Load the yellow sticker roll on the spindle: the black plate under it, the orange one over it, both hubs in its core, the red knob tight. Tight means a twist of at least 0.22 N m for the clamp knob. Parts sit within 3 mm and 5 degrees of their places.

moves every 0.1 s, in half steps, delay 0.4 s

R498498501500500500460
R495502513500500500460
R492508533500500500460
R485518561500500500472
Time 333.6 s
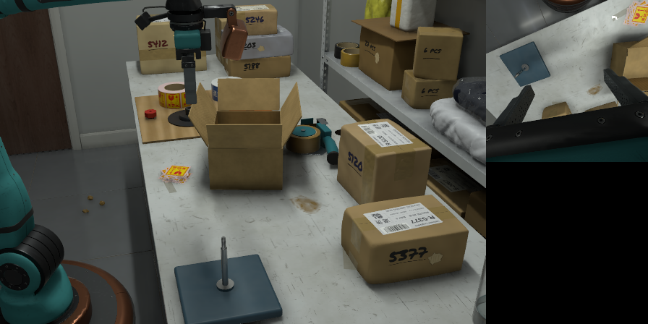C528 R472600515500600500490500600110

R480526590
R477534612
R474538624
R474540629
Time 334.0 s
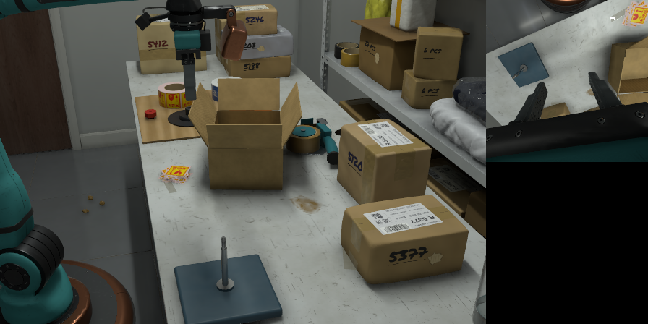C528 R472601518500600500490500600057

R473540631
R471540632
R471538632
R471540632
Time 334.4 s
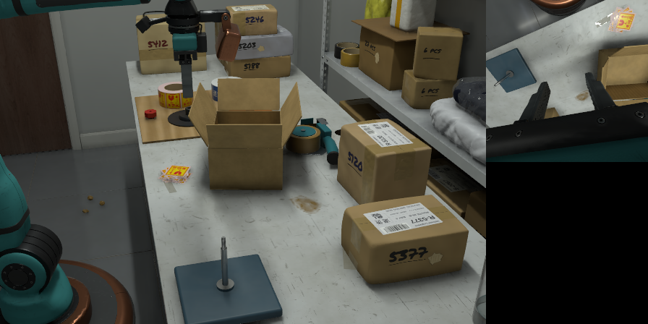C528 R468608539500600499490501600056

R471540632
R473540631
R473540631
R473540631
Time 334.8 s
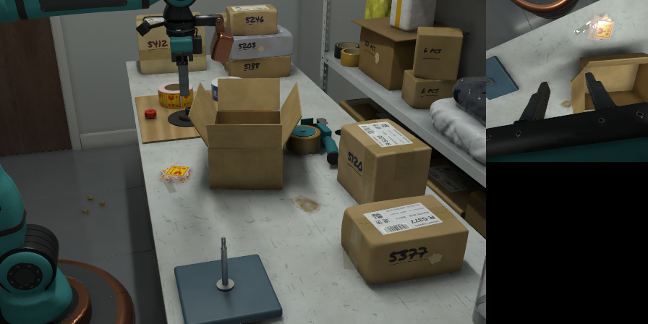C528 R463614561500600499490501600056

R473540631
R473542631
R473540631
R474540633
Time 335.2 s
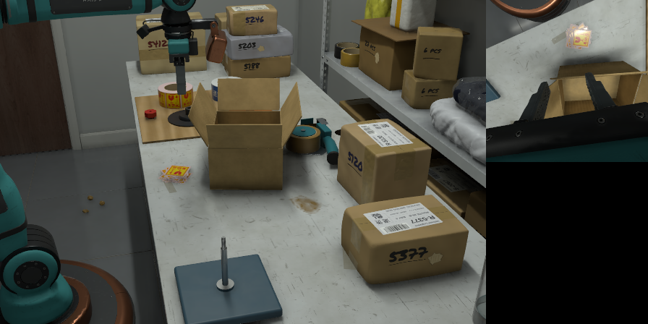C528 R459622583500600499490501600056

R477540634
R478540633
R480540632
R482540631
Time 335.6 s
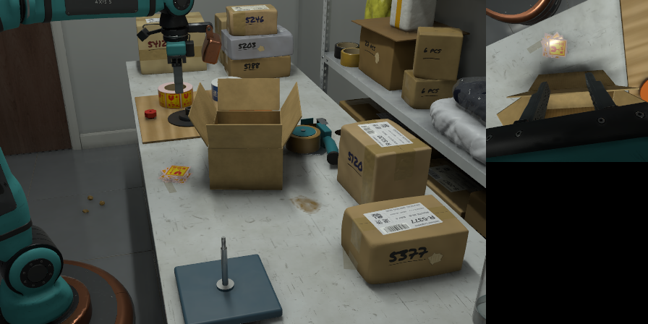C528 R455629605500600499490501600056

R485538632
R487538633
R490538634
R495538634
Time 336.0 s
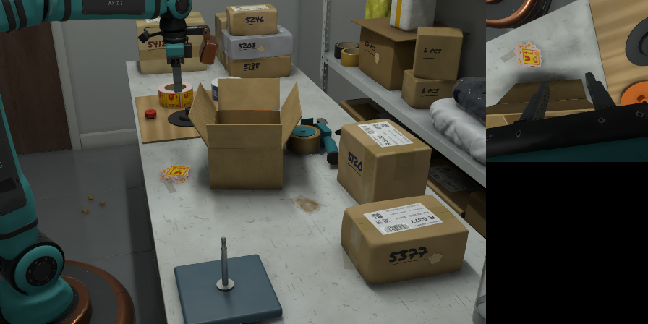C528 R452636628500600499490501600056

R499538634
R504540634
R507544632
R508550621
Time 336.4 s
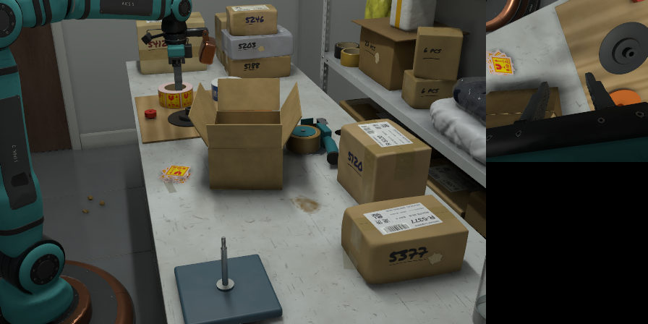C528 R450642650500600499490501600056

R506554604
R504560581
R503564561
R502564541
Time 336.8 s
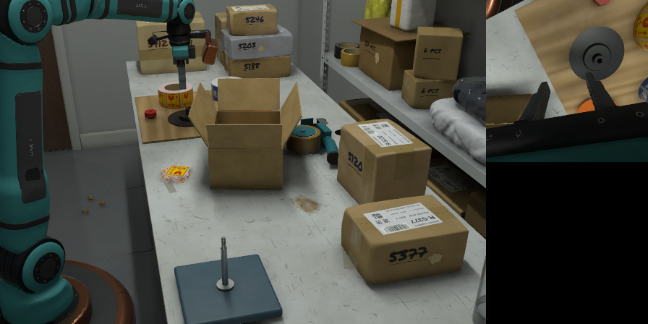C528 R452650673500600499490501600056

R501560524
R499544512
R499524503
hold
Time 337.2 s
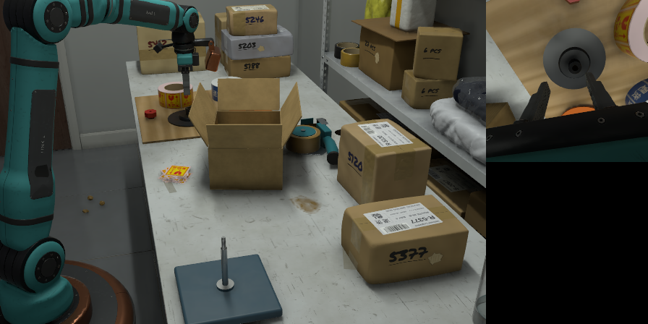C528 R452661685500600499490500600056

hold
hold
hold
hold
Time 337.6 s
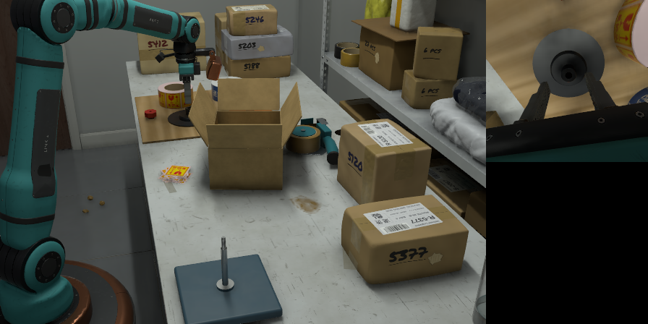C528 R453667686500600500490500600056

R498494496
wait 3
R497498499
R497508499
R498522501
R501536502
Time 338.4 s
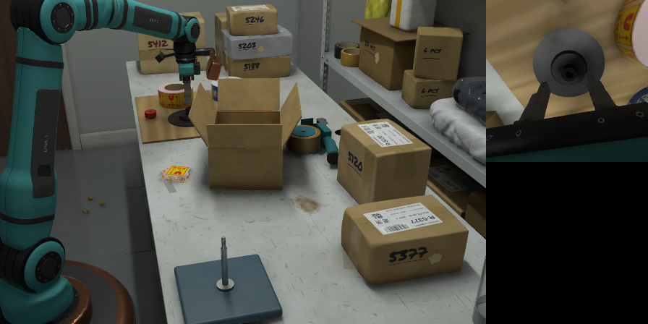C528 R453667686500600500490500600056

R501542502
R499542503
R498534501
R498520501
R499508498
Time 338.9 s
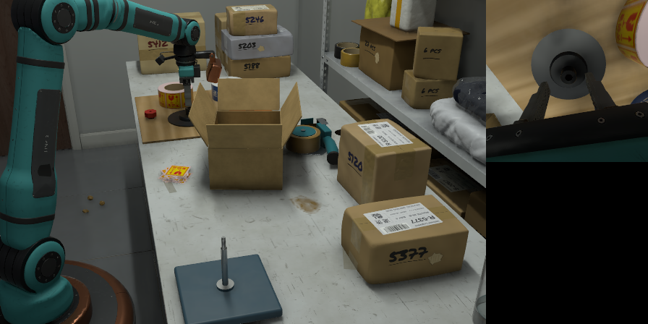C528 R453671687500600500490500600056

hold
hold
hold
R499496498500500500460
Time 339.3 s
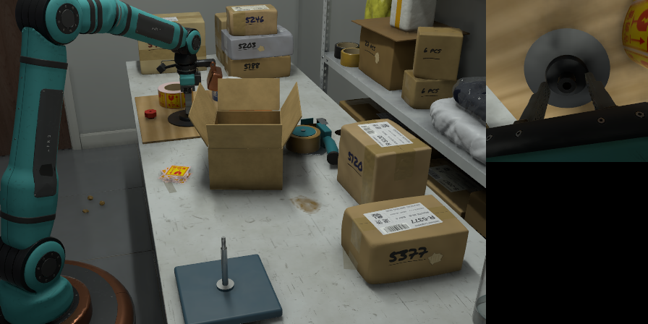C528 R453677687500600500490500600056

R499496498500500500460
R499496498500500500460
R497498499500500500467
hold
hold
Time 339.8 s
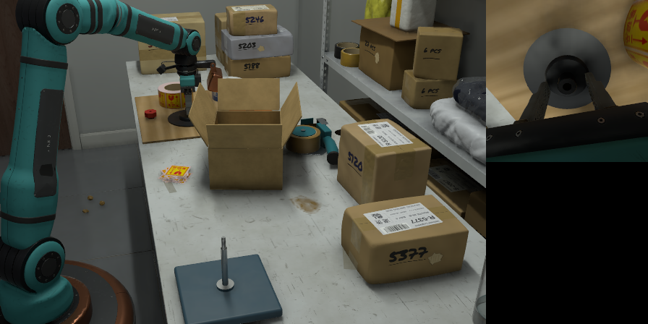C528 R453677687500600500490500600044

R499486498
R499466498
R499436498
R498408496
R499388494
R500382491
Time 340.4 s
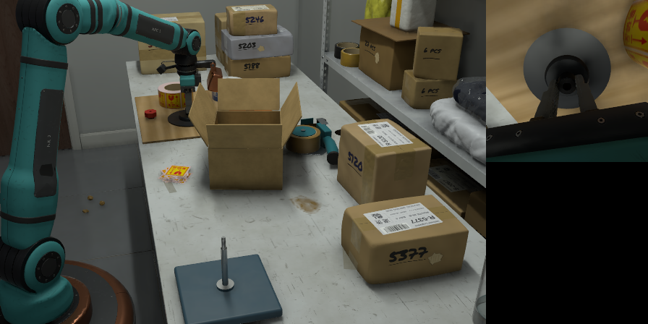C528 R453676687500600500490500600027

R501380488
R501382484
R502384477
R502386468
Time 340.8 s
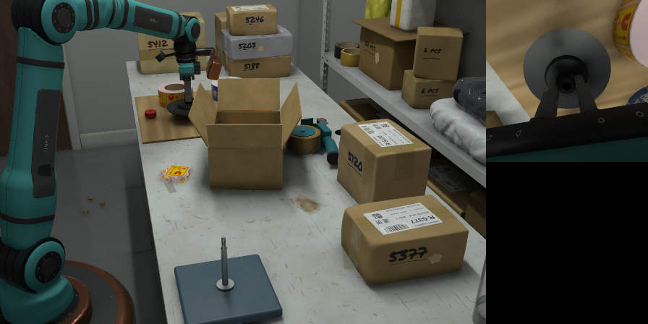C528 R453662687500600500490500600027

R505386455
R508386440
R511398419
R514414397
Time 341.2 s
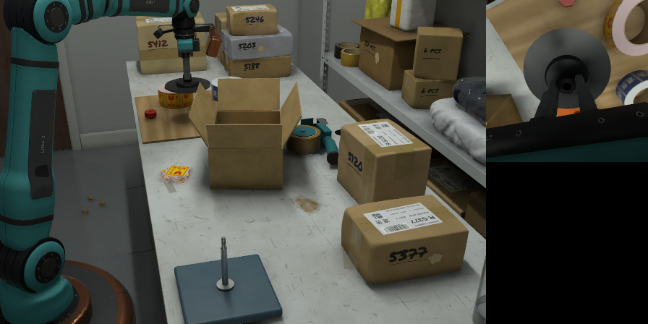C528 R453642684500600500490500600027

R517438380
R520464368
R521484361
R522494358
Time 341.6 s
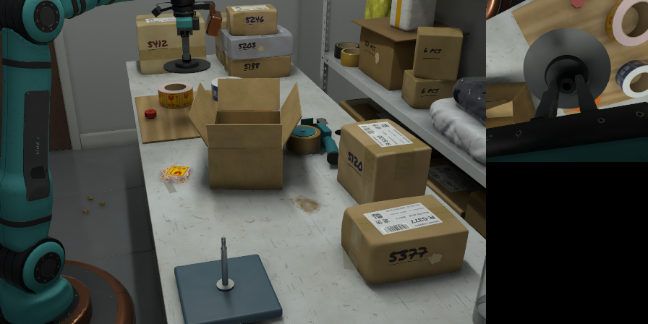C528 R455624674500600500490500600027

R521496356
R522496358
R522496358
R522496358
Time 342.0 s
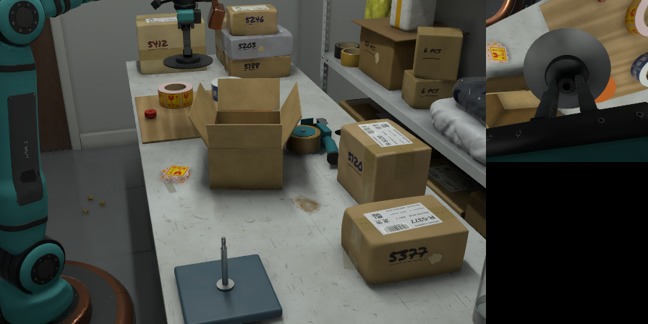C528 R458619652499600500490500600027

R521496356
R521496356
R521496356
R522498358
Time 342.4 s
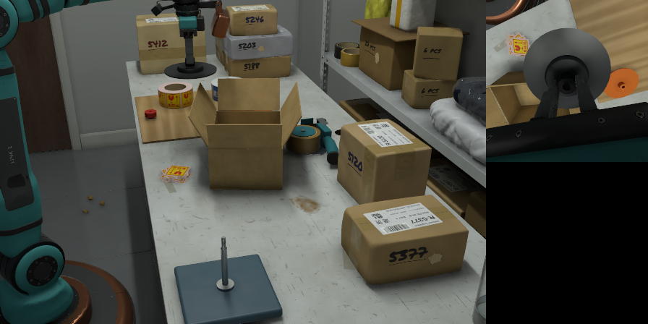C528 R462619628499600500490500600027

R522498358
R522496358
R523496357
R523496355
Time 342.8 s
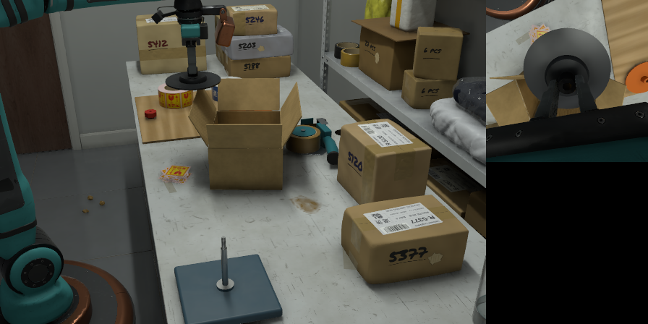C528 R466618604499600501490499600027

R523498357
R522498358
R522498358
R522498358
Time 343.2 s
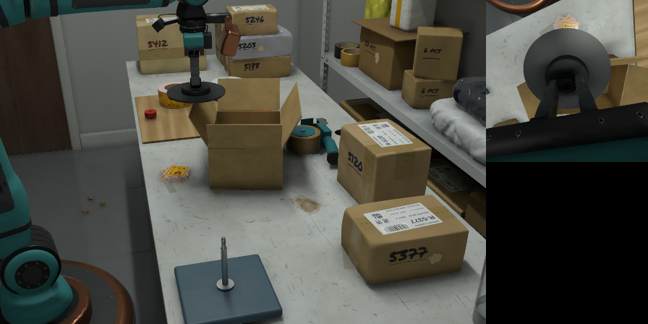C528 R469618581499600501490499600027

R523498357
R523498357
R523496357
R522496358
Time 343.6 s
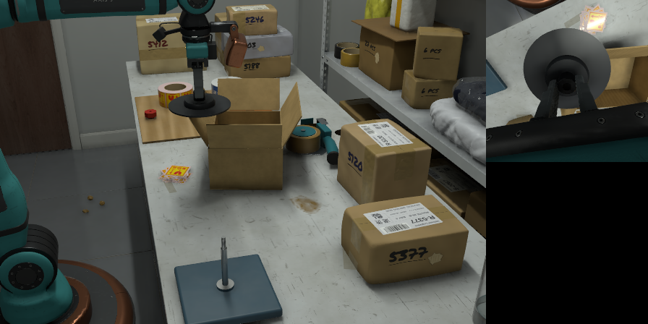C528 R473618557500600501490499600027

R522498358
R522498358
R523498357
R523498355
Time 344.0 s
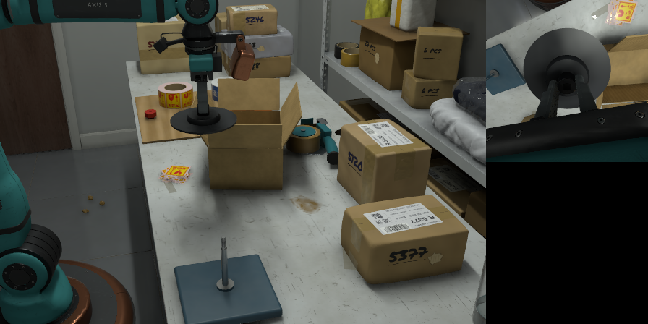C528 R477618533500600501490499600027

R523498355
R521500356
R522504360
R523516362
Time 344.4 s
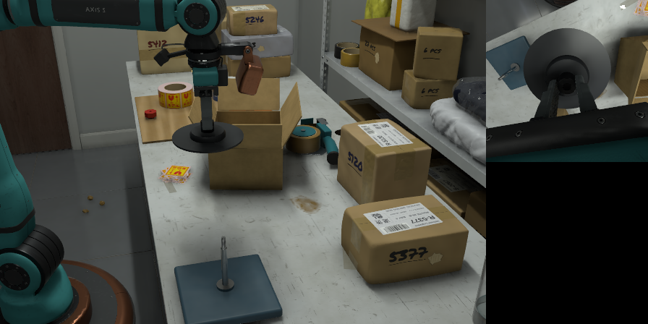C528 R480618512500600501490499600027

R521528374
R517540394
R511550419
R508556440
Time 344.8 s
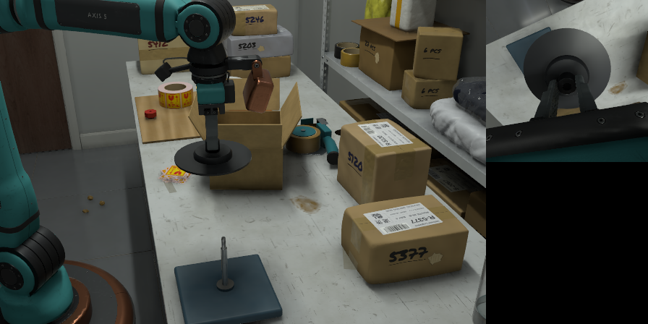C528 R484618486500600501490499600027

R507562456
R504564471
R502564481
R500560491
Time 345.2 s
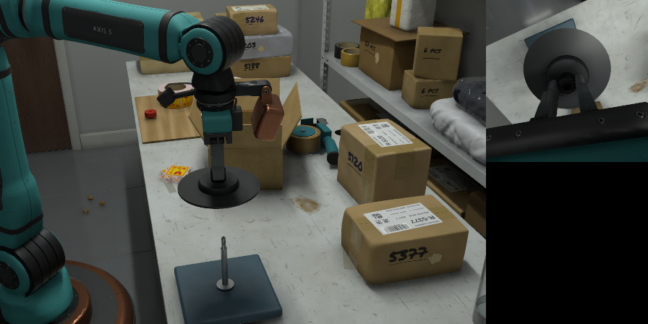C528 R487624469500600500491499600027

R498546496
hold
R498508501
hold
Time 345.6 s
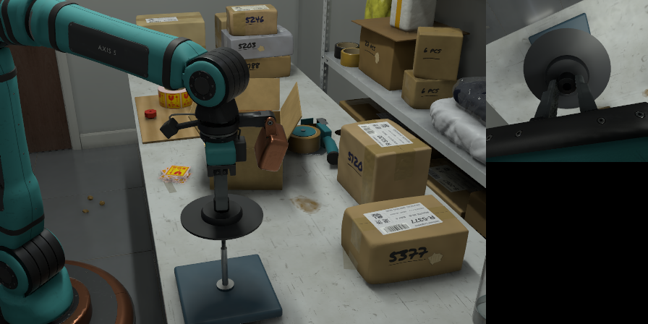C528 R488637463499600500490500600027

hold
hold
hold
R497496504
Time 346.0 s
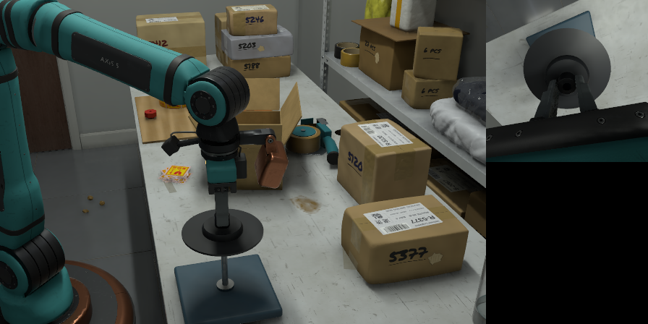C528 R488642462500600500490500600027

R498496505
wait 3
R498506501
R498518501
R498530501
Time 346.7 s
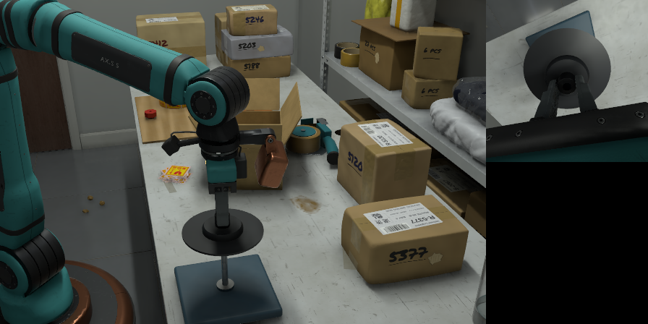C528 R488642463500600500490500600027

R498540501
R498554501
R499568503
R497578504
R499582503
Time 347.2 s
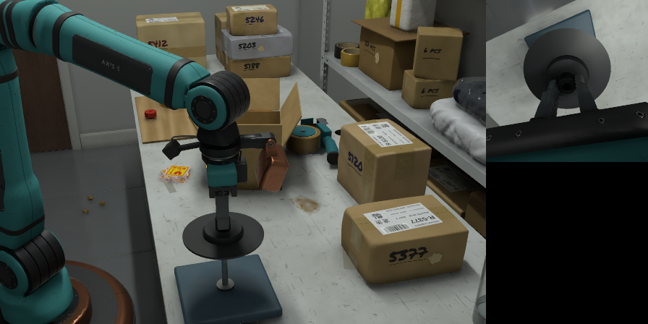C528 R488644463500600500490500600027

R498580501
R498574501
R496560502
R496544502
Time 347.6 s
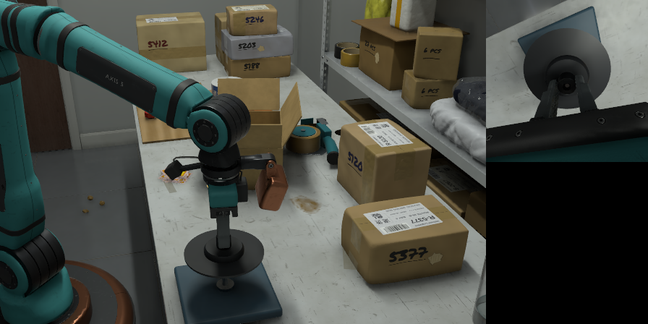C528 R488657463500600500490500600027

R498524501
hold
hold
hold
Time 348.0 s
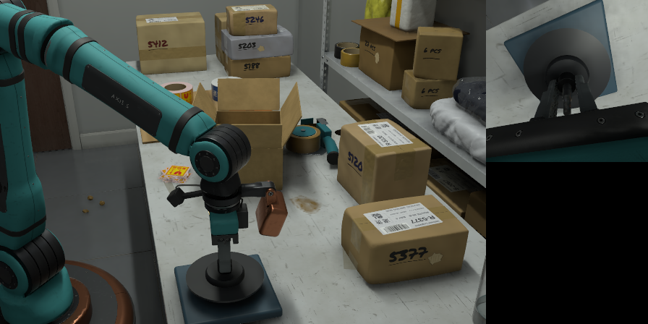C528 R488670463500600500490500600027

R498500501500500500525
hold
hold
hold
R497484504
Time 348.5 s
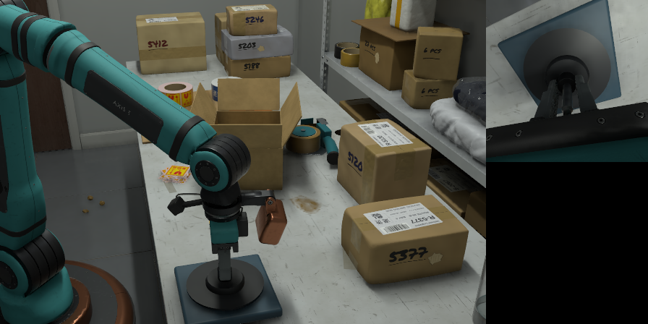C528 R488672463500600500490500600027

R499464503
R499436503
R498412501
R498394501
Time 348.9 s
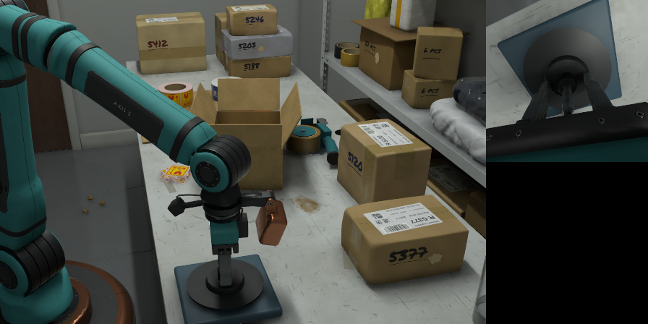C528 R488672463500600500490500600052

R496386502
R492390515
R485400537
R475418568
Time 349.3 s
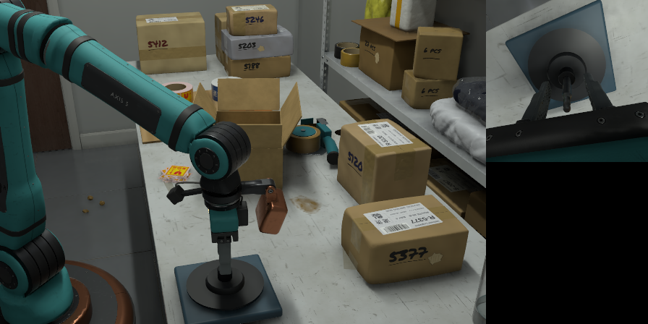C528 R488662463500600500490500600052

R464438595
R456460615
R451478627
R448490630
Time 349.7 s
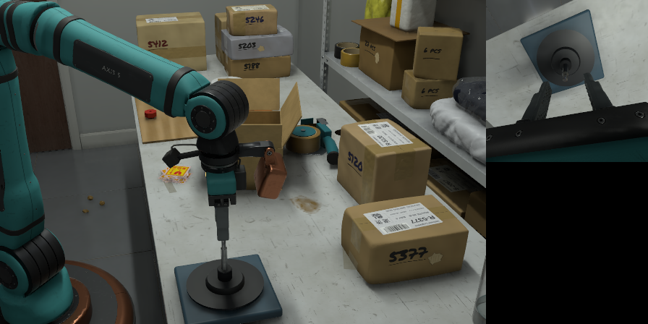C528 R487646465500600500490500600052

R447496633502500499500
R449500632
R449500632
R449502632502500499494
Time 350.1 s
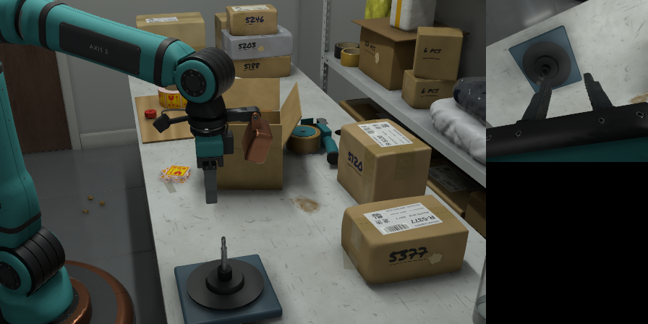C528 R480638485500600499490501600052

R449500632
R448502635
R448502635
R450502634
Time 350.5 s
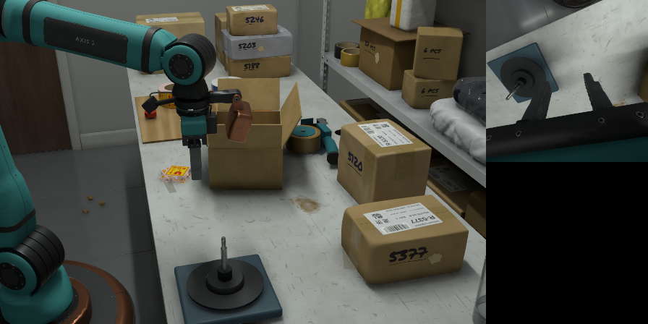C528 R472638507500600499490501600052

R452502633
R452500633
R454500634
R457500635
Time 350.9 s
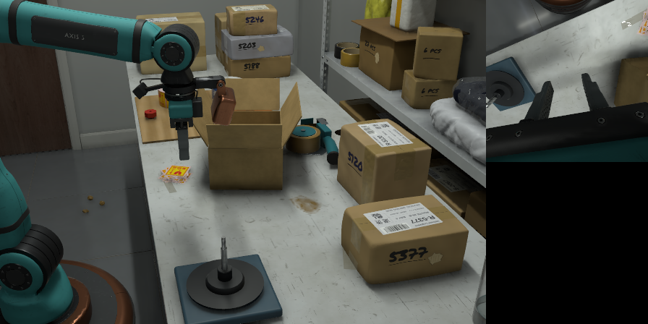C528 R464638529500600499490501600046

R460502636
R463502638
R463502638
R468502638
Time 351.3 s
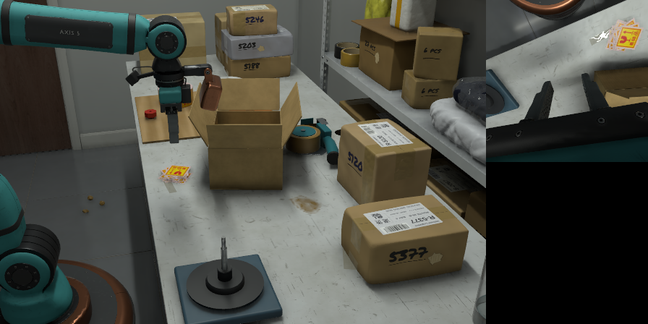C528 R457638549501600499490501600046

R470502639
R473502640
R474502642
R476502641
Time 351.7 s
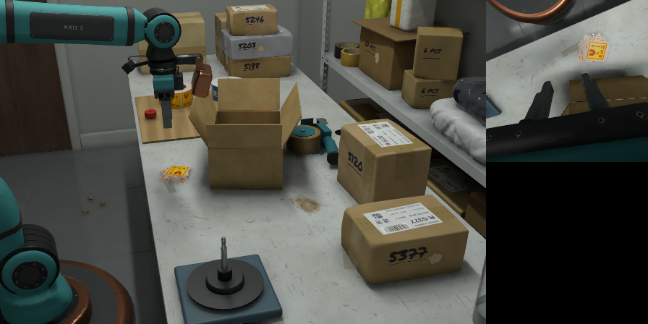C528 R450639575501600499490501600046

R478502642
R483500642
R486502643
R487502642
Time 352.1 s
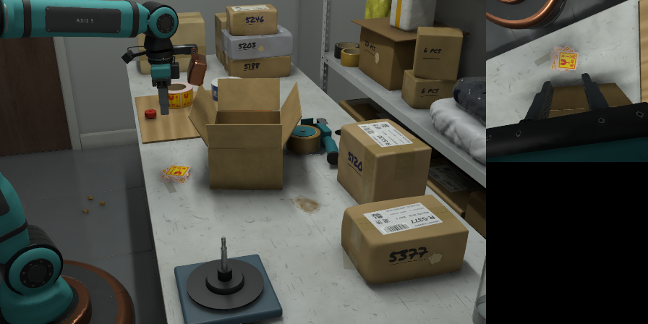C528 R446639598501600499490501600046

R489502641
R491502640
R492500642
R492502642
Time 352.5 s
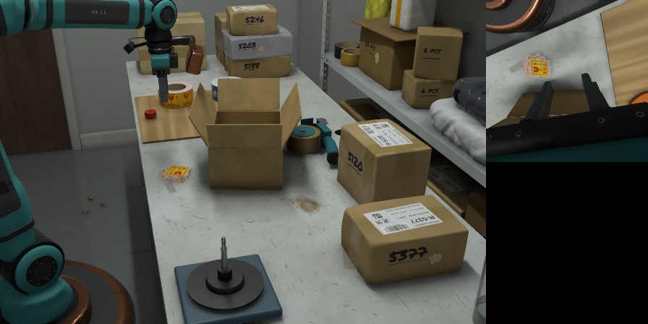C528 R443639619501600499490501600046

R492502642
R491502640
R491500640
R491500640
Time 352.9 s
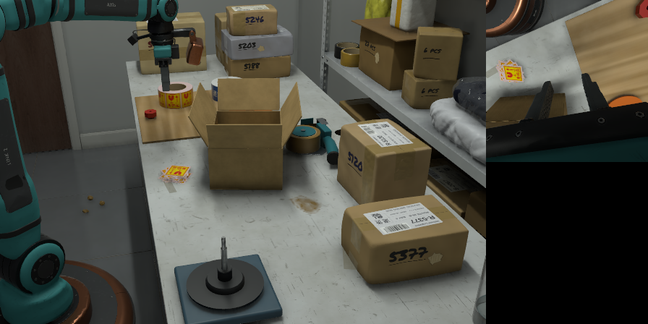C528 R442640645501600499490501600046

R491502640
R493506639
R492512638
R491524631
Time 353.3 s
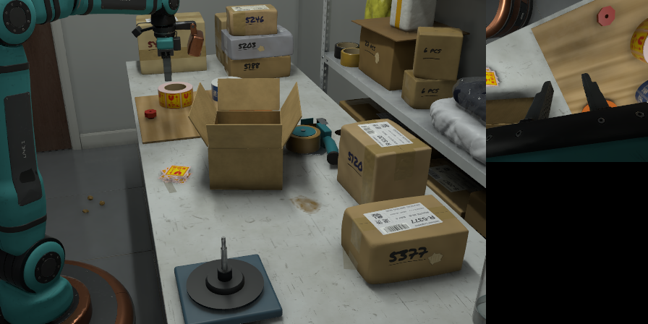C528 R441640669501600500490501600046

R492538615
R493552595
R495560572
R496568551
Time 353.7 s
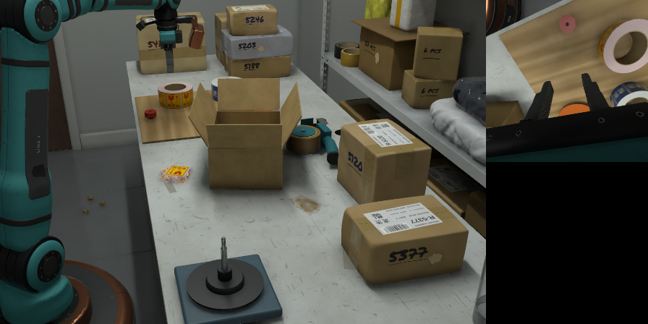C528 R440641693500600499490501600046

R494572534
R497572521
R496566511
R498548505
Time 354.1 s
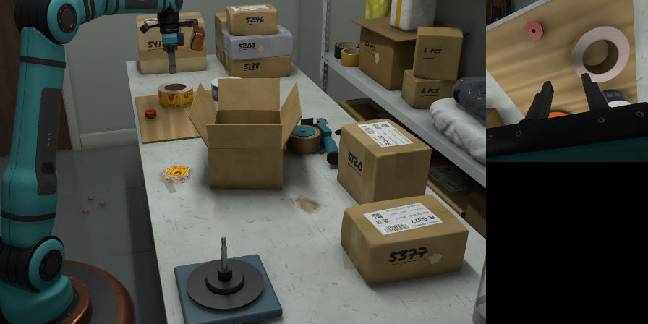C528 R439650709500600500490500600046

R498526501
R499508498500500500500
hold
hold
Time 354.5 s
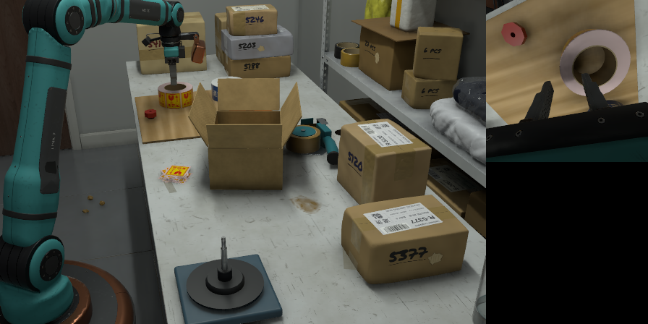C528 R439663713500600500490500600046

hold
hold
R498496496
R497496495
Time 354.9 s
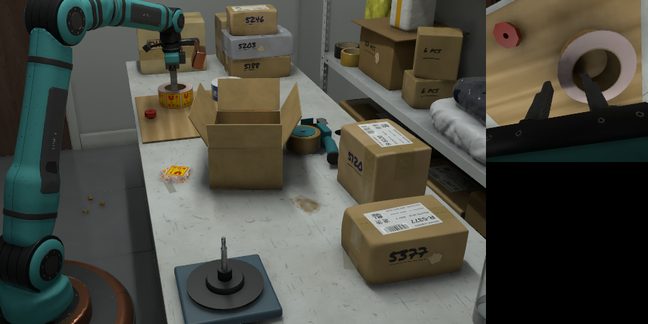C528 R439665713500600500490500600046

hold
R498496496
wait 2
R499510498
R501522497
R501536497
R501542497
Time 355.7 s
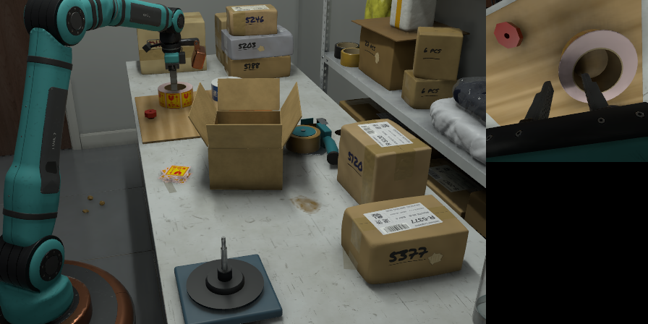C528 R439665713500600500490500600046

R499540498
R499534498
R499520498
R499510498
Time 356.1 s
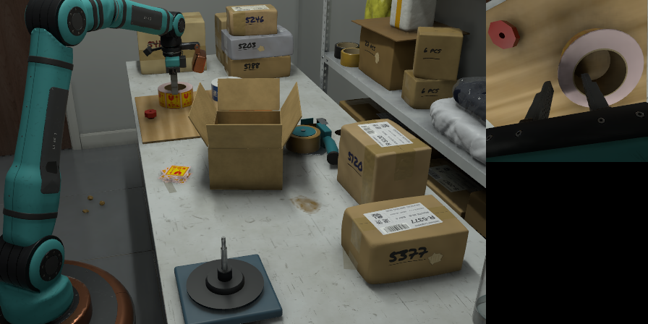C528 R439670713500600500490500600046

hold
hold
hold
hold
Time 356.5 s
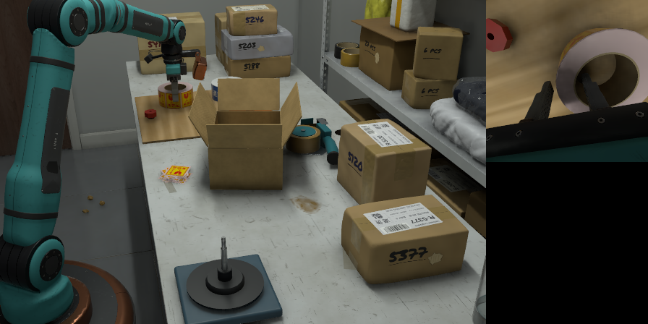C528 R439675713500600500490500600046

R499496498500500500460
R499496498500500500460
R499496498500500500460
hold
R499486498
R499464498
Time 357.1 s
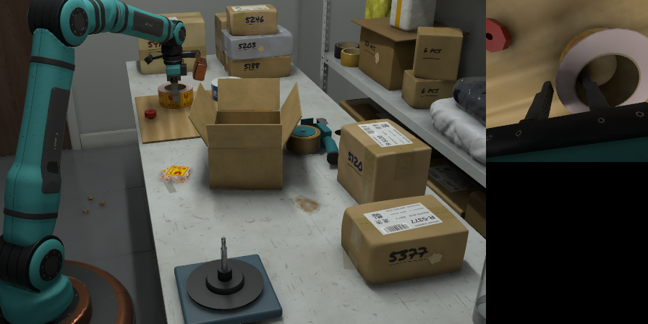C528 R439676713500600500490500600040

R498434496
R496404497
R497384495
R500376491
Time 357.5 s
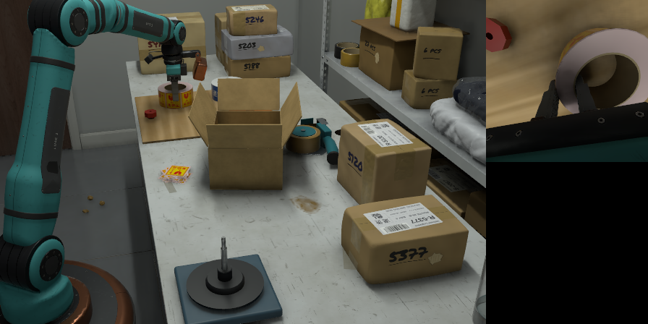C528 R439675713500600499490501600025

R502376486
R503378483
R502380477
R503382470
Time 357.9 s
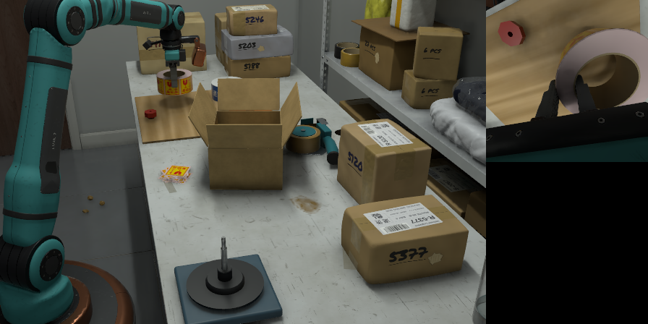C528 R439660712500600499490501600025

R507384454
R510386439
R515396417
R520414395
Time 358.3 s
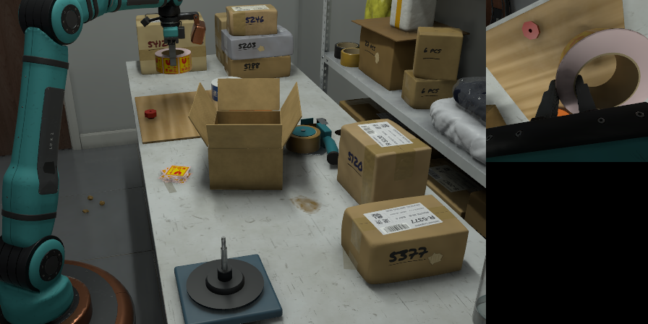C528 R440638709500600499490501600025

R522440378
R525464365
R525482361
R526492358
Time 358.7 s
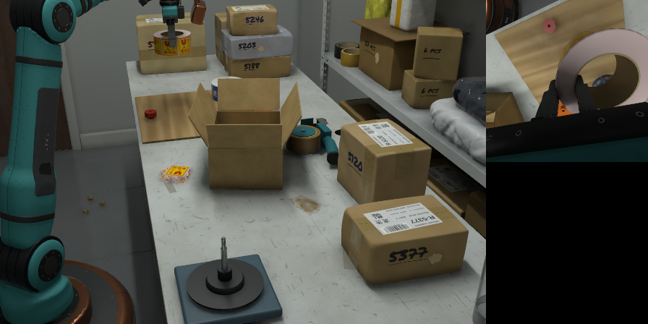C528 R442621696500600499490501600025

R526494358
R526494358
R527494355
R527496355
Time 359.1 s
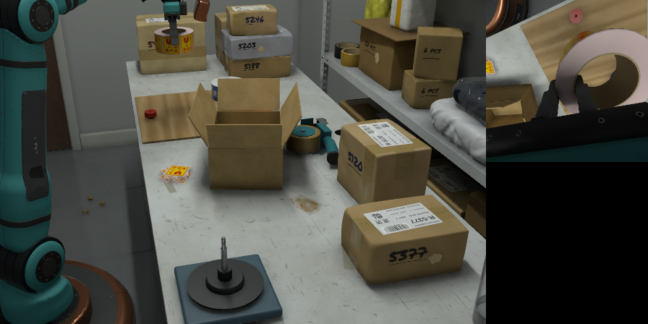C528 R446617676500600499490501600025

R527496355
R526494358
R526494358
R526494358
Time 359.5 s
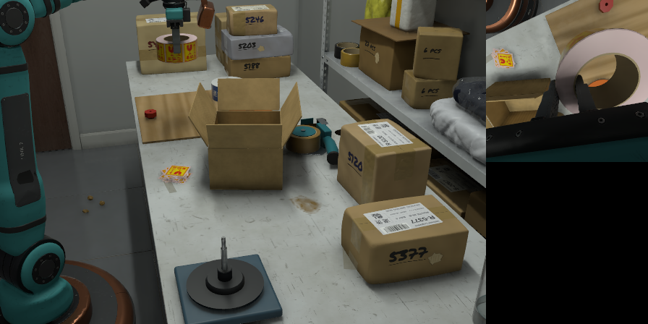C528 R451617650500600500490500600025

R528496357
R528496357
R528496357
R526494358
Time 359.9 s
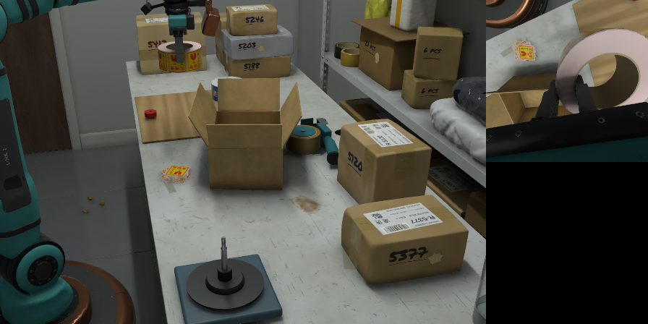C528 R456617626500600500490500600025

R525494356
R525494356
R528496357
R528496357
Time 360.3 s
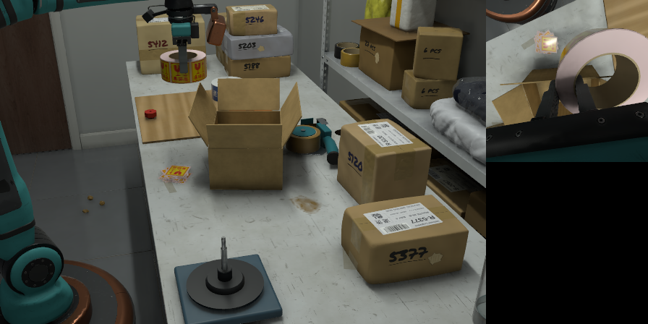C528 R460617602500600500490500600025

R529496359
R528496357
R528494357
R528496357
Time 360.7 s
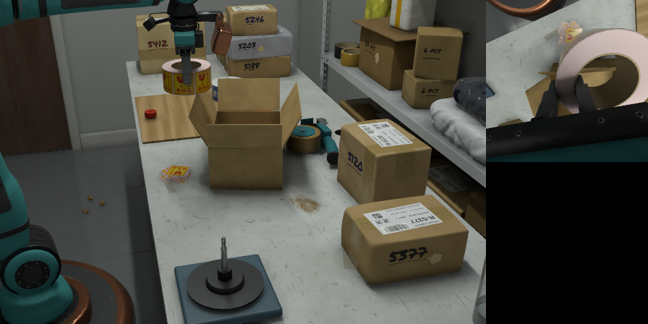C528 R465617578500600500490500600025

R528496357
R528496357
R528496357
R531496358
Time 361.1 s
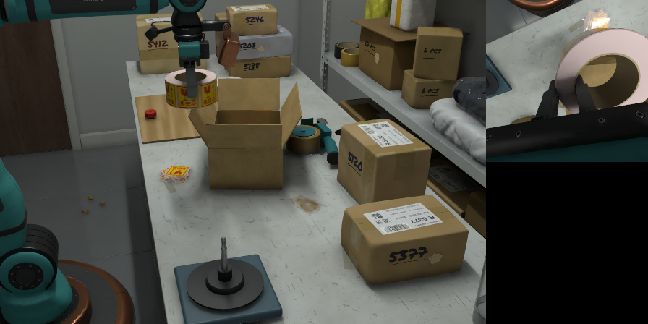C528 R469617554500600500490500600025

R531496358
R528496357
R528496357
R528496357
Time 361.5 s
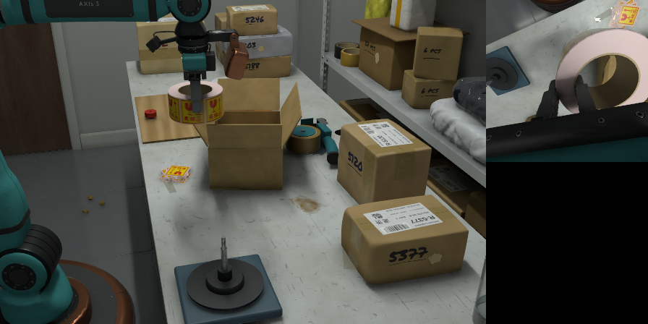C528 R474617530500600500490500600025

R528494357
R528496357
R528496357
R528498357
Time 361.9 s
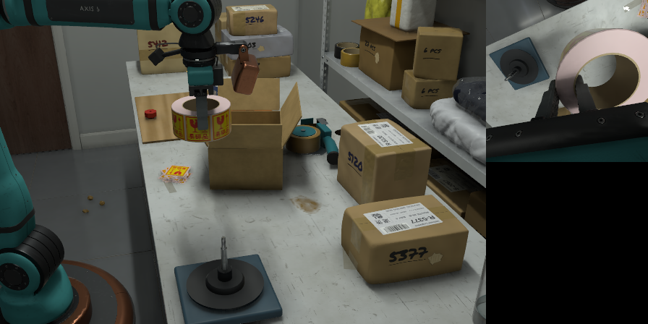C528 R478617509500600500490500600025

R529504359
R527514360
R526526371
R522538391
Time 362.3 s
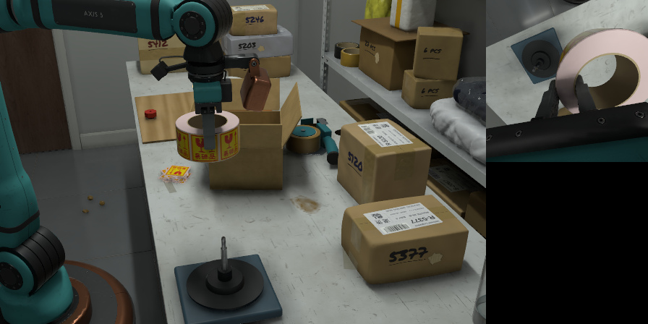C528 R483616483500600500490500600025

R518548418
R513554440
R508560458
R505564469
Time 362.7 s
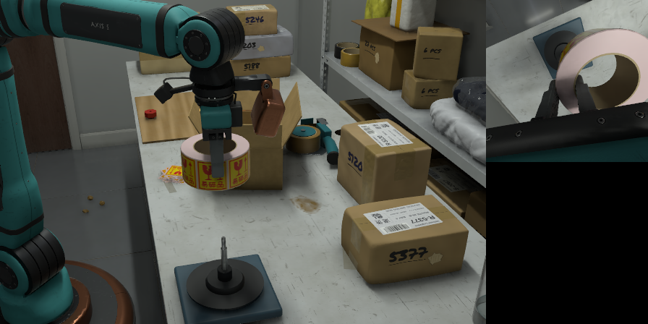C528 R487620461500600500490500600025

R502564481
R500558491
R500544496
R499524498
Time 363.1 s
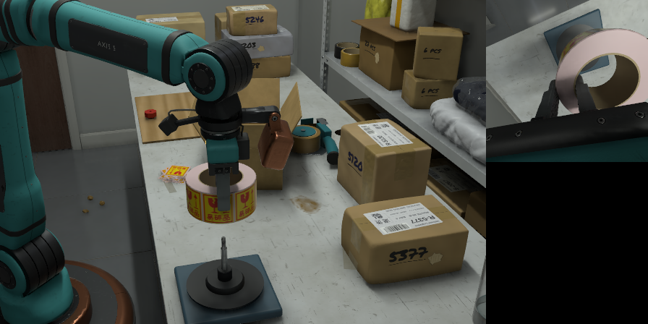C528 R489631452500600499490501600025

hold
hold
hold
hold
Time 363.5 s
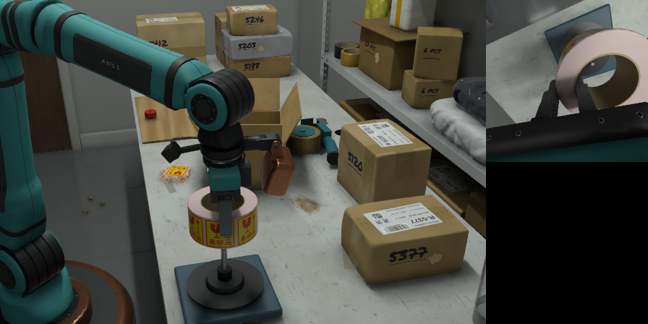C528 R490640450500600499490501600025

R499494503503500501500
R497502504
R496514506
R495534507502500499500
R496552506
R497570504
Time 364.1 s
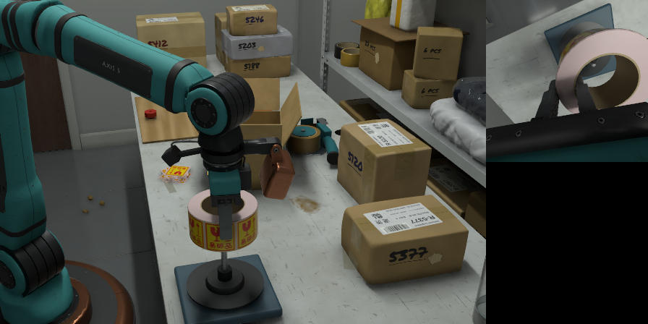C528 R490640450500600500490500600025

R499580503
R497582504
R497578504
R496564502
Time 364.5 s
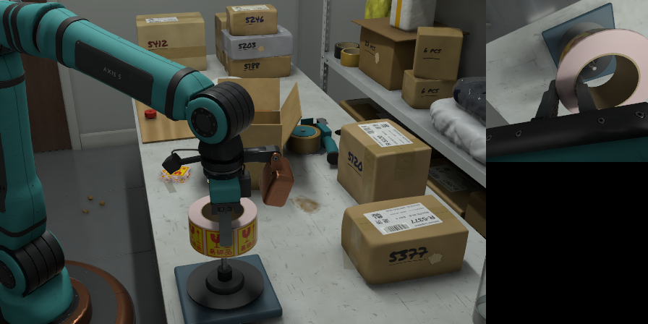C528 R489645451500600500490500600025

R496548502
R496534502
R497526504
R499518503
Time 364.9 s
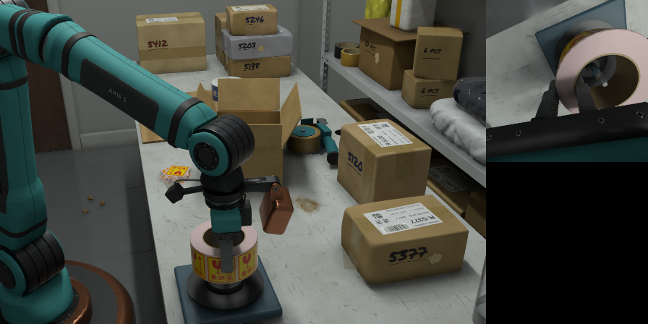C528 R489661451500600500490500600025

R499510503
hold
hold
R498496501
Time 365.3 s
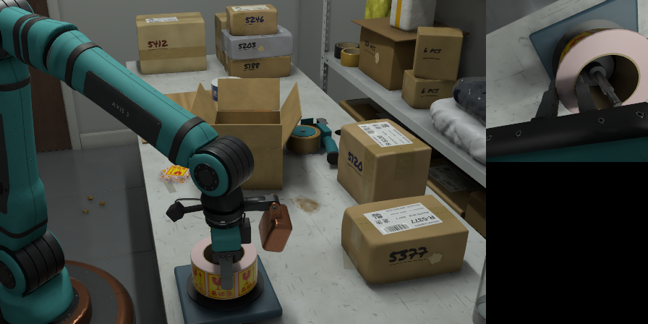C528 R489668451500600500490500600025

hold
R498498501500500500519
hold
hold
hold
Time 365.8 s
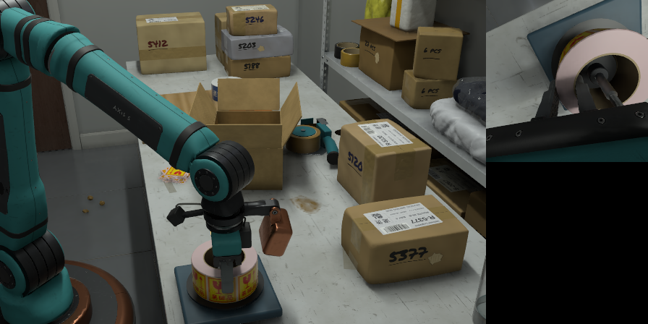C528 R489670451500600500490500600025

R498494501
R498476501
R498452501
R496420502
R499398503
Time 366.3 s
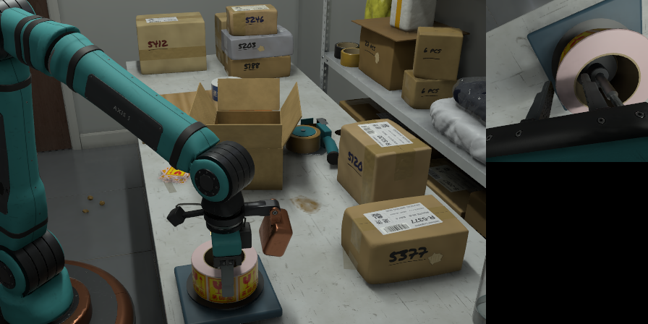C528 R489670451500600500490500600044

R499386503
R500382504
R499382512
R499382521
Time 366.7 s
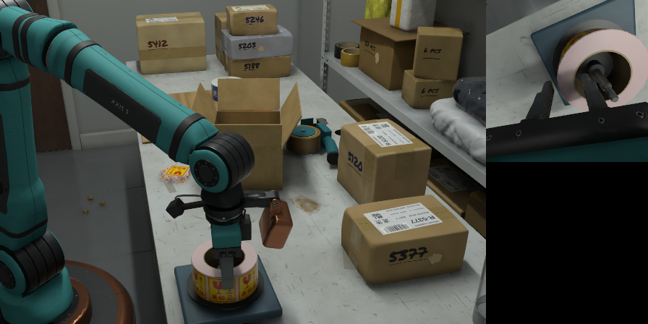C528 R489664451500600500490500600044

R499388538
R500396555
R502410581
R503424606
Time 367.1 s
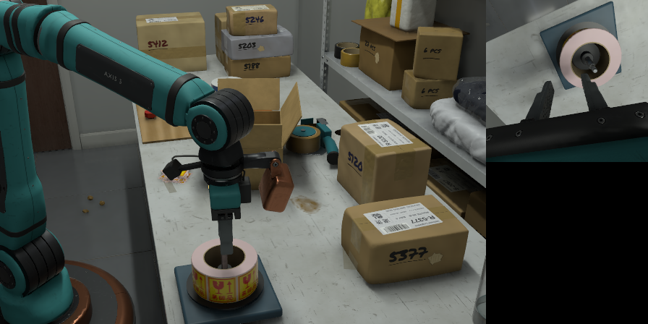C528 R489644451500600500490500600044

R504450627
R505470638
R506488644
R507498646500500500512
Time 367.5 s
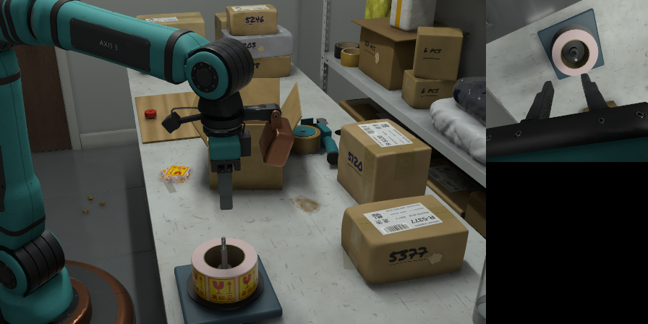C528 R490625461500600500490500600044

R505502647
R505502647
R504502645
R505502647
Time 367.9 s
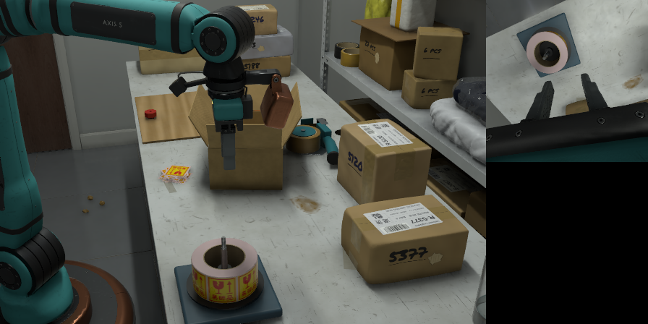C528 R491620484500600499490501600045

R507504646
R507504646
R507504646
R506504644
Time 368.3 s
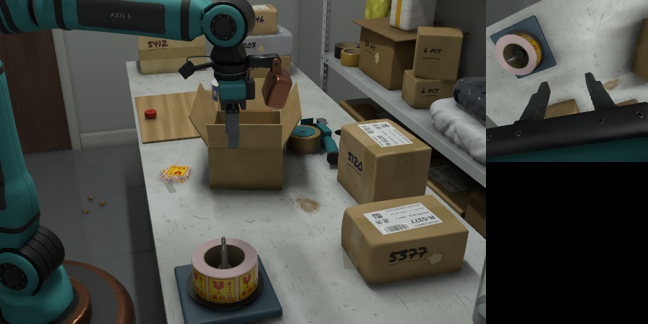C528 R493621508500600499490501600056

R507504646
R506504644
R507502646
R507502646
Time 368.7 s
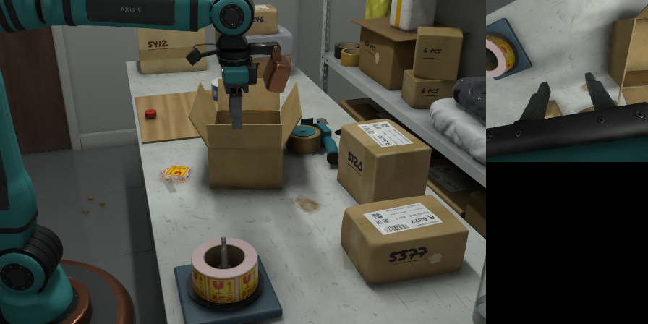C528 R494621530500600499490501600056

R507502646
R506504644
R506504644
R506504644
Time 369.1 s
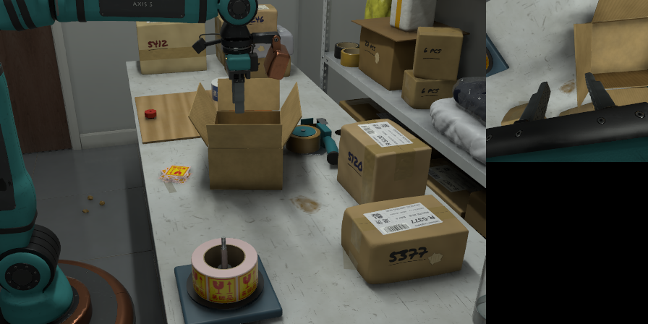C528 R496622554500600499490501600056

R507504646
R509504645
R507504646
R506504644
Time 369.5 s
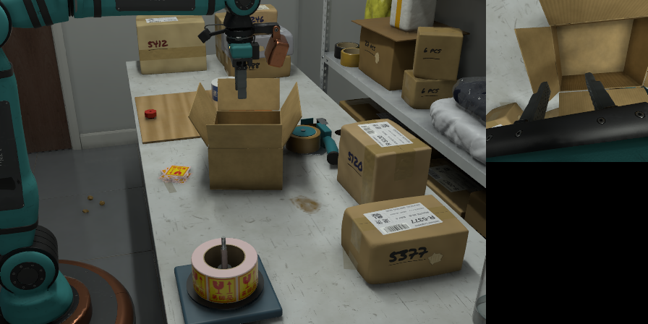C528 R497622581500600499490501600056

R506504644
R508504643
R508504643
R508504643
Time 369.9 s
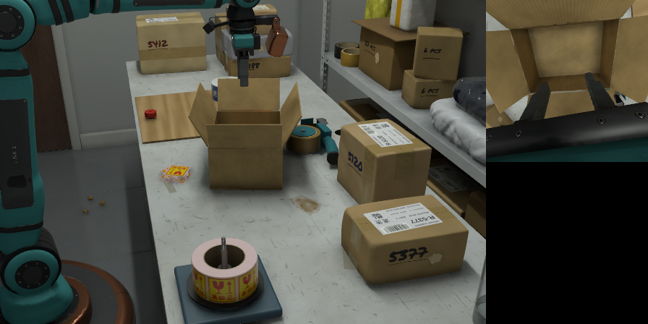C528 R499623603500600499490501600056

R506504644
R506502644
R508502643
R507504641
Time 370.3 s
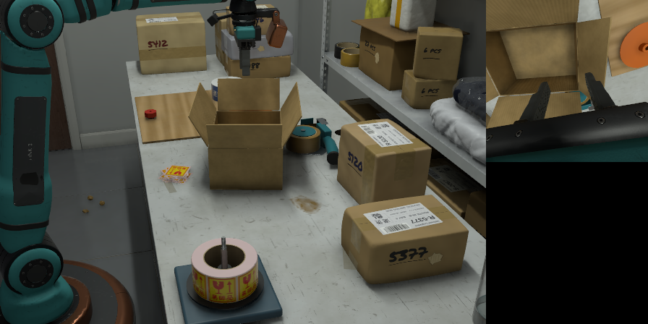C528 R500624630500600499490501600056

R508518639
R505534633
R505556615
R504572594
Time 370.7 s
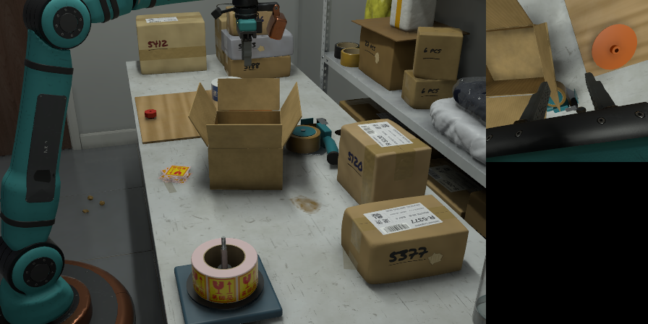C528 R502625651500600499490501600056

R502580568
R500580549
R500578536
R500580527
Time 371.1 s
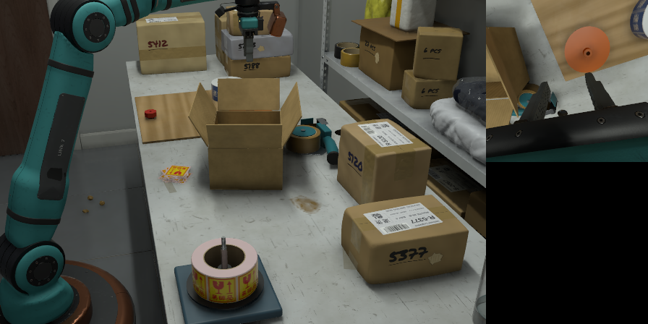C528 R503631676500600499490501600056

R500582518
R500584513
R498584510
R499582507
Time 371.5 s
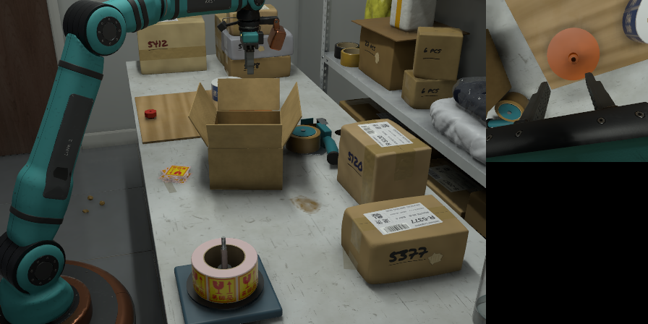C528 R504645685500600499490501600056

R499574503
R500560500
R499538498
hold
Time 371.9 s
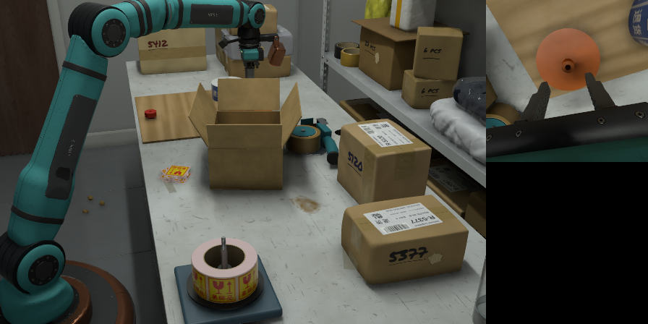C528 R504660688500600499490501600056

hold
hold
hold
R498512496
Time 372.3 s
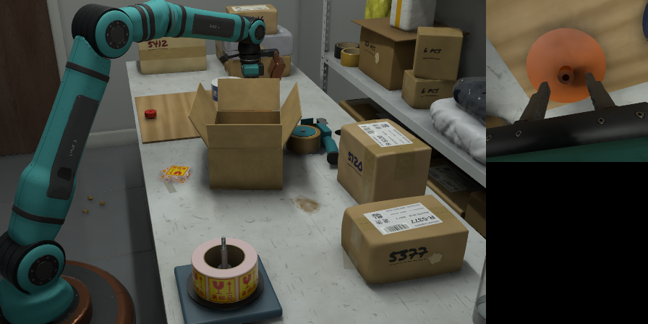C528 R504670689500600499490501600056

R498528496
R497540495
R497540495
R498526496
R498512496
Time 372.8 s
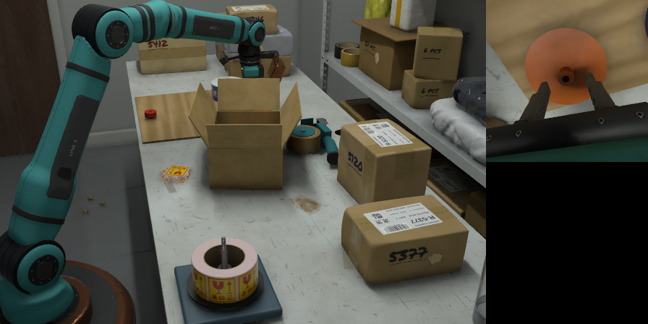C528 R504672688500600500490500600056

hold
hold
hold
hold
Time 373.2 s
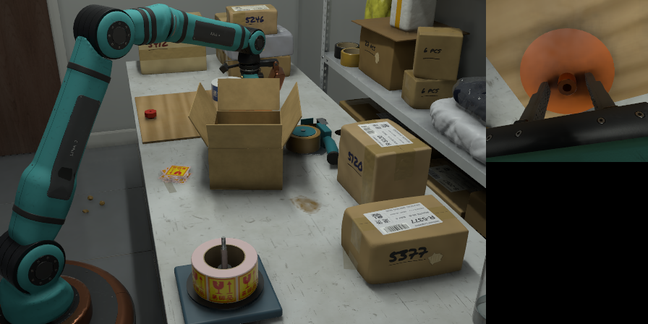C528 R504678688500600499490500600056

R499496498500500500460
R499496498500500500460
R499496498502500499460
R499498498502500499472
hold
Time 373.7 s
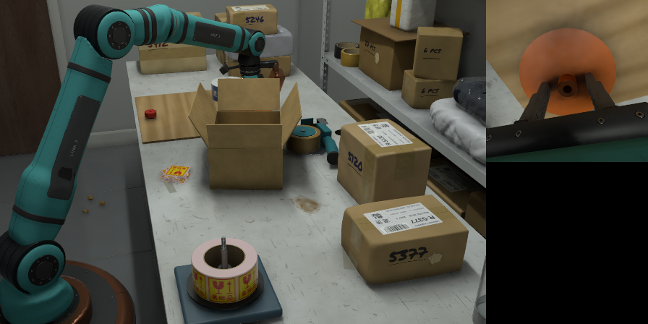C528 R504678688500600500490500600056

hold
R499486498
R497466499500500500500
R497436499
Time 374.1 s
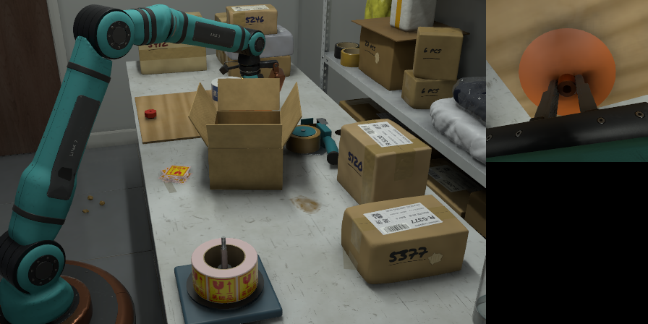C528 R504678688500600500490500600027

R496406497
R499390494
R497382490
R497380486
R497382481
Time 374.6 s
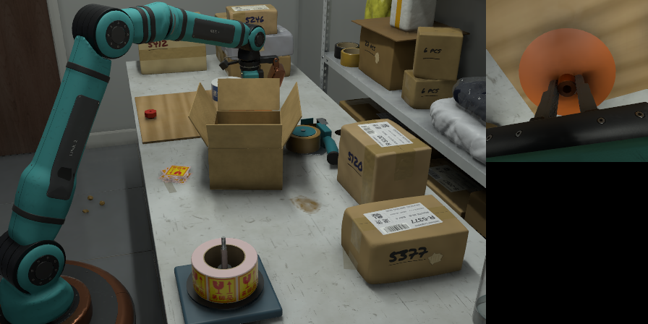C528 R504670688500600500490500600027

R497384477
R498386468
R494386456
R493386441
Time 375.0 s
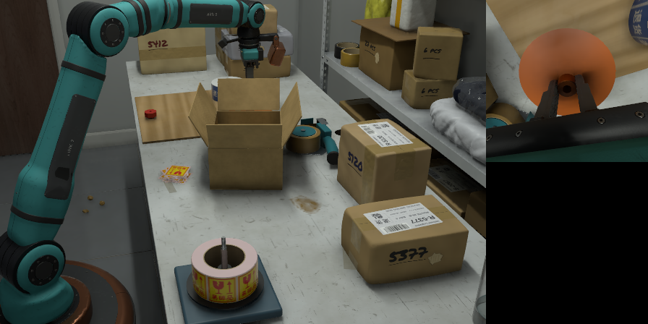C528 R504653687500600500490500600027

R493396421
R493412399
R492436379
R489462365
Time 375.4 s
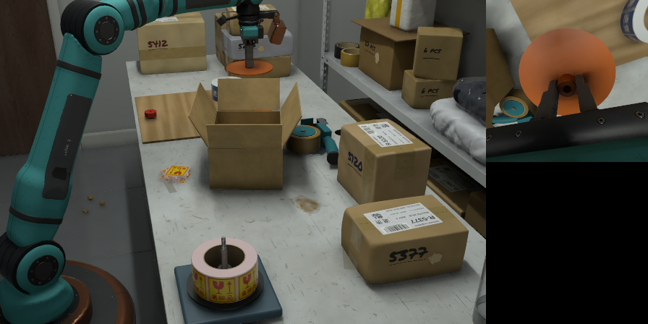C528 R503632680500600500490500600027

R488482359
R488492357
R489494356
R489496356
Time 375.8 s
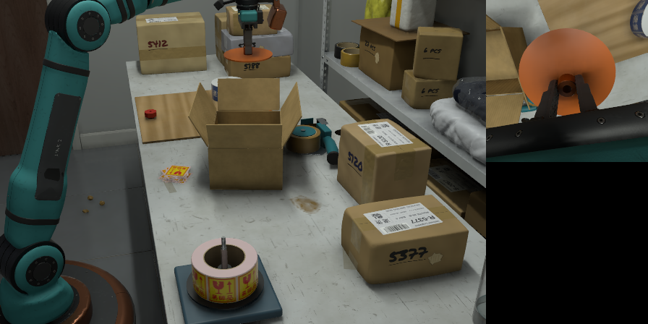C528 R502621662500600500490500600027

R490496358
R488496359
R488496357
R488496357
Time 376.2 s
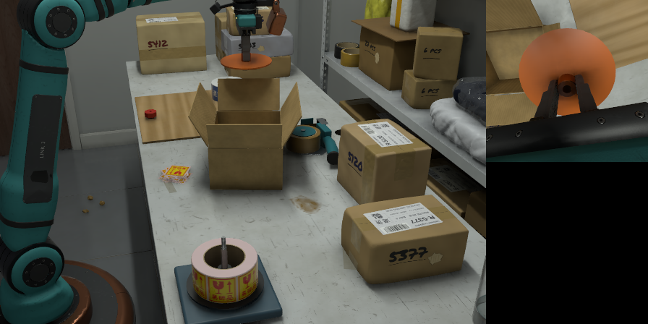C528 R501620641500600500490500600027

R489496356
R489494356
R489496356
R489494356
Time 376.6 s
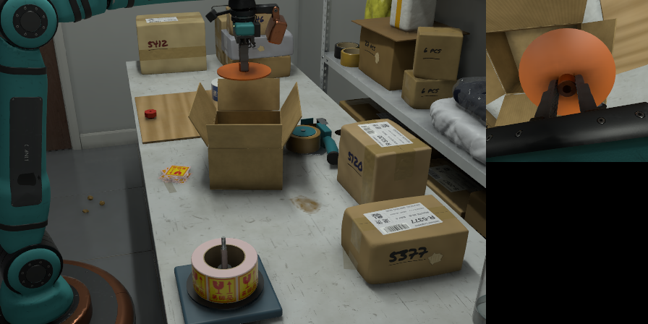C528 R499620614500600501490499600027

R490496358
R490496358
R490496358
R489496356
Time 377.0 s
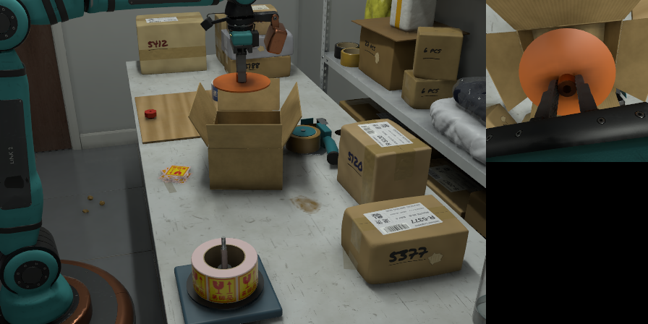C528 R497620590500600501490499600027

R489496356
R489496356
R490496358
R490496358
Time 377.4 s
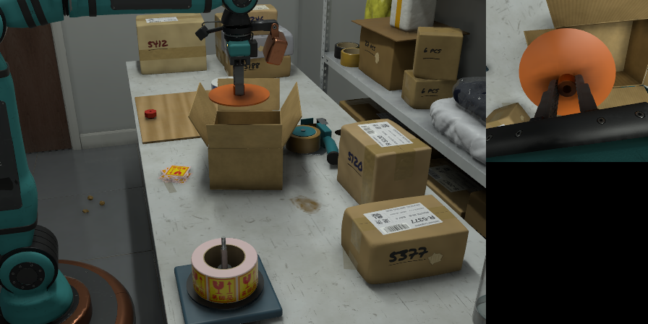C528 R495620566500600501490499600027

R490496358
R490496358
R490496358
R490496358
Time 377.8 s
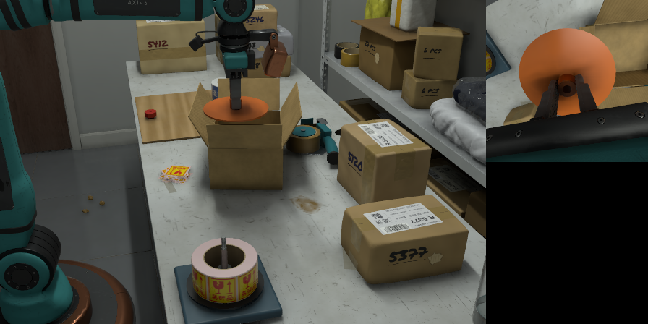C528 R493620542500600501490499600027

R489496356
R489496356
R491496355
R492496357
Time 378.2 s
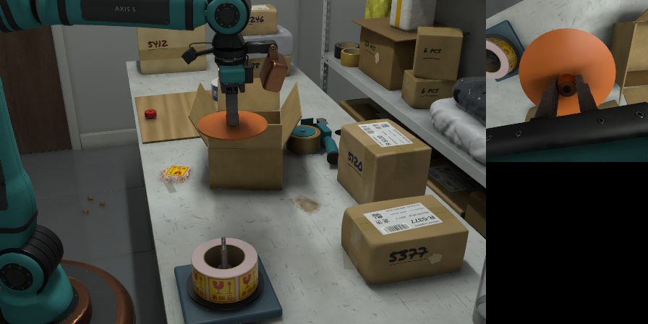C528 R492620518500600501490499600027

R493502359
R490514362
R491528373
R493538394
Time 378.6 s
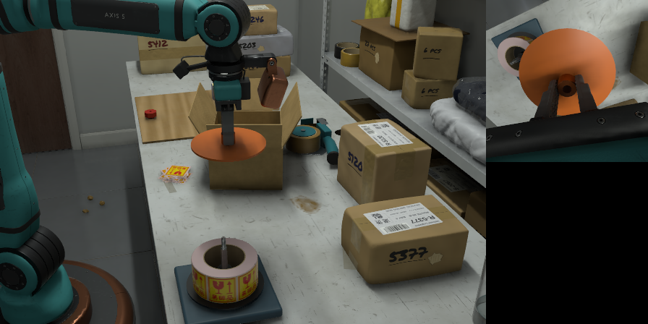C528 R490619494500600501490499600027

R496548419
R496554442
R497560457
R497566470
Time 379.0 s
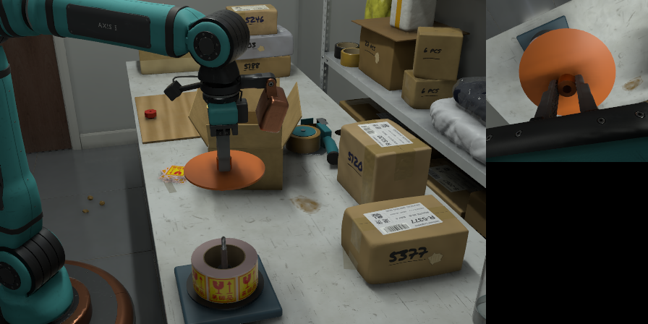C528 R489624473500600501490499600027

R497564481
R497560490
R498544496
R497524499
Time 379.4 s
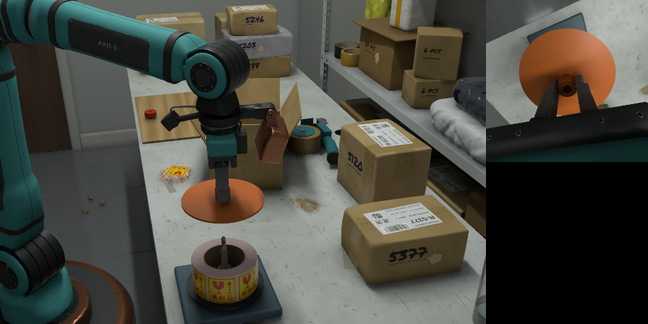C528 R488632464500600500490500600027

hold
hold
hold
hold
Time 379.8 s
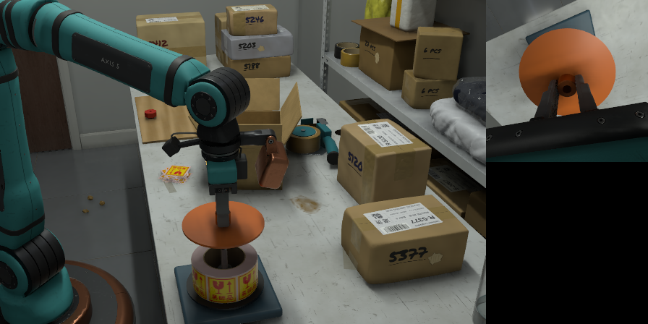C528 R488643462500600500490500600027

hold
R498498505
hold
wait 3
R496506502
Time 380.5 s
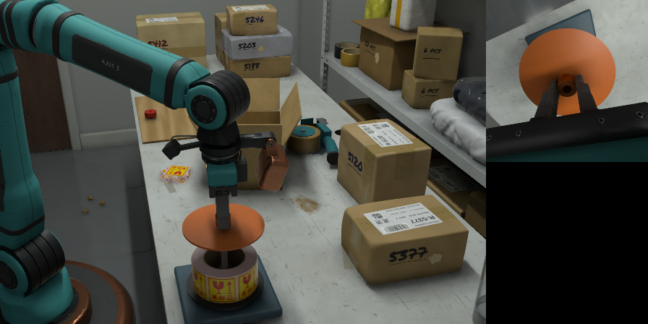C528 R488643463500600500490500600027

R495516503
R496526502
R496534502
R498544501
R496556502
R499554503
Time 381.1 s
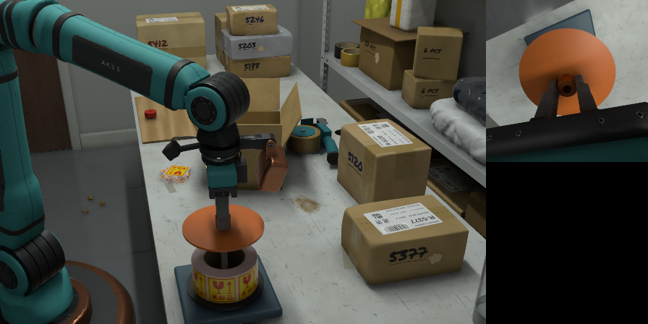C528 R488645463500600500490500600027

R499546503
R499534503
R498526501
R498516501
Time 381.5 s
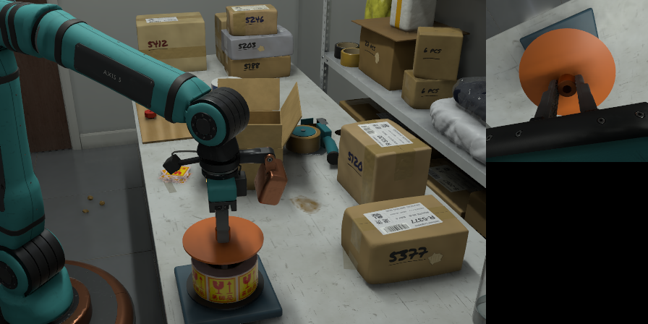C528 R488653463500600500490500600027

hold
hold
R496500502500500500525
hold
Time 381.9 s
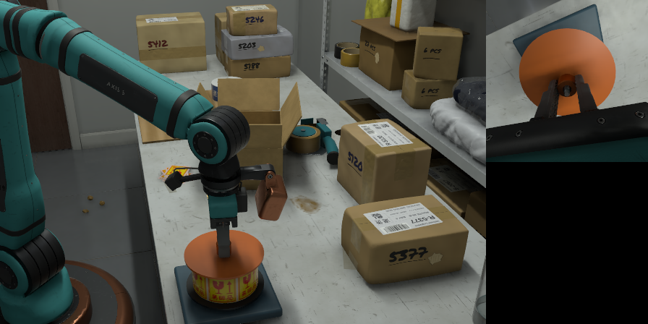C528 R488660463500600500490500600027

hold
hold
R499492503
R499474503
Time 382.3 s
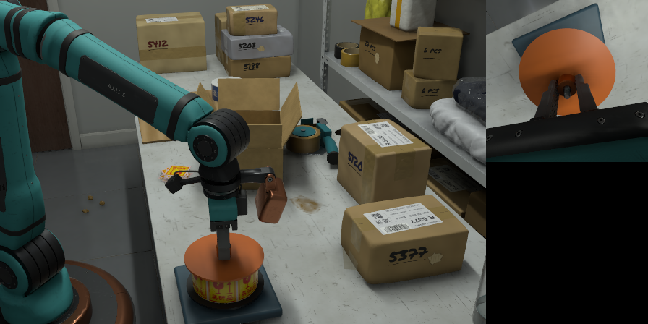C528 R488661463500600500490500600044

R499450503
R497420504
R496400506
R491390518
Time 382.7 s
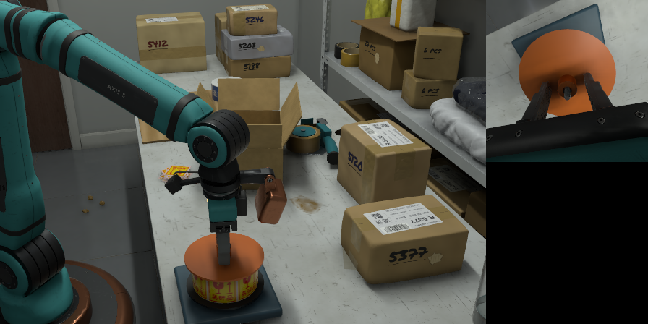C528 R488660463500600500490500600052

R481392534
R467406561500496500500
R453426586500492500500
R444454608500488500500
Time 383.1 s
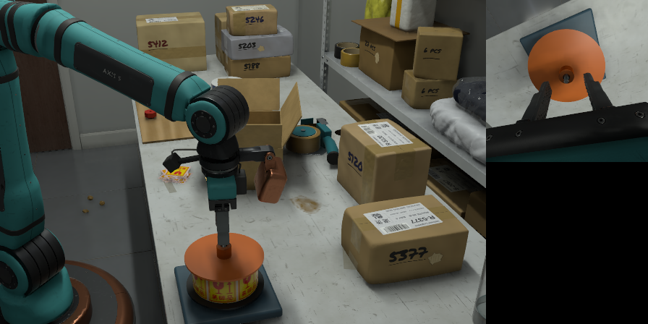C528 R488648463500600500490500600052

R437476622500484500500
R436496627502480499500
R434506628502474499500
R432512629502472499500
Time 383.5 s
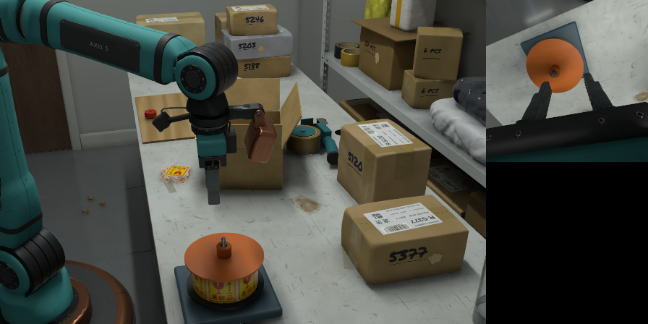C528 R481632476500600499487501599052

R432514629501470502512
R433514631501470502500
R435514630503470501500
R432514629502470499500
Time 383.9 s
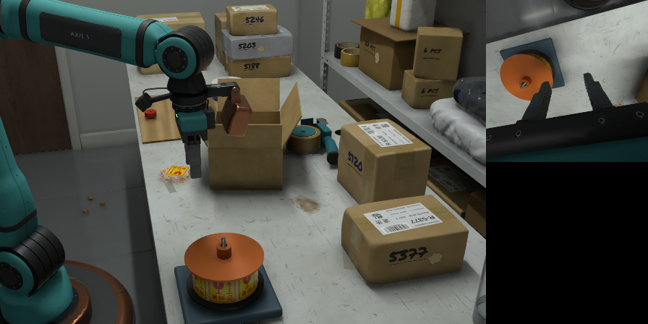C528 R472632495500600499476501597052

R432514629502470499500
R435514630502470499500
R437516631503470501500
R440516632503470501500
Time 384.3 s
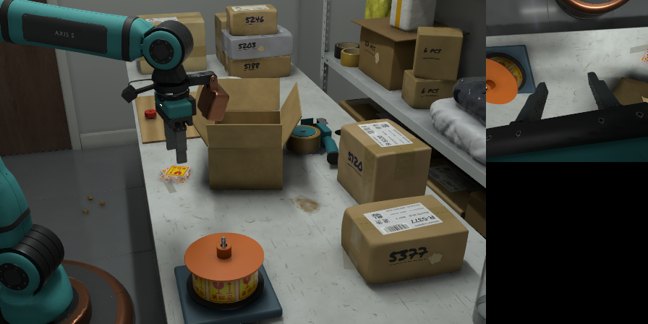C528 R461634517500600499459501591064

R443516633503470501500
R446514636503470501500
R449514636503470501500
R452514637503470501500
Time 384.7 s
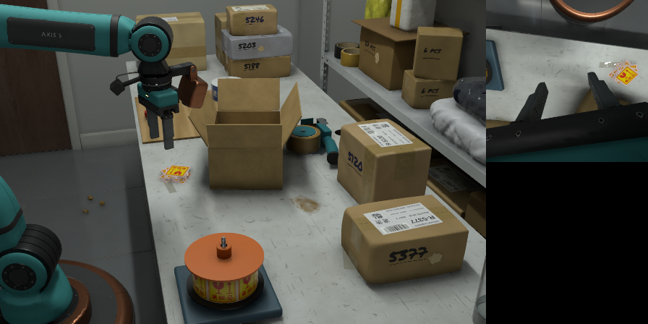C528 R449637541500600499442501581064

R452516639503470501500
R457516639503470501500
R460516640503470501500
R463514643503472501500
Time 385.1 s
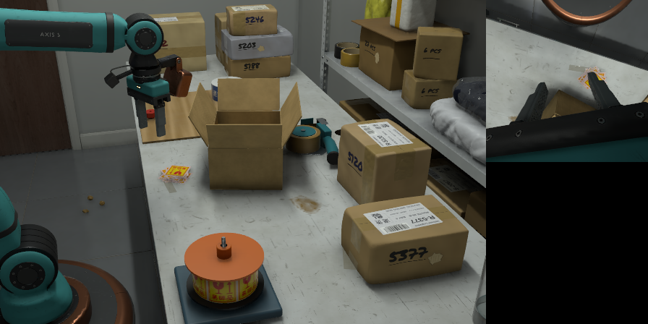C528 R441640564501600499429501570064

R466514644503470501500
R469514645503470501500
R470514644503470501500
R473516645503470501500
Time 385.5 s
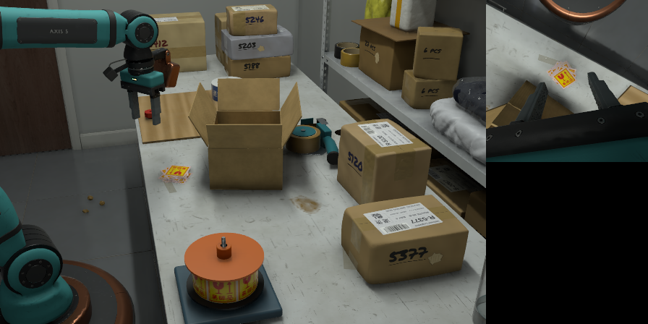C528 R434642587501600499418501557064

R476516646501470502500
R478514647503470501500
R480514646501470502500
R479514644503470501500
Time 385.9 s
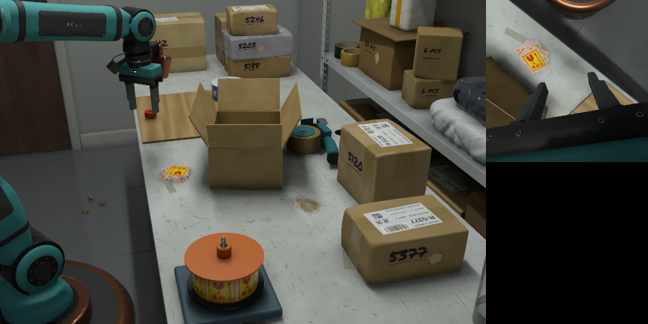C528 R430645611501600499409501542064

R479516644503470501500
R479516644503470501500
R479516644501470502500
R479516644501472502500
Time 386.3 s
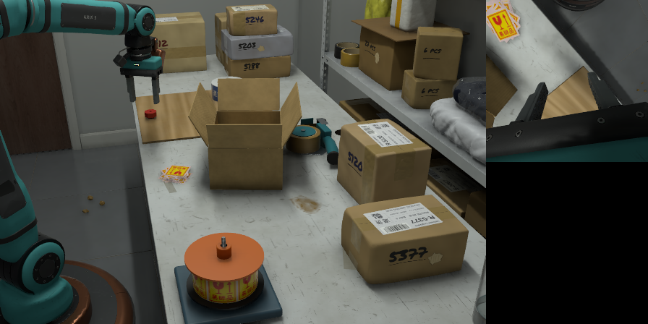C528 R426647635500600499403501525064

R479522644503474501500
R480532637502478499500
R482544627502482499500
R487554605
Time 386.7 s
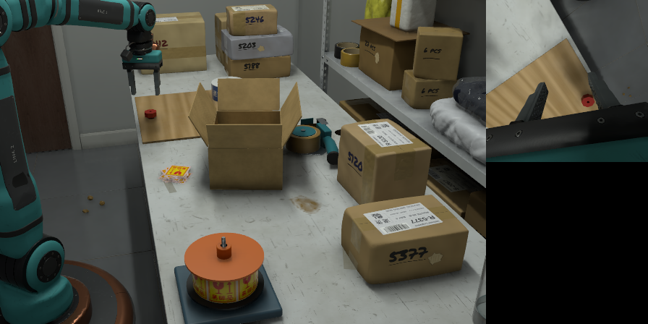C528 R423650659500600499400500508064

R489562581503492501500
R492570557
R494574538
R496572524
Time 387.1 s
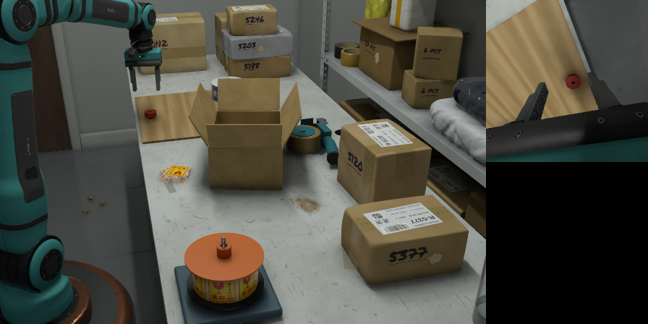C528 R420656681501600499400500497064

R497562513500500500500
R497540504
R498518501
hold
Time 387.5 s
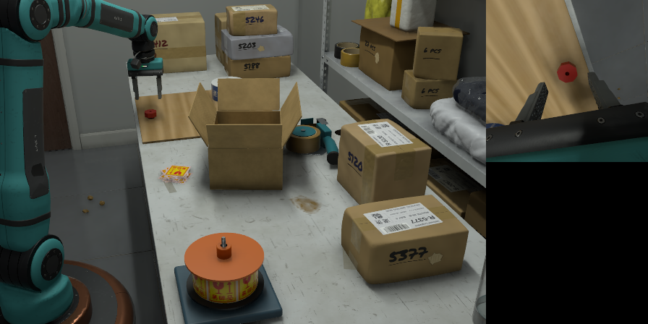C528 R419667689500600500400500495064

hold
hold
hold
hold
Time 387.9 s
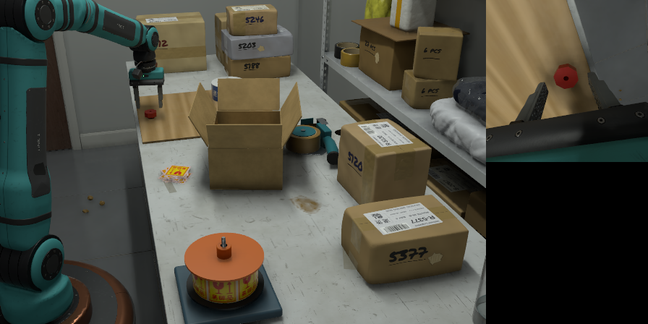C528 R419674690500600500400500495064

R498496496
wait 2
R500514496
R500528496
R502540495
R500538496
R500526496
hold
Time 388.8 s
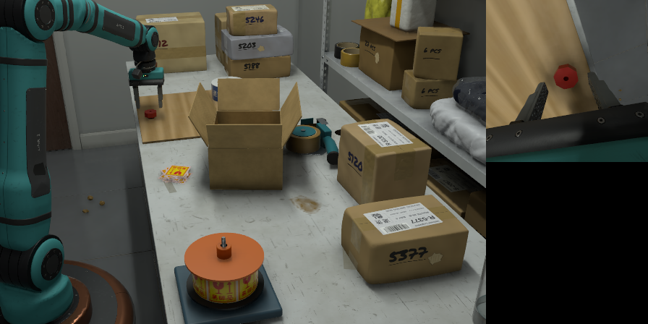C528 R419675690500600500400500495064

hold
hold
R499496498500500500460
R499496498500500500460
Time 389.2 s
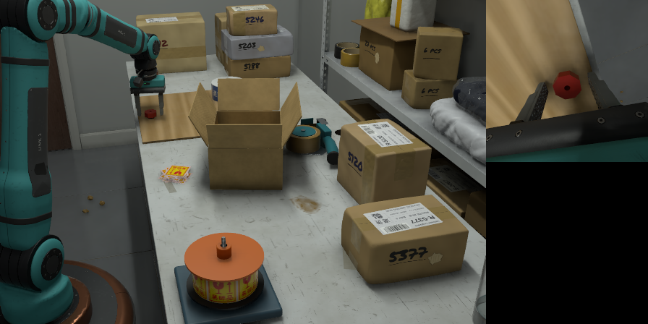C528 R420682689500600500400500495064

R499498498500500500460
R497498499500500500460
R497494499
R497476499
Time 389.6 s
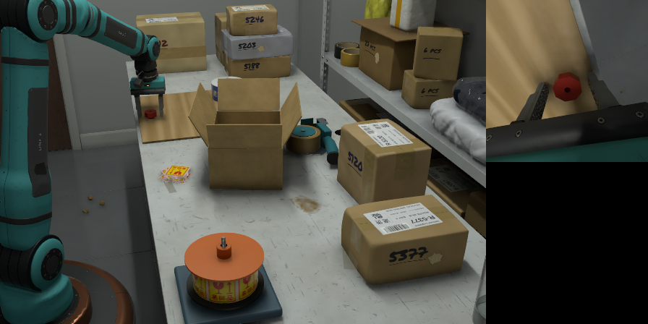C528 R420682689500600500400500495040

R499452498
R500420496
R499398494
R501384488
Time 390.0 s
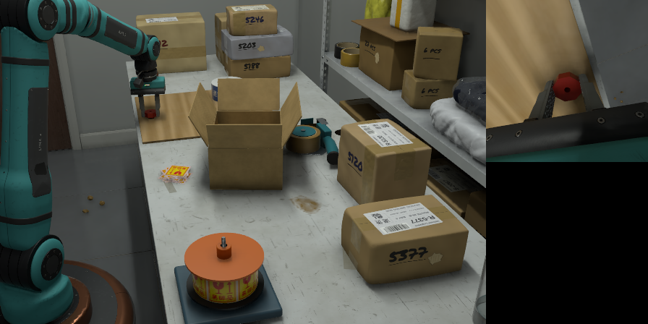C528 R420681689500600499400500495038

R501382484
R506382475500498500500
R507386465
R511388450500496500500
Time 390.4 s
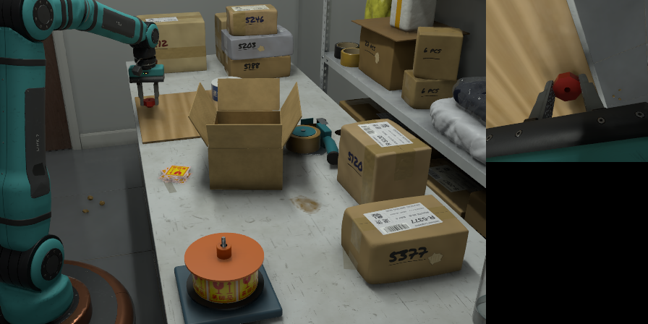C528 R420669689500600500400500495038

R516394432500494500500
R520408410500490500500
R526428389500488500500
R530454371499486498500
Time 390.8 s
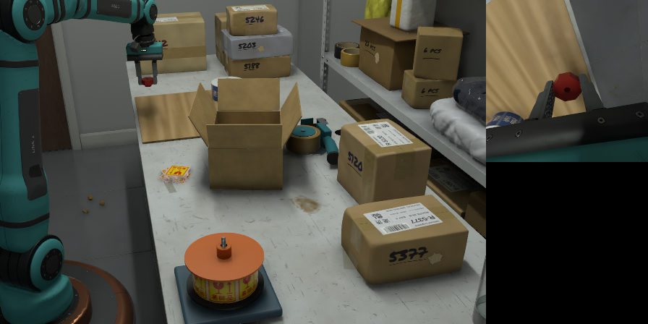C528 R421647683500600500400500494038

R531472364499486498500
R531488360499486498500
R532492357498486501500
R532496357498486501500
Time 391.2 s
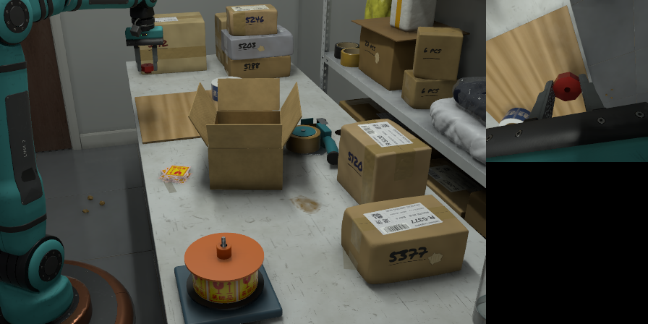C528 R425634667500600501401500487038

R535496358497486499500
R533496359499486498500
R535496358499486498500
R532496357499486498500
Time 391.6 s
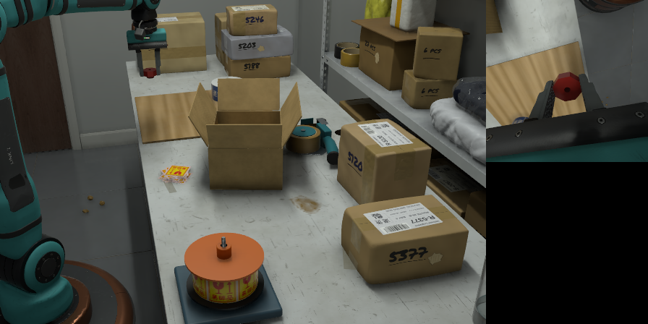C528 R430633646500600500402500480038

R535496358499486498500
R535496358499486498500
R535496358497486499500
R533496359497486499500
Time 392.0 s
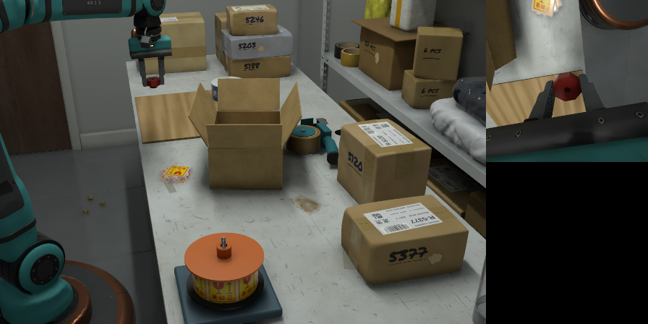C528 R437632620500600501404500471038

R533496359497486499500
R533496359497486499500
R535496358497486499500
R535496358497486499500
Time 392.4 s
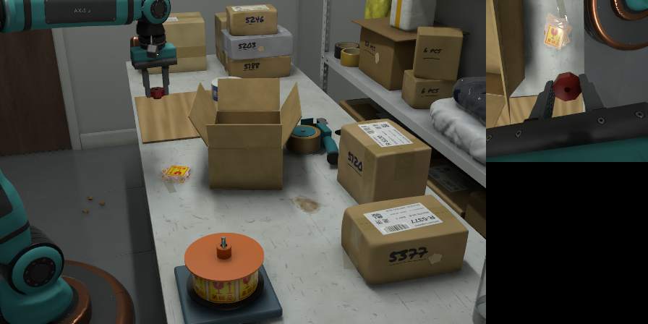C528 R442632596500600501407500463038

R535496358497486499500
R535496358497486499500
R535496358497486499500
R538496359497486499500
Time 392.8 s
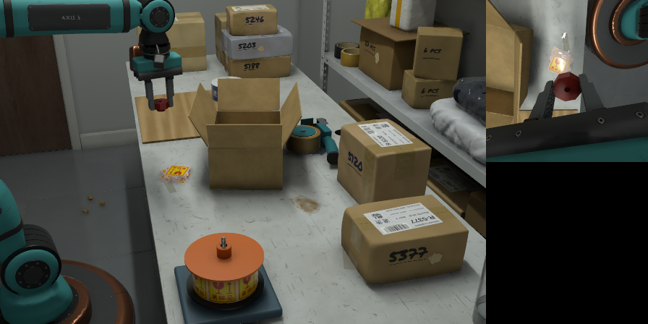C528 R448631572500600501411500455038

R538498359497486499500
R540498360497486499500
R542496359497486499500
R545496360497486499500
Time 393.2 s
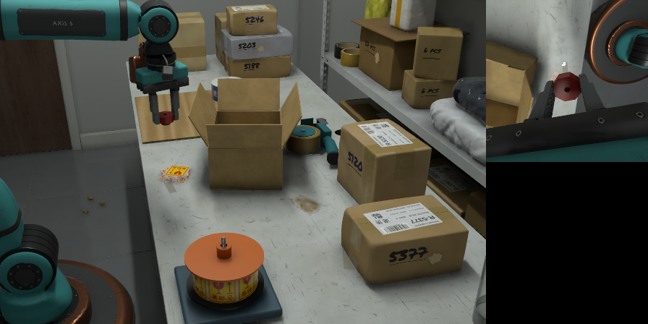C528 R454631549500600501415500448038

R547496359497486499500
R548496361497486499500
R550496362496486500500
R554496364496486500500
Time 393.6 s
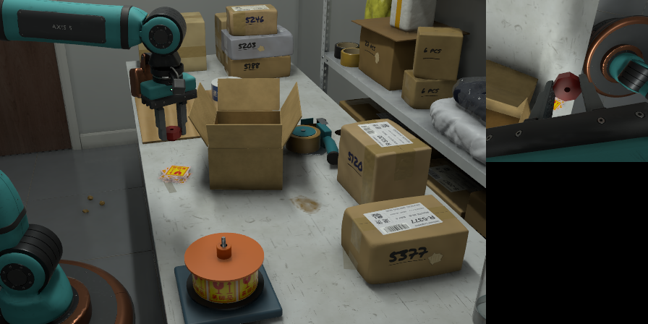C528 R461631526500600501419501441038

R558498364497486499500
R561500365497486499500
R562502367497488499500
R563510373498490501500
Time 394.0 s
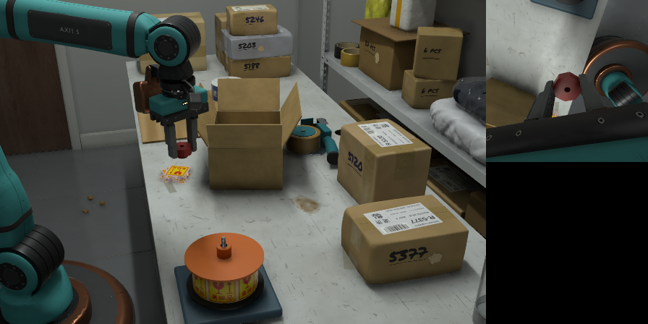C528 R469630503500600501425501434038

R560520381498494501500
R551532399498496501500
R539540421
R530550443497498499500
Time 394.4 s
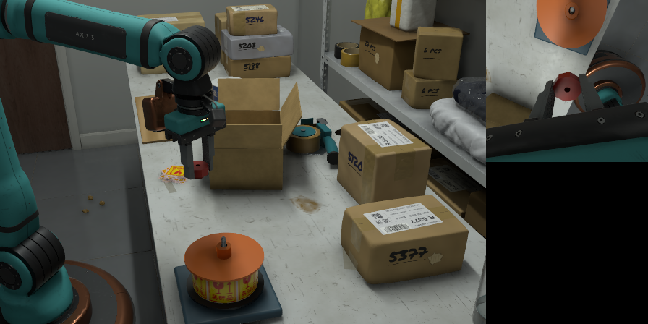C528 R479630481500600501430501429038

R521558461
R514560475
R506554486
R502534495
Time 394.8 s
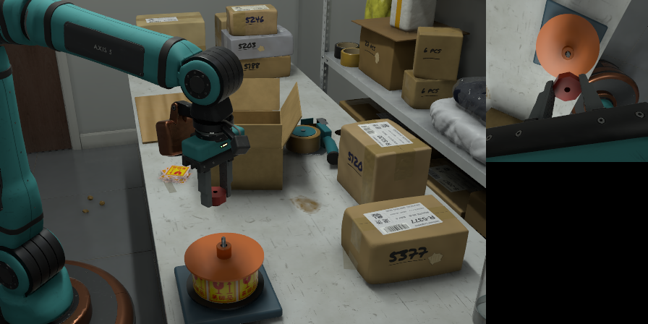C528 R486636467499600500431500427038

hold
hold
R498498501
hold
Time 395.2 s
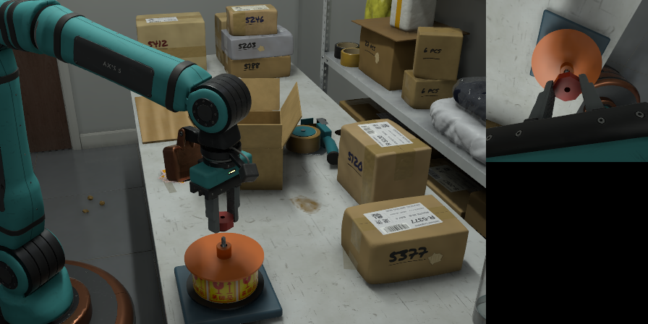C528 R488646462500600500432500427038

hold
hold
hold
R498498505
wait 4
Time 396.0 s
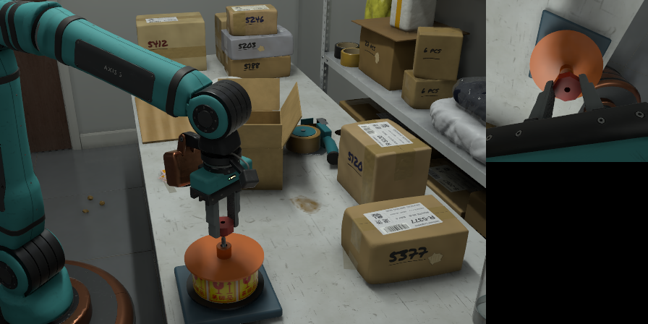C528 R488647462500600500432500427038

R498502501
R498508501
R498514501
R496516502
R496516502
R496516502
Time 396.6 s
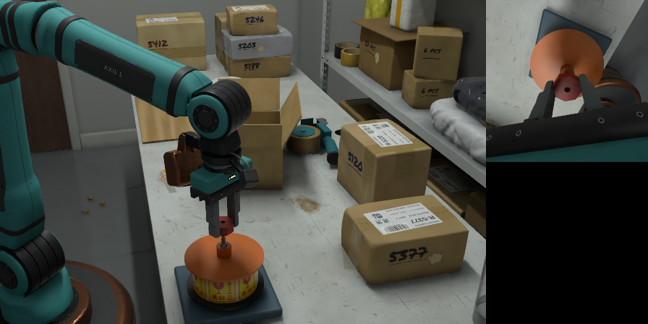C528 R488647462500600500432500427038

R498516501
R498514501
R499508503
hold
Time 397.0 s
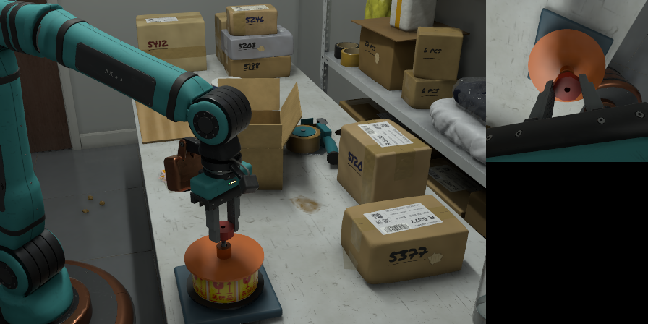C528 R488651462500600500432500427038

hold
R498500501500530500500
R498500501500564500500
R498500501500600500500
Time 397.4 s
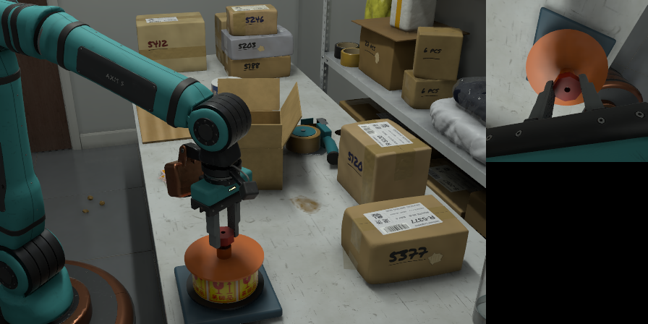C528 R488653462500600500432500427038

R498500501500620500500
R499500503500630500500
R499500503500634500500
R501500502499636498500
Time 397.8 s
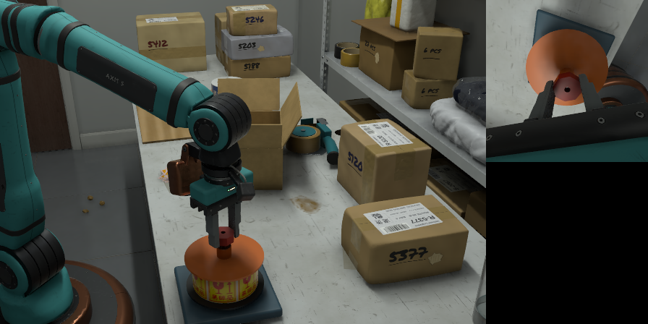C528 R488653462500600500418500443038

R501500502499636498500
R501500502500636500500
R503500501499636498500
R503500501499636498500
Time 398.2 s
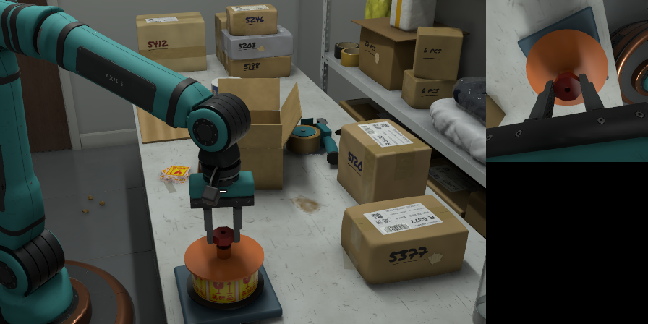C528 R488653462500600500401500513038

R503500501500636500500
R504500500499636498500
R504500500499636498500
R504500500499636498500
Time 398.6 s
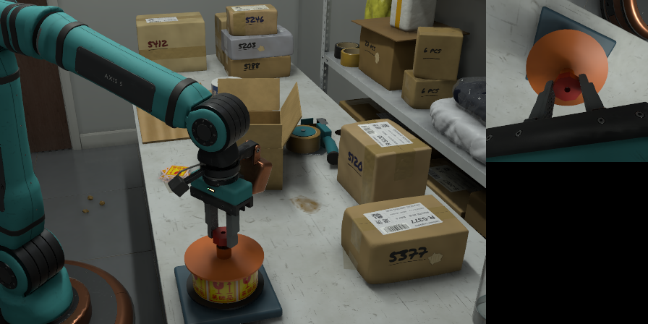C528 R488653462500600500440500580038

R504500498499636498500
R505500497500636500500
R505500497500636500500
R505500496500636500500
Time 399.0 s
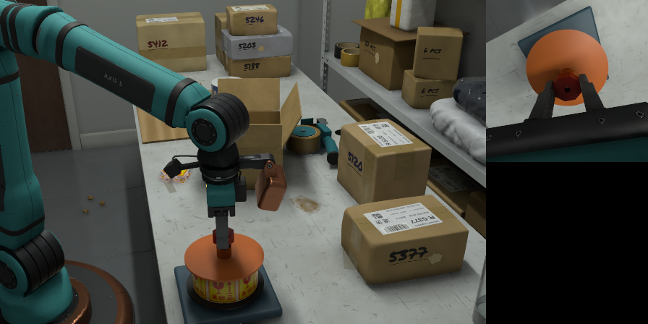C528 R488653463500600500504500600038

R505500496500636500500
R503500496498636501500
R502500495498636501500
R502500495500636500500
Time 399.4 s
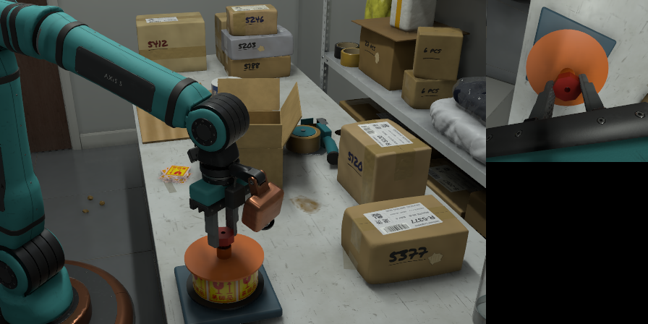C528 R488653463500600500574500567038

R502500495500636500500
R500500496500634500500
R500500496500634500500
R498498496500636500500
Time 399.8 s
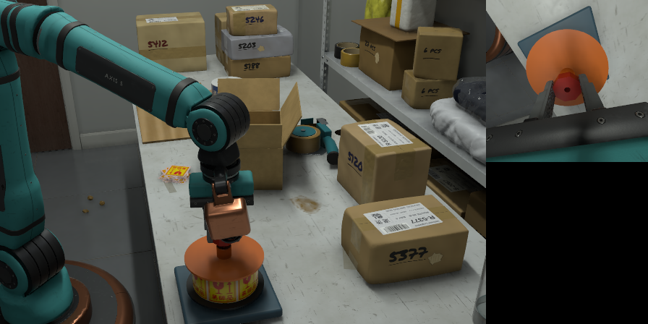C528 R488653463500600500599500485038

R498498496500634500500
R498498496500624500500
R496498497500604500500
R496498497500570500500
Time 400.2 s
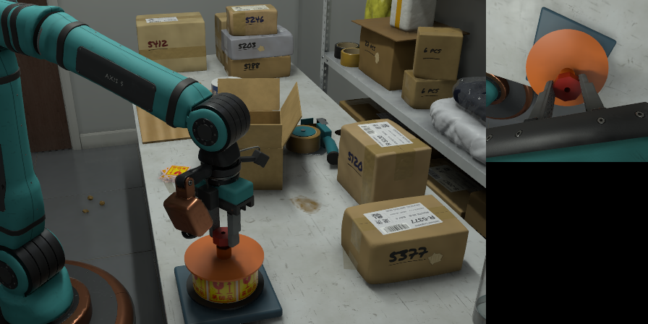C528 R488653463501600500559500420038

hold
hold
hold
hold
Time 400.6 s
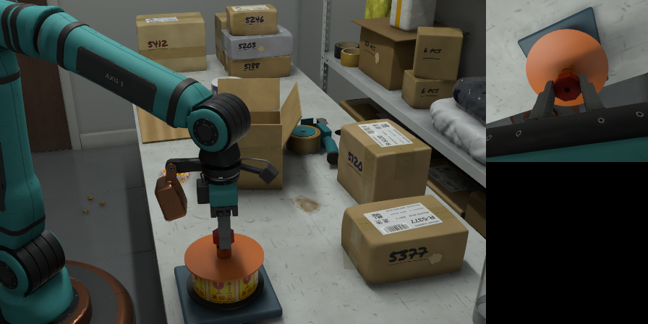C528 R489653463500600500495500400038

R497498499500500500514
hold
hold
hold
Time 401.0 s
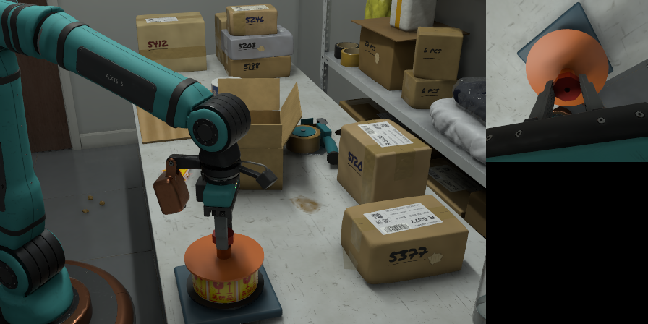C528 R489653463500600500485500401038

R499498503500496500500
R498498501500468500500
R498498501500436500500
R498498501500400500500
R497496504500378500500
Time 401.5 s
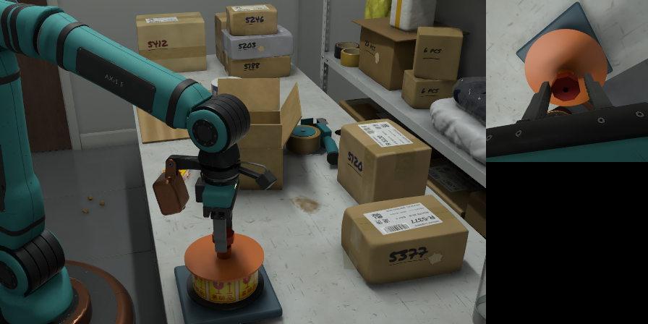C528 R488653462500600500485500401052

R497496504500366500500
R496496502500362500500
R498498501499360498500
R498498501499360498500
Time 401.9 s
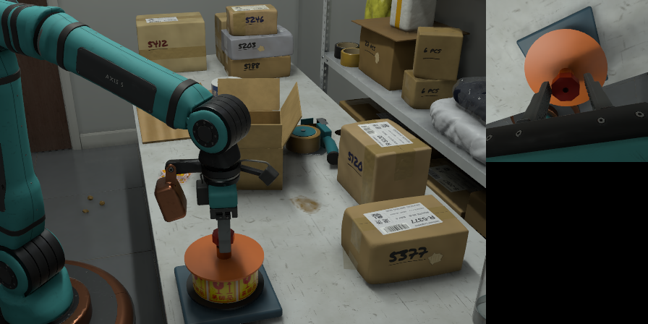C528 R488653462500600500524500403052

R498498501499360498500
R498496501499360498500
R498498501500360500500
R498498501500360500500
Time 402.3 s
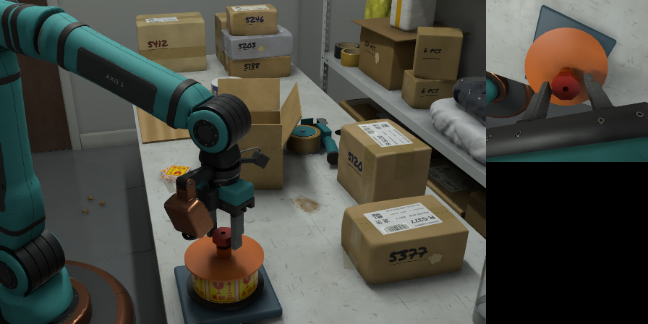C528 R488653462500600500581500442052

R498498501500360500500
R499496503499360498500
R497496504499360498500
R497496504499360498500
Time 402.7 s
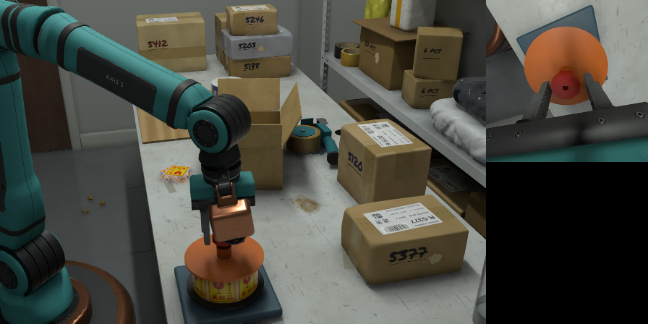C528 R488653462500600500596500530052

R496498502500360500500
R498498501500360500500
R498498501500360500500
R498498501500360500500
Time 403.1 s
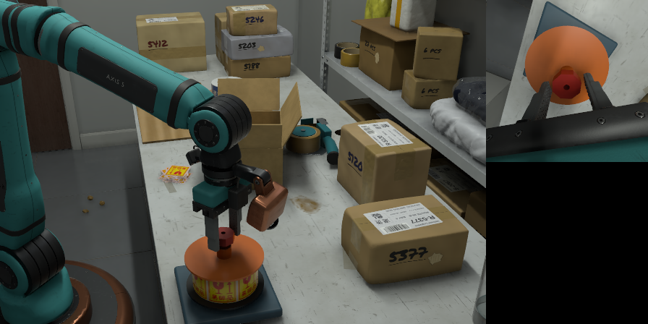C528 R489653462500600500552500585052

R498498501500360500500
R498498501500360500500
R498496501500362500500
R498496501500362500500
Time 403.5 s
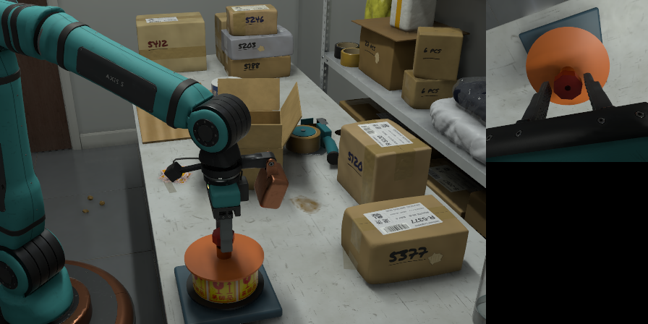C528 R488653462500600500463500593052

R498496501501360502500
R498498501501362502500
R498498501500374500500
R499498503500392500500
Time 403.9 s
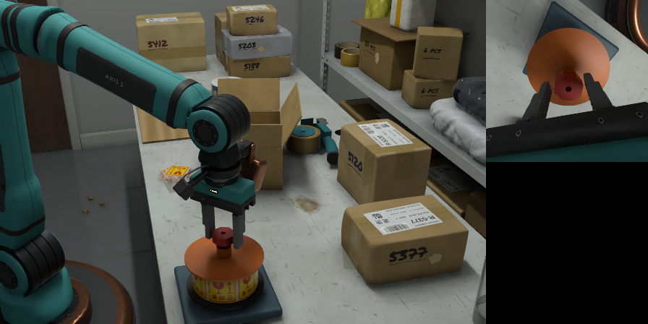C528 R488653462501600500407501537052

R497496504500430500500
R499496503500464500500
R498496501
hold
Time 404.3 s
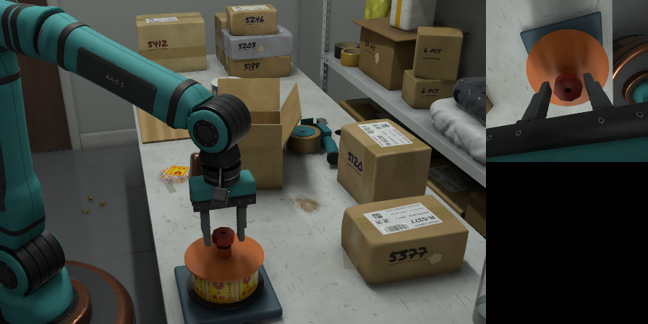C528 R488653462500600500408500461052

hold
R498498501498500501460
R498498501498500501460
R498498501500500500460
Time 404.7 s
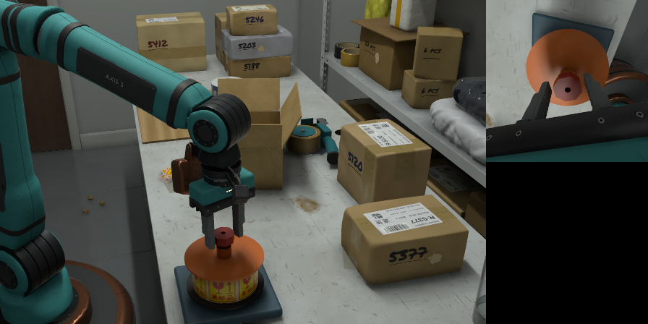C528 R488653462500600500420500440052

R499496503500500500490
R499496503500506500490
R499496503500532500490
R498496501500566500500
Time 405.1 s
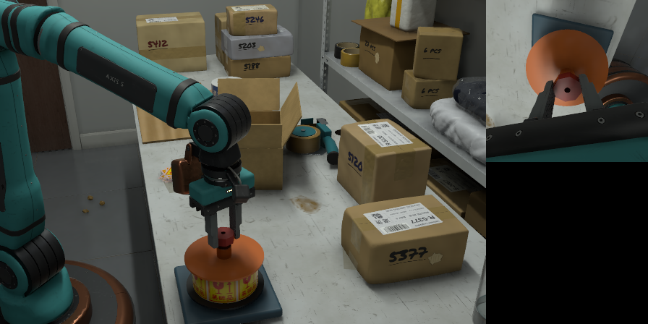C528 R488653462500600500420500440038

R499496503500600500500
R499496503500624500500
R499496503500636500500
R499496503500640500500
R501496502500640500500
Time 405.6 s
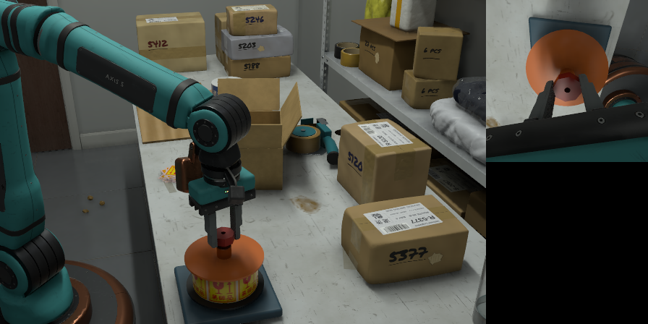C528 R488653462500600500412500453038

R502496504500640500500
R504496503500642500500
R504496503500642500500
R504496503500642500500
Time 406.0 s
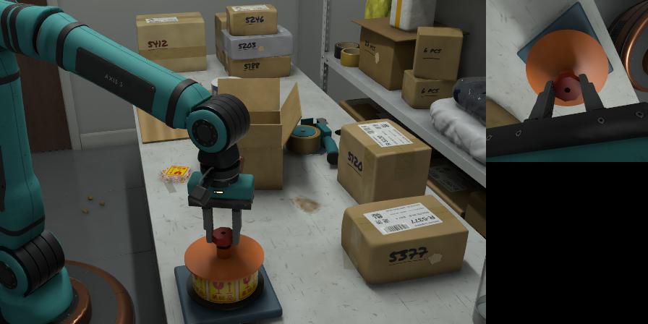C528 R488653462500600500406500535038

R504496500500642500500
R504496500500642500500
R506496499500642500500
R506496499499640498500
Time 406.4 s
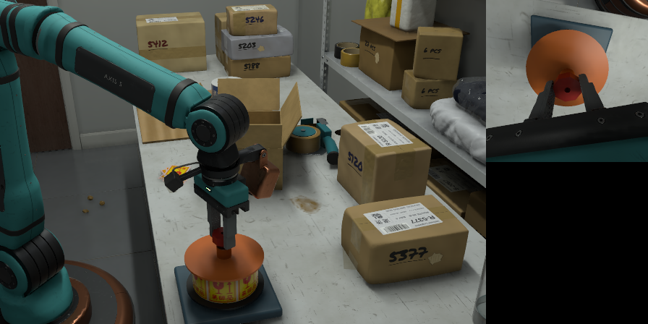C528 R487653463500600500462500592038

R505496497499640498500
R505496497499640498500
R505496496499642498500
R505496496500642500500
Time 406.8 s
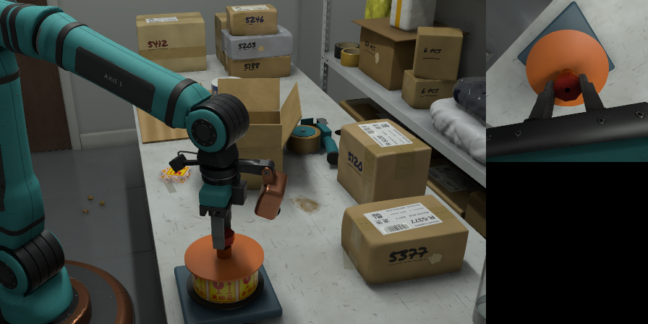C528 R487653463500600500542500591038

R504496494500642500500
R502496495498640501500
R502496495498640501500
R500496496498642501500
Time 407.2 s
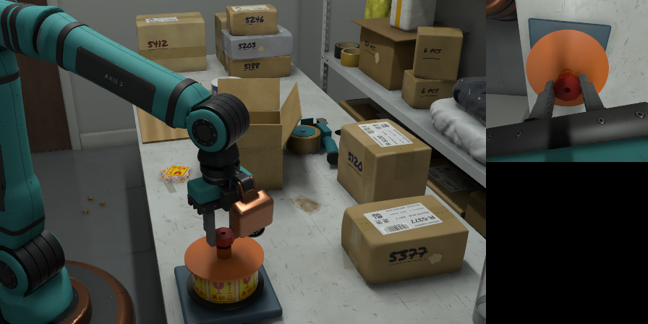C528 R488653463500600500595500532038

R499496494498642501500
R497496495498642501500
R497496495500638500500
R498494496500628500500
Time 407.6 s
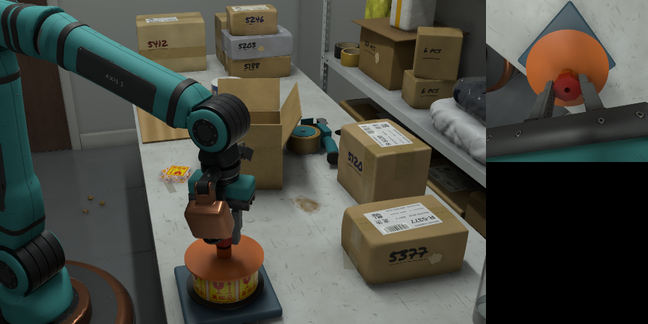C528 R488653463500600500592500462038

R496494497500610500500
R496494497501572502500
hold
R496494497500512500500
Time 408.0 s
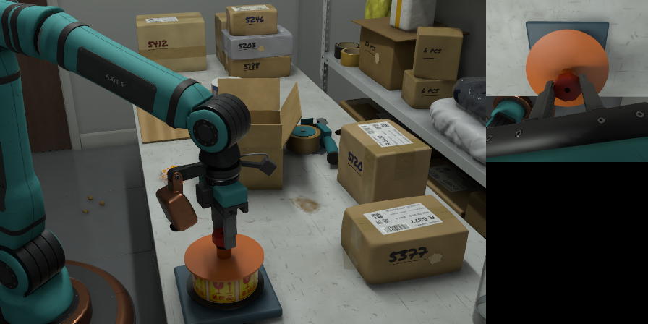C528 R489653463501600500526500403038

hold
hold
hold
R496494500500500500514
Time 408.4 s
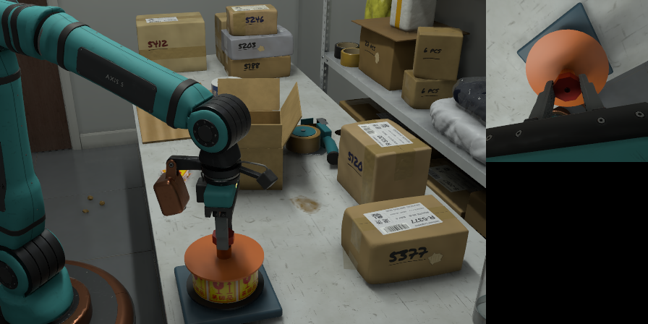C528 R489654463501600500487500401038

hold
hold
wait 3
R500498500500482500500
R498498501500452500500
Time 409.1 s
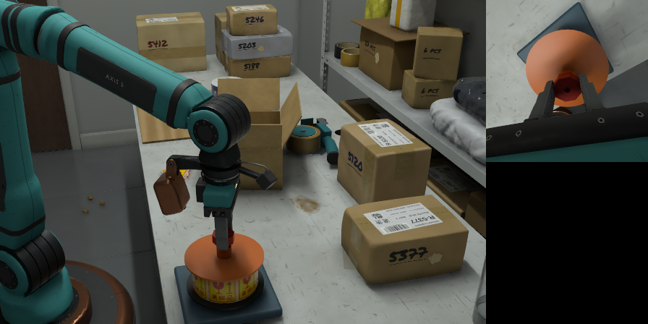C528 R489653463501600500485500401041

R498498501500416500500
R499498503500388500500
R499498503498370501500
R498498501498362501500
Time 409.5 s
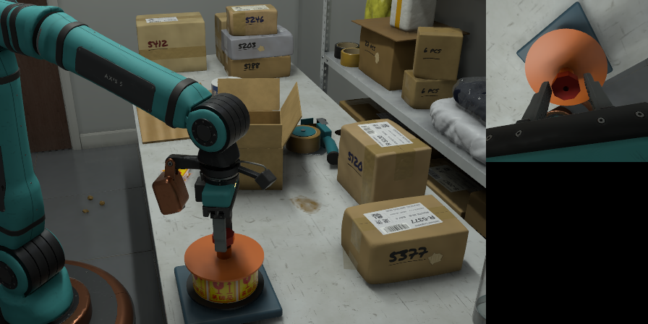C528 R488653462501600500490500401052

R496498502500360500500
R496496502500360500500
R498496501499360498500
R498496501499360498500
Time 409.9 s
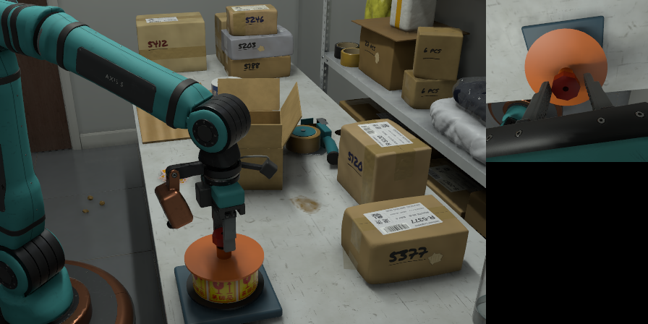C528 R488653462500600500551500414052

R499498503499360498500
R499498503500362500500
R499498503500362500500
R498496501500360500500
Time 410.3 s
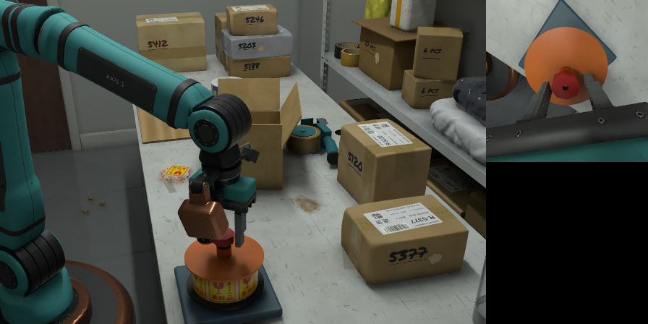C528 R488653462500600500598500479052

R496496502500360500500
R496496502500360500500
R496498502502360499500
R498498501502360499500
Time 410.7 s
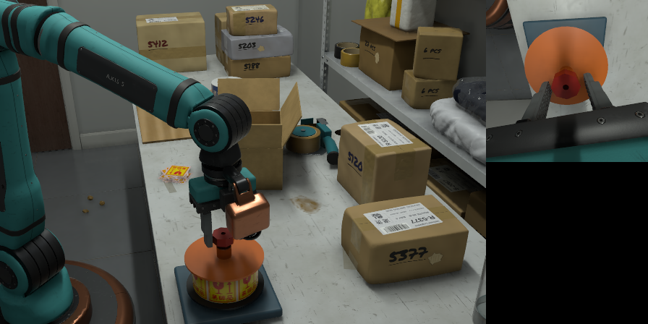C528 R489653462500600500582500557052

R498498501502360499500
R498498501499360498500
R498498501499360498500
R498498501500360500500
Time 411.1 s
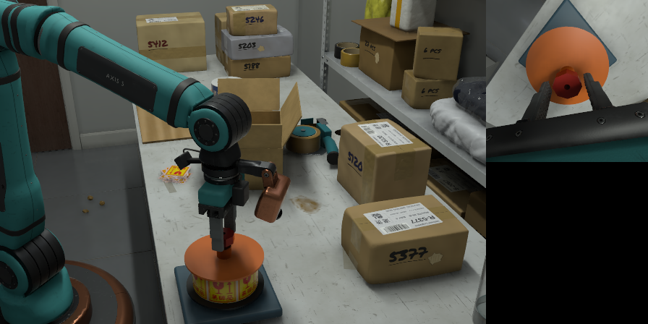C528 R488653463500600500524500597052

R498498501500360500500
R498498501500360500500
R498496501500362500500
R499496503500362500500
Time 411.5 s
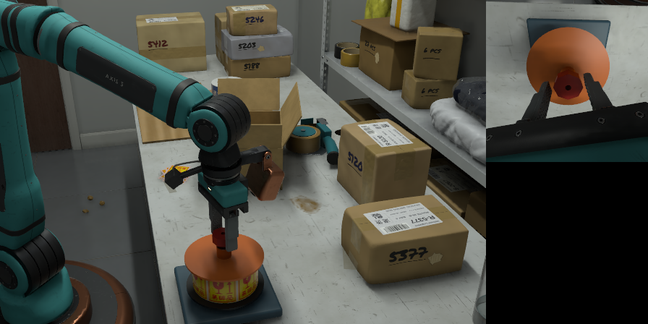C528 R488653462500600500445500584052

R499496503500368500500
R499498503500380500500
R498498501498410501500
R498500501498448501500
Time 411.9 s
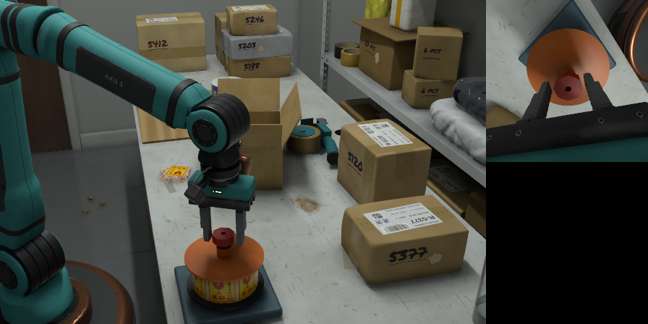C528 R488653462501600500400501507052

hold
hold
R496498502500500500500
R496498502500500500460
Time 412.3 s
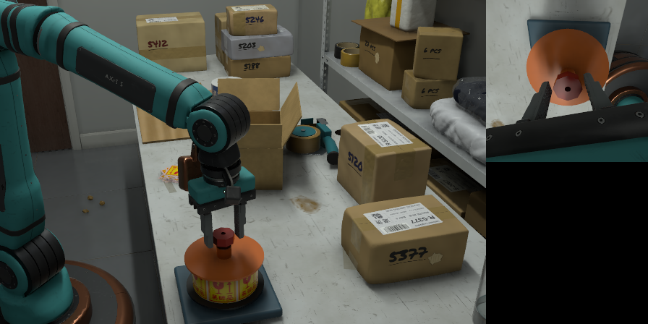C528 R488653462500600500414501448052

R498498501500500500460
R498496501500500500461
hold
R498496501500506500500
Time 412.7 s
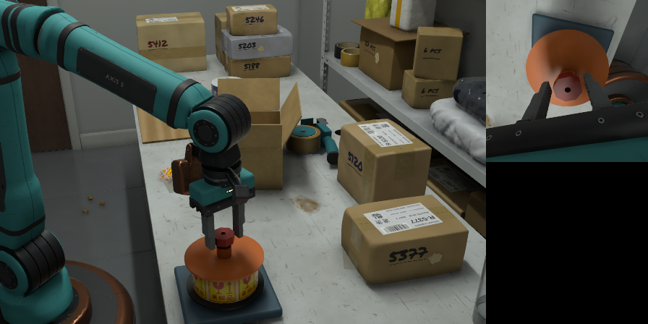C528 R488654462500600500420500441050

R498496501500532500500
R498496501500566500500
R498496501500600500500
R499496503500622500500
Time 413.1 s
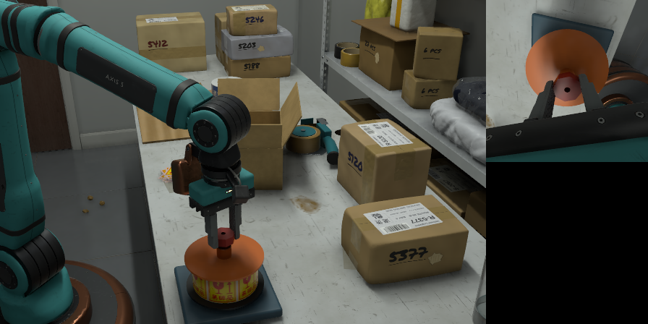C528 R488654462500600500419500441038

R499496503500634500500
R501496502500640500500
R501496502500640500500
R501496502500640500500
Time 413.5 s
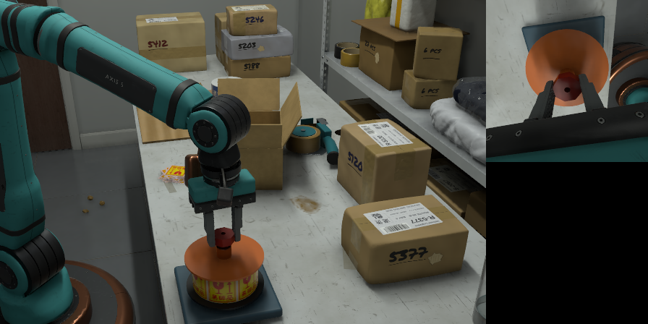C528 R488654462500600500401500485038

R503496501500640500500
R503496501500640500500
R503496501500642500500
R504496500500642500500
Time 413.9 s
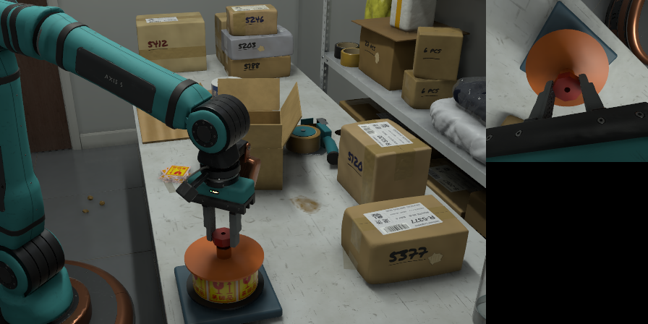C528 R488654462500600500415500553038

R504496500499640498500
R504496500499640498500
R504496498499640498500
R504496498500640500500
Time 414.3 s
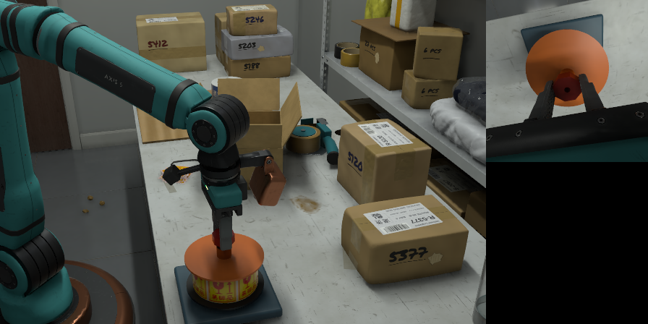C528 R488654463500600500492500600038

R504496498500640500500
R503496496500640500500
R503496496500642500500
R503496496500642500500
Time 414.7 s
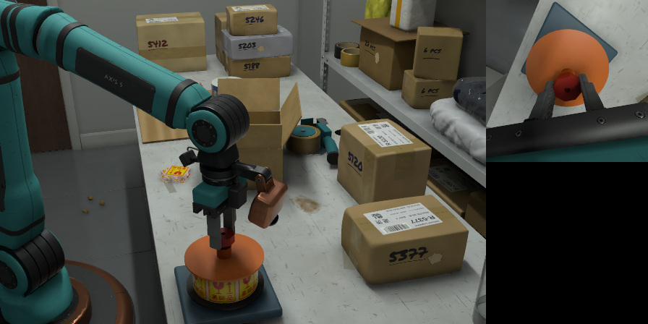C528 R488654463500600500567500574038

R502496495500640500500
R502496495500640500500
R500496496500640500500
R500496496500640500500
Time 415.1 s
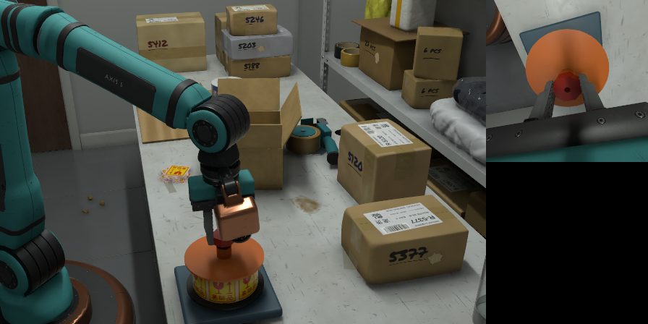C528 R488654463500600500599500512038

R500494496500640500500
R498494496500638500500
R498494496500628500500
R498494496500608500500
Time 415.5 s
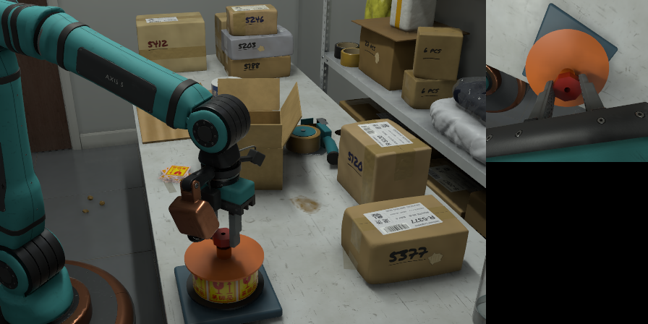C528 R488654463500600500569500428038

R496494497500572500500
hold
hold
R497494499
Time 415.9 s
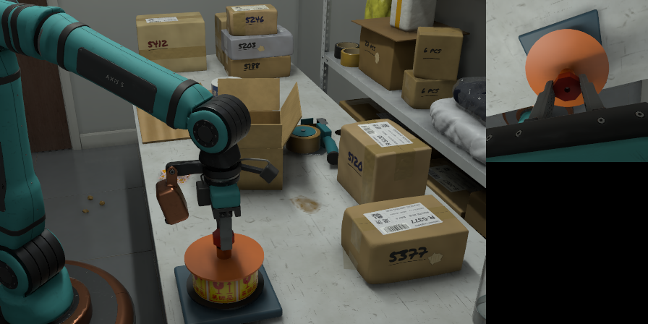C528 R489654463500600500501500400038

hold
hold
R497494499500500500514
hold
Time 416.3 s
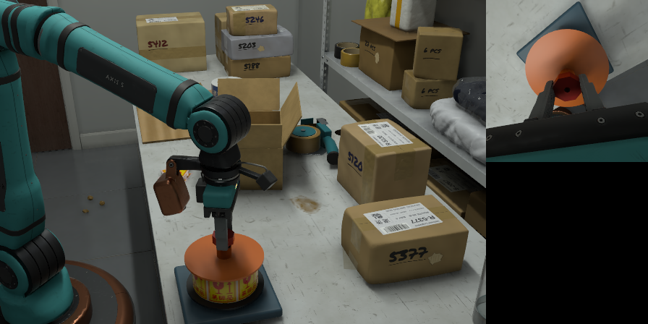C528 R489654463500600500485500401038

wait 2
R499498503500482500500
R498498501500452500500
R498498501500416500500
R498498501500388500500
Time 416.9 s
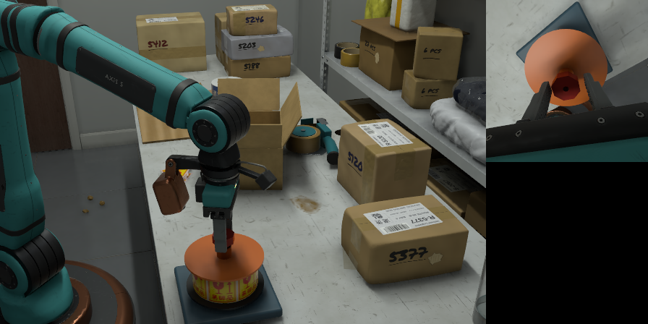C528 R488653462500600500485500401052

R498498501500370500500
R497498504500362500500
R496496502500360500500
R497496504499360498500
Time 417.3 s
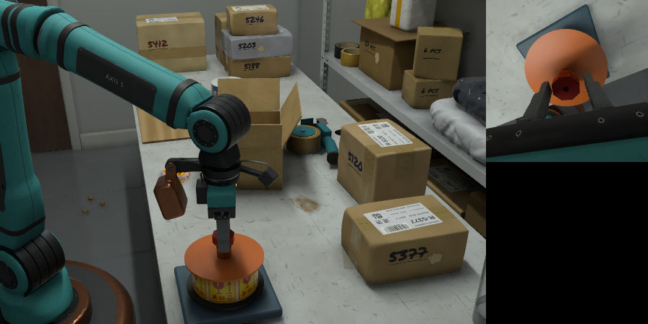C528 R488653462500600500507500400052

R498496501499360498500
R498498501499360498500
R498498501500360500500
R498498501500362500500
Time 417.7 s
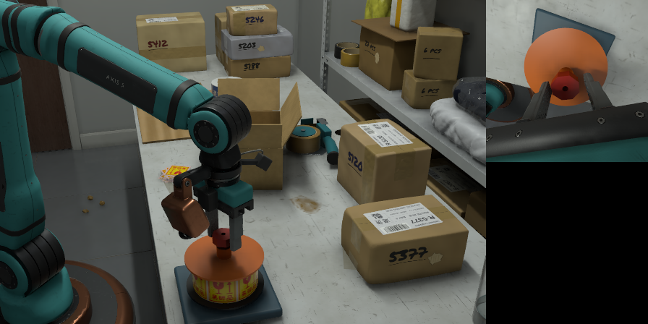C528 R488653462500600500581501442052

R498496501499362498500
R498496501499360498500
R496496502499360498500
R497498504500360500500
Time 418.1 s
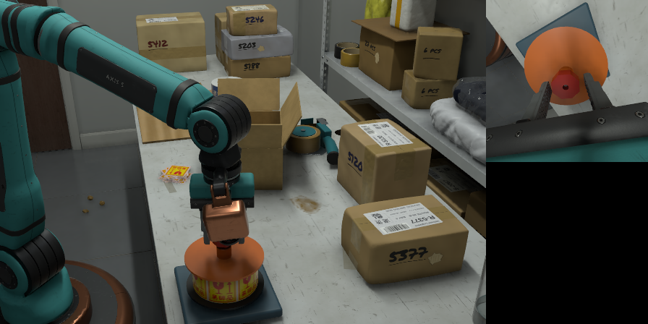C528 R488654462500600500598500520052

R499498503500360500500
R499498503500360500500
R498498501500360500500
R498498501500360500500
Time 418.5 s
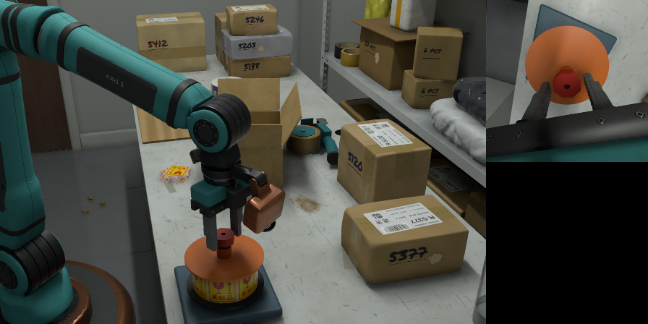C528 R488653462500600500552500585052

R498498501500360500500
R498498501500360500500
R498496501500360500500
R498496501500360500500
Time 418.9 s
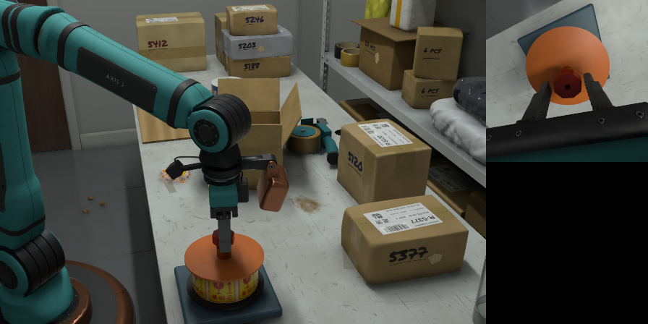C528 R488653462500600500473500596052

R498496501501360502500
R498498501501362502500
R498498501500368500500
R498498501500382500500
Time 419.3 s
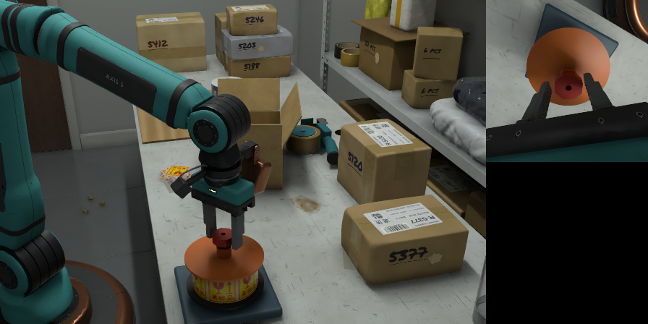C528 R488653462500600499411501546052

R497498504500410500500
R497498504500448500500
R499500503
R498498501
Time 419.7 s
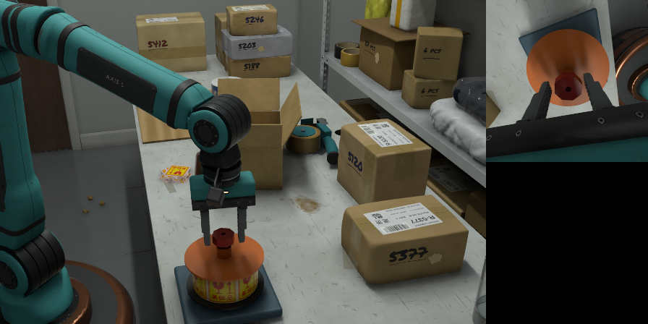C528 R488653462500600500405500468052

hold
R498498501500500500460
R496498502500500500460
R498498501500500500461
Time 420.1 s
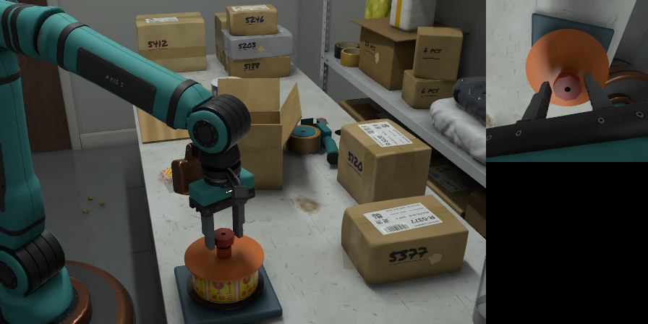C528 R488654462500600500420500441052

hold
R498498501500506500500
R498498501500532500500
R498498501500566500500
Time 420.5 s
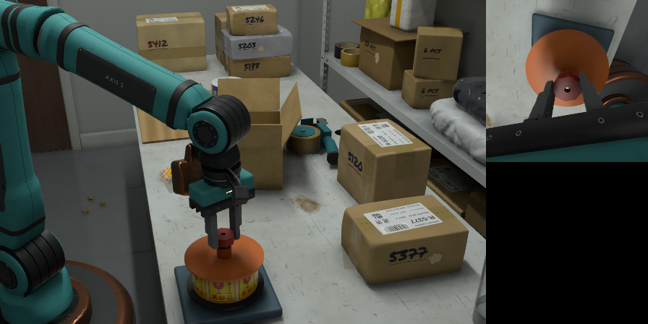C528 R488654462500600500420500441038

R499498503500600500500
R499498503500622500500
R499498503500634500500
R499498503500640500500
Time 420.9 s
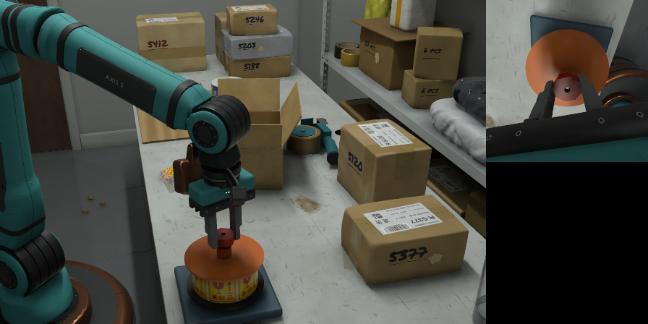C528 R488654462500600500411500453038

R501498502500640500500
R501498502500640500500
R503498501500640500500
R504496503500640500500
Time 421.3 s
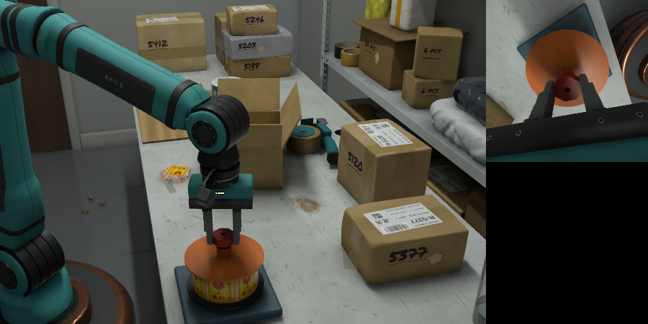C528 R488654462500600500403500525038

R504496503500640500500
R504496500500640500500
R504496500500642500500
R504496500500642500500
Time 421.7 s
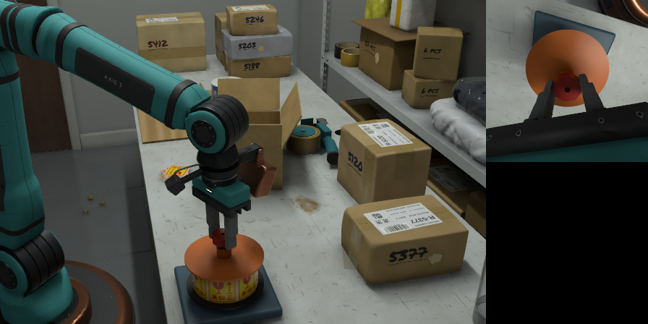C528 R488654462500600500444500583038

R505496497500642500500
R505496497500640500500
R505496497499640498500
R505496496499640498500
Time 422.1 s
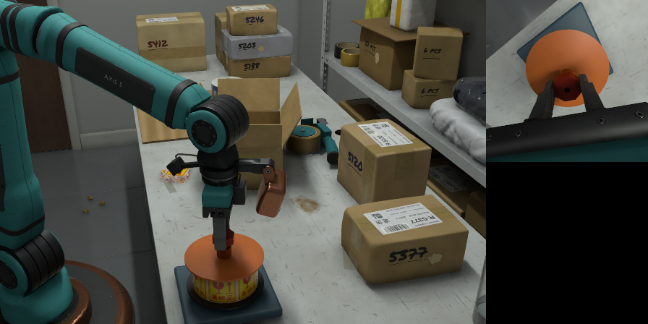C528 R488654463500600500532500595038

R505496496499640498500
R502496495499640498500
R502496495499640498500
R502496495500640500500
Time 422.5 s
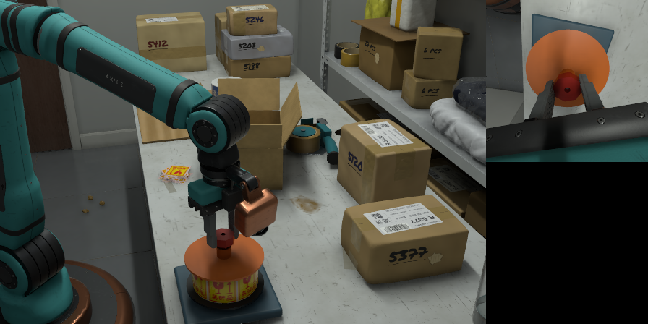C528 R488654463500600500586500550038

R500496496500640500500
R500496496498640501500
R500496496498642501500
R498496496500640500500
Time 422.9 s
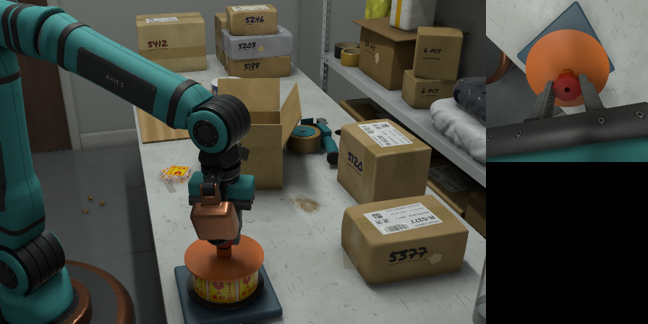C528 R488654463500600500592500462038

R498496496500628500500
R496496497500608500500
R496496497500570500500
R496496497500536500500
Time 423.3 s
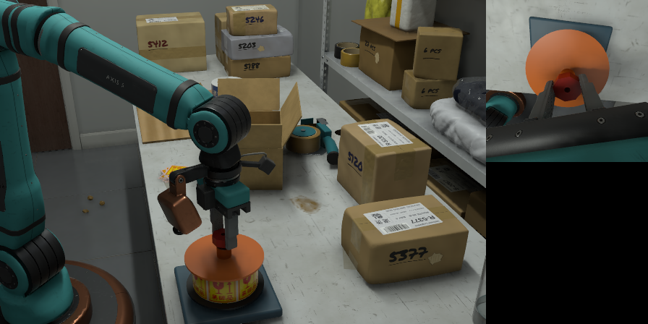C528 R489654463500600500535500406038

hold
hold
hold
R497496499500500500514
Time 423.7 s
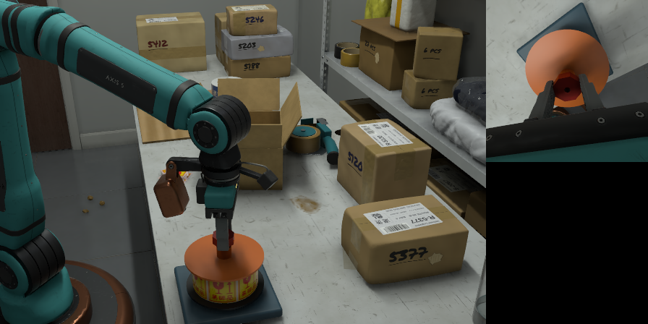C528 R489654463500600500486500401038

hold
hold
hold
R496496502500494500500
R496496502498470501500
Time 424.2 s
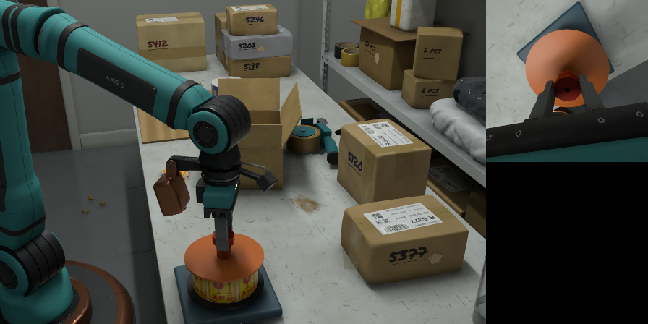C528 R489654463500600500485500401038

R496496502498440501500
R499498503500408500500
R499498503500386500500
R498498501500374500500
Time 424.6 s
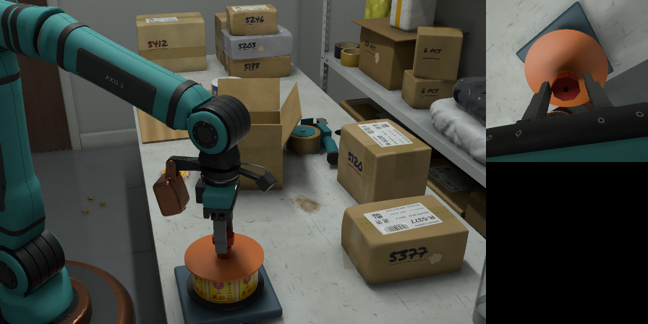C528 R488654462500600500486500401052

R498498501500372500500
R498496501500370500500
R499498503499370498500
R499496503499370498500
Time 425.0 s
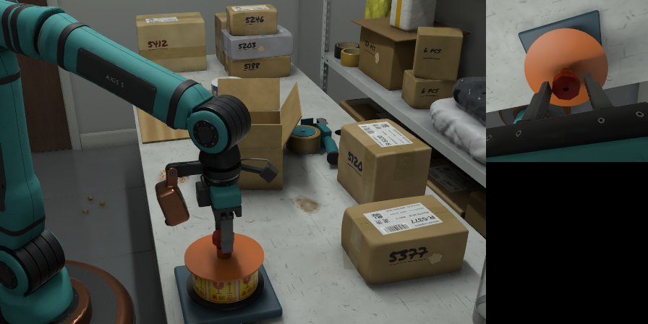C528 R488654462500600500530500404052

R497496504499372498500
R498496501500372500500
R498498501500370500500
R498498501500370500500
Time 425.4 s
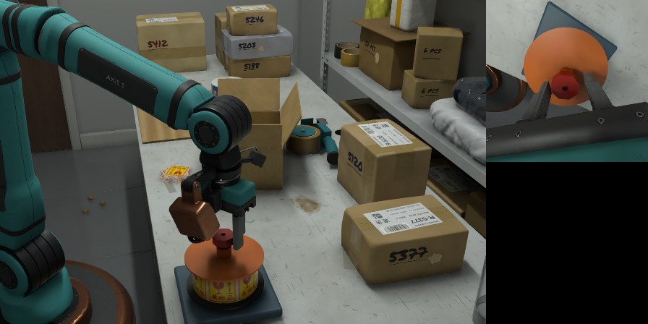C528 R488654462500600500592500460052

R496498502499370498500
R496496502499372498500
R496496502500370500500
R498498501500370500500
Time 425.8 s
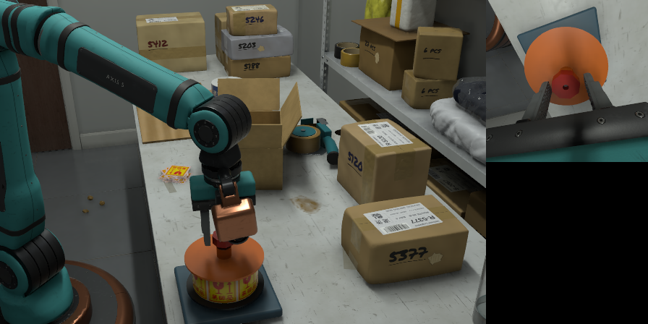C528 R489654462500600500594500534052

R498498501500370500500
R498498501502372499500
R498498501500372500500
R498498501500370500500
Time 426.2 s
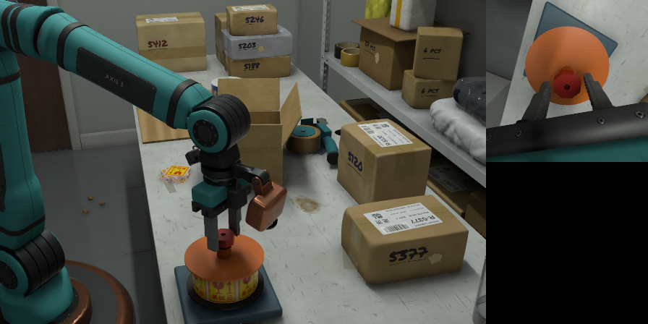C528 R488654462500600500545500589052

R498498501500370500500
R499496503500370500500
R498496501500374500500
R499498503500384500500
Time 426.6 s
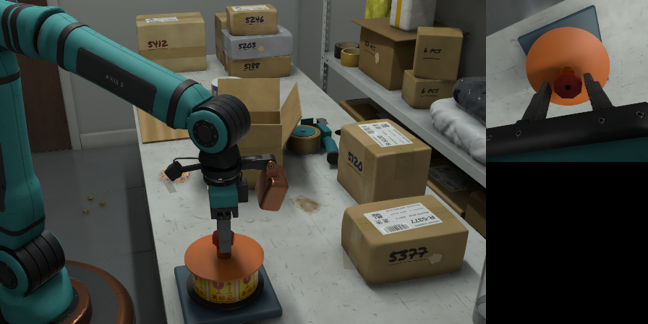C528 R488654462500600500471500596052

R498498501500400500500
R498498501500434500500
R498498501
hold
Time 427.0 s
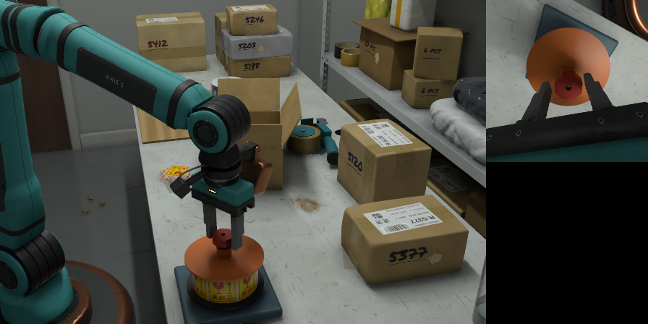C528 R488654462500600500413500550052

hold
hold
R498498501500500500460
R498498501500500500460
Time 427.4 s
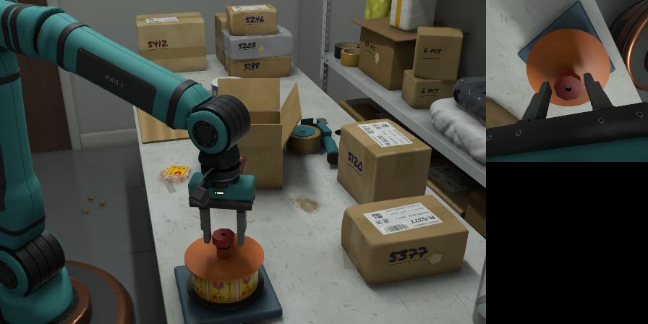C528 R488654462500600500401501515052

R501498502500500500460
R501498502
R501498502500516500500
R501498502500544500500
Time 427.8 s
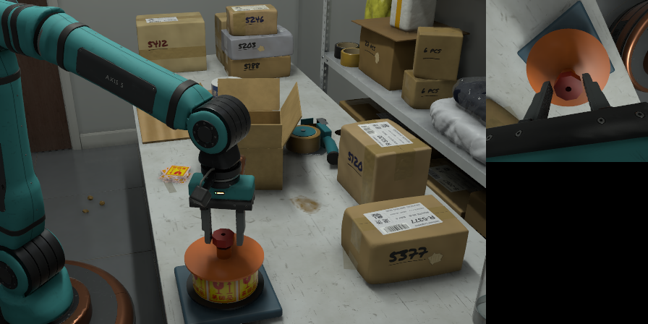C528 R488654462500600500401500515038

R501498502500580500500
R501498502500606500500
R501498502500624500500
R503498501500630500500
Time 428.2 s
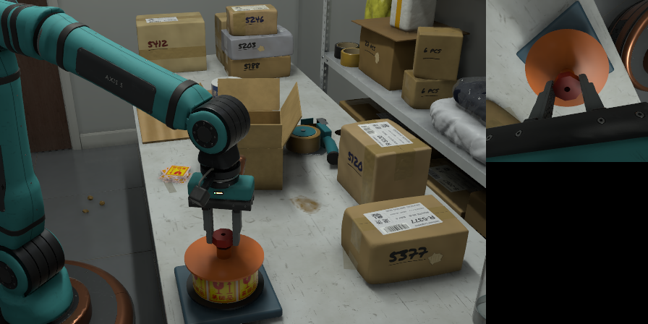C528 R488654462500600500403500523038

R503498501500632500500
R503498501500632500500
R503498501500634500500
R504498500500634500500
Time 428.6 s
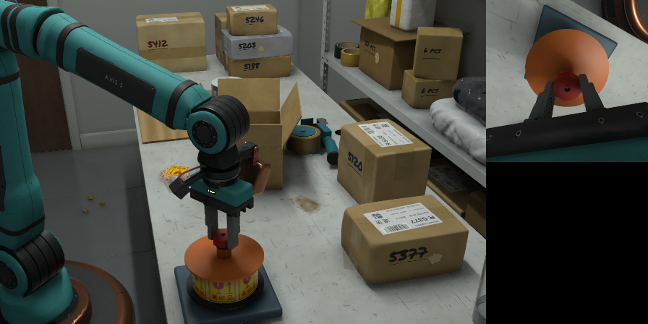C528 R488654463500600500437500578038

R504498498500634500500
R504498498500634500500
R504498498500634500500
R504498498500632500500
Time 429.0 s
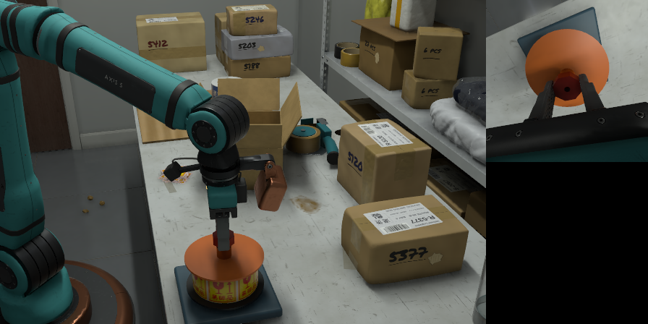C528 R488654463500600500509500600038

R503498496500632500500
R503498496500632500500
R503496496500626500500
R503496496500614500500
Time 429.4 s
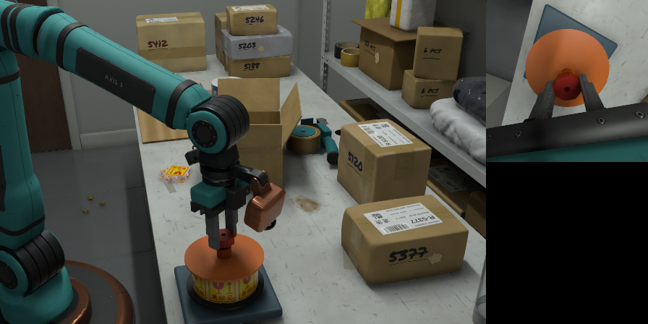C528 R488654463500600500576500565038

R503496496500594500500
R500496496500574500500
R500496496500562500500
R500496496500560500500
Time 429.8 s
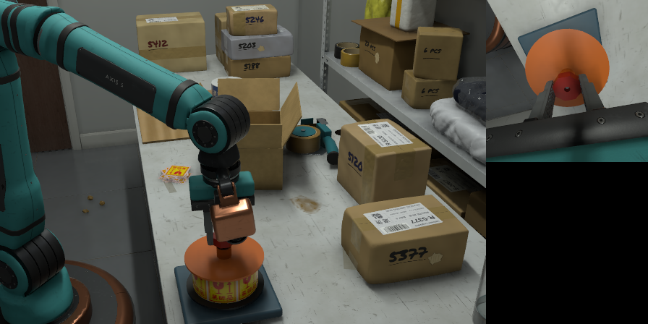C528 R488654463500600500600500506038

R500496496500560500500
R500496496500556500500
R500496496500544500500
R500496496500528500500
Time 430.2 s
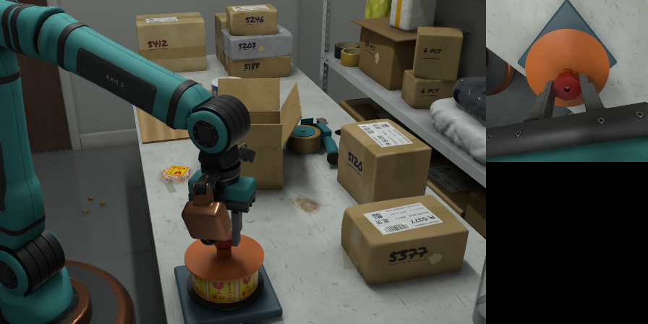C528 R488654463500600500591500459038

hold
hold
hold
R498496496500506500532
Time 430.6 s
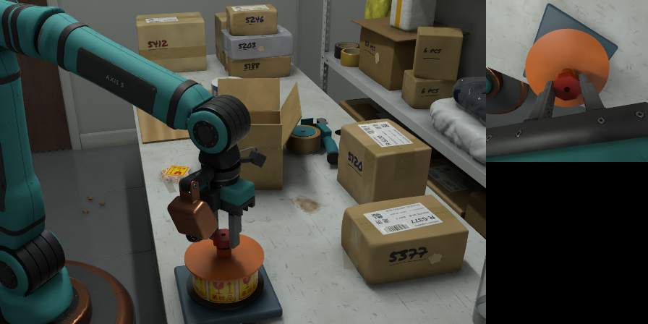C528 R488654463500600500579500439038

hold
hold
R498498501
R499494503
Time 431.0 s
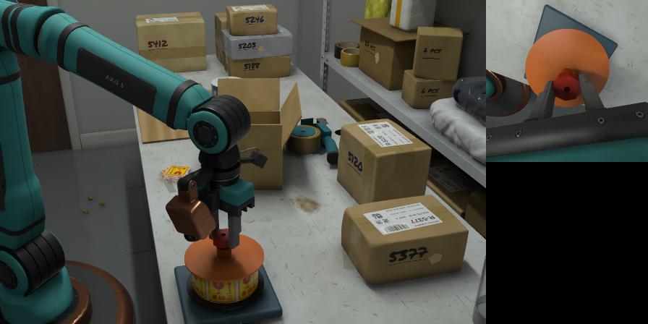C528 R488654463500600500578500437038

R498478501
R498456501
R495426503
R492406506
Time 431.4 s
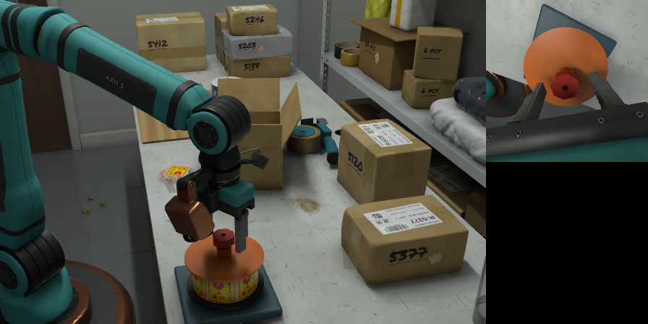C528 R488654462500600500576500435070

R478396513
R461396519
R439410530
R426430536
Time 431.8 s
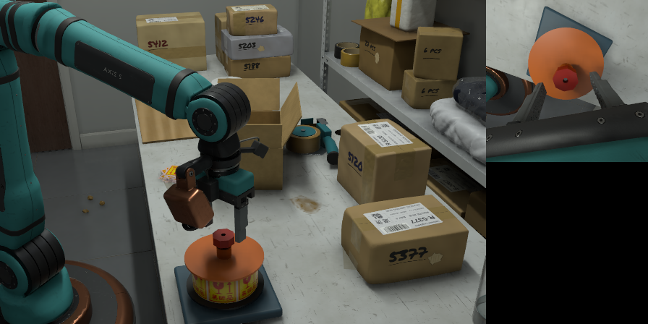C528 R488644463500600500576500435070

R430452534
R443470528
R466484517
hold
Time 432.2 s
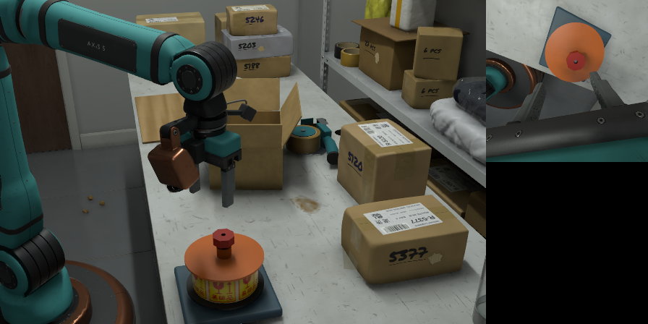C528 R482630466500600500576500435070

hold
hold
hold
hold
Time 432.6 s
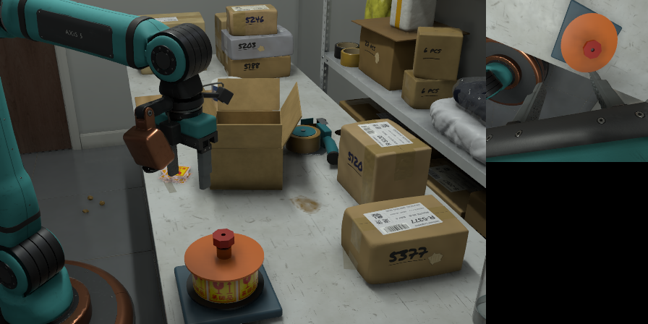C528 R473625470500600500576500435070

hold
hold
hold
hold
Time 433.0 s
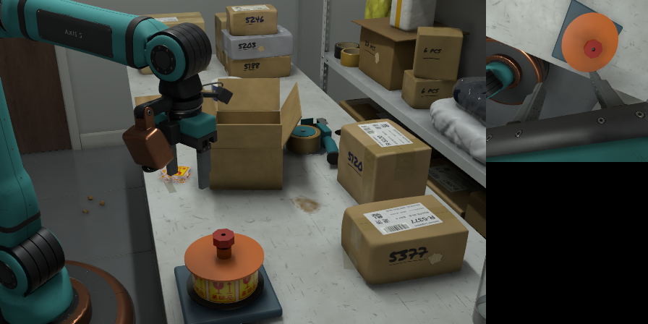C528 R473625470500600500576500435070

hold
hold
hold
hold
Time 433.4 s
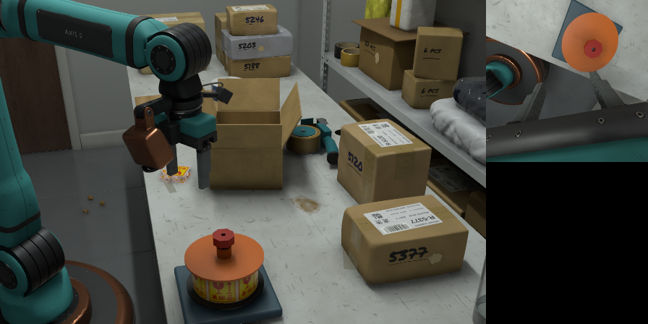C528 R473625470500600500576500435070

done
